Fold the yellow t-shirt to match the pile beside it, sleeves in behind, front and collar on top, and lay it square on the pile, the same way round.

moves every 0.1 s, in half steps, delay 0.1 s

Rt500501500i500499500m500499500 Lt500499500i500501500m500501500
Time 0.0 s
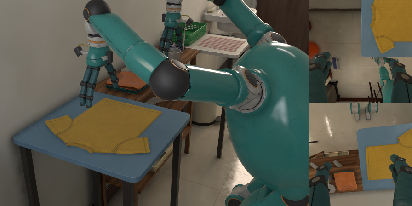C526 R520615603501600500452501412126t500425646i512574647m488574647e573570652 L463614494499600501548500588126t500575645i512426647m488426647e510582442

R498504500500496500500t500509500i500491500m500491500 L503504504500494500500t500491500i500509500m500509500
R494512497500490500500t500512500i500488500m500488500 L507510511500486500500t500488500i500512500m500512500
R491518495500486500500t500511500i500489500m500489500 L510514515500482500500t500489500i500511500m500511500
R489520494500484500500t500508499i500490499m500490499 L512516518500480500500t500492500i500511500m500511500e496508499
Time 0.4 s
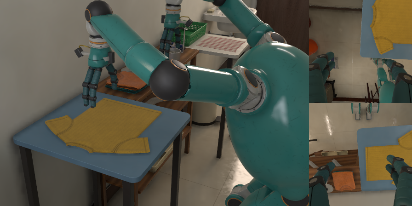C526 R519617603501600500456501410112t500435646i512564647m488564647e573570652 L464616495499600501541500591112t500565646i512436647m488436647e510582442

R489520494500484500500t500507500i500489500m500489500 L514518518500478500500t500493500i500511500m500511500e496510499
R490522497500482500500t500506500i500489500m500489500 L514520518500476500500t500494500i500511500m500511500
R490522497500482500500t500506500i500488500m500488500 L513518520500474500500t500494500i500511500m500511500
R489522494500480500500t500507500i500489500m500489500 L513520522500474500500t500494500i500511500m500511500
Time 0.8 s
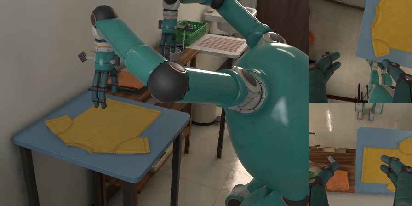C526 R517622602501600501469501405091t500443646i512551647m488551647e570573652 L467620499499600500525500597091t500557646i512449647m488449647e510584442

R487524494500480500500t500508500i500489500m500489500 L513522522500474500500t500493500i500511500m500511500
R487526494500480502500t500508500i500488500m500488500 L515524522500472500500t500492500i500511500m500511500
R489526494500478502500t500509500i500488500m500488500 L515524522500472500500t500491500i500512500m500512500
R489528494500478500500t500509500i500488500m500488500 L517524522500470500500t500491500i500512500m500512500
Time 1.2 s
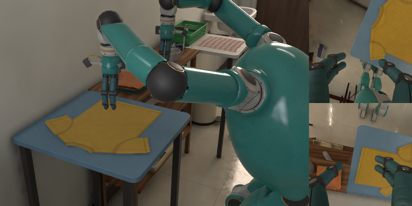C526 R514627600500600500484500401068t500452646i512538647m488538647e567577652 L470625504499600500504500600070t500549646i512461647m488461647e509584442

R489530494500478500500t500509500i500488500m500488500e488512496 L517526524502470500500t500491500i500505500m500505500
R489530494500476500500t500510500i500488500m500488500e490510497 L515526524502470500500t500491500i500505500m500505500
R489530494500476500500t500512500i500494500m500494500 L515528524500468500500t500489500
R489532494500476500500t500512500i500495500m500495500 L517528524500466500500t500497499i500504499m500504499
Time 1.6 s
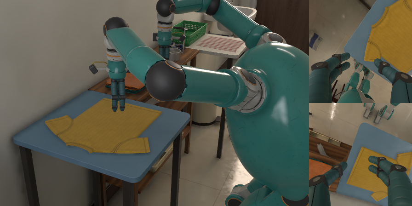C526 R511634599501600500504500400041t500465646i512523647m488523647e564581651 L474631510499600500478500598048t500536646i512470647m488470647e508583444

R486532496500476500500t500513500 L517528524500466500500t500490498i500510498m500510498
R488532496500476500500t500503499i500495499m500495499 L515530524500468500500t500497499i500502499m500502499
R489532494500474502500t500510496i500491497m500491497 L515532522500468500500t500490498i500505499m500505499
R489532494500474502500t500504499i500498499m500498499 L517530522500466500500t500500501i500495501m500495501
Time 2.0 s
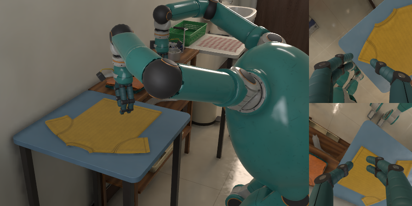C526 R509640598501600500520500402028t500475645i512519646m488519646e561584651 L477637515499600500458500591037t500530645i512476646m488476646e506583445

R491532495500474500500t500503501i500503501m500503501 L517532522500466500500
R491532495500476500500t500499502 L515534522500466500500
R491532495500476500500 L513532522502466500500
R490534497500476500500i500501500m500501500 L513532522502466500500
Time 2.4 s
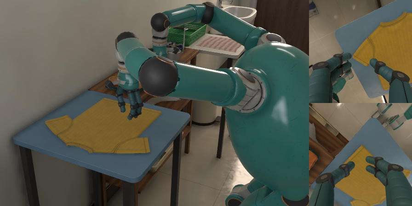C526 R507647597500600500538500408024t500478645i512520647m488520647e559589650 L481644520500600500436500577040t500529646i512472647m488472647e504583448

R490534497500474502500e492512497 L513534520500466500500
R492534497500474502500e492512497 L513534520500468500500
R494532497500476500500 L512534518500468500500e490492517
R494532497500478500500 L512534518500468500500
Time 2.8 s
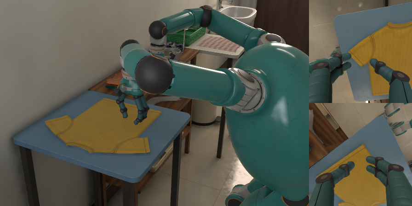C526 R505656596501600500557500418025t500478646i512520647m488520647e557594650 L484653524500600499417500555041t500530646i512472647m488472647e501582453

R492528497500478502500 L510532517502468500500
R496536499500476500500 L510538513500468500500
R494530497500478500500 L509534511500470500500
R494528497500478500500 L509532511500472500500
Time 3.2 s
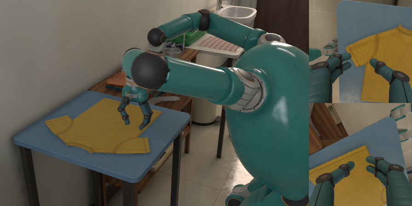C526 R504662596500600500569500428025t500478646i512520647m488520647e556597649 L486659527500600499407500537041t500530646i512472647m488472647e499582456

R496528499500478500500 L507532511502472500500
R498528500500480500500 L507532509502474502500
R498528498500482500500 L505532507500474500500
R498524498500482502500 L503530506500476500500
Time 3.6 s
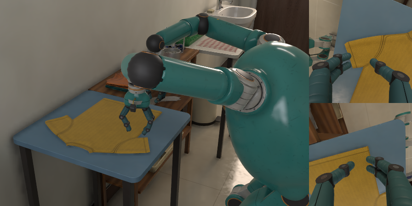C526 R503668596501600500580500439025t500478646i512520647m488520647e554601649 L488666529500600500401500517041t500530646i512472647m488472647e496583459

R498524500500482502500 L503530504500476500500e492500515
R498524500500482500500 L504528503500478500500
R498522500502484500500 L502526502500480500500
R500520500500486500500 L500526500500480500500
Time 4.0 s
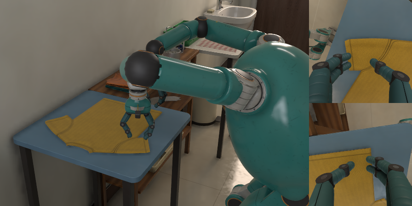C526 R502673595500600500587500451025t500478646i512520647m488520647e554605649 L488673530500600500400500499041t500530646i512472647m488472647e494584462

R502516500500490500500 L500518500500484500500
hold
hold
L500500500
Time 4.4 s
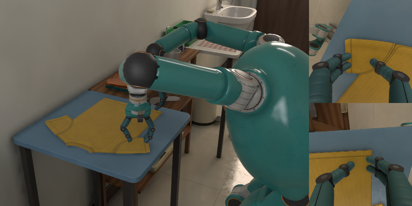C526 R503676595500600500590500456025t500478646i512520647m488520647e553606649 L489676530500600500401500490041t500530646i512472647m488472647e493585463

R502504498 L502504502
R504510499 L506510503
R506514499 L508514501
R506514499 L506514501
R504516499 L506516501
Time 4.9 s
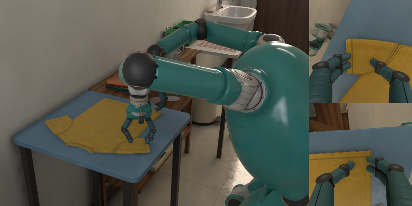C526 R503678595500600500590500456025t500478646i512520647m488520647e554607649 L489677531500600500400500490041t500530646i512472647m488472647e493585464

R504516499 L504518501
R502516498 L502516500
R502514500 L502512500
R500508500
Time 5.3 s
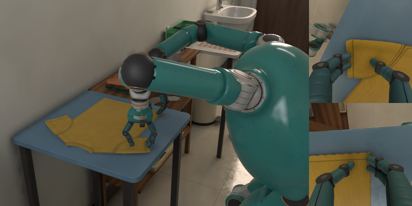C526 R504681595500600500590500456025t500478646i512520647m488520647e553609649 L490681531500600500400500490041t500530646i512472647m488472647e492587465

L500506500
hold
Lt500499500
hold
R500504500
R500506500 Lm500499501
R500506500
Li500499501
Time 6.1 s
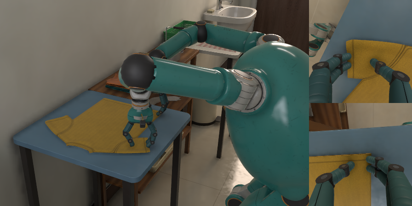C526 R504682595500600500590501456025t500478645i512520646m488520646e553610649 L491681531500600500400500490040t500530646i512472647m488472646e492587465

Lm500498501
Li500498501
Rt500504500i500497500m500496500 Lt500495499i500503500m500503500
R498504502t500505500i500496500 L496506499t500494500i500505500m500505500
R496504501i500496500m500495500 L494504499
R494504503t500505500i500496500m500495500 L492504499t500495500i500505500m500505500
R494504503t500505500i500496500m500496500 L492504499t500495500i500505500m500504500
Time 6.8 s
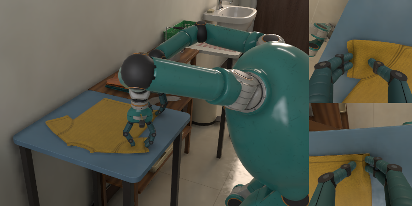C526 R504682595500600500590501456017t500483645i512517646m488516646e553610649 L490681531501600500400501490031t500525646i512476647m488476646e492587465

R494504503t500505500i500496500m500495500 L492504497t500495500i500505500m500504500
R494504503t500505500i500496500m500495500 L492504497t500495500i500505500m500504500
R496504501t500504500i500496500m500495500 L492504499t500495500i500505500m500504500
R496504501t500504500i500496500m500495500 L494504499t500495500i500504500m500504500
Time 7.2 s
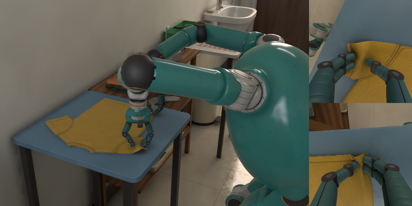C526 R502682596500600500590501456006t500489645i512513646m488511647e553610649 L488681531500600500400500490021t500519645i512481646m488480646e492587465

Rt500504500i500496500m500495500 L494502497t500495500i500504500m500504500
Rt500504500i500495500m500495500 L492502497t500495500i500504500
Rt500505500i500495500m500495500 L492504499t500495500i500504500m500504500
Rt500505500i500495500m500494500 L494504499t500496500i500504500
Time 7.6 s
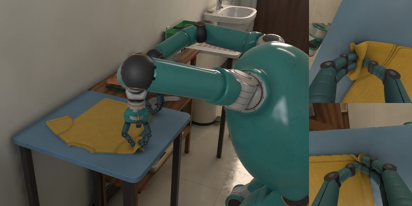C526 R502682596500600500590501456000t500492646i512508647m488507647e553610649 L487681531500600500400500490010t500513645i512486646m488484646e492587465

Rt500501500i500495500m500494500 L494502499t500496500i500504500m500503500
Ri500494499m500497499 Lt500496500i500504500m500503500
Rt500503499i500495499m500496498 Lt500496500i500504500m500503500
Rt500513494i500492496m500490495 Lt500495500i500504500m500503500
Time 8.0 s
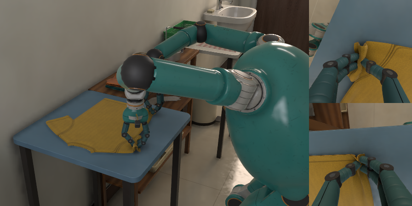C526 R502682596500600500590501456000t500491647i512506648m488505648e553610649 L486681531500600500400500490002t500508646i512490647m488488646e491587465

Rt500521489i500486492m500483492 L498504498t500495500i500505500m500504501
Rt500527484i500481489m500478488 Lt500499500i500505500
L500504498500500500500i500501499m500505500
Li500501499m500507499
hold
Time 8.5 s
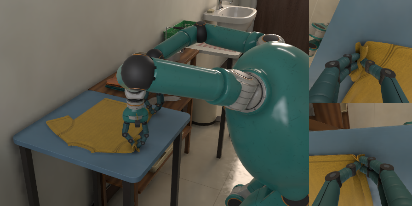C526 R502682596499600500590501456000t500493646i512505647m488504647e553610649 L486681531500600500400500490001t500508647i512491648m488490647e492587465

Lm500506499
Lt500493497i500505498m500505498
Lt500484492i500512495m500512495
Lt500476486i500519491m500518490
Lt500475485i500520490m500519490
L498504500
Li500519491
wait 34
R500500502498500498500 L496492499500506500500e504488503
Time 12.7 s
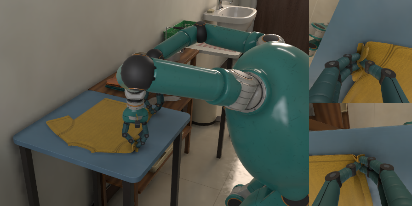C526 R502682596499600500590501456000t500493646i512505647m488504647e553610649 L486681531500600500400500490000t500506645i512492646m488493646e492587465

R498496502499500496500 L494480501498510498500e504488501
R498492502499500496500m500480489 L494474503498512498500e504492501
R496490501499500496500e500490498 L492474503498514498500
R496490503497500496500 L489474505499516496500
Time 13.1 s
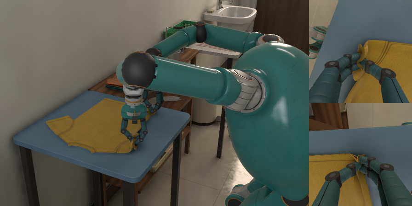C526 R502681596502600499590498456000t500493646i512505647m488504647e553610648 L485677531501600499400501498000t500506645i512492646m488493646e492585465

R494490503497500496500 L487472508499516496500
R496494503497500494500 L483474508499516496500
R494490503499500496500 L481472510499518496500
R494490503499500496500 L478474511499520496500
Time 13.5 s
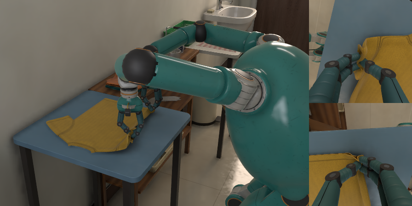C526 R500679597506600497590493456000t500493646i512505647m488504647e552609648 L482671532504600498401504510000t500506645i512492646m488493646e493583466

R491492505497500494500 L474474513499520496500
R489494505497500494500 L470476514501520496500
R489494505497500494500 L470478514501520496500
R489494505497500494500 L468482516499522494500
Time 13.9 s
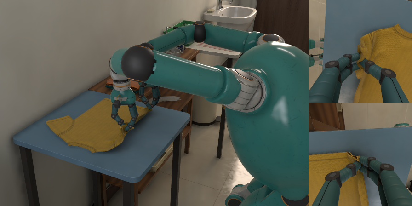C526 R499677598510599495589488456000t500493646i512505647m488504647e551609646 L476665535507600497404507525000t500506645i512492646m488493646e492583469

R487494506497500494500 L463484517499522494500
R487496506497500494500 L461490519499522496500
R487498504497500494500 L463494517501520496500
R494500503 L478496511501512496500
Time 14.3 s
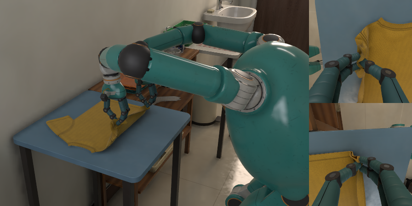C526 R496676599515599492589483457000t500493646i512505647m488504647e550610644 L468662539510599494409511541000t500506645i512492646m488493646e489583475

R498500502 L492498503500504500500
L500500500
hold
hold
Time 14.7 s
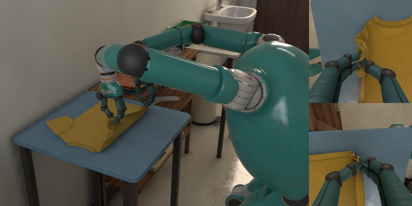C526 R495676599516598492588482457000t500493646i512505647m488504647e549610643 L466662540510599494411512544000t500506645i512492646m488493646e488584477

hold
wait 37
R494500503498500498500 L483500508501510496500
R489500507497500496500 L466502516501520494500
R485502508497500494500 L461508519501522494500
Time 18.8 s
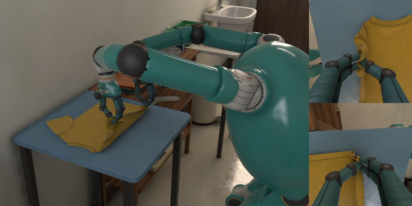C526 R495675599517598491588481457000t500493646i512505647m488504647e549610643 L464662541512599494414513548000t500506645i512492646m488493646e488584478

R487502506497500494500 L463512517501522494500
R489502505497500494500 L465514518501522494500
R489504505497500494500 L468516516501520494500
R489504505497502494500 L470520514501520496500
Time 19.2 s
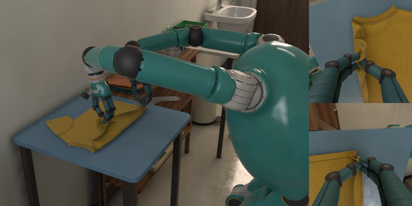C526 R492676601522597488587475458000t500493646i512505647m488504647e547612639 L456665545515598492423517562000t500506645i512492646m488493646e485588487

R489506505497500494500 L472522512501520496500
R491506505499500496500 L476524511501518494500e494520533
R494506503499500496500 L481524510503518496500e492518529
R494506503499500496500 L483524508503518496500e497518526
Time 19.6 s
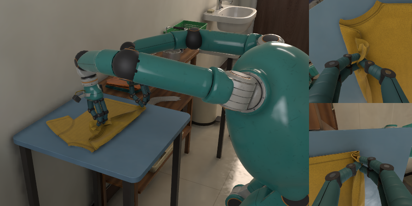C526 R490677602526595486586470458000t500493646i512505647m488504647e545614636 L451670548518598490434520572000t500506645i512492646m488493646e483593495

R494506503497500496500 L485524508503516496500e497520526
R496508501497500496500 L487526506501514496500e495524524
R496506501499500496500 L489522505503514496500
R498510500499500496500 L496524501501514496500
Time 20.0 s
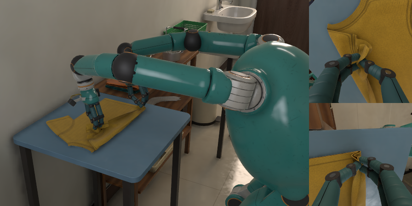C526 R489679602530594484584466459000t500493646i512505647m488504647e543616632 L448676550520597489445521581000t500506645i512492646m488493646e482599501

R498502500498500498500 L494516503502512498500
hold
R500502502500500498500 L500504500500502500500
hold
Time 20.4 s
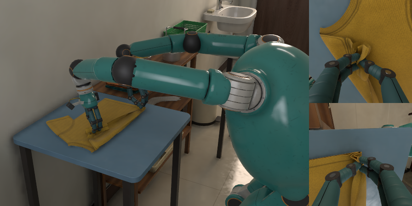C526 R489679602532593483584464459000t500493646i512505647m488504647e542617630 L447678550521597489450521584000t500506645i512492646m488493646e482601502

hold
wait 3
L500500500500500498500
hold
hold
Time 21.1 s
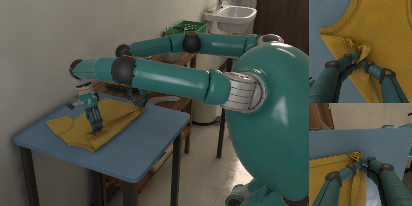C526 R489679602532593483584464459000t500493646i512505647m488504647e542617630 L447678550521597489450521584000t500506645i512492646m488493646e482601502

hold
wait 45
R502498498502500502500 L504490497500494502500
R504494499501500504500 L513482494497488504500
R504492499501500504500 L517478492497486506500
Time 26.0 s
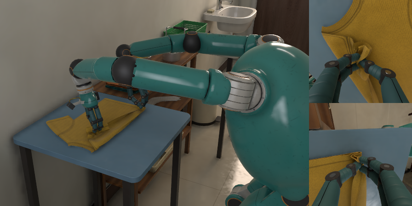C526 R489679602530594484584466459000t500493646i512505647m488504647e543616632 L448676549521597489446521582000t500506645i512491647m488493646e482599500

R504494499501500504500 L519478492499486506500
R504494497501500504500 L519478490499484504500
R506494497501500504500 L519478490499482504500
R506494497501500504500e506486513 L519478490497482504500
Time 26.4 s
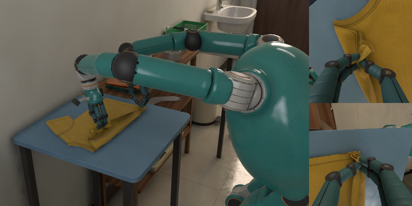C526 R490678602528595485585469458000t500493646i512505647m488504647e544615634 L452672548518598490437519575000t500506645i512492647m488493646e483595495

R506496497503500504500 L522478489497482504500
R506496497503500504500 L524478489499482506500
R509498495503500504500 L524480489499482506500
R508496497503500506500 L524480487499480506500
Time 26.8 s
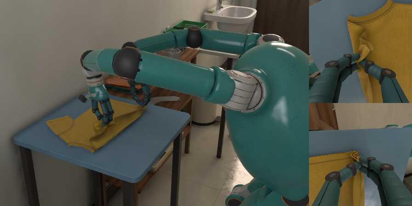C526 R491677601524596487586473457000t500493646i512505647m488504647e545613637 L456667545515598492427517566000t500506645i512492646m488493646e484590489

R508496497503500506500 L526480487499480506500
R511496495503500506500 L528484488499480506500
R513498494503500506500 L528490488499480506500
R515504494501500506500 L528502486501482506500
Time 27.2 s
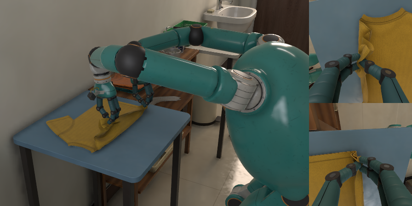C526 R494676600519598490588479457000t500493646i512505647m488504647e548611641 L463663542511599494416513552000t500506645i512492646m488493646e487585481

R515508492501500504500 L530510484501484506500
R515510492502502502500 L528518486501486504500
R511508493502500502500 L521520491502488502500
R504506499500500498500 L506520497498500498500
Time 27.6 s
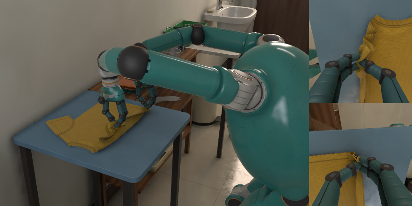C526 R497678598516598491588482456000t500493646i512505647m488504647e549611643 L468666539509600496410509544000t500506645i512492646m488493646e488585476

R498502502497500494500 L491516505499512494500e493504519
R494502503495500491500 L479512509499518492500
R491502505493500491500 L472510512499518492500
R489500505495500491500 L472510512499518492500
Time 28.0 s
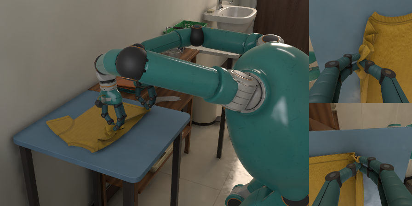C526 R496678599520597489587477457000t500493646i512505647m488504647e549612643 L466669540512599494415514551000t500506645i512492646m488493646e487586478

R489502507495500489500 L472510512499516494500
R492502503495500491500 L472512510499516494500
R494502503497500492500 L476514511499516492500
R494502503497500492500 L478516511499516492500
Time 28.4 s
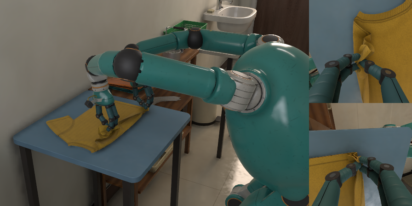C526 R494679600527595485585469458000t500493646i512505647m488504647e546615639 L460672543517598491423519561000t500506645i512492646m488493646e485590485

R492504503495500493500 L479516509499514494500
R494504503495500493500 L481518508501514494500
R494504503497500494500 L483518510501514492500
R494504503497500494500 L483518508499512494500
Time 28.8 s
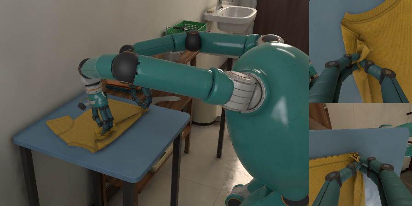C526 R493679600532593482583463459000t500493646i512505647m488504647e544616635 L456675545521597489431523569000t500506645i512492647m488493646e483594492

R496504503497500494500 L483516508499510494500
R498502502
L498504502500502500500
hold
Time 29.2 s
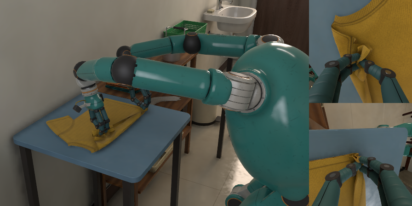C526 R492680601536591480582459460000t500493646i512505647m488504647e543618632 L453678546524596487437526573000t500506645i512492647m488493646e482599497

hold
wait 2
R498500502
hold
hold
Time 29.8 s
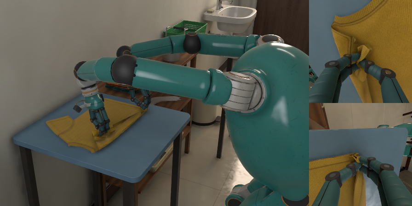C526 R492680601536591480582459459000t500493646i512505647m488504647e543618631 L453678546524596487437526573000t500506645i512492647m488493646e482599497

hold
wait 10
R498500502503500504500t500525485 L498500502502500502500
R496500501505500509500t500519489i500487493m500486492 L497500504503500504500t500483490i500514493m500513493
R496500501505500509500t500504496i500500497m500500497e506486513 L495500505503500504500t500499497i500501498m500500498
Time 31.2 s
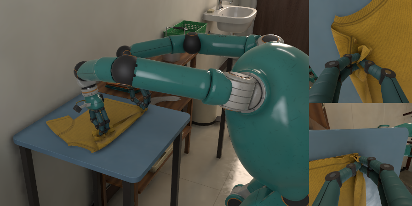C526 R492680601534592481582461459000t500493646i512505647m488504647e543617632 L453678547523596487436525573000t500506645i512492647m488493646e482599497

R496500501505500511500t500490500i500511500m500512500 L495500505503502506500t500512500i500491500m500489500
R494500503506500513500t500487500i500513500m500515500 L495502505503502508500t500515501i500489500m500487501
R494500503508500513500t500485501i500513501m500515501 L495500507505500509500t500516502i500488501m500486501
R494500503508500513500t500493501i500507501m500507501 L495500507505500507500t500507501i500494501m500494501
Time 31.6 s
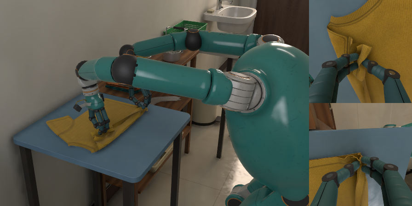C526 R490680602527595485585470458009t500487645i512513646m488512646e545615635 L452678548519598490436520574011t500514645i512486646m488486646e482598496

R494498503506500513500t500498500i500502500 L493500505505500507500i500498500m500498500
R496498501506500513500t500501500 L493502505503500508500t500499500m500501500
R496500503506500513500m500499500 L495500507503500508500
R496500501505500511500 L495500505503500506500
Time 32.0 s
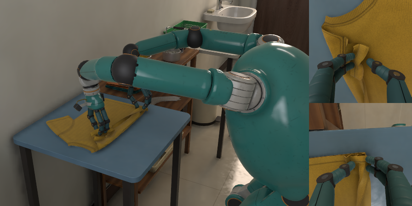C526 R489680602517598491588481456022t500480646i512519646m488519647e546613638 L450678549513599493435514574025t500522646i512480647m488479647e482597494

R496500501503500508500 L497500504503500504500
L498500502
R500500502502500502500
hold
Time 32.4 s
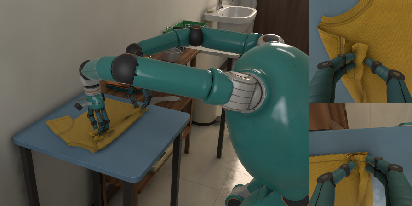C526 R488680603511599494589488456021t500480645i512519646m488519647e547612640 L450678550510599495434510575024t500521646i512480646m488480647e482596494

hold
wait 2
R500502498
hold
hold
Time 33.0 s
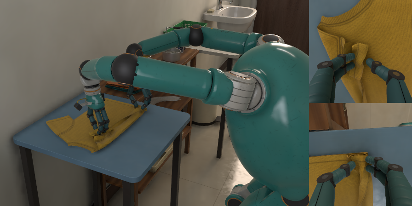C526 R488680603510599494589488456021t500480645i512519646m488519647e547612641 L450678550510599495434510575024t500521646i512480646m488480647e482596494

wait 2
R498500502502500502500 L497500504502498502500
R494500503 L495502505501498504500
R491500505503500504500 L491500507501498504500
R489500505503500506500 L491500509503498504500
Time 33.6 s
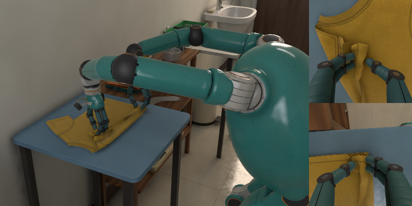C526 R487680603509599495589490456021t500480645i512519646m488519647e547612640 L449679551508600496434508574024t500521646i512480646m488480647e482596494

R489500505503500506500 L490500511503498506500
R489500505503500506500 L491502509503498506500
R489500505503500506500 L491500509503498506500
R491500505503500506500 L491500509501498506500
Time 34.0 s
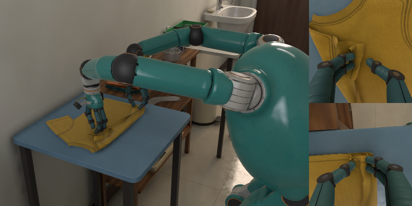C526 R484680604504600498589496456021t500480645i512519646m488519647e547611640 L446679553503600499432503573024t500521646i512480646m488480647e482596494

R491500505503500506500 L491500509501498504500
R493500505503500506500 L493502507503498504500
R496500501
R498500500
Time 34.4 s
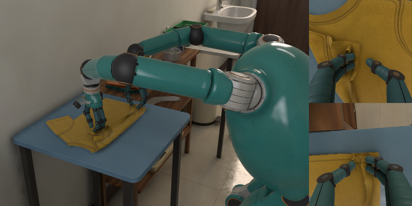C526 R483680605500600500590500456021t500480645i512519646m488519647e548611641 L445679555500600500431500572024t500521646i512480646m488480647e482596495

hold
hold
R498500502 L496500503
R494500503 L493500505
R492498503 L491500507
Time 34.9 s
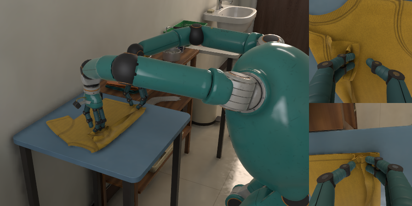C526 R483680605500600500590500456021t500480645i512519646m488519647e548611641 L445679555500600500431500572024t500521646i512480646m488480647e482596495

R494498503e497494494 L491500509500498500500e500498518
R491498505e497494494 L490500511
R489498505e497498494 L490500511500498500500
R491500505e495502493 L489502509
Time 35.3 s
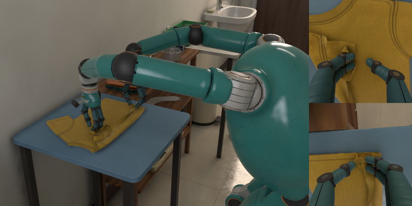C526 R481679606500600500590500456021t500480645i512519646m488519647e547610639 L443678557500600500430500572024t500521646i512480646m488480647e482596498

R491498507 L489500511500498500500
R491500505 L490502511
R491500505 L491502509500498500500
R492498503 L491500509
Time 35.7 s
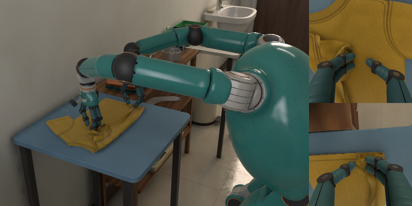C526 R479679608500600500590500456021t500480645i512519646m488519647e546611638 L440679559500600500429500571024t500521646i512480646m488480647e482598502

R494498503 L493500507
hold
hold
hold
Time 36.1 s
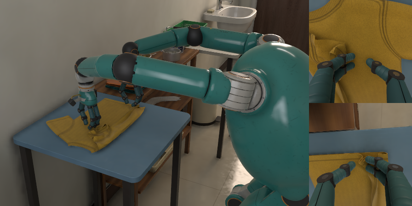C526 R478679608500600500590500456021t500480645i512519646m488519647e546611637 L439679561500600500429500570024t500521646i512480646m488480647e482599503

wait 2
R498490500500498500500t500502499m500498499 L498490500t500504500i500496500m500496500
R498480500500496500500t500505498i500497499m500495498 L498480500500504500500
R498474502500494500500t500501500i500499500m500498500 L498472500500506500500
R498472502500494500500t500503499i500497499m500497499 L498470498500506500500
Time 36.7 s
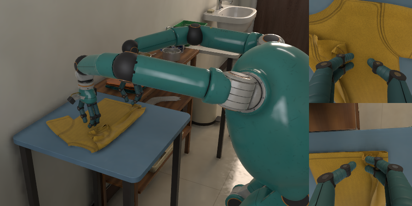C526 R477676608500600500591500458016t500483644i512517646m488516646e546609637 L439675560500600500431500572031t500525646i512477646m488477647e482598503

R498468502500494500500t500505499i500496499m500496499 L500466498500506500500
R498468502500494500500t500499501i500500501m500502501 L503466494500506500500
R498468502500494500500m500503501 L503468492500506500500
R498470500500494500500 L505472491500506500500
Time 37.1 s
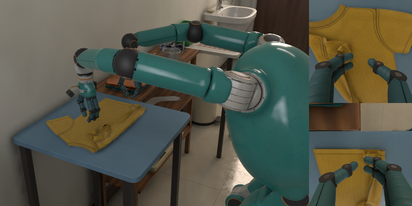C526 R477670609500600500592501462014t500485645i512516646m488515646e546607637 L439669560500600500433500575031t500525646i512476646m488476647e483595502

R498472500500494500500 L506476489500506500500
R498478500500496500500 L505480491
R498486502 L503488494
hold
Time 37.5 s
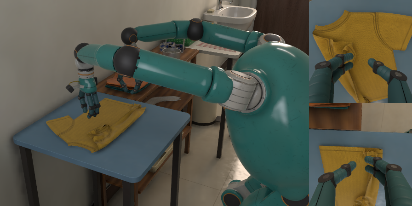C526 R476664609499600500594501465018t500482646i512517647m488517647e546604637 L440664558500600500436499577031t500525646i512476646m488476647e483592498

hold
hold
B502502498
B509508494
B519516487
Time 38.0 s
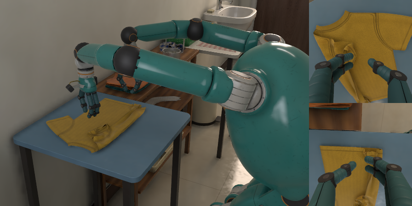C526 R476664609499600500594501465018t500482646i512517647m488517647e546604636 L440664558500600500436500577031t500525646i512476646m488476647e483592498

B529523482
B535528478
B537529476
B535528476
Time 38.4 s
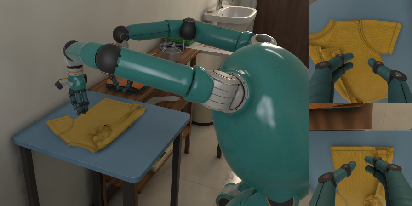C526 R466664613499600500592501460018t500482646i512517647m488517647e537604637 L427664563500600500440500580031t500525646i512476646m488476647e467592502

R502500500 B530524480
B523519485
B514511491
hold
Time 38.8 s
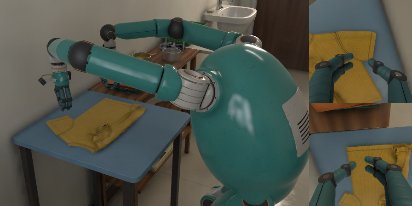C526 R453664619500600500589500455018t500482646i512517647m488517647e526604638 L411664572500600500445500584031t500525646i512476646m488476647e448592508

hold
L506496501
hold
hold
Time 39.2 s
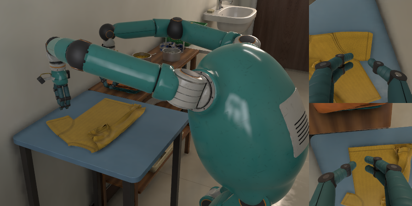C526 R453664619499600500589501454018t500482646i512517647m488517647e525604639 L411664573500600500446500584031t500525646i512476646m488476647e447592509

hold
hold
R498506502 L498506500
R494514503 L492512497
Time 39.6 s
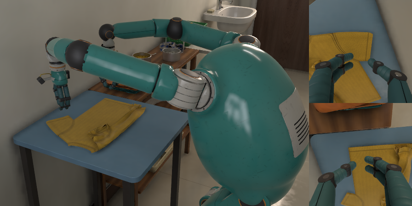C526 R453664619500600500589500454018t500482646i512517647m488517647e525604638 L411664573500600500445500584031t500525646i512476646m488476647e447592509

R491522505 L488520496
R491526505 L486524496500498500500
R491532507500498500500 L486530496
R489536507 L488532496500498500500
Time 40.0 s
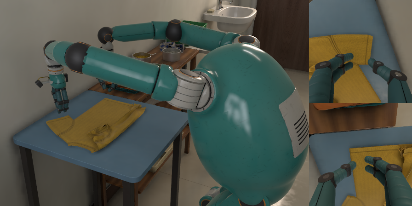C526 R451668620500600500589500454018t500482646i512517647m488517647e524607637 L408668572500600500445500583031t500525646i512476646m488476647e446594509

R489536505 L490534497
R494536503 L490536497
R496534501 L492534497500498500500
R496530501500498500500 L496530497
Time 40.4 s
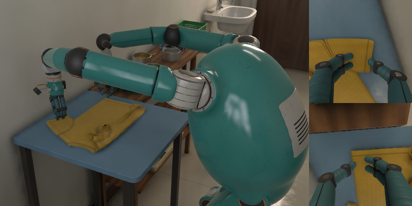C526 R449676621500600500589500455018t500482646i512517647m488517647e522611636 L406675571500600500444500583031t500525646i512476646m488476647e445598510

R498524502 L498522500
R500518500 L500516500
R500510500 L500510500
hold
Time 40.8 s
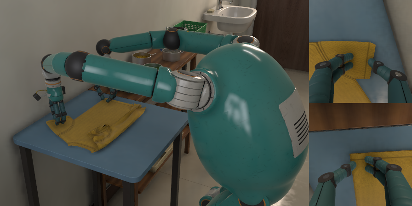C526 R449682622500600500590500456018t500482646i512517647m488517647e522615635 L405681571500600500443500582031t500525646i512476646m488476647e445601511

hold
hold
R500502500498500498500
R502504498497500496500 L500504498498500500500
R502504498499500496500
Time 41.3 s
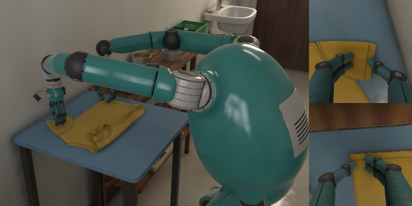C526 R449682622501600500590499455018t500482646i512517647m488517647e522615634 L405681571500600500443500582031t500525646i512476646m488476647e445601511

Ri500501500
hold
hold
R504502499t500505500i500496500m500496500 L503504496t500495500i500505500m500505500
R506502497 L505504493
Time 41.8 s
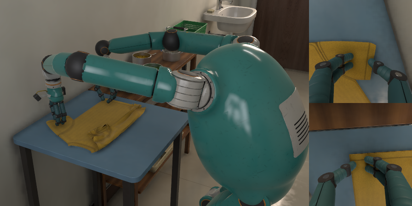C526 R449682621502600499590497456018t500482646i512517646m488517646e521616633 L405681571500600500444500583032t500525646i512476646m488476647e445602511

R508502497t500505500i500496500m500496500 L505504491t500495500m500505500
R508502497t500505500i500496500m500496500 L505504491t500495500i500505500m500505500
R506502497t500505500i500496500m500496500 L505504491t500495500i500504500m500505500
Rt500505500i500496500m500496500 L505504491t500495500i500504500m500505500
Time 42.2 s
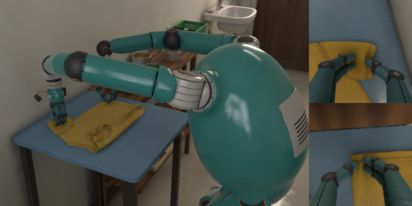C526 R451682621502600499590498456007t500488645i512512646m488512646e522615635 L406681570500600500444500583021t500520645i512482646m488482647e445601509

R502502500t500505500i500496500m500496500 L505504493t500495500i500504500m500505500
Rt500505500i500496500m500496500 L505504493t500495500i500504500m500505500
Rt500505500i500496500m500496500 Lt500495500i500504500m500505500
Rt500505500i500495500m500495500 Lt500496500i500504500m500505500
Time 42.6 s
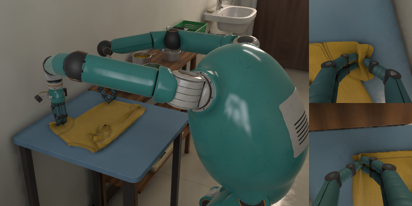C526 R451682620502600499590497455000t500493646i512508646m488508646e523615636 L407681568500600500444500583009t500514645i512487646m488488646e445600508

Rt500501500m500494500 Lt500496500i500504500m500505500
Rt500501499i500494499m500494499 Lt500496500i500504500m500505500
Rt500503499i500495499 Lt500495500i500505500m500505500
Rt500513494i500492496m500492496 Lt500495500i500505500m500506500
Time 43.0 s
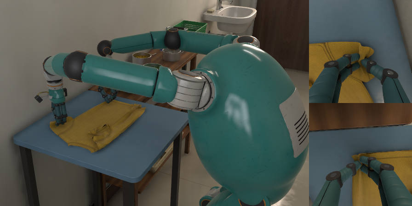C526 R451682620502600499590497455000t500492647i512506648m488506648e523615636 L408681568500600499444500583001t500510646i512491647m488493647e445600507

Rt500522488i500485492m500485492 Lt500499500i500505500m500507499
Rt500528483i500480489m500480489 Lt500500499i500506500m500504499
Li500507499m500503498
Lt500492497i500505498m500507497
Lt500482493i500510494m500514494
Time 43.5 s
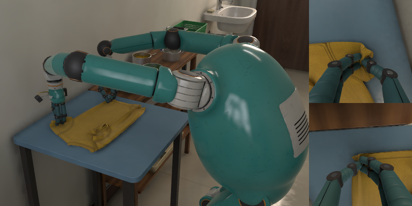C526 R451682620502600499589497455000t500495646i512505647m488505647e523615636 L408681568500600499444501583000t500511646i512496648m488495648e445600507

L500504500500498500500t500475487i500516490m500520490
R500500500 L504496499500494500500t500473485i500519489m500522488
R502498498501500504500e507488511 L509484495502492502500
R504494499503500506500 L513474494503490504500
R504492497503500506500 L517470492503488504500t500475485
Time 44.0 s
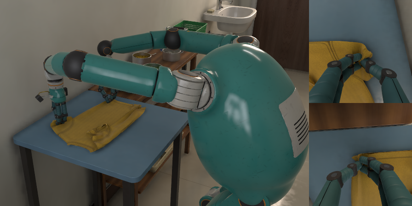C526 R452682620500600500590499455000t500495646i512505647m488505647e524613638 L409679567499600500440499580000t500508646i512495647m488496647e445597504

R506492497503500506500t500525485 L519472490503486504500
R506492497503500506500 L519472490503484504500
R506492497505500509500 L522476489503484506500
R508492497505500509500 L524478489505482507500
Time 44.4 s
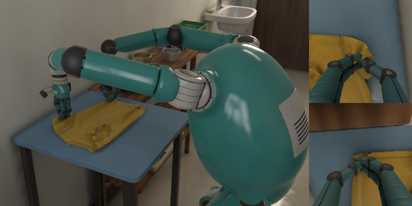C526 R453680620496600502589504456000t500496646i512505647m488505647e526612640 L412673565496600502433495574000t500508646i512495647m488496647e446593499

R508492497505500509500 L526480487507480505500e510470469
R509494495505500511500 L526480487507480505500i500518490m500520489e510474469
R511496495505500511500 L526482485505480507500
R513496494505500509500 L526486485505478507500
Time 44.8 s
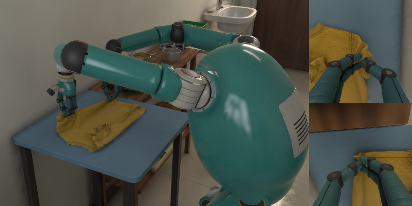C526 R454679619489599506589513456000t500496646i512505647m488505647e529610644 L418668563490599506423489563000t500508646i512495647m488496647e447587492

R513496494505500509500 L526488485507480505500
R511496495505500509500 L526490485505482505500
R511496495503500506500 L526492487505484505500
R511498495503500506500 L523496491505486505500
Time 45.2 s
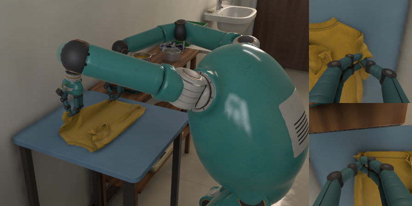C526 R457678618482598510588521457000t500496646i512505647m488505647e532608648 L423666559485598509415482550000t500508646i512495647m488496647e449584485

R506500497 L515498494504490503500
hold
hold
hold
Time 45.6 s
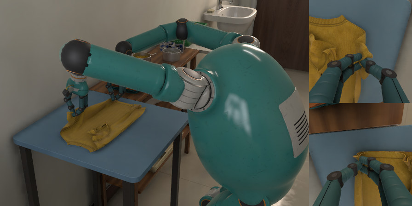C526 R458677617479597512587524457000t500496646i512505647m488505647e533607649 L427665558482598511412479543000t500508646i512495646m488496647e450583482

hold
R502498498502500502500 L506502497502496502500
R504498497503500506500 L513502494503490504500
R506498497503500508500 L515502490505486505500
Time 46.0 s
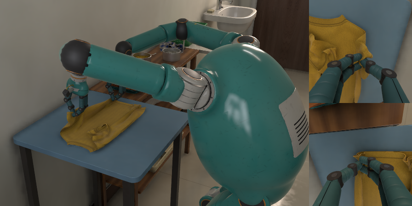C526 R458677617478597512587525457000t500496646i512505647m488505647e533607649 L427665558481598511412478542000t500508646i512495646m488496647e450583482

R508498497503500506500 L515504490507486505500
R508498497505500507500 L517508490507486505500
R506500497505500509500 L519510490507486507500
R506502497505500509500 L519510490507486507500e505494491
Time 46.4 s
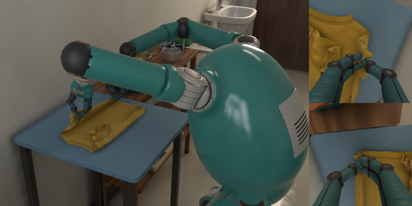C526 R460676616472595516585532458000t500496646i512505647m488505647e535606651 L431666555476596514409473530000t500508646i512495646m488497647e451584477

R506502497505500509500 L519512492507486505500e503496490
R506500497505500511500 L519514492509486505500
R506502497505500511500 L519518490509486505500
R506506497505500509500 L519520490509488505500
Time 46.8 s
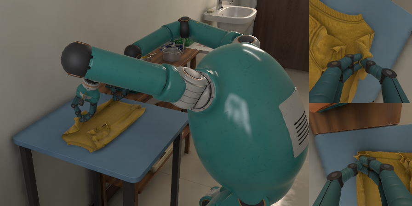C526 R461677615465592519582540459000t500496646i512505647m488505647e537606652 L435669554470594517407467519000t500508646i512495646m488497647e452584475

R504506497505500509500 L519522492507490505500
R504506499503500506500 L517522492507490507500
R504506499503500506500 L515522492507490507500
R504506499503500506500 L515522494505490505500
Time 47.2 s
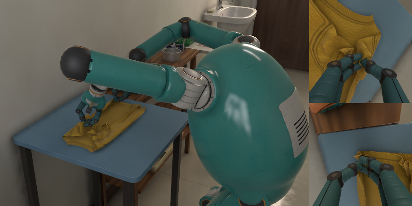C526 R462678615460589522580546461000t500496646i512505647m488505647e537607653 L439673552465592519408463510000t500508646i512496646m488497647e451586474

R504506499503500506500 L513520494506492503500
Re500496500 L506512497
hold
hold
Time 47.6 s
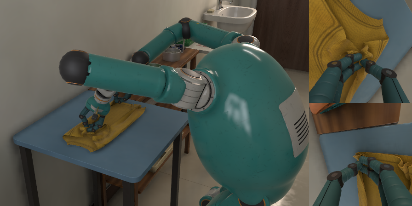C526 R462679615456587523578550462000t500496646i512505647m488505647e537607653 L441677551462590521408460504000t500508646i512496646m488497647e450588474

hold
hold
L502500500
R502500498 L504498499500498500500
R506498497 L506494497500498498500
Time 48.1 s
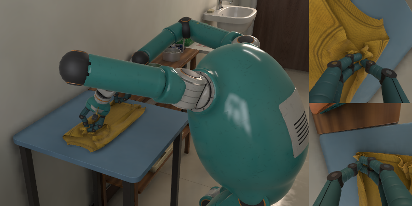C526 R462679615456587523578550462000t500496646i512505647m488505647e537607653 L441677551462590521408460503000t500508646i512496646m488497647e450588474

R508498497 L507494495499498496500
R508498497 L509494493499498494500e506490501
R508500497 L511496493499498494500
R509500495 L511498495499498496500
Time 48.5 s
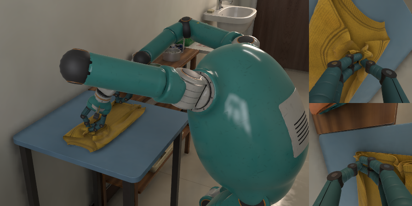C526 R464678614456587523578550462000t500496646i512505647m488505647e538607653 L443676550464591520407463502000t500508646i512496646m488497647e451587474

R507502495 L509502495499498496500
R506502497 L509504495499498496500
hold
hold
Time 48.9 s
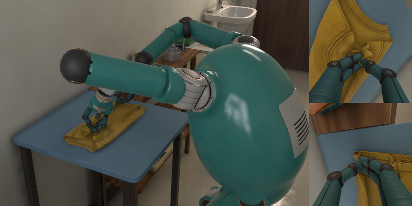C526 R466678613456587523578550462000t500496646i512505647m488505647e538607654 L445676548467593518406466501000t500508646i512496646m488497647e451587473

R500502500
hold
Rt500524485i500481490 Lt500476486
R500500500499500494500t500516490i500488493m500488493 L500500500497500496500t500483491i500511494m500512493
R502498500495500489500t500500497i500501498m500501498 L502500498493502491500t500498497i500498498m500498498
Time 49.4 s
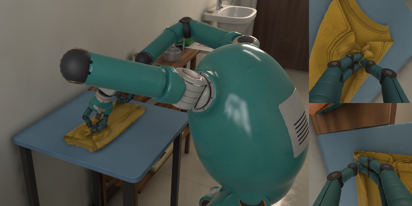C526 R466679613456587523578550462000t500496646i512505647m488505647e538607654 L445676548467593518406466501000t500508646i512496646m488497647e451587473

R500496500494500487500t500488500i500509500m500510500 L504500499494502487500t500509499i500489500m500488499
R502498498492500485500t500487500i500511500m500511500 L506500499494502487500t500511500i500487501m500486500
R503498496490500483500t500487501i500510501m500511501 L504500501492502487500t500512501i500487501m500486500
R502498498490500483500t500494500i500505500m500505500 L506500501492502485500t500505501i500494501m500494501
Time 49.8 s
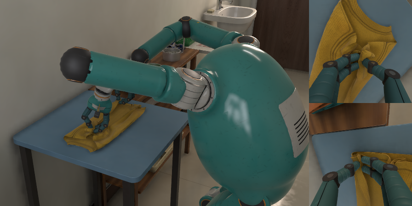C526 R466678613465592519582540460007t500488645i512512646m488512646e537606653 L446676548475596514404474504009t500514645i512488646m488488646e451586474

R502500498490500483500t500499500i500501500m500501500 L508498501492502483500i500499500
R504500497490500481500 L508500499490504483500
R504500497490500481500 L508502499490504483500t500496499i500504499m500503499
R504500499490500481500 L508502499490502483500t500492497i500506498m500506498
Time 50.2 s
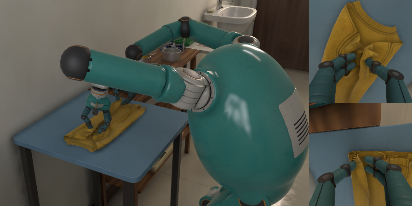C526 R467678612480597511587523457017t500483645i512516647m488516646e536606652 L448676548488599507401488508020t500519646i512482647m488482647e450586477

R504500499488500480500 L510502499490502483500t500493498
R504500497488500480500 L512502502490504481500t500497499i500502499m500502499
R504502497490500481500 L512502500490504483500t500501501i500500501e495498520
R506502497492500483500 L510502499492504487500m500499501e497494520
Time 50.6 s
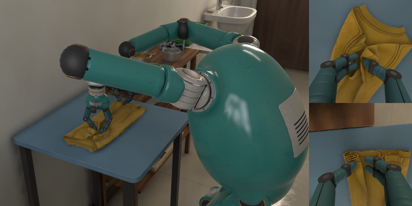C526 R469678611492600504589509456016t500483645i512516647m488516646e534608650 L450677548500600500401500510008t500512643i512487645m488487645e450586480

R506500497492500485500 L512502500495502489500t500502501i500499501m500498501e497502510
R506500497492500485500 L514502500495502489500m500499501e497502508
R506500497492500485500 L512500500495502491500e497502510
R508502497494500485500 L512500500497504492500t500504501i500496501m500498501e497504506
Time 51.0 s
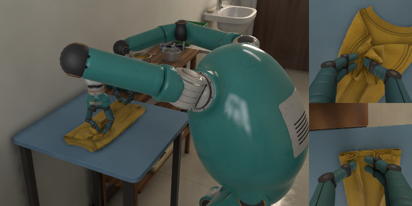C526 R470678610505600497589495456016t500483645i512516647m488516646e532609648 L453677547509599495401510512011t500514644i512486646m488485646e449586483

R506500497494500487500 L512500498497502492500e499500506
R504500497493500489500 L512502498497502494500e499502508
Li500499500m500499500
hold
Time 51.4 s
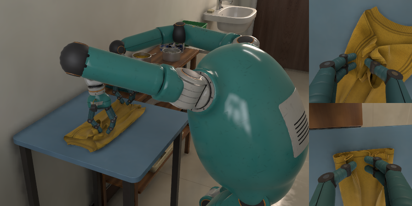C526 R472679610515599492588483456016t500483645i512516647m488516646e530611646 L456677547515599492402516514017t500518645i512483647m488484647e449586485

hold
hold
R502490500502508502500t500495500i500505500m500505500 L502490500502508502500t500504500i500496500m500496500
R504478499504516503500t500491500i500509500m500509500e509478507 L502480500504516503500t500508500i500492500m500492500
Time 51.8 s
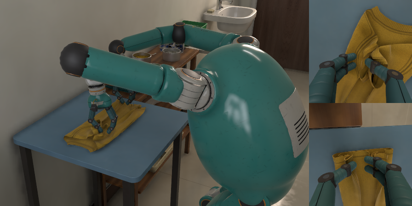C526 R472678609515599492588483456016t500483645i512516647m488516646e530611646 L456677547515599492402516514018t500518645i512483647m488483647e449586485

R506468497505520505500e513470510 L502474500503520504500
R508468497505522505500e515474512 L502472502505522507500
R510466497505524507500e513476512 L499468504505524507500
R513464496505526507500e518472515 L499466506505526507500m500499500
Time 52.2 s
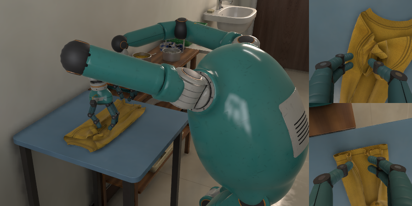C526 R473672609511599493582488444033t500474645i512524647m488524646e532606648 L457672547510599494405512528032t500526645i512476647m488476647e450584483

R517462496505528507500e517470512 L499466508505526507500
R519466494505528505500e517470510 L499468508505526505500
R519468492505524505500 L498470512505526505500
R521472493505524505500 L496474512505524505500
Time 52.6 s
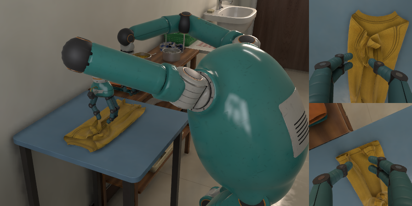C526 R476665608504600496569494428034t500474645i512525647m488525646e536599651 L456664549505600496412506547034t500526645i512475647m488475647e451581481

R519476494503522504500 L496478512505522505500
R517480494503518504500 L496480512503518504500
R511490495 L497488506501510504500
R504496499
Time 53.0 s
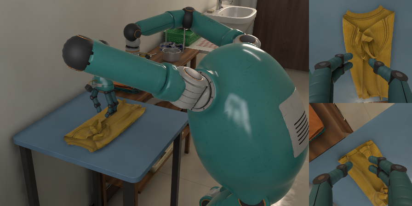C526 R480659607500600500556500417034t500474645i512525647m488525646e539595652 L456659552501600500421501561034t500526645i512475647m488475647e452580480

L500500500
hold
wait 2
B499504498
B498510495
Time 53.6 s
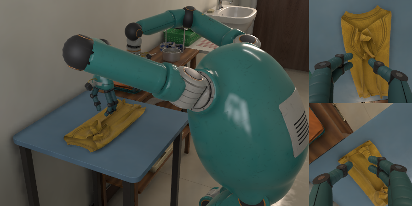C526 R481659606500600500556500417034t500474645i512525647m488525646e539595652 L456659552500600500422500562034t500526645i512475647m488475647e452580480

B498517491
B497524488
B496529486
B496532484
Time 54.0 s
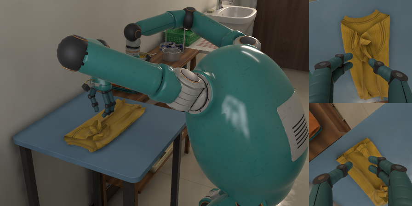C526 R480659603500600500554500416034t500474645i512525647m488525646e539595647 L453659549499600500423500564034t500526645i512475647m488475647e448580477

B496533483
R500500500500502500500 B496532484
B496529485
R500500502 B496525487
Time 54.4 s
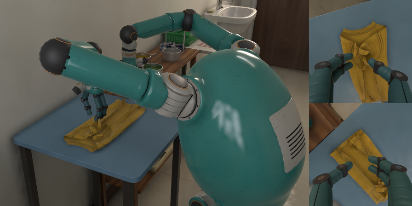C526 R476659595500600500549500413034t500474645i512525647m488525646e538595636 L447659542500600500426500568034t500526645i512475647m488475647e438580471

B497520490
B498513493
B499506497
hold
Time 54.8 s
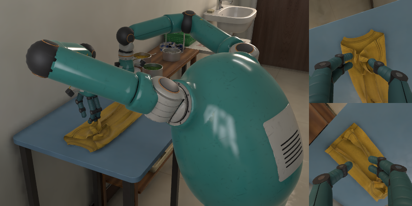C526 R474659589500600500546500411034t500474645i512525647m488525646e537595629 L443659538500600500429500570034t500526645i512475647m488475647e432580467

hold
hold
hold
R504500503500506500500t500502500i500498500m500498500 L495504507500512500500t500498500i500502500m500502500
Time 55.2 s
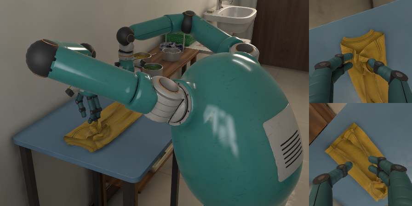C526 R474659590500600500546500411034t500474645i512525647m488525646e537595629 L443659538500600500429500570034t500526645i512475647m488475647e432580467

R509502507500512500500 L492508517500524500500t500497499i500503499m500503499
R513502512500516502500t500508498i500494498m500494498 L491510521500530500500t500498500i500502500m500502500
R513502512500518502500t500501500i500498500m500499500 L489508521500530500500t500496499i500504499m500503499
R513502510500518502500t500506499i500495499m500495499 L489510519500530500500t500501500i500499500m500499500
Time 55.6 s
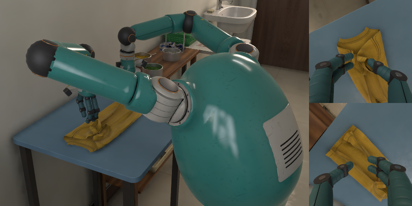C526 R476659591499600500537500407026t500478644i512522646m488522646e540594631 L441660541499600500442500581029t500524645i512477646m488477646e431581471

R515504510500520500500t500498501i500501501m500501501 L491510519500530498500t500500501i500500501m500500501
R515506512500522500500t500498501 L491510519500530498500t500501501i500499501m500499501
R516506514500522502500 L491512519500530500500
R516508514500522502500 L491512519500530500500
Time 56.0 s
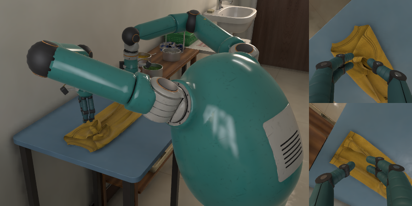C526 R479660593499600500524501403026t500478645i512521646m488521646e543594632 L440662545500600500459500591029t500524646i512477647m488477647e430582474

R517508512500524502500i500501500 L493512519500530500500e499500520
R517510512500524502500 L493512519500530500500
R517510512500524502500 L493512519502530500500
R515512512500524502500e515494506 L495516520502530500500
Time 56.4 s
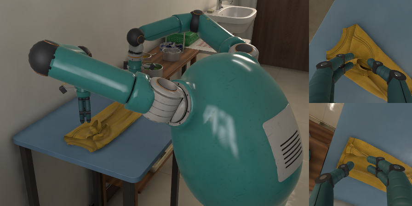C526 R482662596497600501507501400028t500477645i512522646m488522646e547595635 L438665549500600500481500598029t500524646i512477647m488477647e430583479

R513514510500524502500e517496506 L493516521500528500500
R513516510500524502500 L493516521500528500500
R513518508500524500500 L495516522500528500500
R509516507500522500500 L495516522500528500500
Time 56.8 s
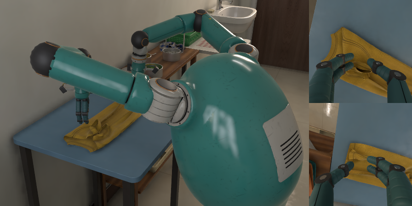C526 R485665598495600501489501401028t500477645i512522646m488522646e551595637 L437668554500600500503500600029t500524646i512477647m488477647e429586483

R507518505500522502500 L495518520500528500500
R507520505500522502500 L495518520500530500500
R506518503500520502500 L498518518500530500500
R504516503500518502500 L498516514500528500500
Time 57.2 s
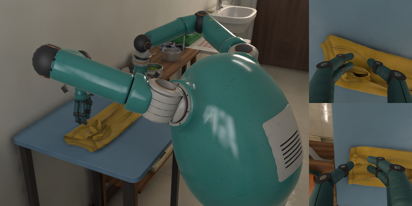C526 R487669600495600502470501405028t500477645i512522646m488522646e552597638 L436673559500600500528500596029t500524646i512477647m488477647e429590489

R504516503500518502500 L498514512502528500500
R504516501500516500500 L501514508502524500500
R502514500500514500500 L507512505500516500500
L516510498500508500500
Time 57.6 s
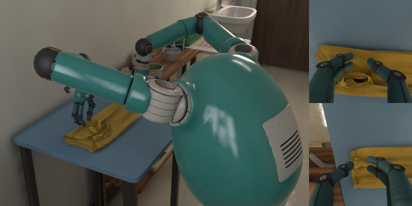C526 R488672600494600503459500409028t500477645i512522646m488522646e553598638 L436676561500600500544500590029t500524646i512477647m488477647e428592491

L525510491
L526508487e501492494
L524504487
L522502489
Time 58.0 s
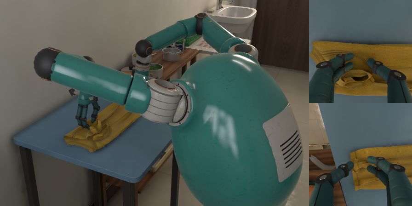C526 R488673600494600503456500410028t500477645i512522646m488522646e553598638 L441678559500600500548500588029t500524646i512477647m488477647e429591491

R500502500500502500500 L522504489
L519500490
L519498490
L519500490
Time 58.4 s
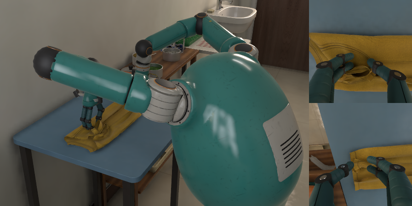C526 R488673600494600503455500411028t500477645i512522646m488522646e552598638 L445678557500600500547500588029t500524646i512477647m488477647e428591490

L519500490
L522500489
L522500489
L522500489
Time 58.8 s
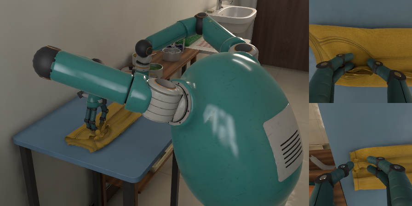C526 R488673600494600503455500411028t500477645i512522646m488522646e552598638 L449678555500600500547500588029t500524646i512477647m488477647e428590489

L522500487
L524500487
L526500487e502490498
L524498489
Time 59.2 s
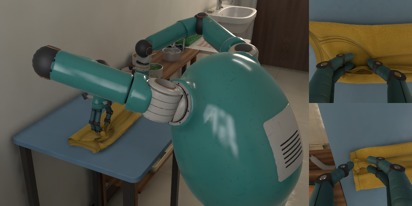C526 R488673600494600503455500411028t500477645i512522646m488522646e552598638 L455678552500600500547500588029t500524646i512477647m488477647e429589488

L521498491
L517498492
L515498492
L513494494
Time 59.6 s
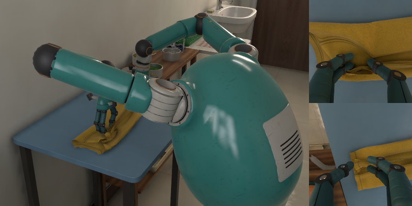C526 R488673600494600504455500411028t500477645i512522646m488522646e552599638 L459678550500600500547500588029t500524646i512477647m488477647e429588488

L511488495
L510480497
L508478499
L504486501
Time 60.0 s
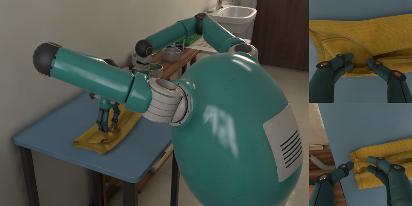C526 R488673600494600503455500411028t500477645i512522646m488522646e552599638 L462674549500600500547500588029t500524646i512477647m488477647e430587487

hold
L500500500
hold
L500498500500498500500
L500490500500490500500
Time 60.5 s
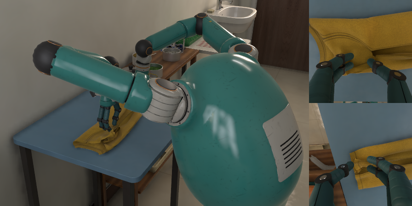C526 R488673600494600503455500411028t500477645i512522646m488522646e552599638 L462673549500600500547500588029t500524646i512477647m488477647e430586487

L498480500500480500500
L498474502500474500500
L496470503500470500500
L493468505500466500500e507478493
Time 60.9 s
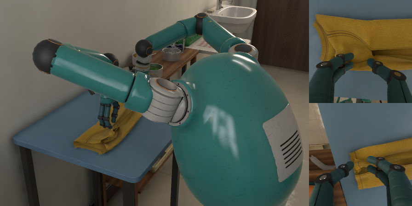C526 R488673600494600503455500411028t500477645i512522646m488522646e552599638 L462670549500600500536500593029t500524646i512477647m488477647e430585486

L491468507500464500500e509476495
L487468508500464500500
L485470508500464500500
L483474510500466500500
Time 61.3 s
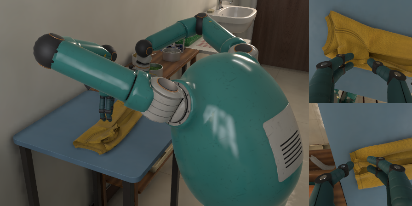C526 R488673600494600503455500411028t500477645i512522646m488522646e552599638 L460663550500600500510500599029t500524646i512477647m488477647e432580485

L482478512500468500500
L482482514500472502500
L483486510500476502500
L489492505500486500500
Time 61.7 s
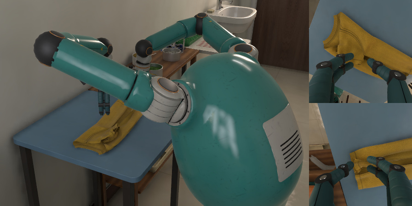C526 R488673600494600503455500411028t500477645i512522646m488522646e552599638 L456657553500600500486500599029t500524646i512477647m488477647e432578484

hold
hold
hold
L505502495500492500500
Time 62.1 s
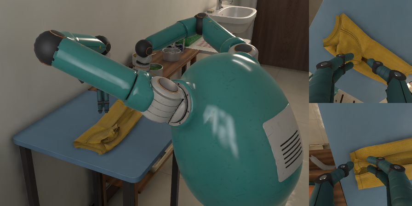C526 R488673600494600503455500411028t500477645i512522646m488522646e552599638 L455656553500600500480500598029t500524646i512477647m488477647e432578484

L510504487500482500500
L512504483500476500500
L513504481500472500500
L513506480500468500500e504490488
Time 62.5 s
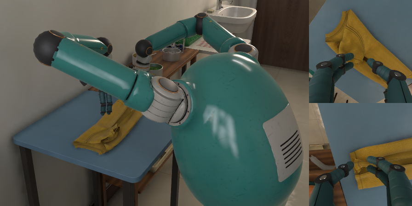C526 R488673600494600503455500411028t500477645i512522646m488522646e552599638 L457657550500600500463500593029t500524646i512477647m488477647e432578482

L513508478500468500500
L515510478500466500500
L515514478500466500500
L515514478500464500500
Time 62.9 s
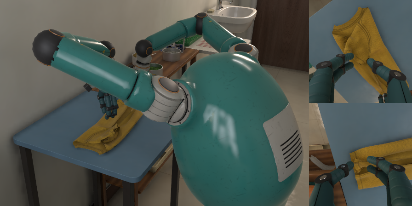C526 R488673600494600503455500411028t500477645i512522646m488522646e552598638 L460659546500600500444500583029t500524646i512477647m488477647e433577480

L513516480500464500500
L511518481500466500500
L510520483500468500500e502498498
L510522487500470500500
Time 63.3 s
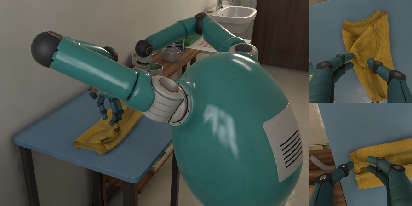C526 R488673600494600503455500411028t500477645i512522646m488522646e552598638 L462663541500600501424500565029t500524646i512477647m488477647e432577478

L507520491500472500500
L503520494500474500500
L501518496500478500500
L500512498500488500500
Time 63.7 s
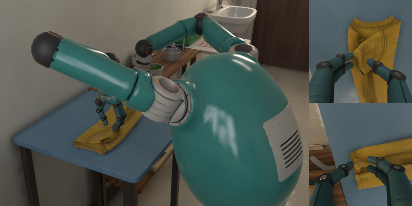C526 R488673600494600504455500411028t500477645i512522646m488522646e552598638 L463667539500600500412500548029t500524646i512477647m488477647e432578479

L500504500500496500500
hold
hold
L503506496
L505512495
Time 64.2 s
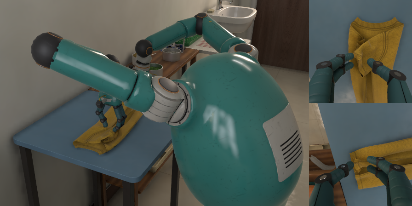C526 R488673600494600503455500411028t500477645i512522646m488522646e552598638 L463668539500600500410500544029t500524646i512477647m488477647e432578479

L505518495
L503520494
L503520496
L500518500
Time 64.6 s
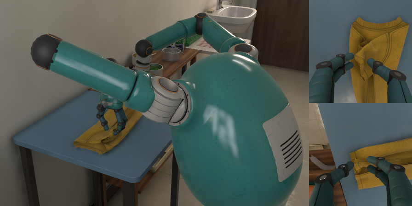C526 R488673600494600503455500411028t500477645i512522646m488522646e552599638 L464672538500600500410500544029t500524646i512477647m488477647e431580480

L500512500
hold
hold
hold
Lt500494500i500506500m500506500
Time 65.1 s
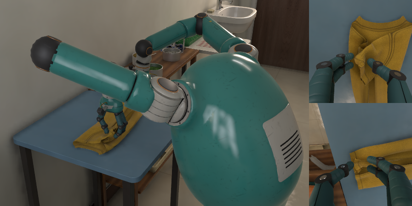C526 R488673600494600503455500411028t500477645i512522646m488522646e552599638 L464674538500600500410500545029t500524646i512477647m488477647e431581481

hold
Lt500494500i500506500m500506500
Lt500494500i500506500m500506500
Lt500495500i500506500m500506500
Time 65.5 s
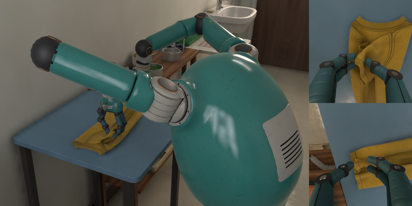C526 R488673600494600503455500411028t500477645i512522646m488522646e552599638 L464674538500600500410500545017t500517646i512483647m488483647e431581481

Lt500494500i500506500m500506500
Lt500494500i500507500m500506500
Lt500494500i500507500m500506500
Lt500494499i500507499m500506499
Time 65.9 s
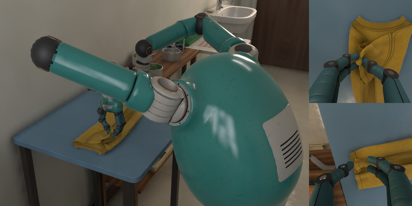C526 R488673600494600503455500411028t500477645i512522646m488522646e552599638 L464674538500600500410500545003t500510646i512490647m488490647e431581481

Lt500494499i500507499m500507499
Lt500495500i500507500m500506500
Lt500495500i500506499m500505500
Lt500494497i500506497m500504498
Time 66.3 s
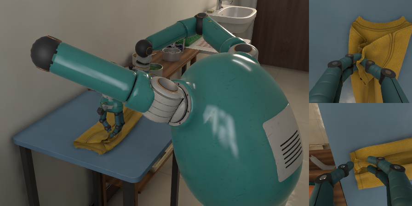C526 R488673600494600503455500411028t500477645i512522646m488522646e552599638 L464674538500600500410500545000t500508647i512494649m488495648e431581481

Lt500483492i500514493m500513494
Lt500475486i500521489m500519490
Lt500473484i500524488m500520489
hold
hold
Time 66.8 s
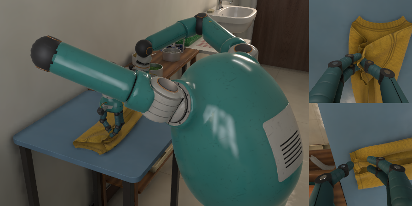C526 R488673600494600503455500411028t500477645i512522646m488522646e552599638 L464674538500600500410500545000t500506646i512495648m488498646e431581481

hold
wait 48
R499492494500492500500 L494490503
R498484488502482500500 L487480504498500498500
R498480484502478500500 L483476506
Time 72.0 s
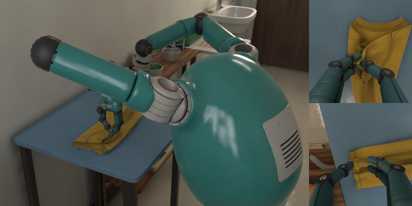C526 R488671599494600504461501408028t500477645i512522646m488522646e552598638 L463672539501600500410501544000t500506646i512495648m488499646e431580479

R496480483502478500500 L481476508
R494478481502478500500 L481476508498500498500e505488491
R495480479502478500500e487484490 L479476507
R493482475502476500500 L477476509498500498500
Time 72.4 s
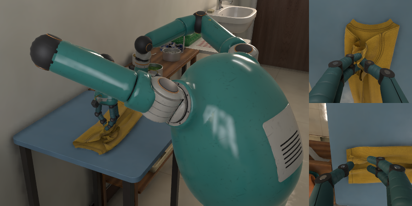C526 R487668595493600504475502403028t500477645i512522646m488522646e551596637 L459668540502600499410502544000t500506646i512495648m488499646e432579478

R492482473502474500500 L477476509
R492486471502472498500 L475480509498500498500
R492486469504470501500 L472478510
R491488462504468501500 L470478512498500498500
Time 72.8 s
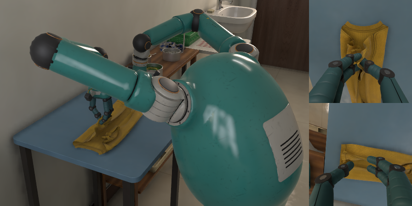C526 R485664589492600504495504400028t500477645i512522646m488522646e547594635 L454663542503600498410504544000t500506646i512495648m488499646e432578476

R487490458506466501500 L468478512
R486492454506464501500 L468478512500500498500
R484492452504464501500e463490473 L466480514498500498500
R485492450504464501500 L466482514498500498500
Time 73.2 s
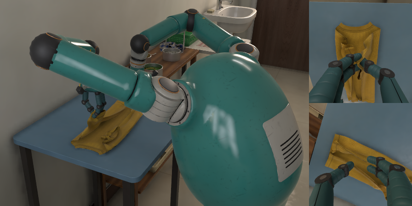C526 R482662580490599506522508403028t500477645i512522646m488522646e540593630 L447658545505600498411506544000t500506646i512495648m488499646e432578476

R485492450504466501500 L466484514498500498500
R485494450506464501500 L466486512498500498500
R484498452506464501500 L468492512498500498500
R484500455504468501500 L470498512
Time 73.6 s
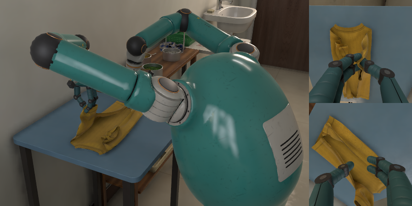C526 R478660569489599507547511412028t500477645i512522646m488522646e532591624 L440654548507600496411508544000t500506646i512495648m488499646e432578477

R485500460504470501500 L470502512500500498500
R487502460504470501500 L472506510500500498500
R487506462504472501500 L475510509498500498500
R487508464504474501500e476498471 L474514511498500498500
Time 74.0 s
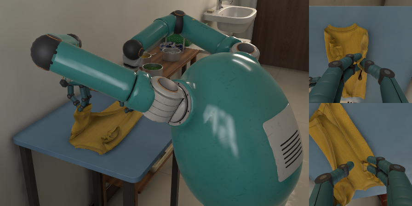C526 R475661560487599507566514426028t500477645i512522646m488522646e525592618 L434655550509600496411510544000t500506646i512495648m488499646e431580480

R488510466504476501500 L476518511498500498500e498508518
R490512468504476501500 L479520509e498508516
R490512470504476501500 L479522507500500498500e498508516
R490514472504478499500 L481526508e496514516
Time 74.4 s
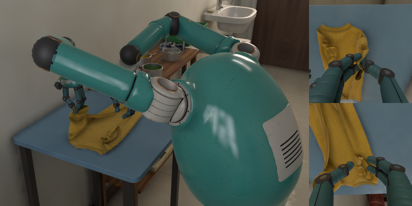C526 R472663553486599508578516440028t500477645i512522646m488522646e520592612 L429659553511599494411512544000t500506646i512495648m488499646e431582483

R489512474504480501500 L481524508500500500500
R491512477504480501500 L483526506498500498500
R491512479502482500500 L485524506
R494508487502490500500 L492514503
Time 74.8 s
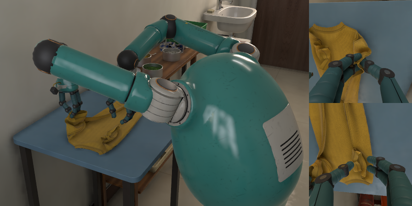C526 R470666547485599508587517454028t500477645i512522646m488522646e516594607 L425665554512599493411514544000t500506646i512495648m488499646e430585487

L498504502
hold
hold
hold
hold
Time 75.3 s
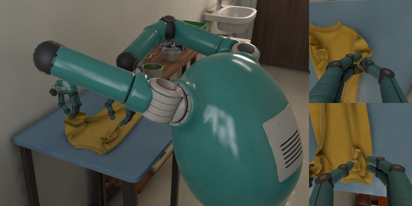C526 R469666546485598509588518456028t500477645i512522646m488522646e515595605 L424666554512599494411514544000t500506646i512495648m488499646e430586488

hold
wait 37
R492504497498498498500t500501500i500499500m500499500
R485506492497498496500t500506498i500496499m500496499
R479508489497500494500t500502500i500499500m500499500
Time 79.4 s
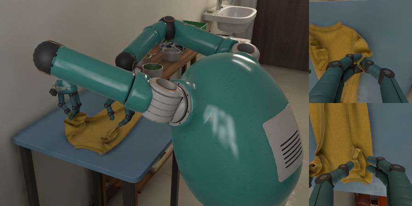C526 R468667546486599507589516456026t500478645i512521646m488521646e514596604 L424666554512599494411514544000t500506646i512495648m488499646e430586488

R477510489497500494500t500506498i500495499m500495499
R477514489497500494500t500500501i500499500m500499500
R479518491495500493500t500504499i500496499m500496499
R481522491495500491500t500497501i500501501m500502501
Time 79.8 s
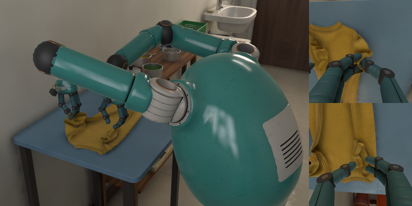C526 R464669544491599505589510456020t500482644i512519646m488518646e512598601 L424666554512599494411514544000t500506646i512495648m488499646e430586488

R483524494497500492500
R487526494497500494500
R490524497497500494500
R494522499497500494500
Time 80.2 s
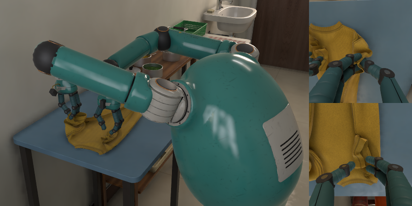C526 R461675542497600502590503456023t500479645i512519647m488520647e509604598 L424666554512599494411514544000t500506646i512495648m488499646e430586488

R496520499497500496500
R498512500
hold
hold
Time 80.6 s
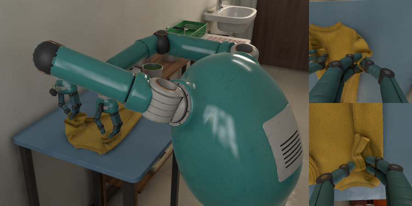C526 R460678542500600500590500456023t500479645i512519647m488520647e509607597 L424666554512599494411514544000t500506646i512495648m488499646e430586488

hold
Rt500502501i500496500m500497500
Rt500504501i500495500m500495500
Rt500505500i500494500m500495500
Rt500506500i500494500m500495500
Rt500506500i500494500m500495500
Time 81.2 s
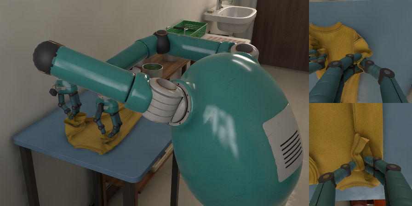C526 R460678542500600500590500456016t500482646i512515647m488516647e509607597 L424666554512599494411514544000t500506646i512495648m488499646e430586488

Rt500505500i500494500m500495500
Rt500506500i500494500m500495500
Rt500506500i500494500m500495500
Rt500506500i500494500m500495500
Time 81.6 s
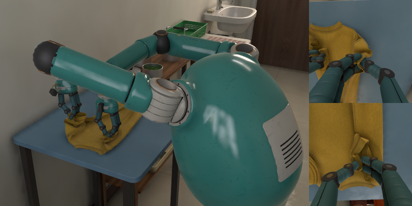C526 R460678542500600500590500456004t500489646i512509647m488511647e509607597 L424666554512599494411514544000t500506646i512495648m488499646e430586488

Rt500506500i500494500m500494500
Rt500506500i500495500m500494500
Ri500496499m500494499
Rt500506497i500494497m500496498
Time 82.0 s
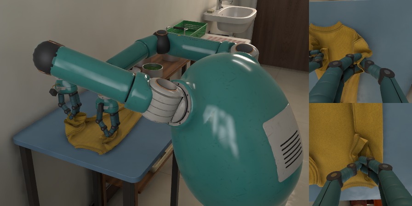C526 R460678542500600500590500456000t500495646i512504648m488505647e509607597 L424666554512599494411514544000t500506646i512495648m488499646e430586488

Rt500515491i500486493m500488494
Rt500523486i500480490m500482491
Rt500525484i500479488m500480489
Rt500524485m500482490
hold
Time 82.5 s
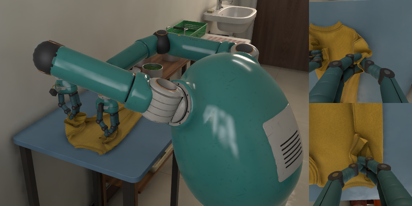C526 R460678542500600500590500456000t500499644i512501646m488501646e509607597 L424666554512599494411514544000t500506646i512495648m488499646e430586488

Rt500522486i500481489
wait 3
R500498500
Rt500512492i500490494m500491495
R500496500t500494499i500507499m500507499
Rt500483501i500520501m500512500
Ri500517500m500513500
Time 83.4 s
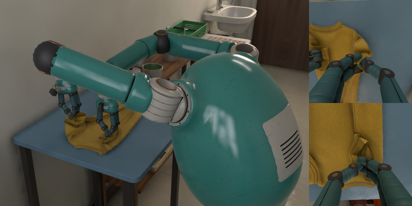C526 R460677542500600500590500456000t500497644i512503646m488504645e509607597 L424666554512599494411514544000t500506646i512495648m488499646e430586488

R500500502t500484502i500514501m500515502
R500502502m500510501
R500504502
R500508502
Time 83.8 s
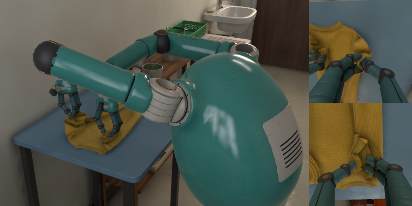C526 R460678542500600500590500456022t500480646i512519647m488518646e509607597 L424666554512599494411514544000t500506646i512495648m488499646e430586488

R500510502
R500510500e500496498
R500510500e499496496
Re500502500
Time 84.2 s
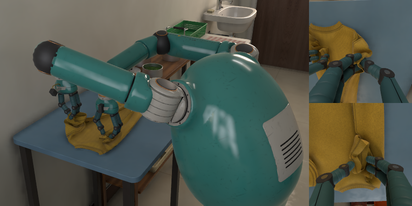C526 R460680543500600500590500456025t500478646i512520647m488521647e509607597 L424666555512599494411514544000t500506646i512495648m488499646e430586488

hold
hold
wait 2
Rt500505500i500495500m500496500
Rt500506500m500495500
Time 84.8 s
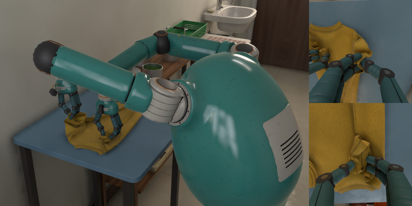C526 R460680543500600500590500456025t500478646i512520647m488521647e509607597 L424666554512599494411514544000t500506646i512495648m488499646e430586488

Rt500506500i500494500
Rt500506500i500494500m500495500
Rt500506500i500494500m500495500
Rt500506500i500494500m500495500
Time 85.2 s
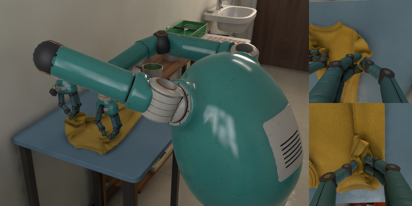C526 R460680543500600500590500456011t500486646i512513647m488515647e509607597 L424666554512599494411514544000t500506646i512495648m488499646e430586488

Rt500506500i500494500m500495500
Rt500506500i500494500m500495500
Rt500506500i500494500m500495500
Rt500506500i500494500m500495500
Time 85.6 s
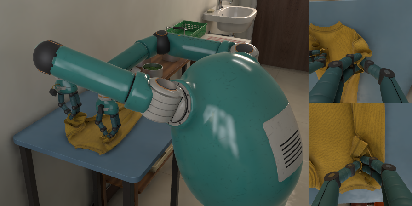C526 R460680543500600500590500456000t500492646i512508647m488510647e509607597 L424666554512599494411514544000t500506646i512495648m488499646e430586488

Rt500506499i500493499m500494500
Rm500494500
Rt500503498m500493499
Rt500510496i500491496m500494497
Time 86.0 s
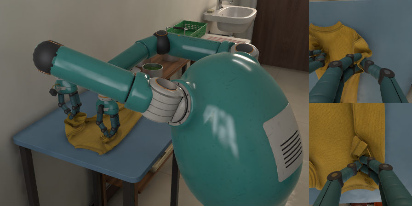C526 R460680543500600500590500456000t500494647i512505649m488507648e509607597 L424666554512599494411514544000t500506646i512495648m488499646e430586488

Rt500519490i500485492m500487493
Rt500527484i500479488m500481489
Rt500528483i500478488m500480489
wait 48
R498492500500502502500 L498500500
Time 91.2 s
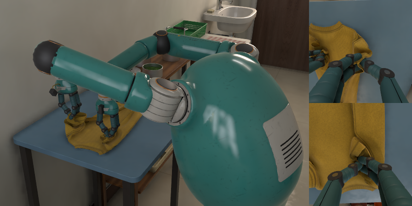C526 R460680543500600500590500456000t500497646i512503647m488505647e509607597 L424666554512599494411514544000t500506646i512495648m488499646e430586488

R496482499501504504500 L498502500498500498500
R494478501503504504500 L498502502
R492480503503502504500 L498502502498500498500
R489484505503504506500 L496502501498500498500
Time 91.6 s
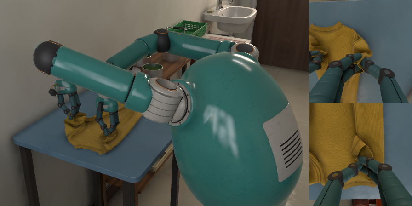C526 R459677543497600502589503454000t500497646i512502647m488505647e509605597 L424666555513599493411515544000t500506646i512495648m488499646e430587488

R487490504503506506500 L496502501499500496500
R481494506503508506500 L496500501
R477498507503510508500 L496500501498500498500
R475500509503512508500 L496500501498500498500
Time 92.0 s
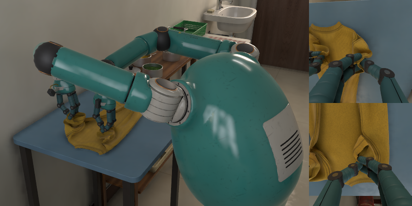C526 R455674544492600504586509450000t500497646i512502647m488505647e509604597 L423666555516598492412518544000t500506646i512495648m488499646e429588490

R472500510503512508500 L496502501499500496500
R477500509501510506500 L496502501
R481504508501510506500 L496502501498500498500
R483508506501512504500 L498502502498500498500
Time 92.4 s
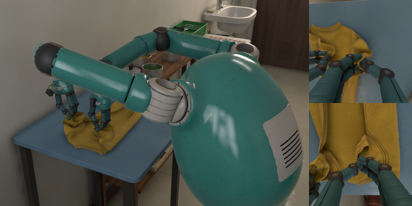C526 R450675546487599507581514443000t500497646i512502647m488505647e508604595 L422667555518598491412520543000t500506646i512495648m488499646e429589491

R483512506499510504500 L496502501
R485514506499508504500 L496500501500500498500
R489514505499508504500 L498500502498500498500
hold
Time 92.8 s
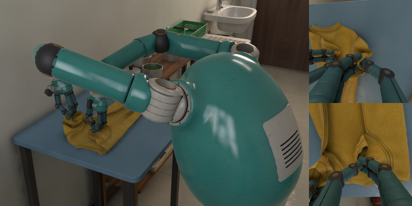C526 R446677548485599508576517437000t500497646i512502647m488505647e508605594 L421667555519598490412522543000t500506646i512495648m488499646e429589492

hold
hold
hold
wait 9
R498502500498504498500
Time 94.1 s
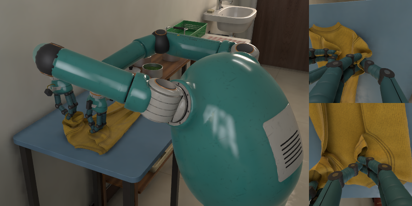C526 R446678548484598508575517436000t500497646i512502647m488505647e508606594 L421667556520597489413522543000t500506646i512495648m488499646e429590493

R498502502498508498500t500520487i500484491m500485491
R497502504498508498500t500505495i500497496m500496496e500496498
R497500506496508497500t500490499i500510499m500507499
R497500506497508496500t500486500i500513500m500510500
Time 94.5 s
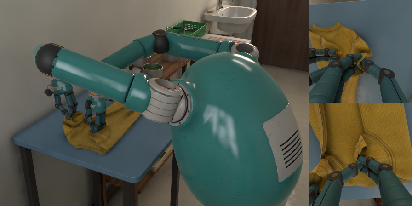C526 R446678548487599507572514432000t500496644i512504646m488506646e507606594 L421667556520597489412522543000t500506646i512495648m488499646e429590492

R497502506497508496500t500485501i500514501m500511501
R497502508498508498500t500491501i500508501m500507501
R497502510498510498500t500498500i500502500m500502500
R494502511496512497500t500501500
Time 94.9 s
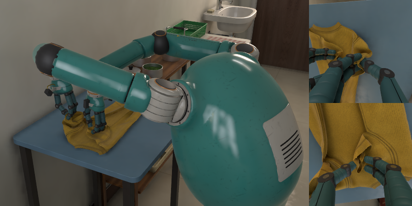C526 R445678550490599506567511427017t500482645i512516647m488516647e507607594 L421667556520597489413522543000t500506646i512495648m488499646e429590493

R494502513496512497500t500502499i500498499m500498499
R494500517498512498500t500505499i500496499m500496499
R494500517498512500500t500508497i500494498m500494498
R496500516498512500500
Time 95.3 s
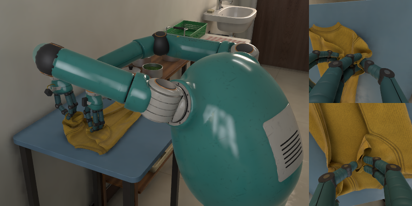C526 R444679553492600505561509421011t500485644i512514646m488514646e508608594 L421667556520597489413522543000t500506646i512495648m488499646e429590493

R500496516498512500500t500504499
R504490515500512502500t500499501i500499501m500499501
R508484513500514502500t500493503i500505502m500505502
R510478515500516502500
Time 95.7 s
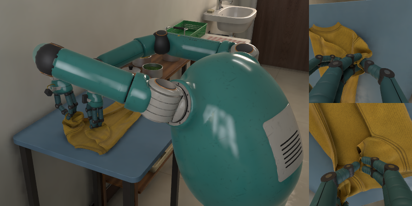C526 R444677556491600505553509416004t500490643i512510645m488510645e509607597 L421667556520597489413522543000t500506646i512495648m488499646e429590493

R512476518498516502500
R519474521498518500500
R527472524498520500500e516474528
R533472525498522500500e522472533
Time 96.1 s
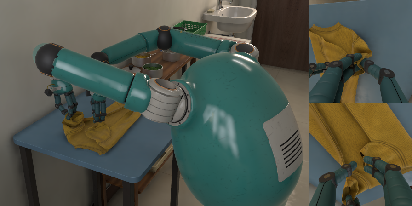C526 R448672560491599505542508409014t500484645i512515646m488515646e511604602 L421667556520597489413522543000t500506646i512495648m488499646e429590493

R537472527498522500500e527474538
R539474527498520500500
R541482528496520497500
R540490530496522497500
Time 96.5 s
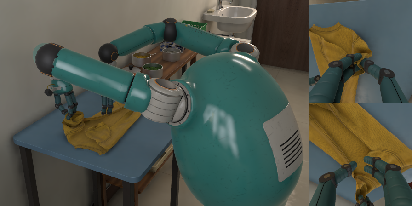C526 R456666566491600505527507404014t500484645i512515646m488515646e517598610 L421667556520597489413522543000t500506646i512495648m488499646e429590492

R538496531498522500500
R536498533498524500500
R536498535498526500500
R537500537498526500500e536492535
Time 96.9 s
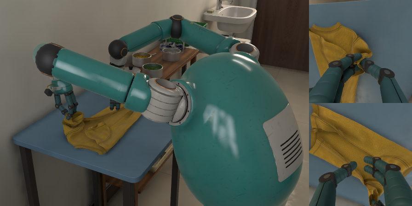C526 R465665573492600504509505401014t500484645i512515646m488515646e524597618 L421667556520597489413522543000t500506646i512495648m488499646e429590493

R539502538498526500500e540490536
R537500537498526500500e540492534
R537498539498524502500e544492534
R539502541498524500500
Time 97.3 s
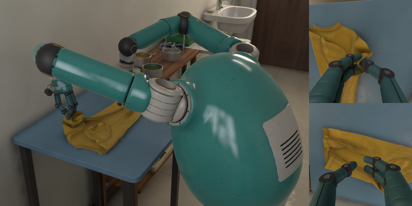C526 R474665582492600504487503401014t500484645i512515646m488515646e535595628 L421667556520597489412522543000t500506646i512495648m488499646e429590493

R535502537498522500500
R521500523498514500500
hold
hold
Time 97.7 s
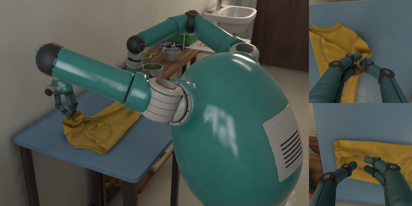C526 R479665587492600504476502403014t500484645i512515646m488515646e541594631 L421667556520597489413522543000t500506646i512495648m488499646e429590493

hold
hold
L500500500
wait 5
L502488498502500502500
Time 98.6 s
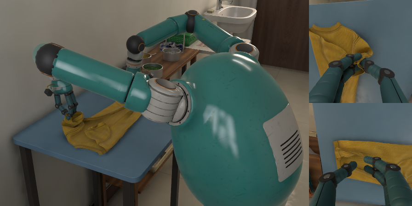C526 R479665587492600504477502403014t500484645i512515646m488515646e541594631 L421667556520597489413522543000t500506646i512495648m488499646e429590493

L506474497505498507500
L509468495505496511500
L511472493505496511500
L513474494505496511500
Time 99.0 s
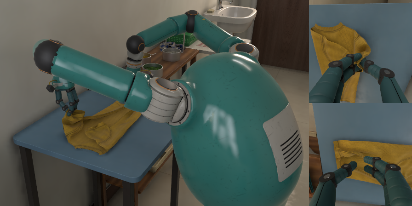C526 R479665587492600504477502403014t500484645i512515646m488515646e541594631 L422662555514599492411516542000t500506646i512495648m488499646e430586489

L515476492506496513500
L522480489506496513500
L526482487508494515500
L528484486508492515500
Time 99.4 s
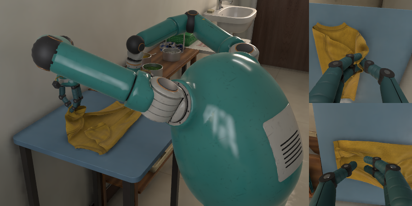C526 R479665587492600504477502403014t500484645i512515646m488515646e541594631 L426657553505600498408505540000t500505646i512495648m488499646e431581483

L532490484508490515500
L532500486508492515500
L532506486506492513500
L534516486507492509500e506490487
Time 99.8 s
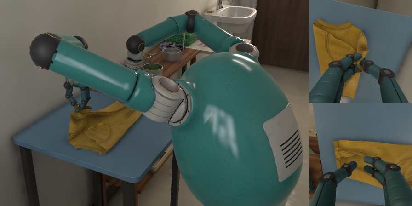C526 R479665587492600504477502403014t500484645i512515646m488515646e541594631 L433656550493600504406492533000t500505646i512495648m488499646e432578476

L534524486507492509500
L534528486507492511500
L532528488507492511500
L532528488505492509500
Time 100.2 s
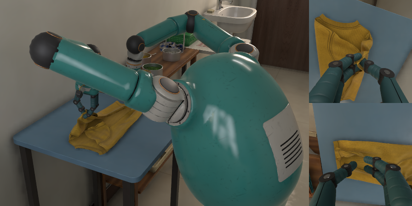C526 R479665587492600504477502403014t500484645i512515646m488515646e541595631 L440661547485598509405483527000t500505646i512495648m488499646e433576473

L530528490505492507500
L528528490505492507500
L526528489505494505500
L523528491503494504500
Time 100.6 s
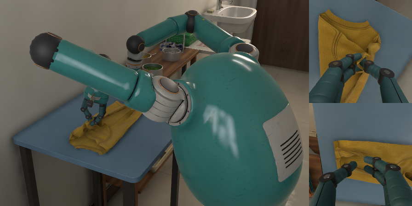C526 R479665587492600504477502403014t500484645i512515646m488515646e541595631 L446667544479597512405477520000t500505646i512495648m488500646e433577475

L523526491503494504500
L521526493503494504500m500516491e499504522
L519526494503496504500
L519524494503496504500
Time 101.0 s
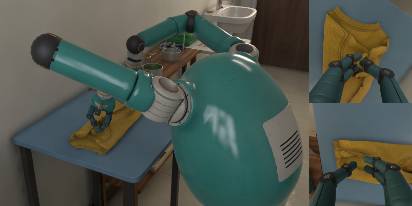C526 R479665587492600504477502403014t500484645i512515646m488515646e541595631 L451673542475596513405473515000t500505646i512495648m488500646e432579479

L517522494504496503500
L508512497
L502504498502498500500
hold
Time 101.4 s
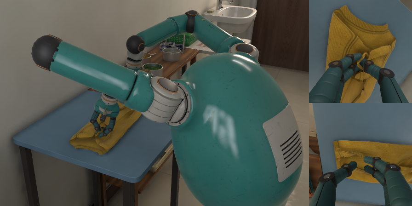C526 R479665587492600504477502403014t500484645i512515646m488515646e541595631 L454676541473595515405472513000t500505646i512495648m488500646e431581482

hold
hold
L502500500496502497500t500479487i500519489m500512492
L502500500495502493500t500494495i500505495m500499498
L504498501495502491500t500510499i500491498m500486501
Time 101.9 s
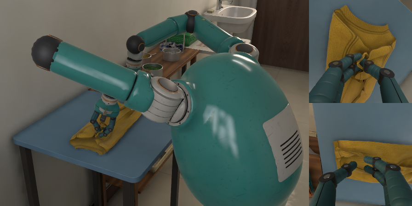C526 R479665587492600504477502403014t500484645i512515646m488515646e541595631 L454676541474596514405472513000t500505646i512495648m488500645e431581482

L504500501495504491500t500515500i500487499m500482501
L504500501495504491500t500517501i500486500m500481502
L506500499495502491500t500509501i500491501m500490501
L508500499493504491500t500503500i500497500m500497500
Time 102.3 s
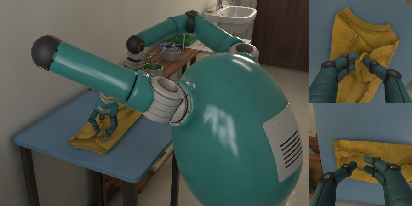C526 R479665587492600504477502403014t500484645i512515646m488515646e541595631 L455676541481597511404479516016t500518645i512484646m488484646e431581481

L508500499493506489500t500499500
L510500497493506489500m500501500
L513500496493506489500e503494504
L514500498493508489500
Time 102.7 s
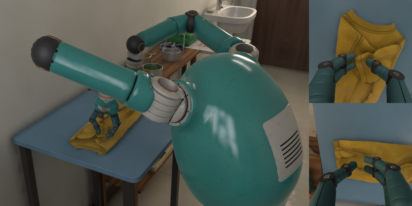C526 R479665587492600504477502403014t500484645i512515646m488515646e541595631 L457676541488599507403487520022t500520645i512481646m488481646e431581481

L514498498493508489500
L514500498492508487500
L512498498494508487500
L512494500495510489500
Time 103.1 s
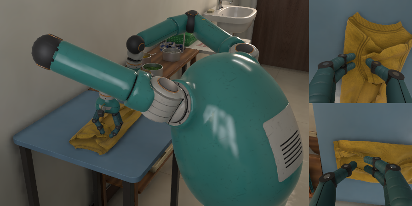C526 R479665587492600504477502403014t500484645i512515646m488515646e541595631 L461676540498600501404498527021t500520645i512481646m488481646e431581482

L510488501495514491500
L510480501497516494500
L510474503497518494500
L507472505497518494500
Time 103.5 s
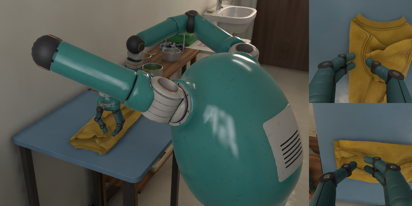C526 R479665587492600504477502403014t500484645i512515646m488515646e541595631 L463674540504600499407504536021t500520645i512481646m488481646e431580482

L505474507497518494500
L502476512501520496500
L502478518502524498500
L501478524502524500500
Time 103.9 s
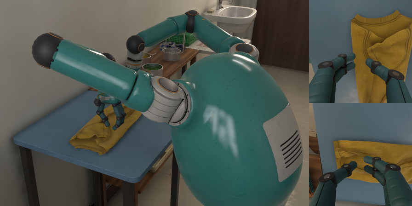C526 R479665587492600504477502403014t500484645i512515646m488515646e541595631 L464668542507600496413508549021t500520645i512481646m488481646e432579482

L498478528502524502500
L496478532502524502500
L495478536502524500500
L495480538502524500500e507490525
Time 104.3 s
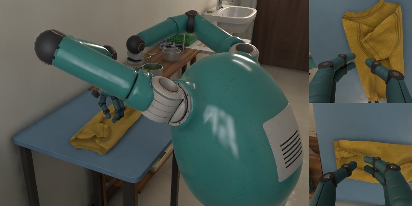C526 R479665587492600504477502403014t500484645i512515646m488515646e541595631 L464663548506600497424507564021t500520645i512481646m488481646e433578485

L493482535502520502500
L495488524502512500500
hold
hold
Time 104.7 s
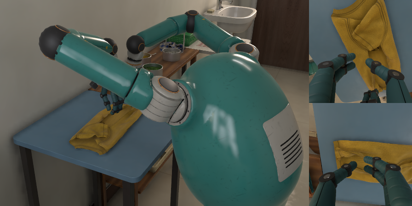C526 R479665587492600504477502403014t500484645i512515646m488515646e541594631 L463659555505600497434505575021t500520645i512481646m488481646e434577490

hold
R505500507t500496500i500505500m500505500 L494500513500508500500t500503500i500497500m500497500
R509502511500502500500t500493500i500507500m500507500 L486500526500514500500
R512502516500504500500t500494500 L481500534502518500500
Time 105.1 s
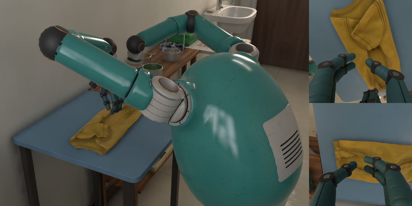C526 R480665588492600504477502403016t500483645i512516646m488516646e541595632 L462659556505600497436505576022t500520645i512481646m488481646e434577491

R514502516500506500500 L481500536502520498500
R514504518500506502500 L481502538500522498500
R513506520500504502500 L482502542500524498500
R515506520500504500500 L484502546502524500500
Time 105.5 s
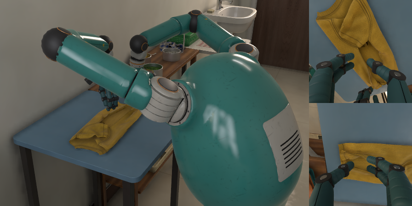C526 R483666591492600504473502404027t500477645i512522646m488521646e545595634 L458659564506600497448505585027t500523645i512478647m488479647e434580497

R515508520500506500500 L484504548502524500500
R515510520500506500500 L485502552502526498500
R513510520500506500500 L489504553502528498500
R512512520500504502500 L493506556502528498500
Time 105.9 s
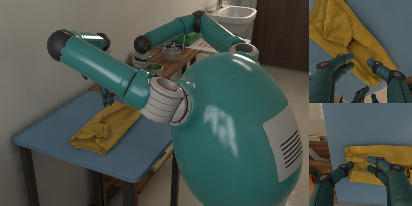C526 R486668596492600505469502405028t500477645i512522646m488522646e551596637 L455660576506600497467505594027t500523645i512478647m488479647e436585508

R510516517500504502500e519498509 L495506556502528498500
R508518515500504500500e513498506 L499506556502528498500
R504516513500504500500e509504505 L501506557502528500500
R503516510500504500500e505508505 L505510555502528500500e525516552
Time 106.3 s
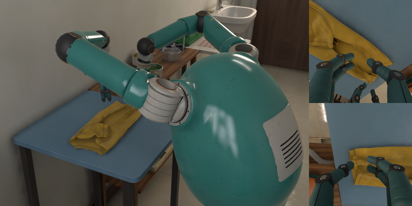C526 R488671599491599505466501406028t500477645i512522646m488522646e553596638 L454661587507600497486504599027t500523645i512478647m488479647e439588516

R501514506500504500500e502508502 L509512554502528498500
R498508502e500508502 L511512552502528498500
Re498502500 L514516548502526498500
R500502500 L514518544502524498500
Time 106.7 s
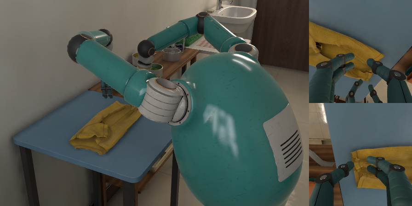C526 R489673601491599505464501407028t500477645i512522646m488522646e554598639 L456663599507600496507503600027t500523645i512478647m488479647e445593527

L515516540502524500500
L518524535502522500500
L516526530502520498500
L511528522502520498500
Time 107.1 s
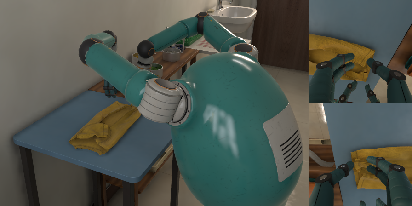C526 R489674601491599505464501407028t500477645i512522646m488522646e554598639 L459667607508600496525502597027t500523645i512478647m488479647e452599536

L508528513502516500500
L505518507502510500500
hold
L500498500500500500500
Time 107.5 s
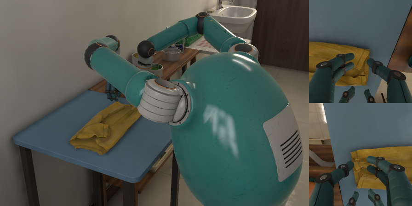C526 R489674601491599505464501407028t500477645i512522646m488522646e554598639 L461673611508600496537501593027t500523645i512478647m488479647e455603539

hold
L500500500
R498504500 L500506498
R496510497498500500500 L499512496
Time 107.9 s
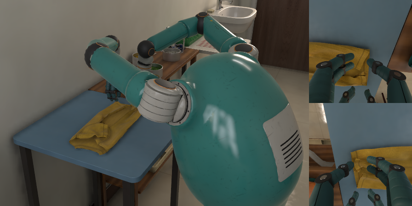C526 R489674601491599505464501407028t500477645i512522646m488522646e554598639 L461673611508600496537501593027t500523645i512478647m488479647e455603539

R496518497 L499518496500498502500
R496524497496498499500 L499522496
R496526497496498499500 L499524496500498502500
R498526498496498499500 L499524496498498502500
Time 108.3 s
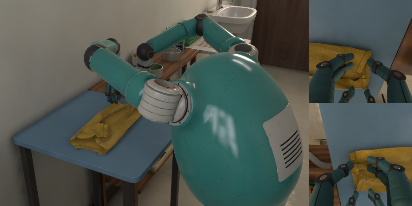C526 R488677600491600503464500407028t500477645i512522646m488522646e553600639 L461676610507600496536501593027t500523645i512478647m488479647e454604539

R498520500 L498520498498500502500
R500514500498500498500 L500516500500500502500
R500508500
R500504500
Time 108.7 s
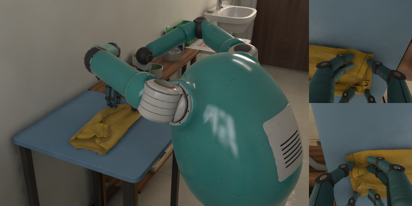C526 R487682600492600501465498406027t500477645i512522646m488521646e552603639 L461681609506600495535502594027t500522645i512478646m488479646e454607539

Rm500501501
hold
R500504500500500500500t500504500i500496500m500497501 Lt500497500i500504500m500504500
R500504498t500505500m500496500 L499504496t500496500m500505500
R499504494t500505500i500496500m500496500 L497504492i500505500
R497504492t500505500i500495500m500496500 L497504492t500496500i500505500m500505500
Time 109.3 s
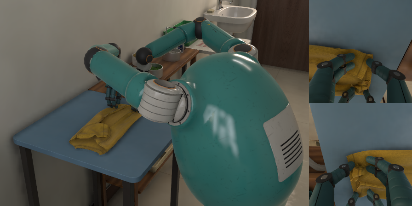C526 R487682599492600500465497406023t500480645i512519646m488520646e552603639 L461681609505600496535502594023t500520645i512480646m488481647e454606539

R497504492t500505500m500496500 L495504491t500496500i500504500m500505500
R497504492t500505500i500496500m500497501 L495504489i500504500m500505500
R497504492t500505500i500496500m500497501 L497504490t500496500i500504500m500505500
R499504494t500505500i500496500m500497501 L497504494t500496500m500504500
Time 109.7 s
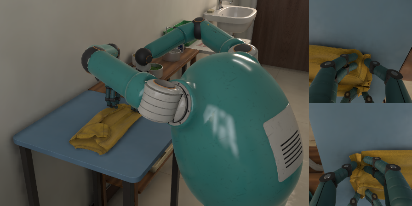C526 R487682598492600501465498406012t500485646i512514646m488514646e551603638 L460681607505600496535502594012t500516645i512486646m488487646e452606537

R499504496t500505500i500496501m500497501 L497504496i500503501m500504501
Rt500506500i500496501m500497501 Lt500496500i500503500m500504500
Rt500506499i500495500m500497500 Lt500496500i500504500m500505500
Rt500502499i500494499m500496500 Lt500496500i500504500m500506499
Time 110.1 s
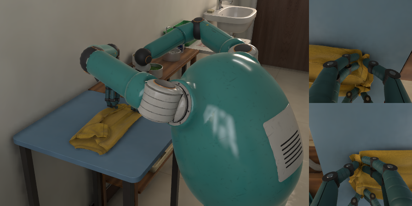C526 R486681597492600501465498406005t500488646i512510647m488510646e550603638 L460681606506600496535502594006t500513645i512490646m488491647e451605536

Rt500501499i500494499m500495500 Lt500497500i500504500
Ri500494500 Lt500500499i500505500m500506499
Ri500495500m500495500 Lt500500499i500505500m500507499
Rt500503499i500499500m500499500 Li500506499
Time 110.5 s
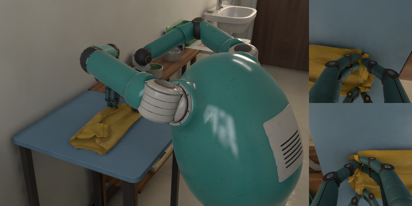C526 R486681596492600500465498406001t500488646i512505647m488507647e550603638 L460680606506600496535502594003t500513646i512492647m488494647e451605536

Rt500513495i500493496m500492497 Li500506500
Rt500522489i500486492m500486493 Li500501500m500503499
Rt500527485i500482490m500481490 Lt500489496i500507497m500509496
Lt500480491i500514492m500516492
Lt500474486i500519489m500521488
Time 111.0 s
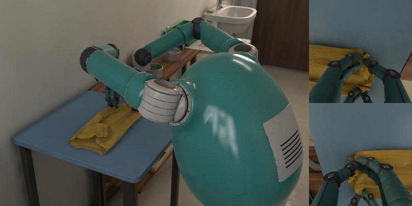C526 R486682597492600501465498406000t500490646i512503646m488505646e550603638 L460680606505600495535502594001t500514646i512496647m488496648e451605536

Rt500524486 Li500518490
Lt500476487
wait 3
R501496496 L498496498
R499488492502502500500 L497488496502502500500
R496482487502504500500 L495482493502504498500
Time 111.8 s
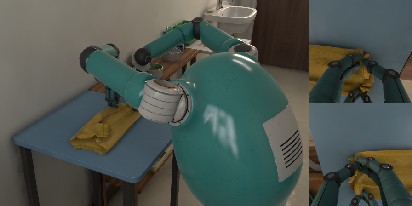C526 R486680596492600501464498407000t500491645i512503646m488505646e549603638 L460679606505600496536502593000t500512645i512497646m488496647e450604535

R494478485502504500500 L495478489502504498500
R494474483504504501500 L493476489502504498500
R494474481 L494474487502502498500
R494472481 L492472485502500498500
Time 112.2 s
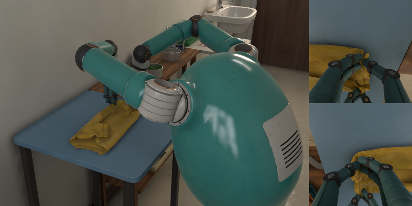C526 R485676593492600504462500407000t500491645i512503646m488505646e547601636 L458675604506600497538500593000t500512645i512497646m488496647e448602533

R492470481502500498500 L492470483
R491468477 L491468479
R491466475502500498500e478474481 L489466474502500498500
R491464475 L490464472
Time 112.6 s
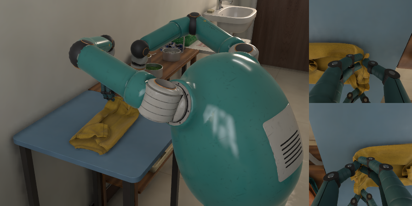C526 R483669588492600505462501407000t500491645i512503646m488505646e544597634 L456668600507600499538499593000t500512645i512497646m488496647e445598528

R490464470 L490464470502500498500
R490468470502500498500 L490466470
R490470470 L488470470502500498500
R488468468502500500500 L486470470
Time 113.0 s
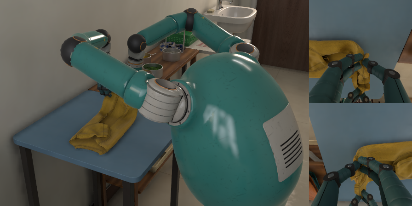C526 R481662582493600506462503408000t500491645i512503646m488505646e539592630 L454661593508600501538496593000t500512645i512497646m488496647e440593520

R488468468504500499500 L486468468502500498500e487476462
R486468468 L488466466502500498500e489472460
R487468464502500498500 L486468466502500498500
R487468464502500498500e474476466 L486470466502500498500
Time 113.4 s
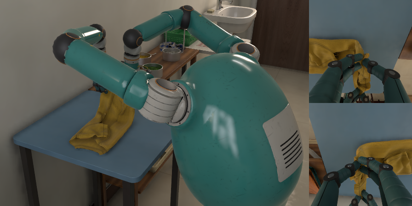C526 R478655575494599508462506408000t500491645i512503646m488505646e534588624 L451654586509600503538494592000t500512645i512497646m488496647e437587512

R487468464504502499500 L486468466504500499500
R487474464 L485474464
R487480464502500498500 L485480462502500498500
R487484464504500499500 L487482464
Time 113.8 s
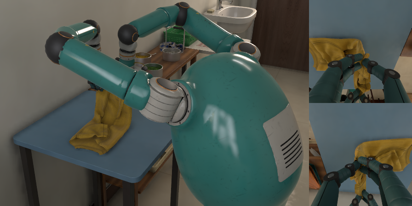C526 R475648568495599511461508408000t500491645i512503646m488505646e528584617 L448647578510599505537491592000t500512645i512497646m488496647e434584502

R487490464 L486490466502500498500
R493494479 L490496481
L497500494
hold
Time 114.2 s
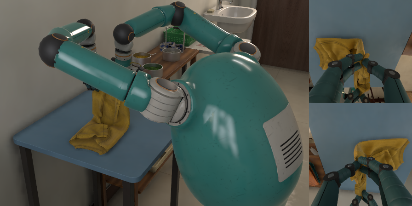C526 R473646562496599513461510408000t500491645i512503646m488505646e524582611 L445645573511599507537489592000t500512645i512497646m488496647e432583495

hold
hold
hold
hold
hold
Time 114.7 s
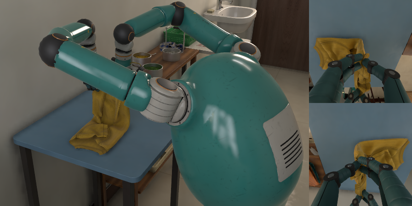C526 R473646562496599513461510408000t500491645i512503646m488505646e524582611 L445645573511599507537490592000t500512645i512497646m488496647e432583494

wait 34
R494504483502500498500 L494502485502500500500
R488508466504500499500 L488508468504500499500
R483514459506500499500 L483514459506500497500
R483522459506500499500 L483520459
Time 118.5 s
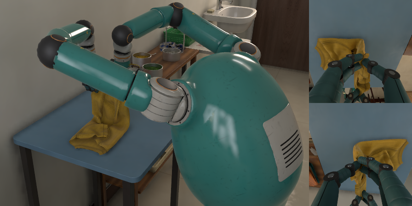C526 R471647559497599514461512408000t500491645i512503646m488505646e521582608 L444646570511599508537488592000t500512645i512497646m488496647e431584490

R487528462504500499500e473506458 L485528464504500499500
R487530464504500499500 L486532466504500499500
R486530466504500499500 L487532464504500499500
R486532466504500499500 L486532466504500499500
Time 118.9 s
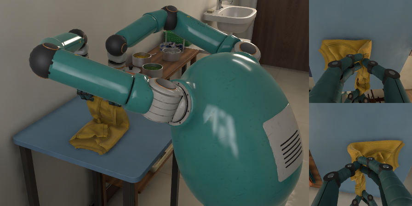C526 R468653549498598518462516409000t500491645i512503646m488505646e513585596 L440653561513598512537484591000t500512645i512497646m488496647e428588478

R488532470504500499500 L486530470504500499500
R490530472504500499500 L490528472504500499500
R491528475 L491528475504500499500
R491528477502500500500 L491528477504500499500
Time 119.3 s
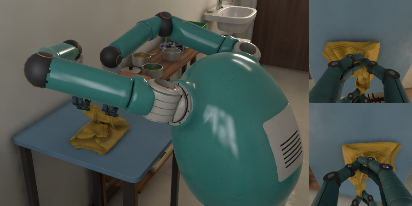C526 R465659544500598521462520410000t500491645i512503646m488505646e510588590 L438658555514598515537481591000t500512645i512497646m488496647e428590472

R491528479502500500500 L491528479502500498500
R493528479502500498500 L490528481502500498500
R494528481502500498500 L492528481
R494528483 L494528481502500498500
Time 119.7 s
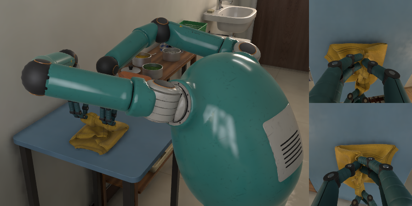C526 R463665539500597523462521410000t500491645i512503646m488505646e507592584 L436665550515597517537478591000t500512645i512497646m488496647e427593467

R494526485502500500500 L494528483
R494526485504500501500e493510475 L494526485502500500500
R494526485e493510475 L494526487502500500500e502502488
R496524487502500498500e496510481 L496524487
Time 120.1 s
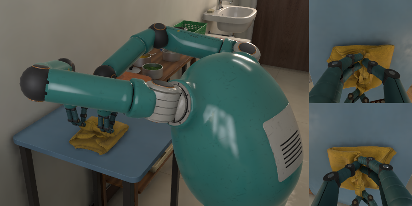C526 R462672535501597525462524411000t500491645i512503646m488505646e504597578 L434671546515597519536477590000t500512645i512497646m488496647e427596463

R497514494e497510490 L497512494502500500500
hold
R500500500 L500500500
hold
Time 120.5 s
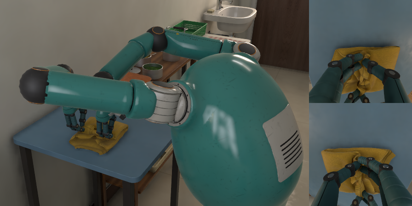C526 R461675534502597526462524411000t500491645i512503646m488505646e504598576 L434674545515597520536476590000t500512645i512497646m488496647e428596462

hold
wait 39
R499500494 L499500496502500498500
R496502487502500500500 L495502489504500499500
R494502485504500499500 L494502485504500499500
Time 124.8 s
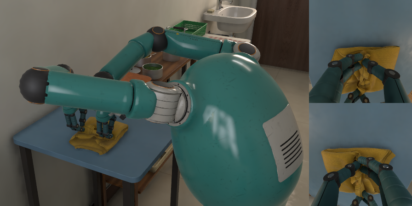C526 R461675533501597526462525411000t500491645i512502646m488505646e503598575 L433674545516597521536475590000t500512645i512497646m488496647e428596460

R494502485506502499500 L492502483504500499500
R494502485506502499500 L494502485504500497500
R494502487504500499500 L496502485
R497500492 L497500492502500500500
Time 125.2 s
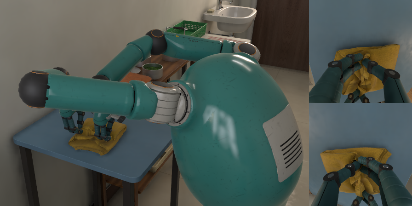C526 R460675530503595530462529412000t500491645i512503646m488505646e503600569 L432674541518596524536471589000t500512645i512497646m488496647e429597456

L498500498
R500500500
hold
hold
hold
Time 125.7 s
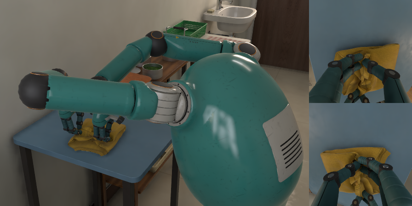C526 R459675529503595530462529412000t500491645i512503646m488505646e503600568 L432674541517595524536471589000t500512645i512497646m488496647e429597455

R500500498498500500500t500522488i500484492m500484492 L500500498498500500500t500478488i500516491m500519489
R498500498496500501500t500513493i500494496m500493496 L498500498496500501500t500487494i500506496m500509494
R498500498496500501500t500498498i500508499m500506499 L498500498496500501500t500500498i500492499m500494498
R499500496496500501500t500489501i500516501m500514501 L499500496496500501500t500508501i500484501m500485500
R499502494494500501500t500487501i500517501m500514501 L499500494496500501500t500510501i500484501m500485500
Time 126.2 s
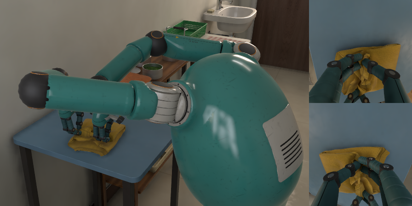C526 R459675529502596528462527411000t500491644i512504645m488506646e503600569 L432674540517596522536473589000t500512644i512495646m488494647e429596456

R497502494494500503500i500512501m500511501 L497500494494500503500t500509502m500487500
R497500494494500503500t500496500i500505500m500504500 L497502494494500503500t500503500i500496500m500495500
R497500492494500503500i500501500m500501500 L497502494494500503500m500499500
R495500489494498503500 L497500490494500503500t500499500
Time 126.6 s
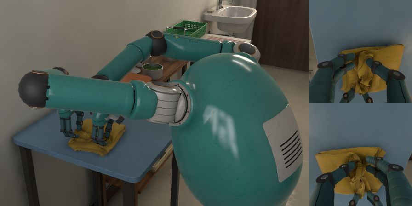C526 R459675527500597524462522410023t500479645i512520646m488520646e503600571 L431675539515597518536478590024t500521645i512480647m488480646e429596457

R495500489494498503500 L496500487492500503500
R496500487492500503500 L494502487492500501500
R496502485492500503500 L494502487494500501500
R494500485494500501500 L494500485494500503500
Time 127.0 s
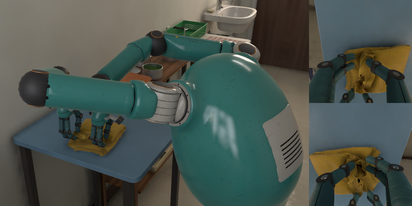C526 R457675524498598518462516409023t500480645i512520646m488520646e503601572 L430675536513598512537484592023t500520645i512480646m488480646e429596457

R494500483494500501500 L494498483494502503500
R492500483494500503500 L494500483494502503500
R492500483494500503500 L492500483494500503500
R494498485494500503500e501494496 L494498483494500501500
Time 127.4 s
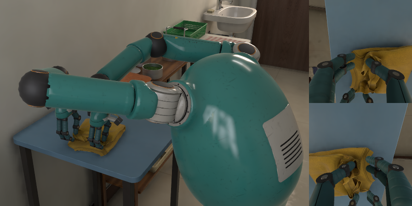C526 R456676521496599514462511408023t500480645i512520646m488520646e502602571 L428675533511599508538488592023t500520645i512480646m488480646e429595456

R496498487 L496498487494500501500
R495496491496500501500 L497496492494500503500
R497492494494500501500 L497492494494500503500
R499484496492500503500 L499486496494500503500
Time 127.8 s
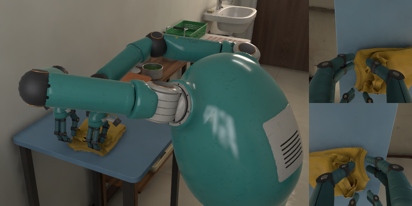C526 R455675518495599509461507408023t500480645i512520646m488520646e503601571 L427674529509600503538494592023t500520645i512480646m488480646e429595456

R500480498494498503500 L498480498494500503500
R500476500494498503500 L500474500494500501500
R500474498494500501500 L500474500494500501500
R500484500 L500484500
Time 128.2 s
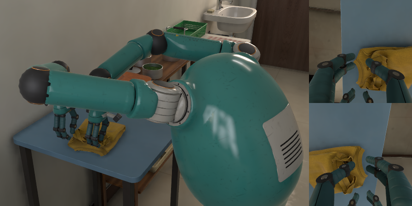C526 R455671517492600505462501407023t500480645i512520646m488520646e503600574 L427670529507600499538498592022t500520645i512480646m488480646e429593457

hold
hold
hold
R504494513498498502500t500496500i500504500m500504500 L504494513498500502500t500504500i500496500m500496500e498492518
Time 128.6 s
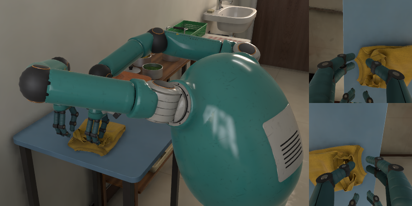C526 R455669517492600503462500408023t500480645i512520646m488520646e503599574 L427668529507600497538500592022t500520645i512480646m488480646e429593457

R508488527494498503500 L509488525494500503500e495486538
R511486538492498503500i500503500m500503500 L513486536494498503500i500497500m500497500
R515488542492498503500 L515488538492498503500
R514488544492498503500 L515488540492498503500
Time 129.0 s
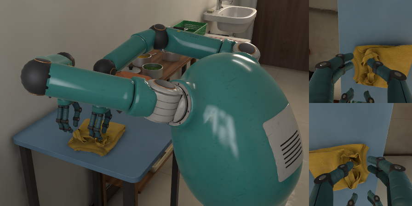C526 R457667523490600499463495407030t500476645i512523646m488523646e505597582 L429666534505600493537504593030t500524645i512477646m488477646e428591464

R516490548492498503500 L516490547492498503500
R515494550492498503500e526498566 L518494549492498503500
R517496553490496503500e530498566 L517496551490498503500
R517498555490496503500 L517500551489498505500
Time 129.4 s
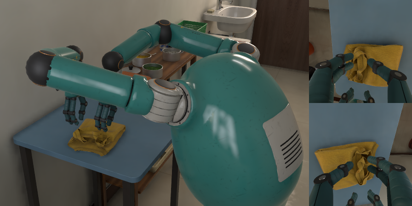C526 R460665534487599492465488407030t500476645i512523646m488523646e510597597 L433664544503599487536512593030t500524645i512477646m488477646e428590477

R517500557490498503500 L519502553489498505500
R517504555490498503500 L517504553492498503500
R517508555492496503500 L517506551492498503500
R515510550492496503500 L516510548489498505500
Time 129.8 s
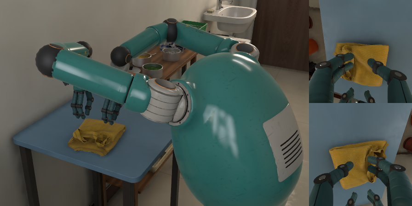C526 R464665545485598484468480408030t500476645i512523646m488523646e518599611 L437664555500598479534520592030t500524645i512477646m488477646e429590493

R516512548492498503500 L514512546489498505500
R514512546492498503500 L514512544492500503500
R513512542492498503500e537512539 L513512540494500503500
R511512538492498503500 L511512536494498503500
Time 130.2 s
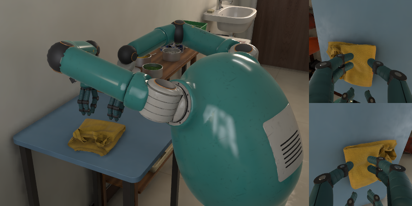C526 R468668556483596477470473408030t500476645i512523646m488523646e527603622 L440667565498596472533527591030t500524645i512477646m488477646e433593508

R510512532494498501500 L510512530494498503500
R506508519 L506508517
L501502504
R500500500500500500500
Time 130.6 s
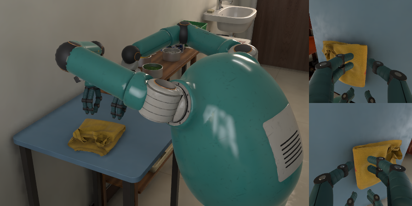C526 R470670561482595473471469409030t500476645i512523646m488523646e533605628 L442669570497595468531531590030t500524645i512477646m488477646e437596516

hold
L500500502
R500504500498500500500 L500504502498500500500e505498509
R500508502496500501500 L500508502496500501500
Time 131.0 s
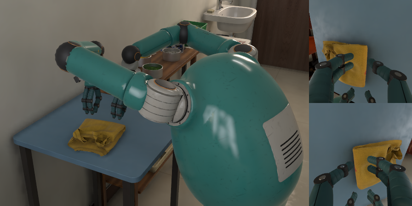C526 R470670561482595473471469409030t500476645i512523646m488523646e533606628 L442669570497595468531531590030t500524645i512477646m488477646e437595516

R499512504494498503500 L502514502494500501500
R499518506492498503500 L502518502492500503500
R499518506490498503500 L501518504490500503500
R499520504488498502500 L502520502488502502500
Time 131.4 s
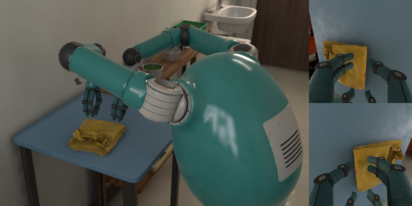C526 R469673562481593468473464411030t500476645i512523646m488523646e535608630 L442672570495593463530536588030t500524645i512477646m488477646e439597519

R500522502488498502500 L500522500487502504500
R498522500487498504500 L500522500489500505500
R498520498489498505500 L500520498490500503500
R498516498492498503500 L499516496490500503500
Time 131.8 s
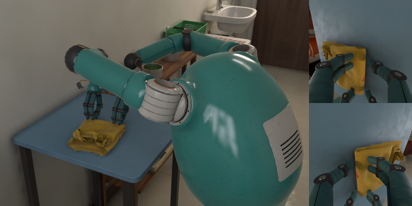C526 R469677562479589459476455414030t500476645i512523646m488523646e538615632 L442677570493589455530545584030t500524645i512477646m488477646e442601525

R499512496492500501500 L499512496492500503500
R499508496494500501500 L499508496
R499504496 L499504496498500502500
R500502498
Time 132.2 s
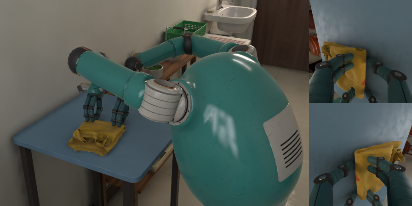C526 R469680561478586455477450416030t500476645i512523646m488523646e540619633 L442679569491586451529550582030t500524645i512477646m488477646e443603528

hold
Lt500501500
Rt500503500i500496500m500496500 Lt500496500i500504500m500504500
R498502498502500498500t500504500m500495500 L498502498504500499500m500505500
R499504496506500497500i500495500 L499504496508500497500t500496500i500504500
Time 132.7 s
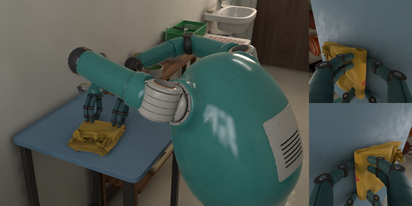C526 R469680561478587455476450416027t500477645i512522646m488521646e540619633 L442679569491587451529550582026t500522645i512478646m488478646e443603528

R497504494508500497500t500504500i500495500m500495500 L499504494508500497500t500495500i500505500m500505500
R497502494510500497500t500504500i500495500m500495500 L499504494508500497500m500505500
R499504494510500497500i500495500m500495500 L499504494508500497500t500496500i500505500m500505500
R499504494508500497500t500504500i500495500m500495500 L497504494508500497500t500495500i500505500m500505500
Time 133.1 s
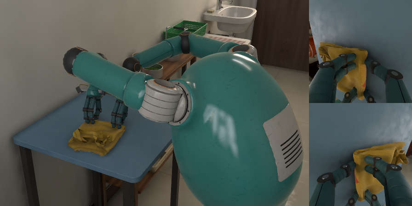C526 R469681559481590461475458413016t500483645i512516647m488515647e536617630 L442680568493590457530543585015t500517645i512484647m488485647e440602523

R497504494508500497500t500504501i500495500m500495500 L497504494508500497500i500505500m500505500
R499504494508500497500i500495500m500495500 L499506496508500497500t500496500i500505500m500505500
Rt500504500i500495500m500495500 Lt500495500i500506500m500506500
R500504498t500505500i500494500m500494500 L500504498t500495500i500506499m500507499
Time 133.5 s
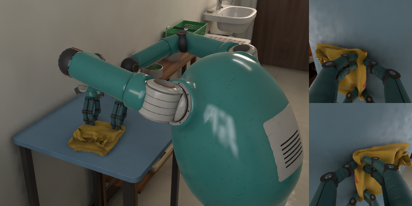C526 R468681559482592466475462411009t500485646i512512647m488511647e533615628 L441680567495592462531538587010t500514646i512486647m488487647e438601519

Rt500506500i500494500m500494500 Lt500500499i500507499m500508499
Rt500504499i500493499m500493499 Li500508499m500508499
Rt500501499i500492499m500492499 Lm500503499
Ri500496499m500491499 Li500505499
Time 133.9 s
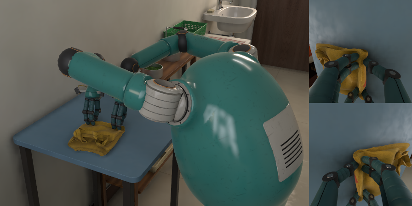C526 R468681559482592466475463411005t500487647i512510648m488509648e533615628 L441680567495592462531538587007t500514645i512489648m488490648e437601519

Rt500508497i500493497m500494497 Lt500490497i500509496m500510496
Rt500518493i500486493m500488493 Lt500482492i500516492m500517492
Rt500526487i500480489m500482489 Lt500475488i500521489m500522489
Rt500527486i500479489m500480489
Lt500479489
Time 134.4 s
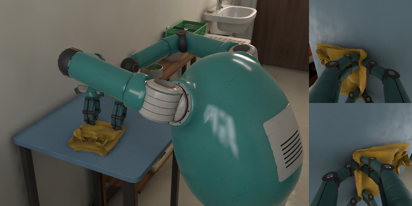C526 R468681558482592466475462411000t500489646i512507647m488506647e533615628 L441680567495592462531538587001t500510644i512492647m488492647e437601519

hold
hold
R500500498502500498500 L498498500504498499500
R501494496506502499500 L498494498506498497500
R501488494508502497500 L497488496506500497500m500520490
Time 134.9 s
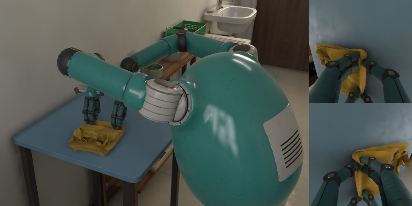C526 R468680558482593467474464410000t500490645i512506647m488506647e532615628 L441680567496593464531536588001t500510644i512492647m488493647e437601518

R501484494508500497500 L497482494508500499500
R499478494508500497500e484472486 L497478494510498497500
R499474492508502497500e482468483 L497474494510498497500e492480471
R497470490511502495500 L497470492510500497500e492474471
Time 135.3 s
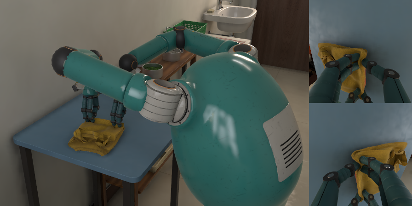C526 R468676557484595474473470408000t500490645i512506647m488505647e529610626 L441676566498595470531530590001t500510644i512492647m488493647e434598513

R498466488511500495500 L495464491510500497500
R498460488508500497500 L496460487508498497500
R498454486506500497500 L496456485506498497500
R496448483506500497500 L494448485506500497500
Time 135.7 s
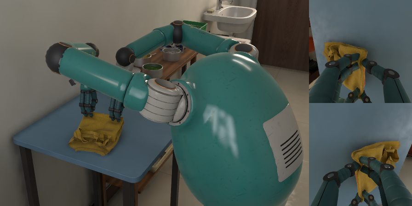C526 R467667555487597481472478407000t500490645i512505647m488505647e525601620 L440666563500597477530522593001t500510644i512492647m488493647e432592504

R496444481506500497500 L494442483506500497500
R496440481506500499500 L494440483506500497500
R496440485506500499500 L496440485506500499500
R498442488506500497500e491456475 L495442489506500499500
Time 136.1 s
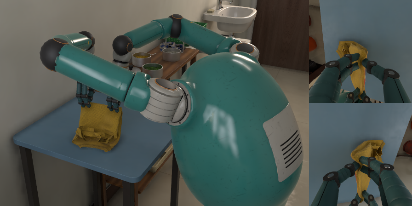C526 R466656551488598485471482406000t500490645i512505647m488505647e523596616 L439655560502598482531517594001t500510644i512492647m488493647e431588498

R497444492506500497500 L497444492506500499500
R499446496 L499446496504500499500
R500448498502500500500 L498448498
R500450498502500500500 L500450500500498498500
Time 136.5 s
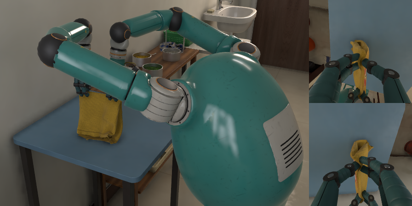C526 R466644550489599489471486405000t500490645i512505646m488505647e522588612 L438643559502599486531513594001t500510644i512492647m488493647e432583493

R500454500 L500454500
R500456498502500498500 L498456500502500500500
R500460498 L498460498e509480495
R500464498502500500500e506474489 L498462500502500498500e508480497
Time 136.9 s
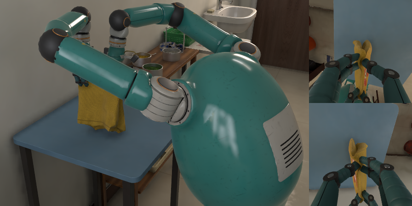C526 R466634550490599490471488405000t500490645i512505646m488505647e522583610 L438633558503599487531512594001t500510644i512492647m488493647e433579492

R502466500 L500466500
R500468500502500500500 L500470500
R500474500 L500476500
R500478498 L500478500
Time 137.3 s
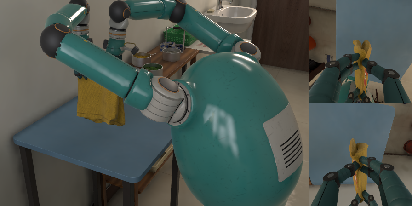C526 R466626550490599491471489405000t500490645i512505646m488505647e523577607 L438625558504599487531511594001t500510644i512492647m488493647e435575491

R500482500 L500482500502500500500
R500490500 L500488500
L498496500
hold
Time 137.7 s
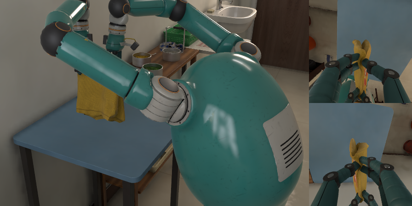C526 R466623550490599492471489405000t500490645i512505646m488505647e523576607 L438622558503599488531510595001t500510644i512492647m488493647e435574491

hold
hold
hold
hold
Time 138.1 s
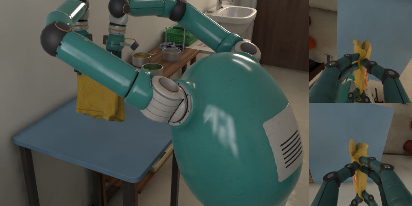C526 R465623550490599492471489405000t500490645i512505646m488505647e523576607 L438622558504599488531510595001t500510644i512492647m488493647e435574491

B500498501
B501492503
B502484506
B502476508
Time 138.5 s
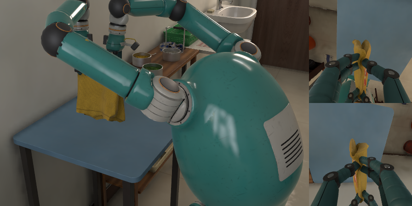C526 R466623550490599492472489405000t500490645i512505646m488505647e524576608 L439623559504599488530510595001t500510644i512492647m488493647e436574492

B502473510
B502474510
R500500498 B502480508
B501488504
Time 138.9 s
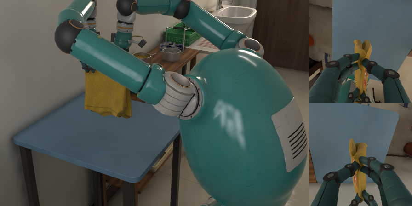C526 R473623558490599491475489404000t500490645i512505646m488505647e528576617 L445622566504599488528510596001t500510644i512492647m488493647e444574498

hold
B500500500
B500500501
B500498501
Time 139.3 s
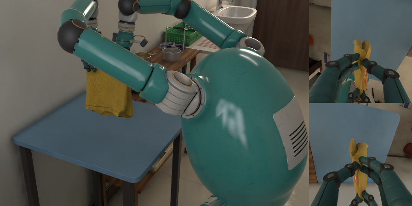C526 R473623558490599491475489404000t500490645i512505646m488505647e528576618 L445623566504599488527510596001t500510644i512492647m488493647e445574498

B501496501
B501495502
B500494502
B500494502
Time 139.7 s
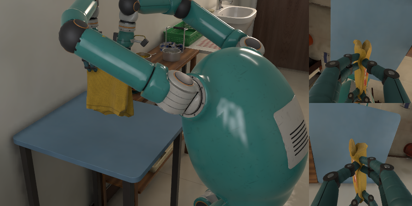C526 R473623559490599491475489404000t500490645i512505646m488505647e529576619 L446623567504599488527510596001t500510644i512492647m488493647e446574499

B501493502
B501492503
B501492503
B501492503
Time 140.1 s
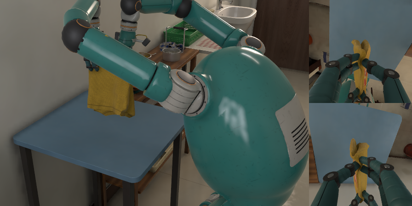C526 R475623561490599491476489404000t500490645i512505646m488505647e530576621 L447623568504599488526510596001t500510644i512492647m488493647e447574501

B500491504
B500490504
B501490504
B501490504
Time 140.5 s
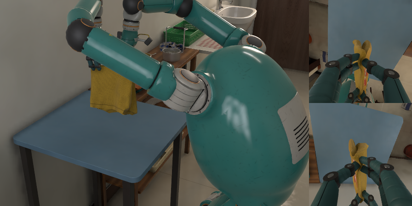C526 R477623563490599491477489403000t500490645i512505646m488505647e531576624 L449622570504599488525510596001t500510644i512492647m488493647e450574503

B501489504
B501489504
B501489504
B501490504
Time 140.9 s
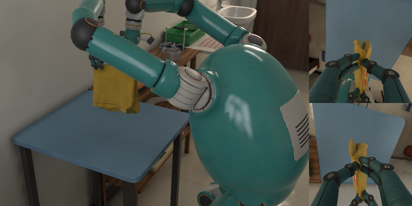C526 R479623566490599491478489403000t500490645i512505646m488505647e532576627 L451622573504599488524510597001t500510644i512492647m488493647e453574505

B501490504
B501490503
B501490503
B501490504
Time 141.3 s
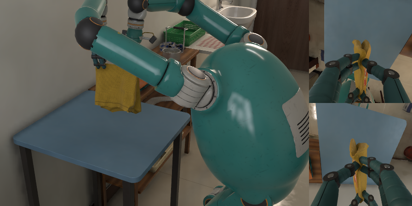C526 R481623569491599491479489403000t500490645i512505646m488505647e534576631 L453622576505599489523510597001t500510644i512492647m488493647e456574508

B501490504
B501491503
B500492503
B500493503
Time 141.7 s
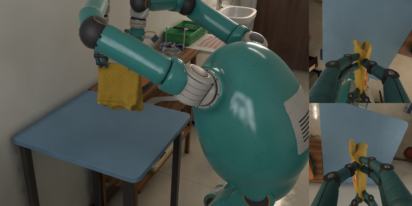C526 R483623572491599491480489403000t500490645i512505646m488505647e535576634 L454622578505599489522510597001t500510644i512492647m488493647e458574510

B501493503
B501494502
B500495502
B500495502
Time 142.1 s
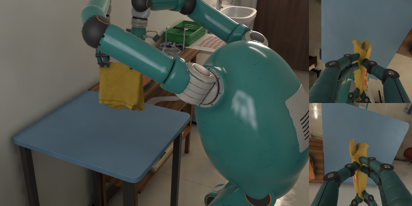C526 R484623573491599491481489402000t500490645i512505646m488505647e535576636 L455623579505599489521510597001t500510644i512492647m488493647e460574511

B500496501
B500497501
hold
hold
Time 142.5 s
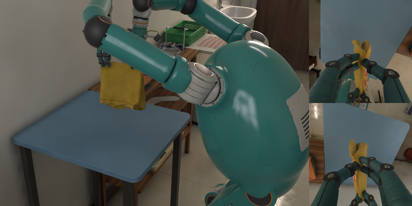C526 R485623574491599490482489402000t500490645i512505646m488505647e536576637 L456622580505599489521510597001t500510644i512492647m488493647e461574512

hold
hold
hold
hold
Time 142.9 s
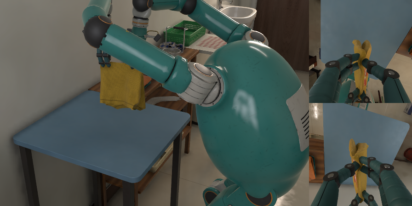C526 R485623574491599491482489402000t500490645i512505646m488505647e536576637 L456622580505599489521510597001t500510644i512492647m488493647e461574512

R500500500 L500500500
hold
hold
hold
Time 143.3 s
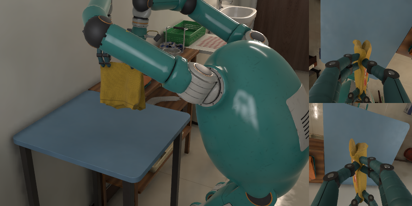C526 R485623574491599491482489402000t500490645i512505646m488505647e536576637 L456623580505599489521510597001t500510644i512492647m488493647e461574512

hold
hold
hold
R500500500 L500500500
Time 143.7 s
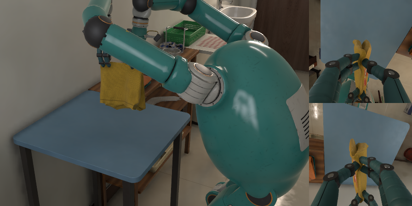C526 R485623574491599491482489402000t500490645i512505646m488505647e536576637 L456623580505599489521510597001t500510644i512492647m488493647e461574512

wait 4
B499499501
B493493503
B486485506
B480479509
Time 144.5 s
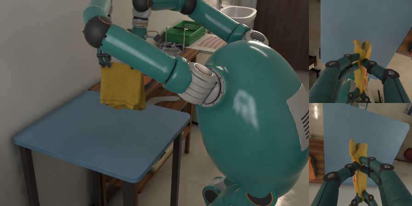C526 R486624574491599491482489402000t500490645i512505646m488505647e539577638 L458623579505599489520510597001t500510644i512492647m488493647e465574512

B478477509
B482482507
B491491504
B499496502
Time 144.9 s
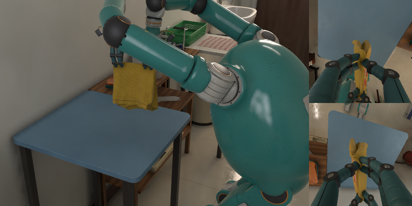C526 R498623574491599490484489402000t500490645i512505646m488505647e547576639 L470622579505599489518510598001t500510644i512492647m488493647e475574512

B502493503
B502485506
B501478508
B501472510
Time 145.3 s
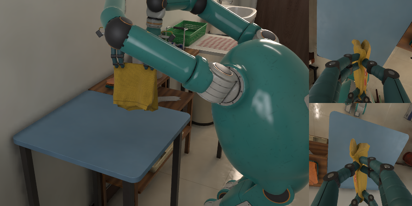C526 R498624575491599490485489402000t500490645i512505646m488505647e548577641 L470623580506599489517510598001t500510644i512492647m488493647e478574513

B501469511
B501467513
B501466513
B501467512
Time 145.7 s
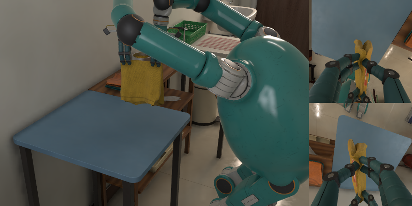C526 R504623584492599490489489401000t500491645i512505646m488505647e551576650 L476623587506599489513510599001t500510644i512492647m488493647e485574520

B501471511
B501475510
B501480508
B500486505
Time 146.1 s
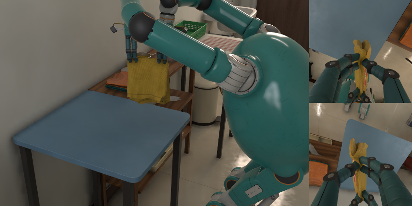C526 R510623592492599490492489401000t500491645i512505646m488505647e554576660 L482623595506599489510510599001t500510644i512492647m488493647e493574528

hold
hold
hold
hold
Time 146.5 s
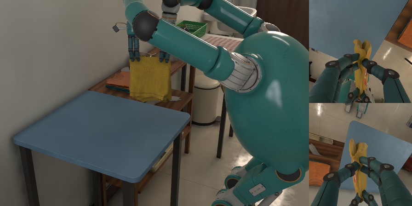C526 R512623594492599489493489401000t500491645i512505646m488505647e555576663 L483622596506599489509510599001t500510644i512492647m488493647e495574530

hold
hold
hold
hold
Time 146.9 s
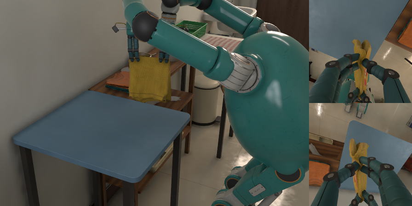C526 R512623594492599489493489401000t500491645i512505646m488505647e555576663 L483623596506599489509510599001t500510644i512492647m488493647e495574530

hold
hold
hold
hold
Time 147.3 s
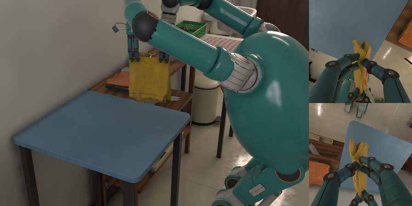C526 R511623594492599490493489401000t500491645i512505646m488505647e555576663 L483623596506599489509510599001t500510644i512492647m488493647e495574530

hold
hold
hold
hold
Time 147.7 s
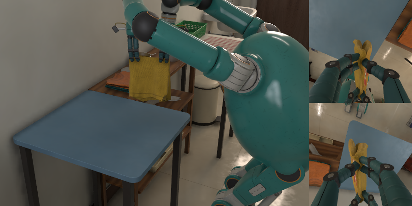C526 R511623594492599490493489401000t500491645i512505646m488505647e555576663 L483623596506599489509510599001t500510644i512492647m488493647e495574530

hold
hold
hold
hold
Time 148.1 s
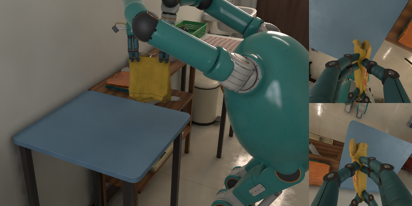C526 R511623594492599490493489401000t500491645i512505646m488505647e555576663 L483623596506599489509510599001t500510644i512492647m488493647e495574530

hold
hold
hold
hold
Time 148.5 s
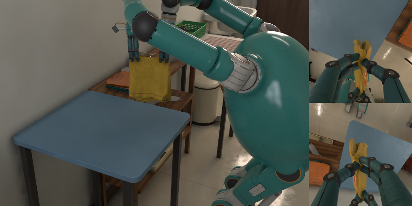C526 R511623594492599490493489401000t500491645i512505646m488505647e555576663 L483623596506599489509510599001t500510644i512492647m488493647e495574530

hold
hold
hold
R499500506502498500500 L499500504500498500500
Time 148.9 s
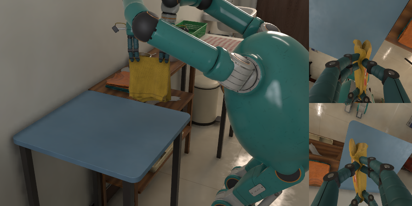C526 R511623594492599490493489401000t500491645i512505646m488505647e555576663 L483623596506599489509510599001t500510644i512492647m488493647e495574530

R498500512504498499500 L499498508502494500500
R498498518504496499500 L496498512504492501500
R497498520504494501500 L496498516504492501500
R497498526504492501500 L495498520504492499500
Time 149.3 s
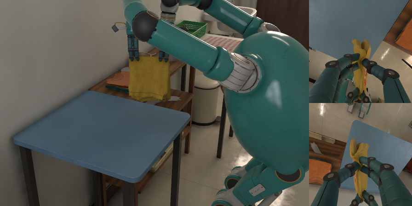C526 R511623597493599492495491400000t500491645i512505646m488505647e555576663 L482622598506599491505508600001t500510644i512492647m488493647e495574531

R496496532506490499500 L495496522506490499500
R493496535508490499500 L493496523506490501500
R493496537508490501500 L493496525508488501500
R492496543508488501500 L492496529508486501500
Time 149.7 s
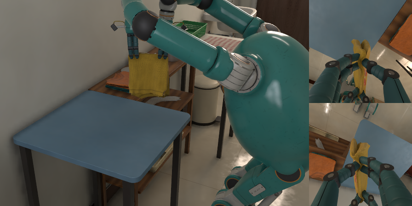C526 R510622605493600497504497400000t500491645i512505646m488505647e557577667 L481621604507600497496503600001t500510644i512492647m488493647e495575534

R492496547508486501500 L492496533508486501500
R489496551510484501500 L491496535510484501500
R487494553512484502500e512494516 L489496535512482502500
R487494553512484502500e512494516 L489494537512482504500
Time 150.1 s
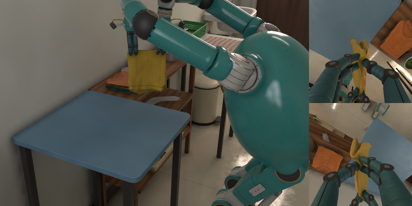C526 R508622615493600502514503401000t500491645i512505646m488505647e558577670 L480621611507600504486497599000t500510644i512492647m488493647e495575537

R485494554512482504500e512496518 L489494539512482504500
R484494558514482504500 L487494539514480504500
R482496562514482504500 L487496541514480504500
R480496560514480504500 L487496541514480504500
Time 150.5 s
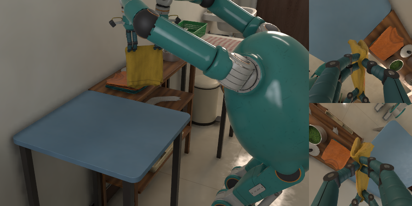C526 R505620627490599510527512404000t500491645i512505646m488505647e561576674 L477619619503599514472488595000t500510644i512493647m488493647e495575540

R478496560513480506500 L485496540513478506500
R476496559515480506500 L483496538513478506500
R474498559515480506500 L483496538515478508500
R472498557513480508500 L481498538515478508500
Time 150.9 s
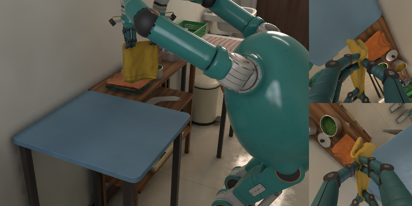C526 R500620641484597518540523411000t500491645i512505646m488505647e564577678 L474618629497597523458478588000t500510644i512493646m488494647e496575544

R471498555513480508500e514498516 L481498536513478508500
R469498554515480510500 L479500536513478508500
R467498552515478510500 L479500534515478510500e505492511
R467498550513478510500 L477500533513478512500
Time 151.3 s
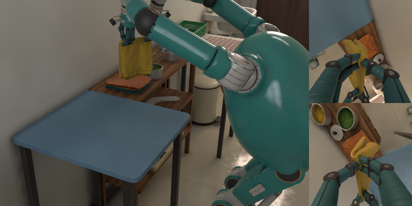C526 R493619653475594524552534422000t500491645i512505646m488505647e566578682 L469618637487594532446466577000t500510644i512493646m488494647e496575546

R467498550513480510500 L479498534513480510500
R467500550513482512500 L479500534513480510500
R465500548513482512500 L478500531513480512500
R466500544511482511500 L480500530511480511500
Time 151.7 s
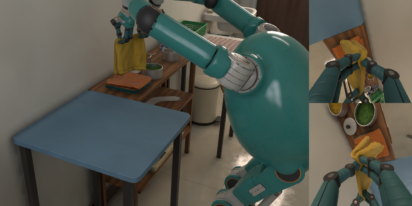C526 R485619664465589528560545434000t500491645i512505646m488505646e569580686 L465618645475589538438455564000t500510644i512493646m488494646e498574550

R466498542511482511500 L480498528511480511500
R466498540510482513500 L480500530511482511500
R467500538508484513500 L478500527509482511500
R469500536507486511500 L480500526507484511500
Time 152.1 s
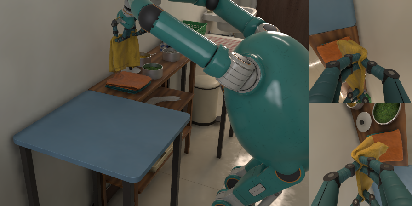C526 R478619673453583529564555446000t500491645i512505646m488505646e570582689 L460618651462584540433446551000t500510644i512493646m488494646e499574554

R469500532507486511500 L481500522507484511500
R470500528507486511500e509504509 L481500520507484511500
R472500527507488511500e507506509 L483500518507486511500
R475498525505490511500e505508509 L484500516507488511500
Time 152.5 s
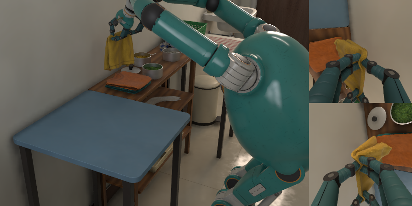C526 R470619681443578528565563457000t500491645i512505646m488505646e572585692 L455618656450578538433437539000t500510644i512494646m488494646e502574561

R477500521505490509500e507510509 L486498516507490509500
R479500519505490509500 L486502514505490507500
R480500517503492508500 L486502512503490506500
R484500514501494506500 L491498509503492506500
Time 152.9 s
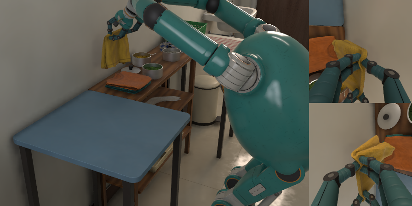C526 R465619685437573526564568464000t500491645i512505646m488505646e572587693 L452618660443573537434432532000t500510644i512494646m488494646e503575565

R487500510501494504500 L493500507501494506500
R489498507501496504500 L493500505501496504500
R491500505501498504500 L494502503502496502500
R496500503502498502500 L496500501
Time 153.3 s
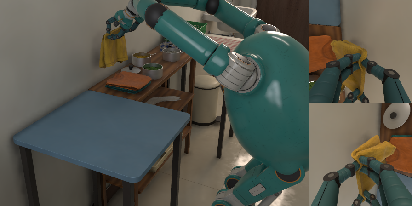C526 R463619687434571525563570467000t500491645i512505646m488505646e572588693 L451618661440571536435430528000t500510644i512494646m488494646e504575567

hold
hold
hold
hold
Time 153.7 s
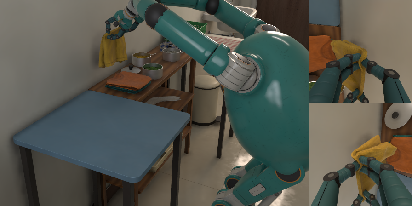C526 R463619687434571525563571468000t500491645i512505646m488505646e572589694 L451618661439571536435430528000t500510644i512494646m488494646e504575568

hold
hold
hold
hold
hold
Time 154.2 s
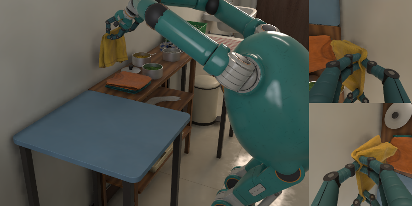C526 R463619687434571525563571467000t500491645i512505646m488505646e572589694 L451618661439571536435430528000t500510644i512494646m488494646e504575568

R500500500
R498502500 L498502500
R494508501 L494508501
R489514505 L490516503
R487518506 L485518504500500502500
R487518506500500502500 L485518504
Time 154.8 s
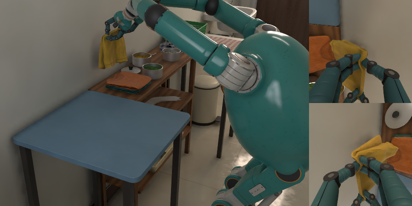C526 R461620687434571525563571468000t500491645i512505646m488505646e571590693 L449620662439571536435430528000t500510644i512494646m488494646e504576568

R487518504 L488520502
R489518505 L490520503502498500500
R490520503 L490518503
R490520503 L490520503
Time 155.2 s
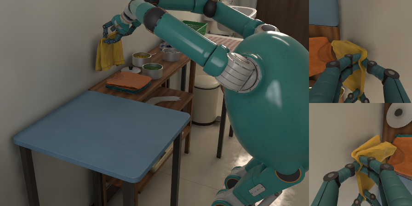C526 R459625689433570525563571467000t500491645i512505646m488505646e570592692 L447624663439570536435429528000t500510644i512494646m488494646e503579570

R492520503502500502500 L492520501500500502500
R494520503 L494520501
R496522501 L496520499
R498522502500498500500 L498524500
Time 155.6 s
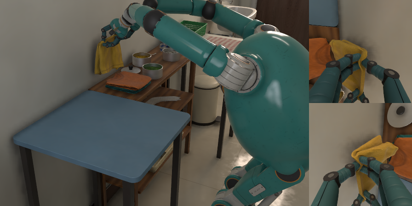C526 R457629689433570525562572468000t500491645i512505646m488505646e568595692 L445628663438570536436428527000t500510644i512494646m488494646e503582571

R500524500500498502500 L500524498502498502500
R502524500 L500526498e500500500
R502526500 L500524498
R500522500502500502500 L502522498
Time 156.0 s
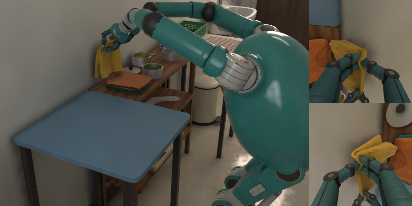C526 R457634689432569524562572468000t500491645i512505646m488505646e569597693 L444633663437569536436428526000t500510644i512494646m488494646e502583571

R500522498 L502522498500498502500
R502518498 L502516498
R506512497 L506512497
R511506495502498502500 L511508493502500500500
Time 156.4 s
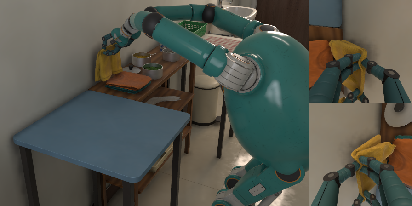C526 R457639689431568525561573469000t500491645i512505646m488505646e569600694 L445638663436568536437427526000t500510644i512494646m488494646e502584571

R517504494 L517504490502498502500
R523504491 L524502489
R528504490e520492515 L526504487
R528506490500500502500e520492515 L526506487
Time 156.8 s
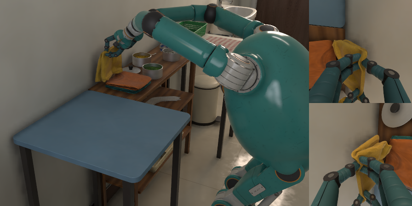C526 R460640687430567525561574470000t500491645i512505646m488505646e572600696 L449639661435567536437426525000t500510644i512494646m488494646e501582569

R526508489 L526508487502500502500
R526508489 L524506489
R526516489 L524514489
R523516491502500500500 L523516491
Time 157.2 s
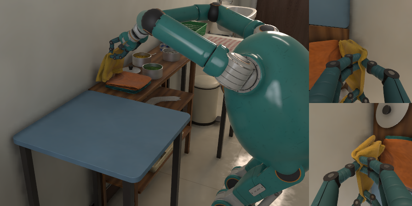C526 R467642684429567525560574470000t500491645i512505646m488505646e577599700 L455641658434566536438425524000t500510644i512494646m488494646e501579566

R523518491502500502500 L525518491500500502500
R523518491 L524518489
R523520491 L524520489
R521520491 L521520491502498502500
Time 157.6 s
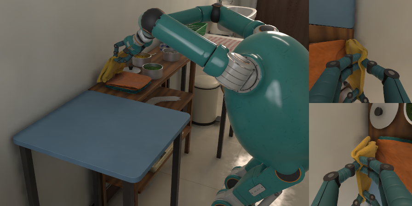C526 R471645682429565525559575471000t500491645i512505646m488505646e579600702 L460644656434566536439425524000t500510644i512494646m488494646e501579565

R521520493502500502500 L521520491e501500504
R521520493 L521522491e504496503
R521522491 L521520491500500502500
R521524491500500502500 L519522490
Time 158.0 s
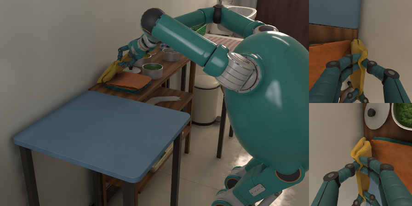C526 R476649680428564526558576471000t500491645i512505646m488505646e581602703 L464649654433565536439424523000t500510644i512494646m488494646e501579565

R519522492 L519520492502500502500
R519522492502500502500 L519522492
R519520492 L519520492502500502500
R519520492 L519520490
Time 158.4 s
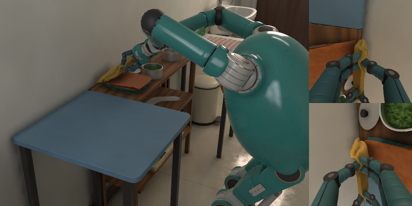C526 R480654678427563526557577472000t500491645i512505646m488505646e583605705 L469653652432563537441423523000t500510644i512494646m488494646e501580566

R519520492500500502500 L519520490
R519520492 L517520492500500502500
R517518494502500502500 L517518494
R517518494 L517518492
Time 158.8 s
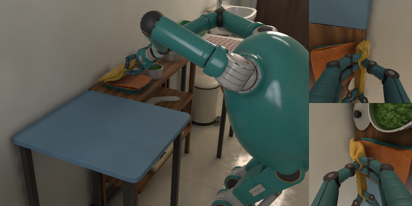C526 R485659676426562526556578472000t500491645i512505646m488505646e585608706 L473658650431562537442422523000t500510644i512494646m488494646e500582567

R517518494 L515516492502500502500
R517518494 L515516492
R515518494500500502500 L515516494e501504506
R515516494 L515516494e505502511
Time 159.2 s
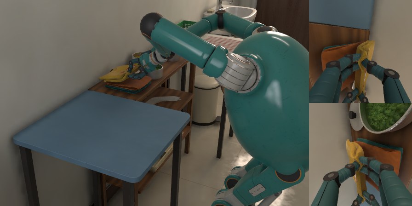C526 R488662675426562526555579472000t500491645i512505646m488505646e586609707 L476661649430561538443421522000t500510644i512494646m488494646e500584567

R515514494 L515516494
R515516496502500500500 L515516494502500502500
R513514496 L513514494
R511514495 L513512496
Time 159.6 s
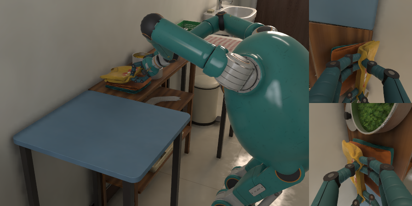C526 R491666673425561527554579473000t500491645i512505646m488505646e587612708 L479665647430560538443421522000t500510644i512494646m488494646e500585569

R506508497500500502500 L506508497
hold
hold
hold
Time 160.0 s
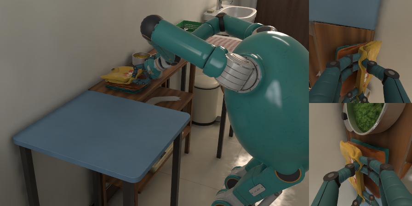C526 R492668673424560527554580473000t500491645i512505646m488505646e588613708 L481667647430560538444420522000t500510644i512494646m488494646e500586569

hold
R504502499 L504502499
R508506497 L508506497
R512510498 L513508496502500502500
R513510496502502502500 L513510494
R515510494 L513512494500500502500
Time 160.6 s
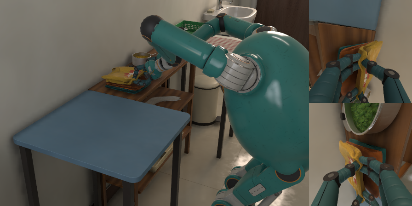C526 R494669672424560527554580473000t500491645i512505646m488505646e588614708 L482668646429560538444420521000t500510644i512494646m488494646e500587570

R515510494502500502500 L513510494500500502500
R513510496e504502503 L513508494502500502500
R513510496500502502500e500502500 L511508493502500502500
R509508495 L509508495
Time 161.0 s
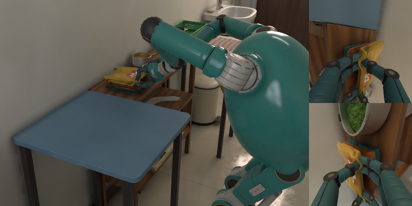C526 R497671671424558528552581474000t500491645i512504646m488505646e589615708 L485670645429558539445419521000t500510644i512494646m488494646e500588571

R507506495502500502500 L506506497500500502500
R504504499
R502502500500500500500 L502502498
hold
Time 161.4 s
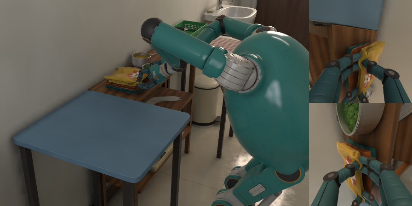C526 R498672670423557528551582474000t500491645i512504646m488505646e589616708 L487671644428557539446418521000t500510644i512494646m488494646e501589572

hold
Rt500523487i500483491m500482491
Rt500515491i500490494m500490494 Lt500486493i500510495m500511494
Rt500500497i500504498m500504498 Lt500500499i500496499m500497499
Rt500490500i500514500m500514500 Lt500509501i500487500m500487500
Rt500488501i500515501m500515501 Lt500511501i500486500m500486500
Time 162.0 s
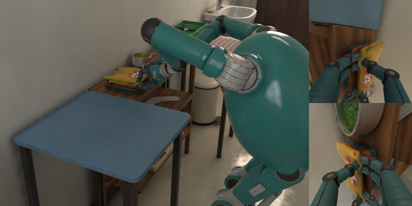C526 R498672670423557528551582474003t500489644i512508645m488509645e589616708 L487671644428557539446418521005t500513644i512490645m488490646e501589572

Rt500487502i500515502m500514502 Lt500511501i500487501m500487500
Rt500494501i500513502m500510501 Lt500506501i500489502m500489501
Rt500499500i500510501m500503500 Lt500501501i500491502m500496501
R500500500i500504501m500499500 Lt500499500i500495501m500501500
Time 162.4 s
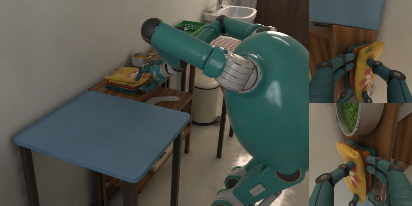C526 R498672670423557528551582474027t500478646i512522647m488522647e589616708 L487671644428557539446418521028t500523646i512478646m488477646e501589572

Ri500498500 Li500502500m500503500
Ri500495500m500498500 Li500504500
R500500498 Li500505500m500503500
Lm500501500
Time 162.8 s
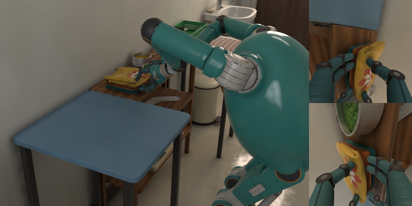C526 R499672670423557528551582474025t500479645i512522647m488520647e589616708 L487671644428557539446418521025t500521645i512478647m488479647e501589572

L502500500
R502500498 L502500498
R506500497 L506500497
R510500497 L511498495
R515500496 L515498496e505492505
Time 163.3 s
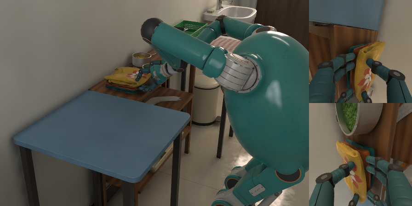C526 R499672670423557528551582474024t500479645i512520647m488520647e589616708 L487671644428557539446418521024t500521645i512480647m488480647e501589572

R517500492 L517500494e505490505
R519498492 L517500490
R519498494 L516498486
R521498493500500498500 L515496482500500498500
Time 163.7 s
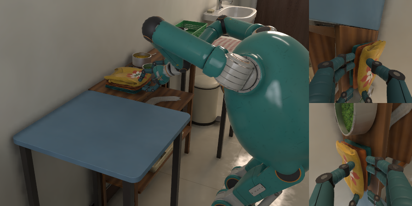C526 R503672668423557528551582474024t500479645i512520647m488520647e590616709 L491671642428557539446418521024t500521645i512480647m488480647e502588573

R523492493498500498500 L515490478
R525486493499500496500 L516486474499500496500
R527484494497500494500 L516482472497500494500
R527480494497500492500 L512480469495500491500
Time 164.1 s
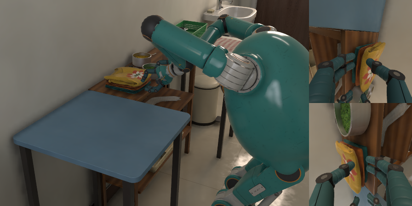C526 R508670667424559528553581473024t500479645i512520647m488520647e592615710 L494669637429559539445419521024t500521645i512480647m488480647e501586570

R525476495497500492500 L510480467495500491500e498468469
R523476497495500491500 L506476467495500491500
R522476499495500489500 L504476466495500489500
R518472498495500489500 L504474468495500489500
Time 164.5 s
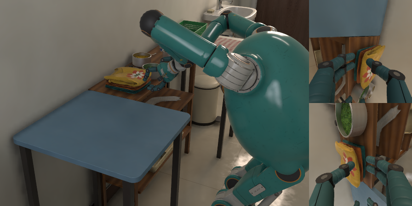C526 R514665665428565526558576470024t500479645i512520647m488520647e596608711 L497664629433565537440424524024t500521645i512480647m488480647e499578561

R516468498495500489500 L502470470495500489500
R516468498496498487500 L501468474494500487500
R516466498494498485500 L503466474494500487500e506464452
R514464500494500485500 L503464478494500485500e508464453
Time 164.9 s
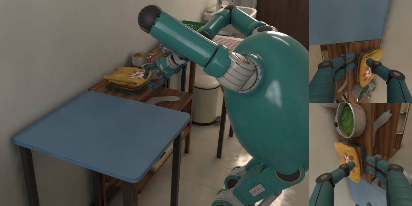C526 R518659665433571523564570469024t500479645i512520647m488520647e599603711 L497658623439571534434430527024t500521645i512480647m488480647e499573553

R512460500494500485500 L503462480494500485500e508468453
R508460499494500485500 L502460486492500485500
R506464499494500485500 L503464490492500485500
R504476499495500489500 L503476496
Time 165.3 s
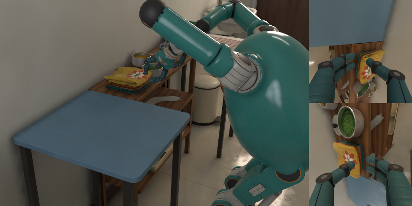C526 R520651665442579519571561465024t500479645i512520647m488520647e601596711 L498650619447579531427439530024t500521645i512480647m488480647e501566543

hold
R500500500500500500500 L500500500500502498500
R500500500
L500500500500500500500
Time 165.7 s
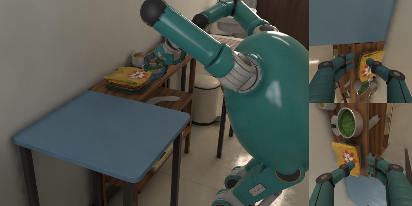C526 R521648665445582518574557464024t500479645i512520647m488520647e602594710 L499647619451582530424443532024t500521645i512480647m488480647e501565540

Rt500496500i500504500m500504500 L500500498t500504500i500496500m500496500
R506496501498500498500t500487500i500513500m500512500 L499494490496500497500t500512500i500487500m500487500
R510494501497502494500t500480500i500521500m500520500 L497488479495502495500t500520500i500480500m500480500
R512492500497504492500t500475500i500526500m500526500 L495484473495504493500t500525500i500474500m500474500
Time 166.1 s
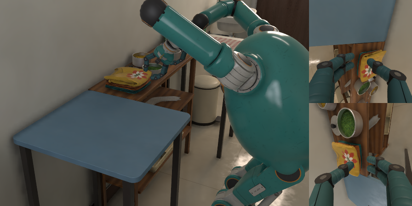C526 R522648665446582517574556464032t500475645i512524647m488524647e602594711 L499647618451582529424444533032t500525645i512476647m488476647e501565539

R514492500497504492500t500473500i500528500m500528500 L496486469495504493500t500527500i500472499m500472500
R516490502497502492500t500474500i500525500m500528500 L496486469493504493500t500526500i500472499m500472500
R516490502497502492500t500473500i500524500m500524500 L496486467493506493500t500527500i500476500m500476500
R516490502497504490500t500482500i500515500 L495484463493506491500t500518500i500485500m500486500
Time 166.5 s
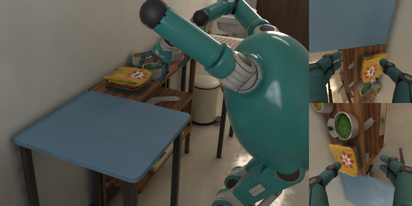C526 R525646665452586516577550461103t500440646i512559648m488560648e604591710 L497643610457586526422450538102t500560646i512441647m488440648e501564528

R516488502495504489500i500512499m500510499 L493486459493504491500i500490499m500490499e497516449
R518488502495504489500t500497499m500505499 L493488459491504491500t500504499i500495499
R520488503495504489500i500503499 L496490457491506491500
R520488503496504487500 L496488457491506491500t500501500
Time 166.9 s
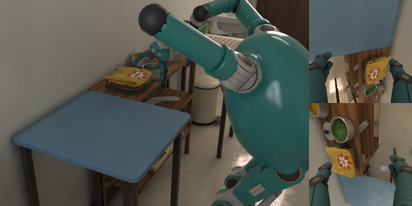C526 R529644665459590515579544457126t500426646i512574647m488573647e605590710 L496641602463590523421456543126t500574646i512428647m488427647e501567519

R520488501496504487500 L494490455491506491500m500499500
R518488500496504487500 L492490457491506491500
R520488503496504487500e506486497 L494490455491506489500
R520488503495504489500 L494492455491506491500
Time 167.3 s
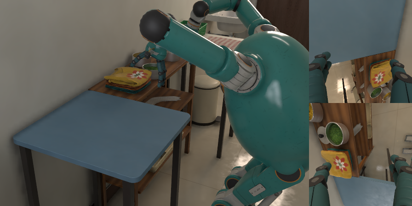C526 R533641665467594513581535453126t500425645i512574646m488574647e606588710 L495638593470593519421464549126t500575646i512426646m488426647e502569509

R520488501495504489500 L494492457491506491500
R518488500495504489500 L493492459491504491500
R516490502497504490500 L493494459491504491500e504520468
R516490502497504490500 L495496461493504491500
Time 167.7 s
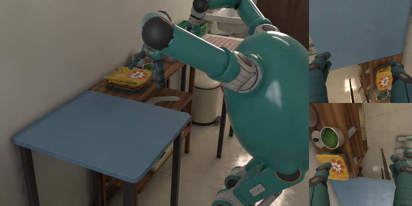C526 R538639665475596510582526450126t500425645i512574646m488574647e607586710 L494636583478596515421473555126t500575646i512426646m488426647e504572500

R516490502495502489500 L495498461493504491500
R516490502497502490500 L495496463493506493500
R514492502497504492500 L496496467493504493500
R514492500497504492500 L496498471493504493500
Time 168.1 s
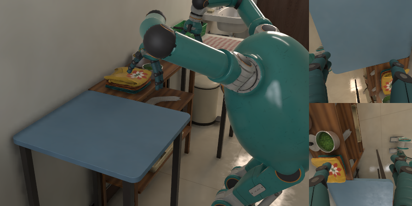C526 R542636666483598508583519447126t500425645i512574646m488574647e608585709 L493636575484598510422481559126t500575646i512426646m488426647e505575494

R512492502497502494500 L497498473495504495500
R506496501 L498498484496502497500
R502500500500500498500
hold
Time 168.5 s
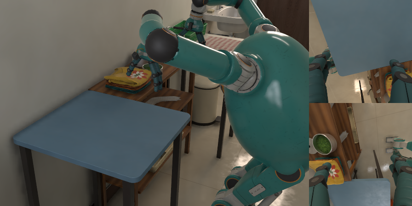C526 R544635666487599507583514446126t500425645i512574646m488574647e609585709 L492635569488599507423486562126t500575646i512426646m488426647e506577491

hold
hold
hold
hold
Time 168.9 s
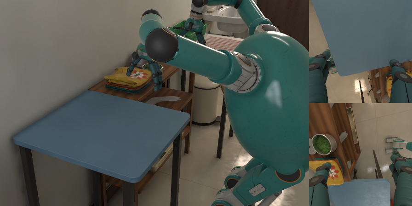C526 R544635666488599507583514446126t500425645i512574646m488574647e608585709 L492635569488599506422487562126t500575646i512426646m488426647e506577491

hold
hold
hold
hold
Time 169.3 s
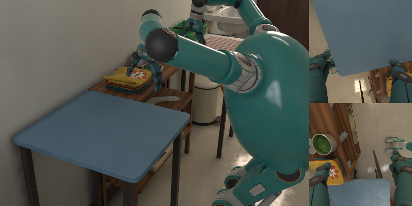C526 R544635666488599507583514446126t500425645i512574646m488574647e608585709 L492635569488599506422487562126t500575646i512426646m488426647e506577491

hold
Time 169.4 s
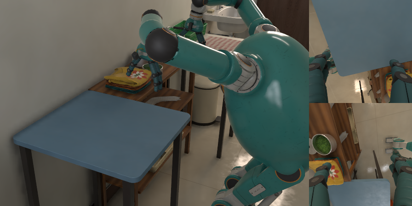C526 R544635666488599507583514446126t500425645i512574646m488574647e608585709 L492635569488599506422487562126t500575646i512426646m488426647e506577491

hold
hold
hold
hold
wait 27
done
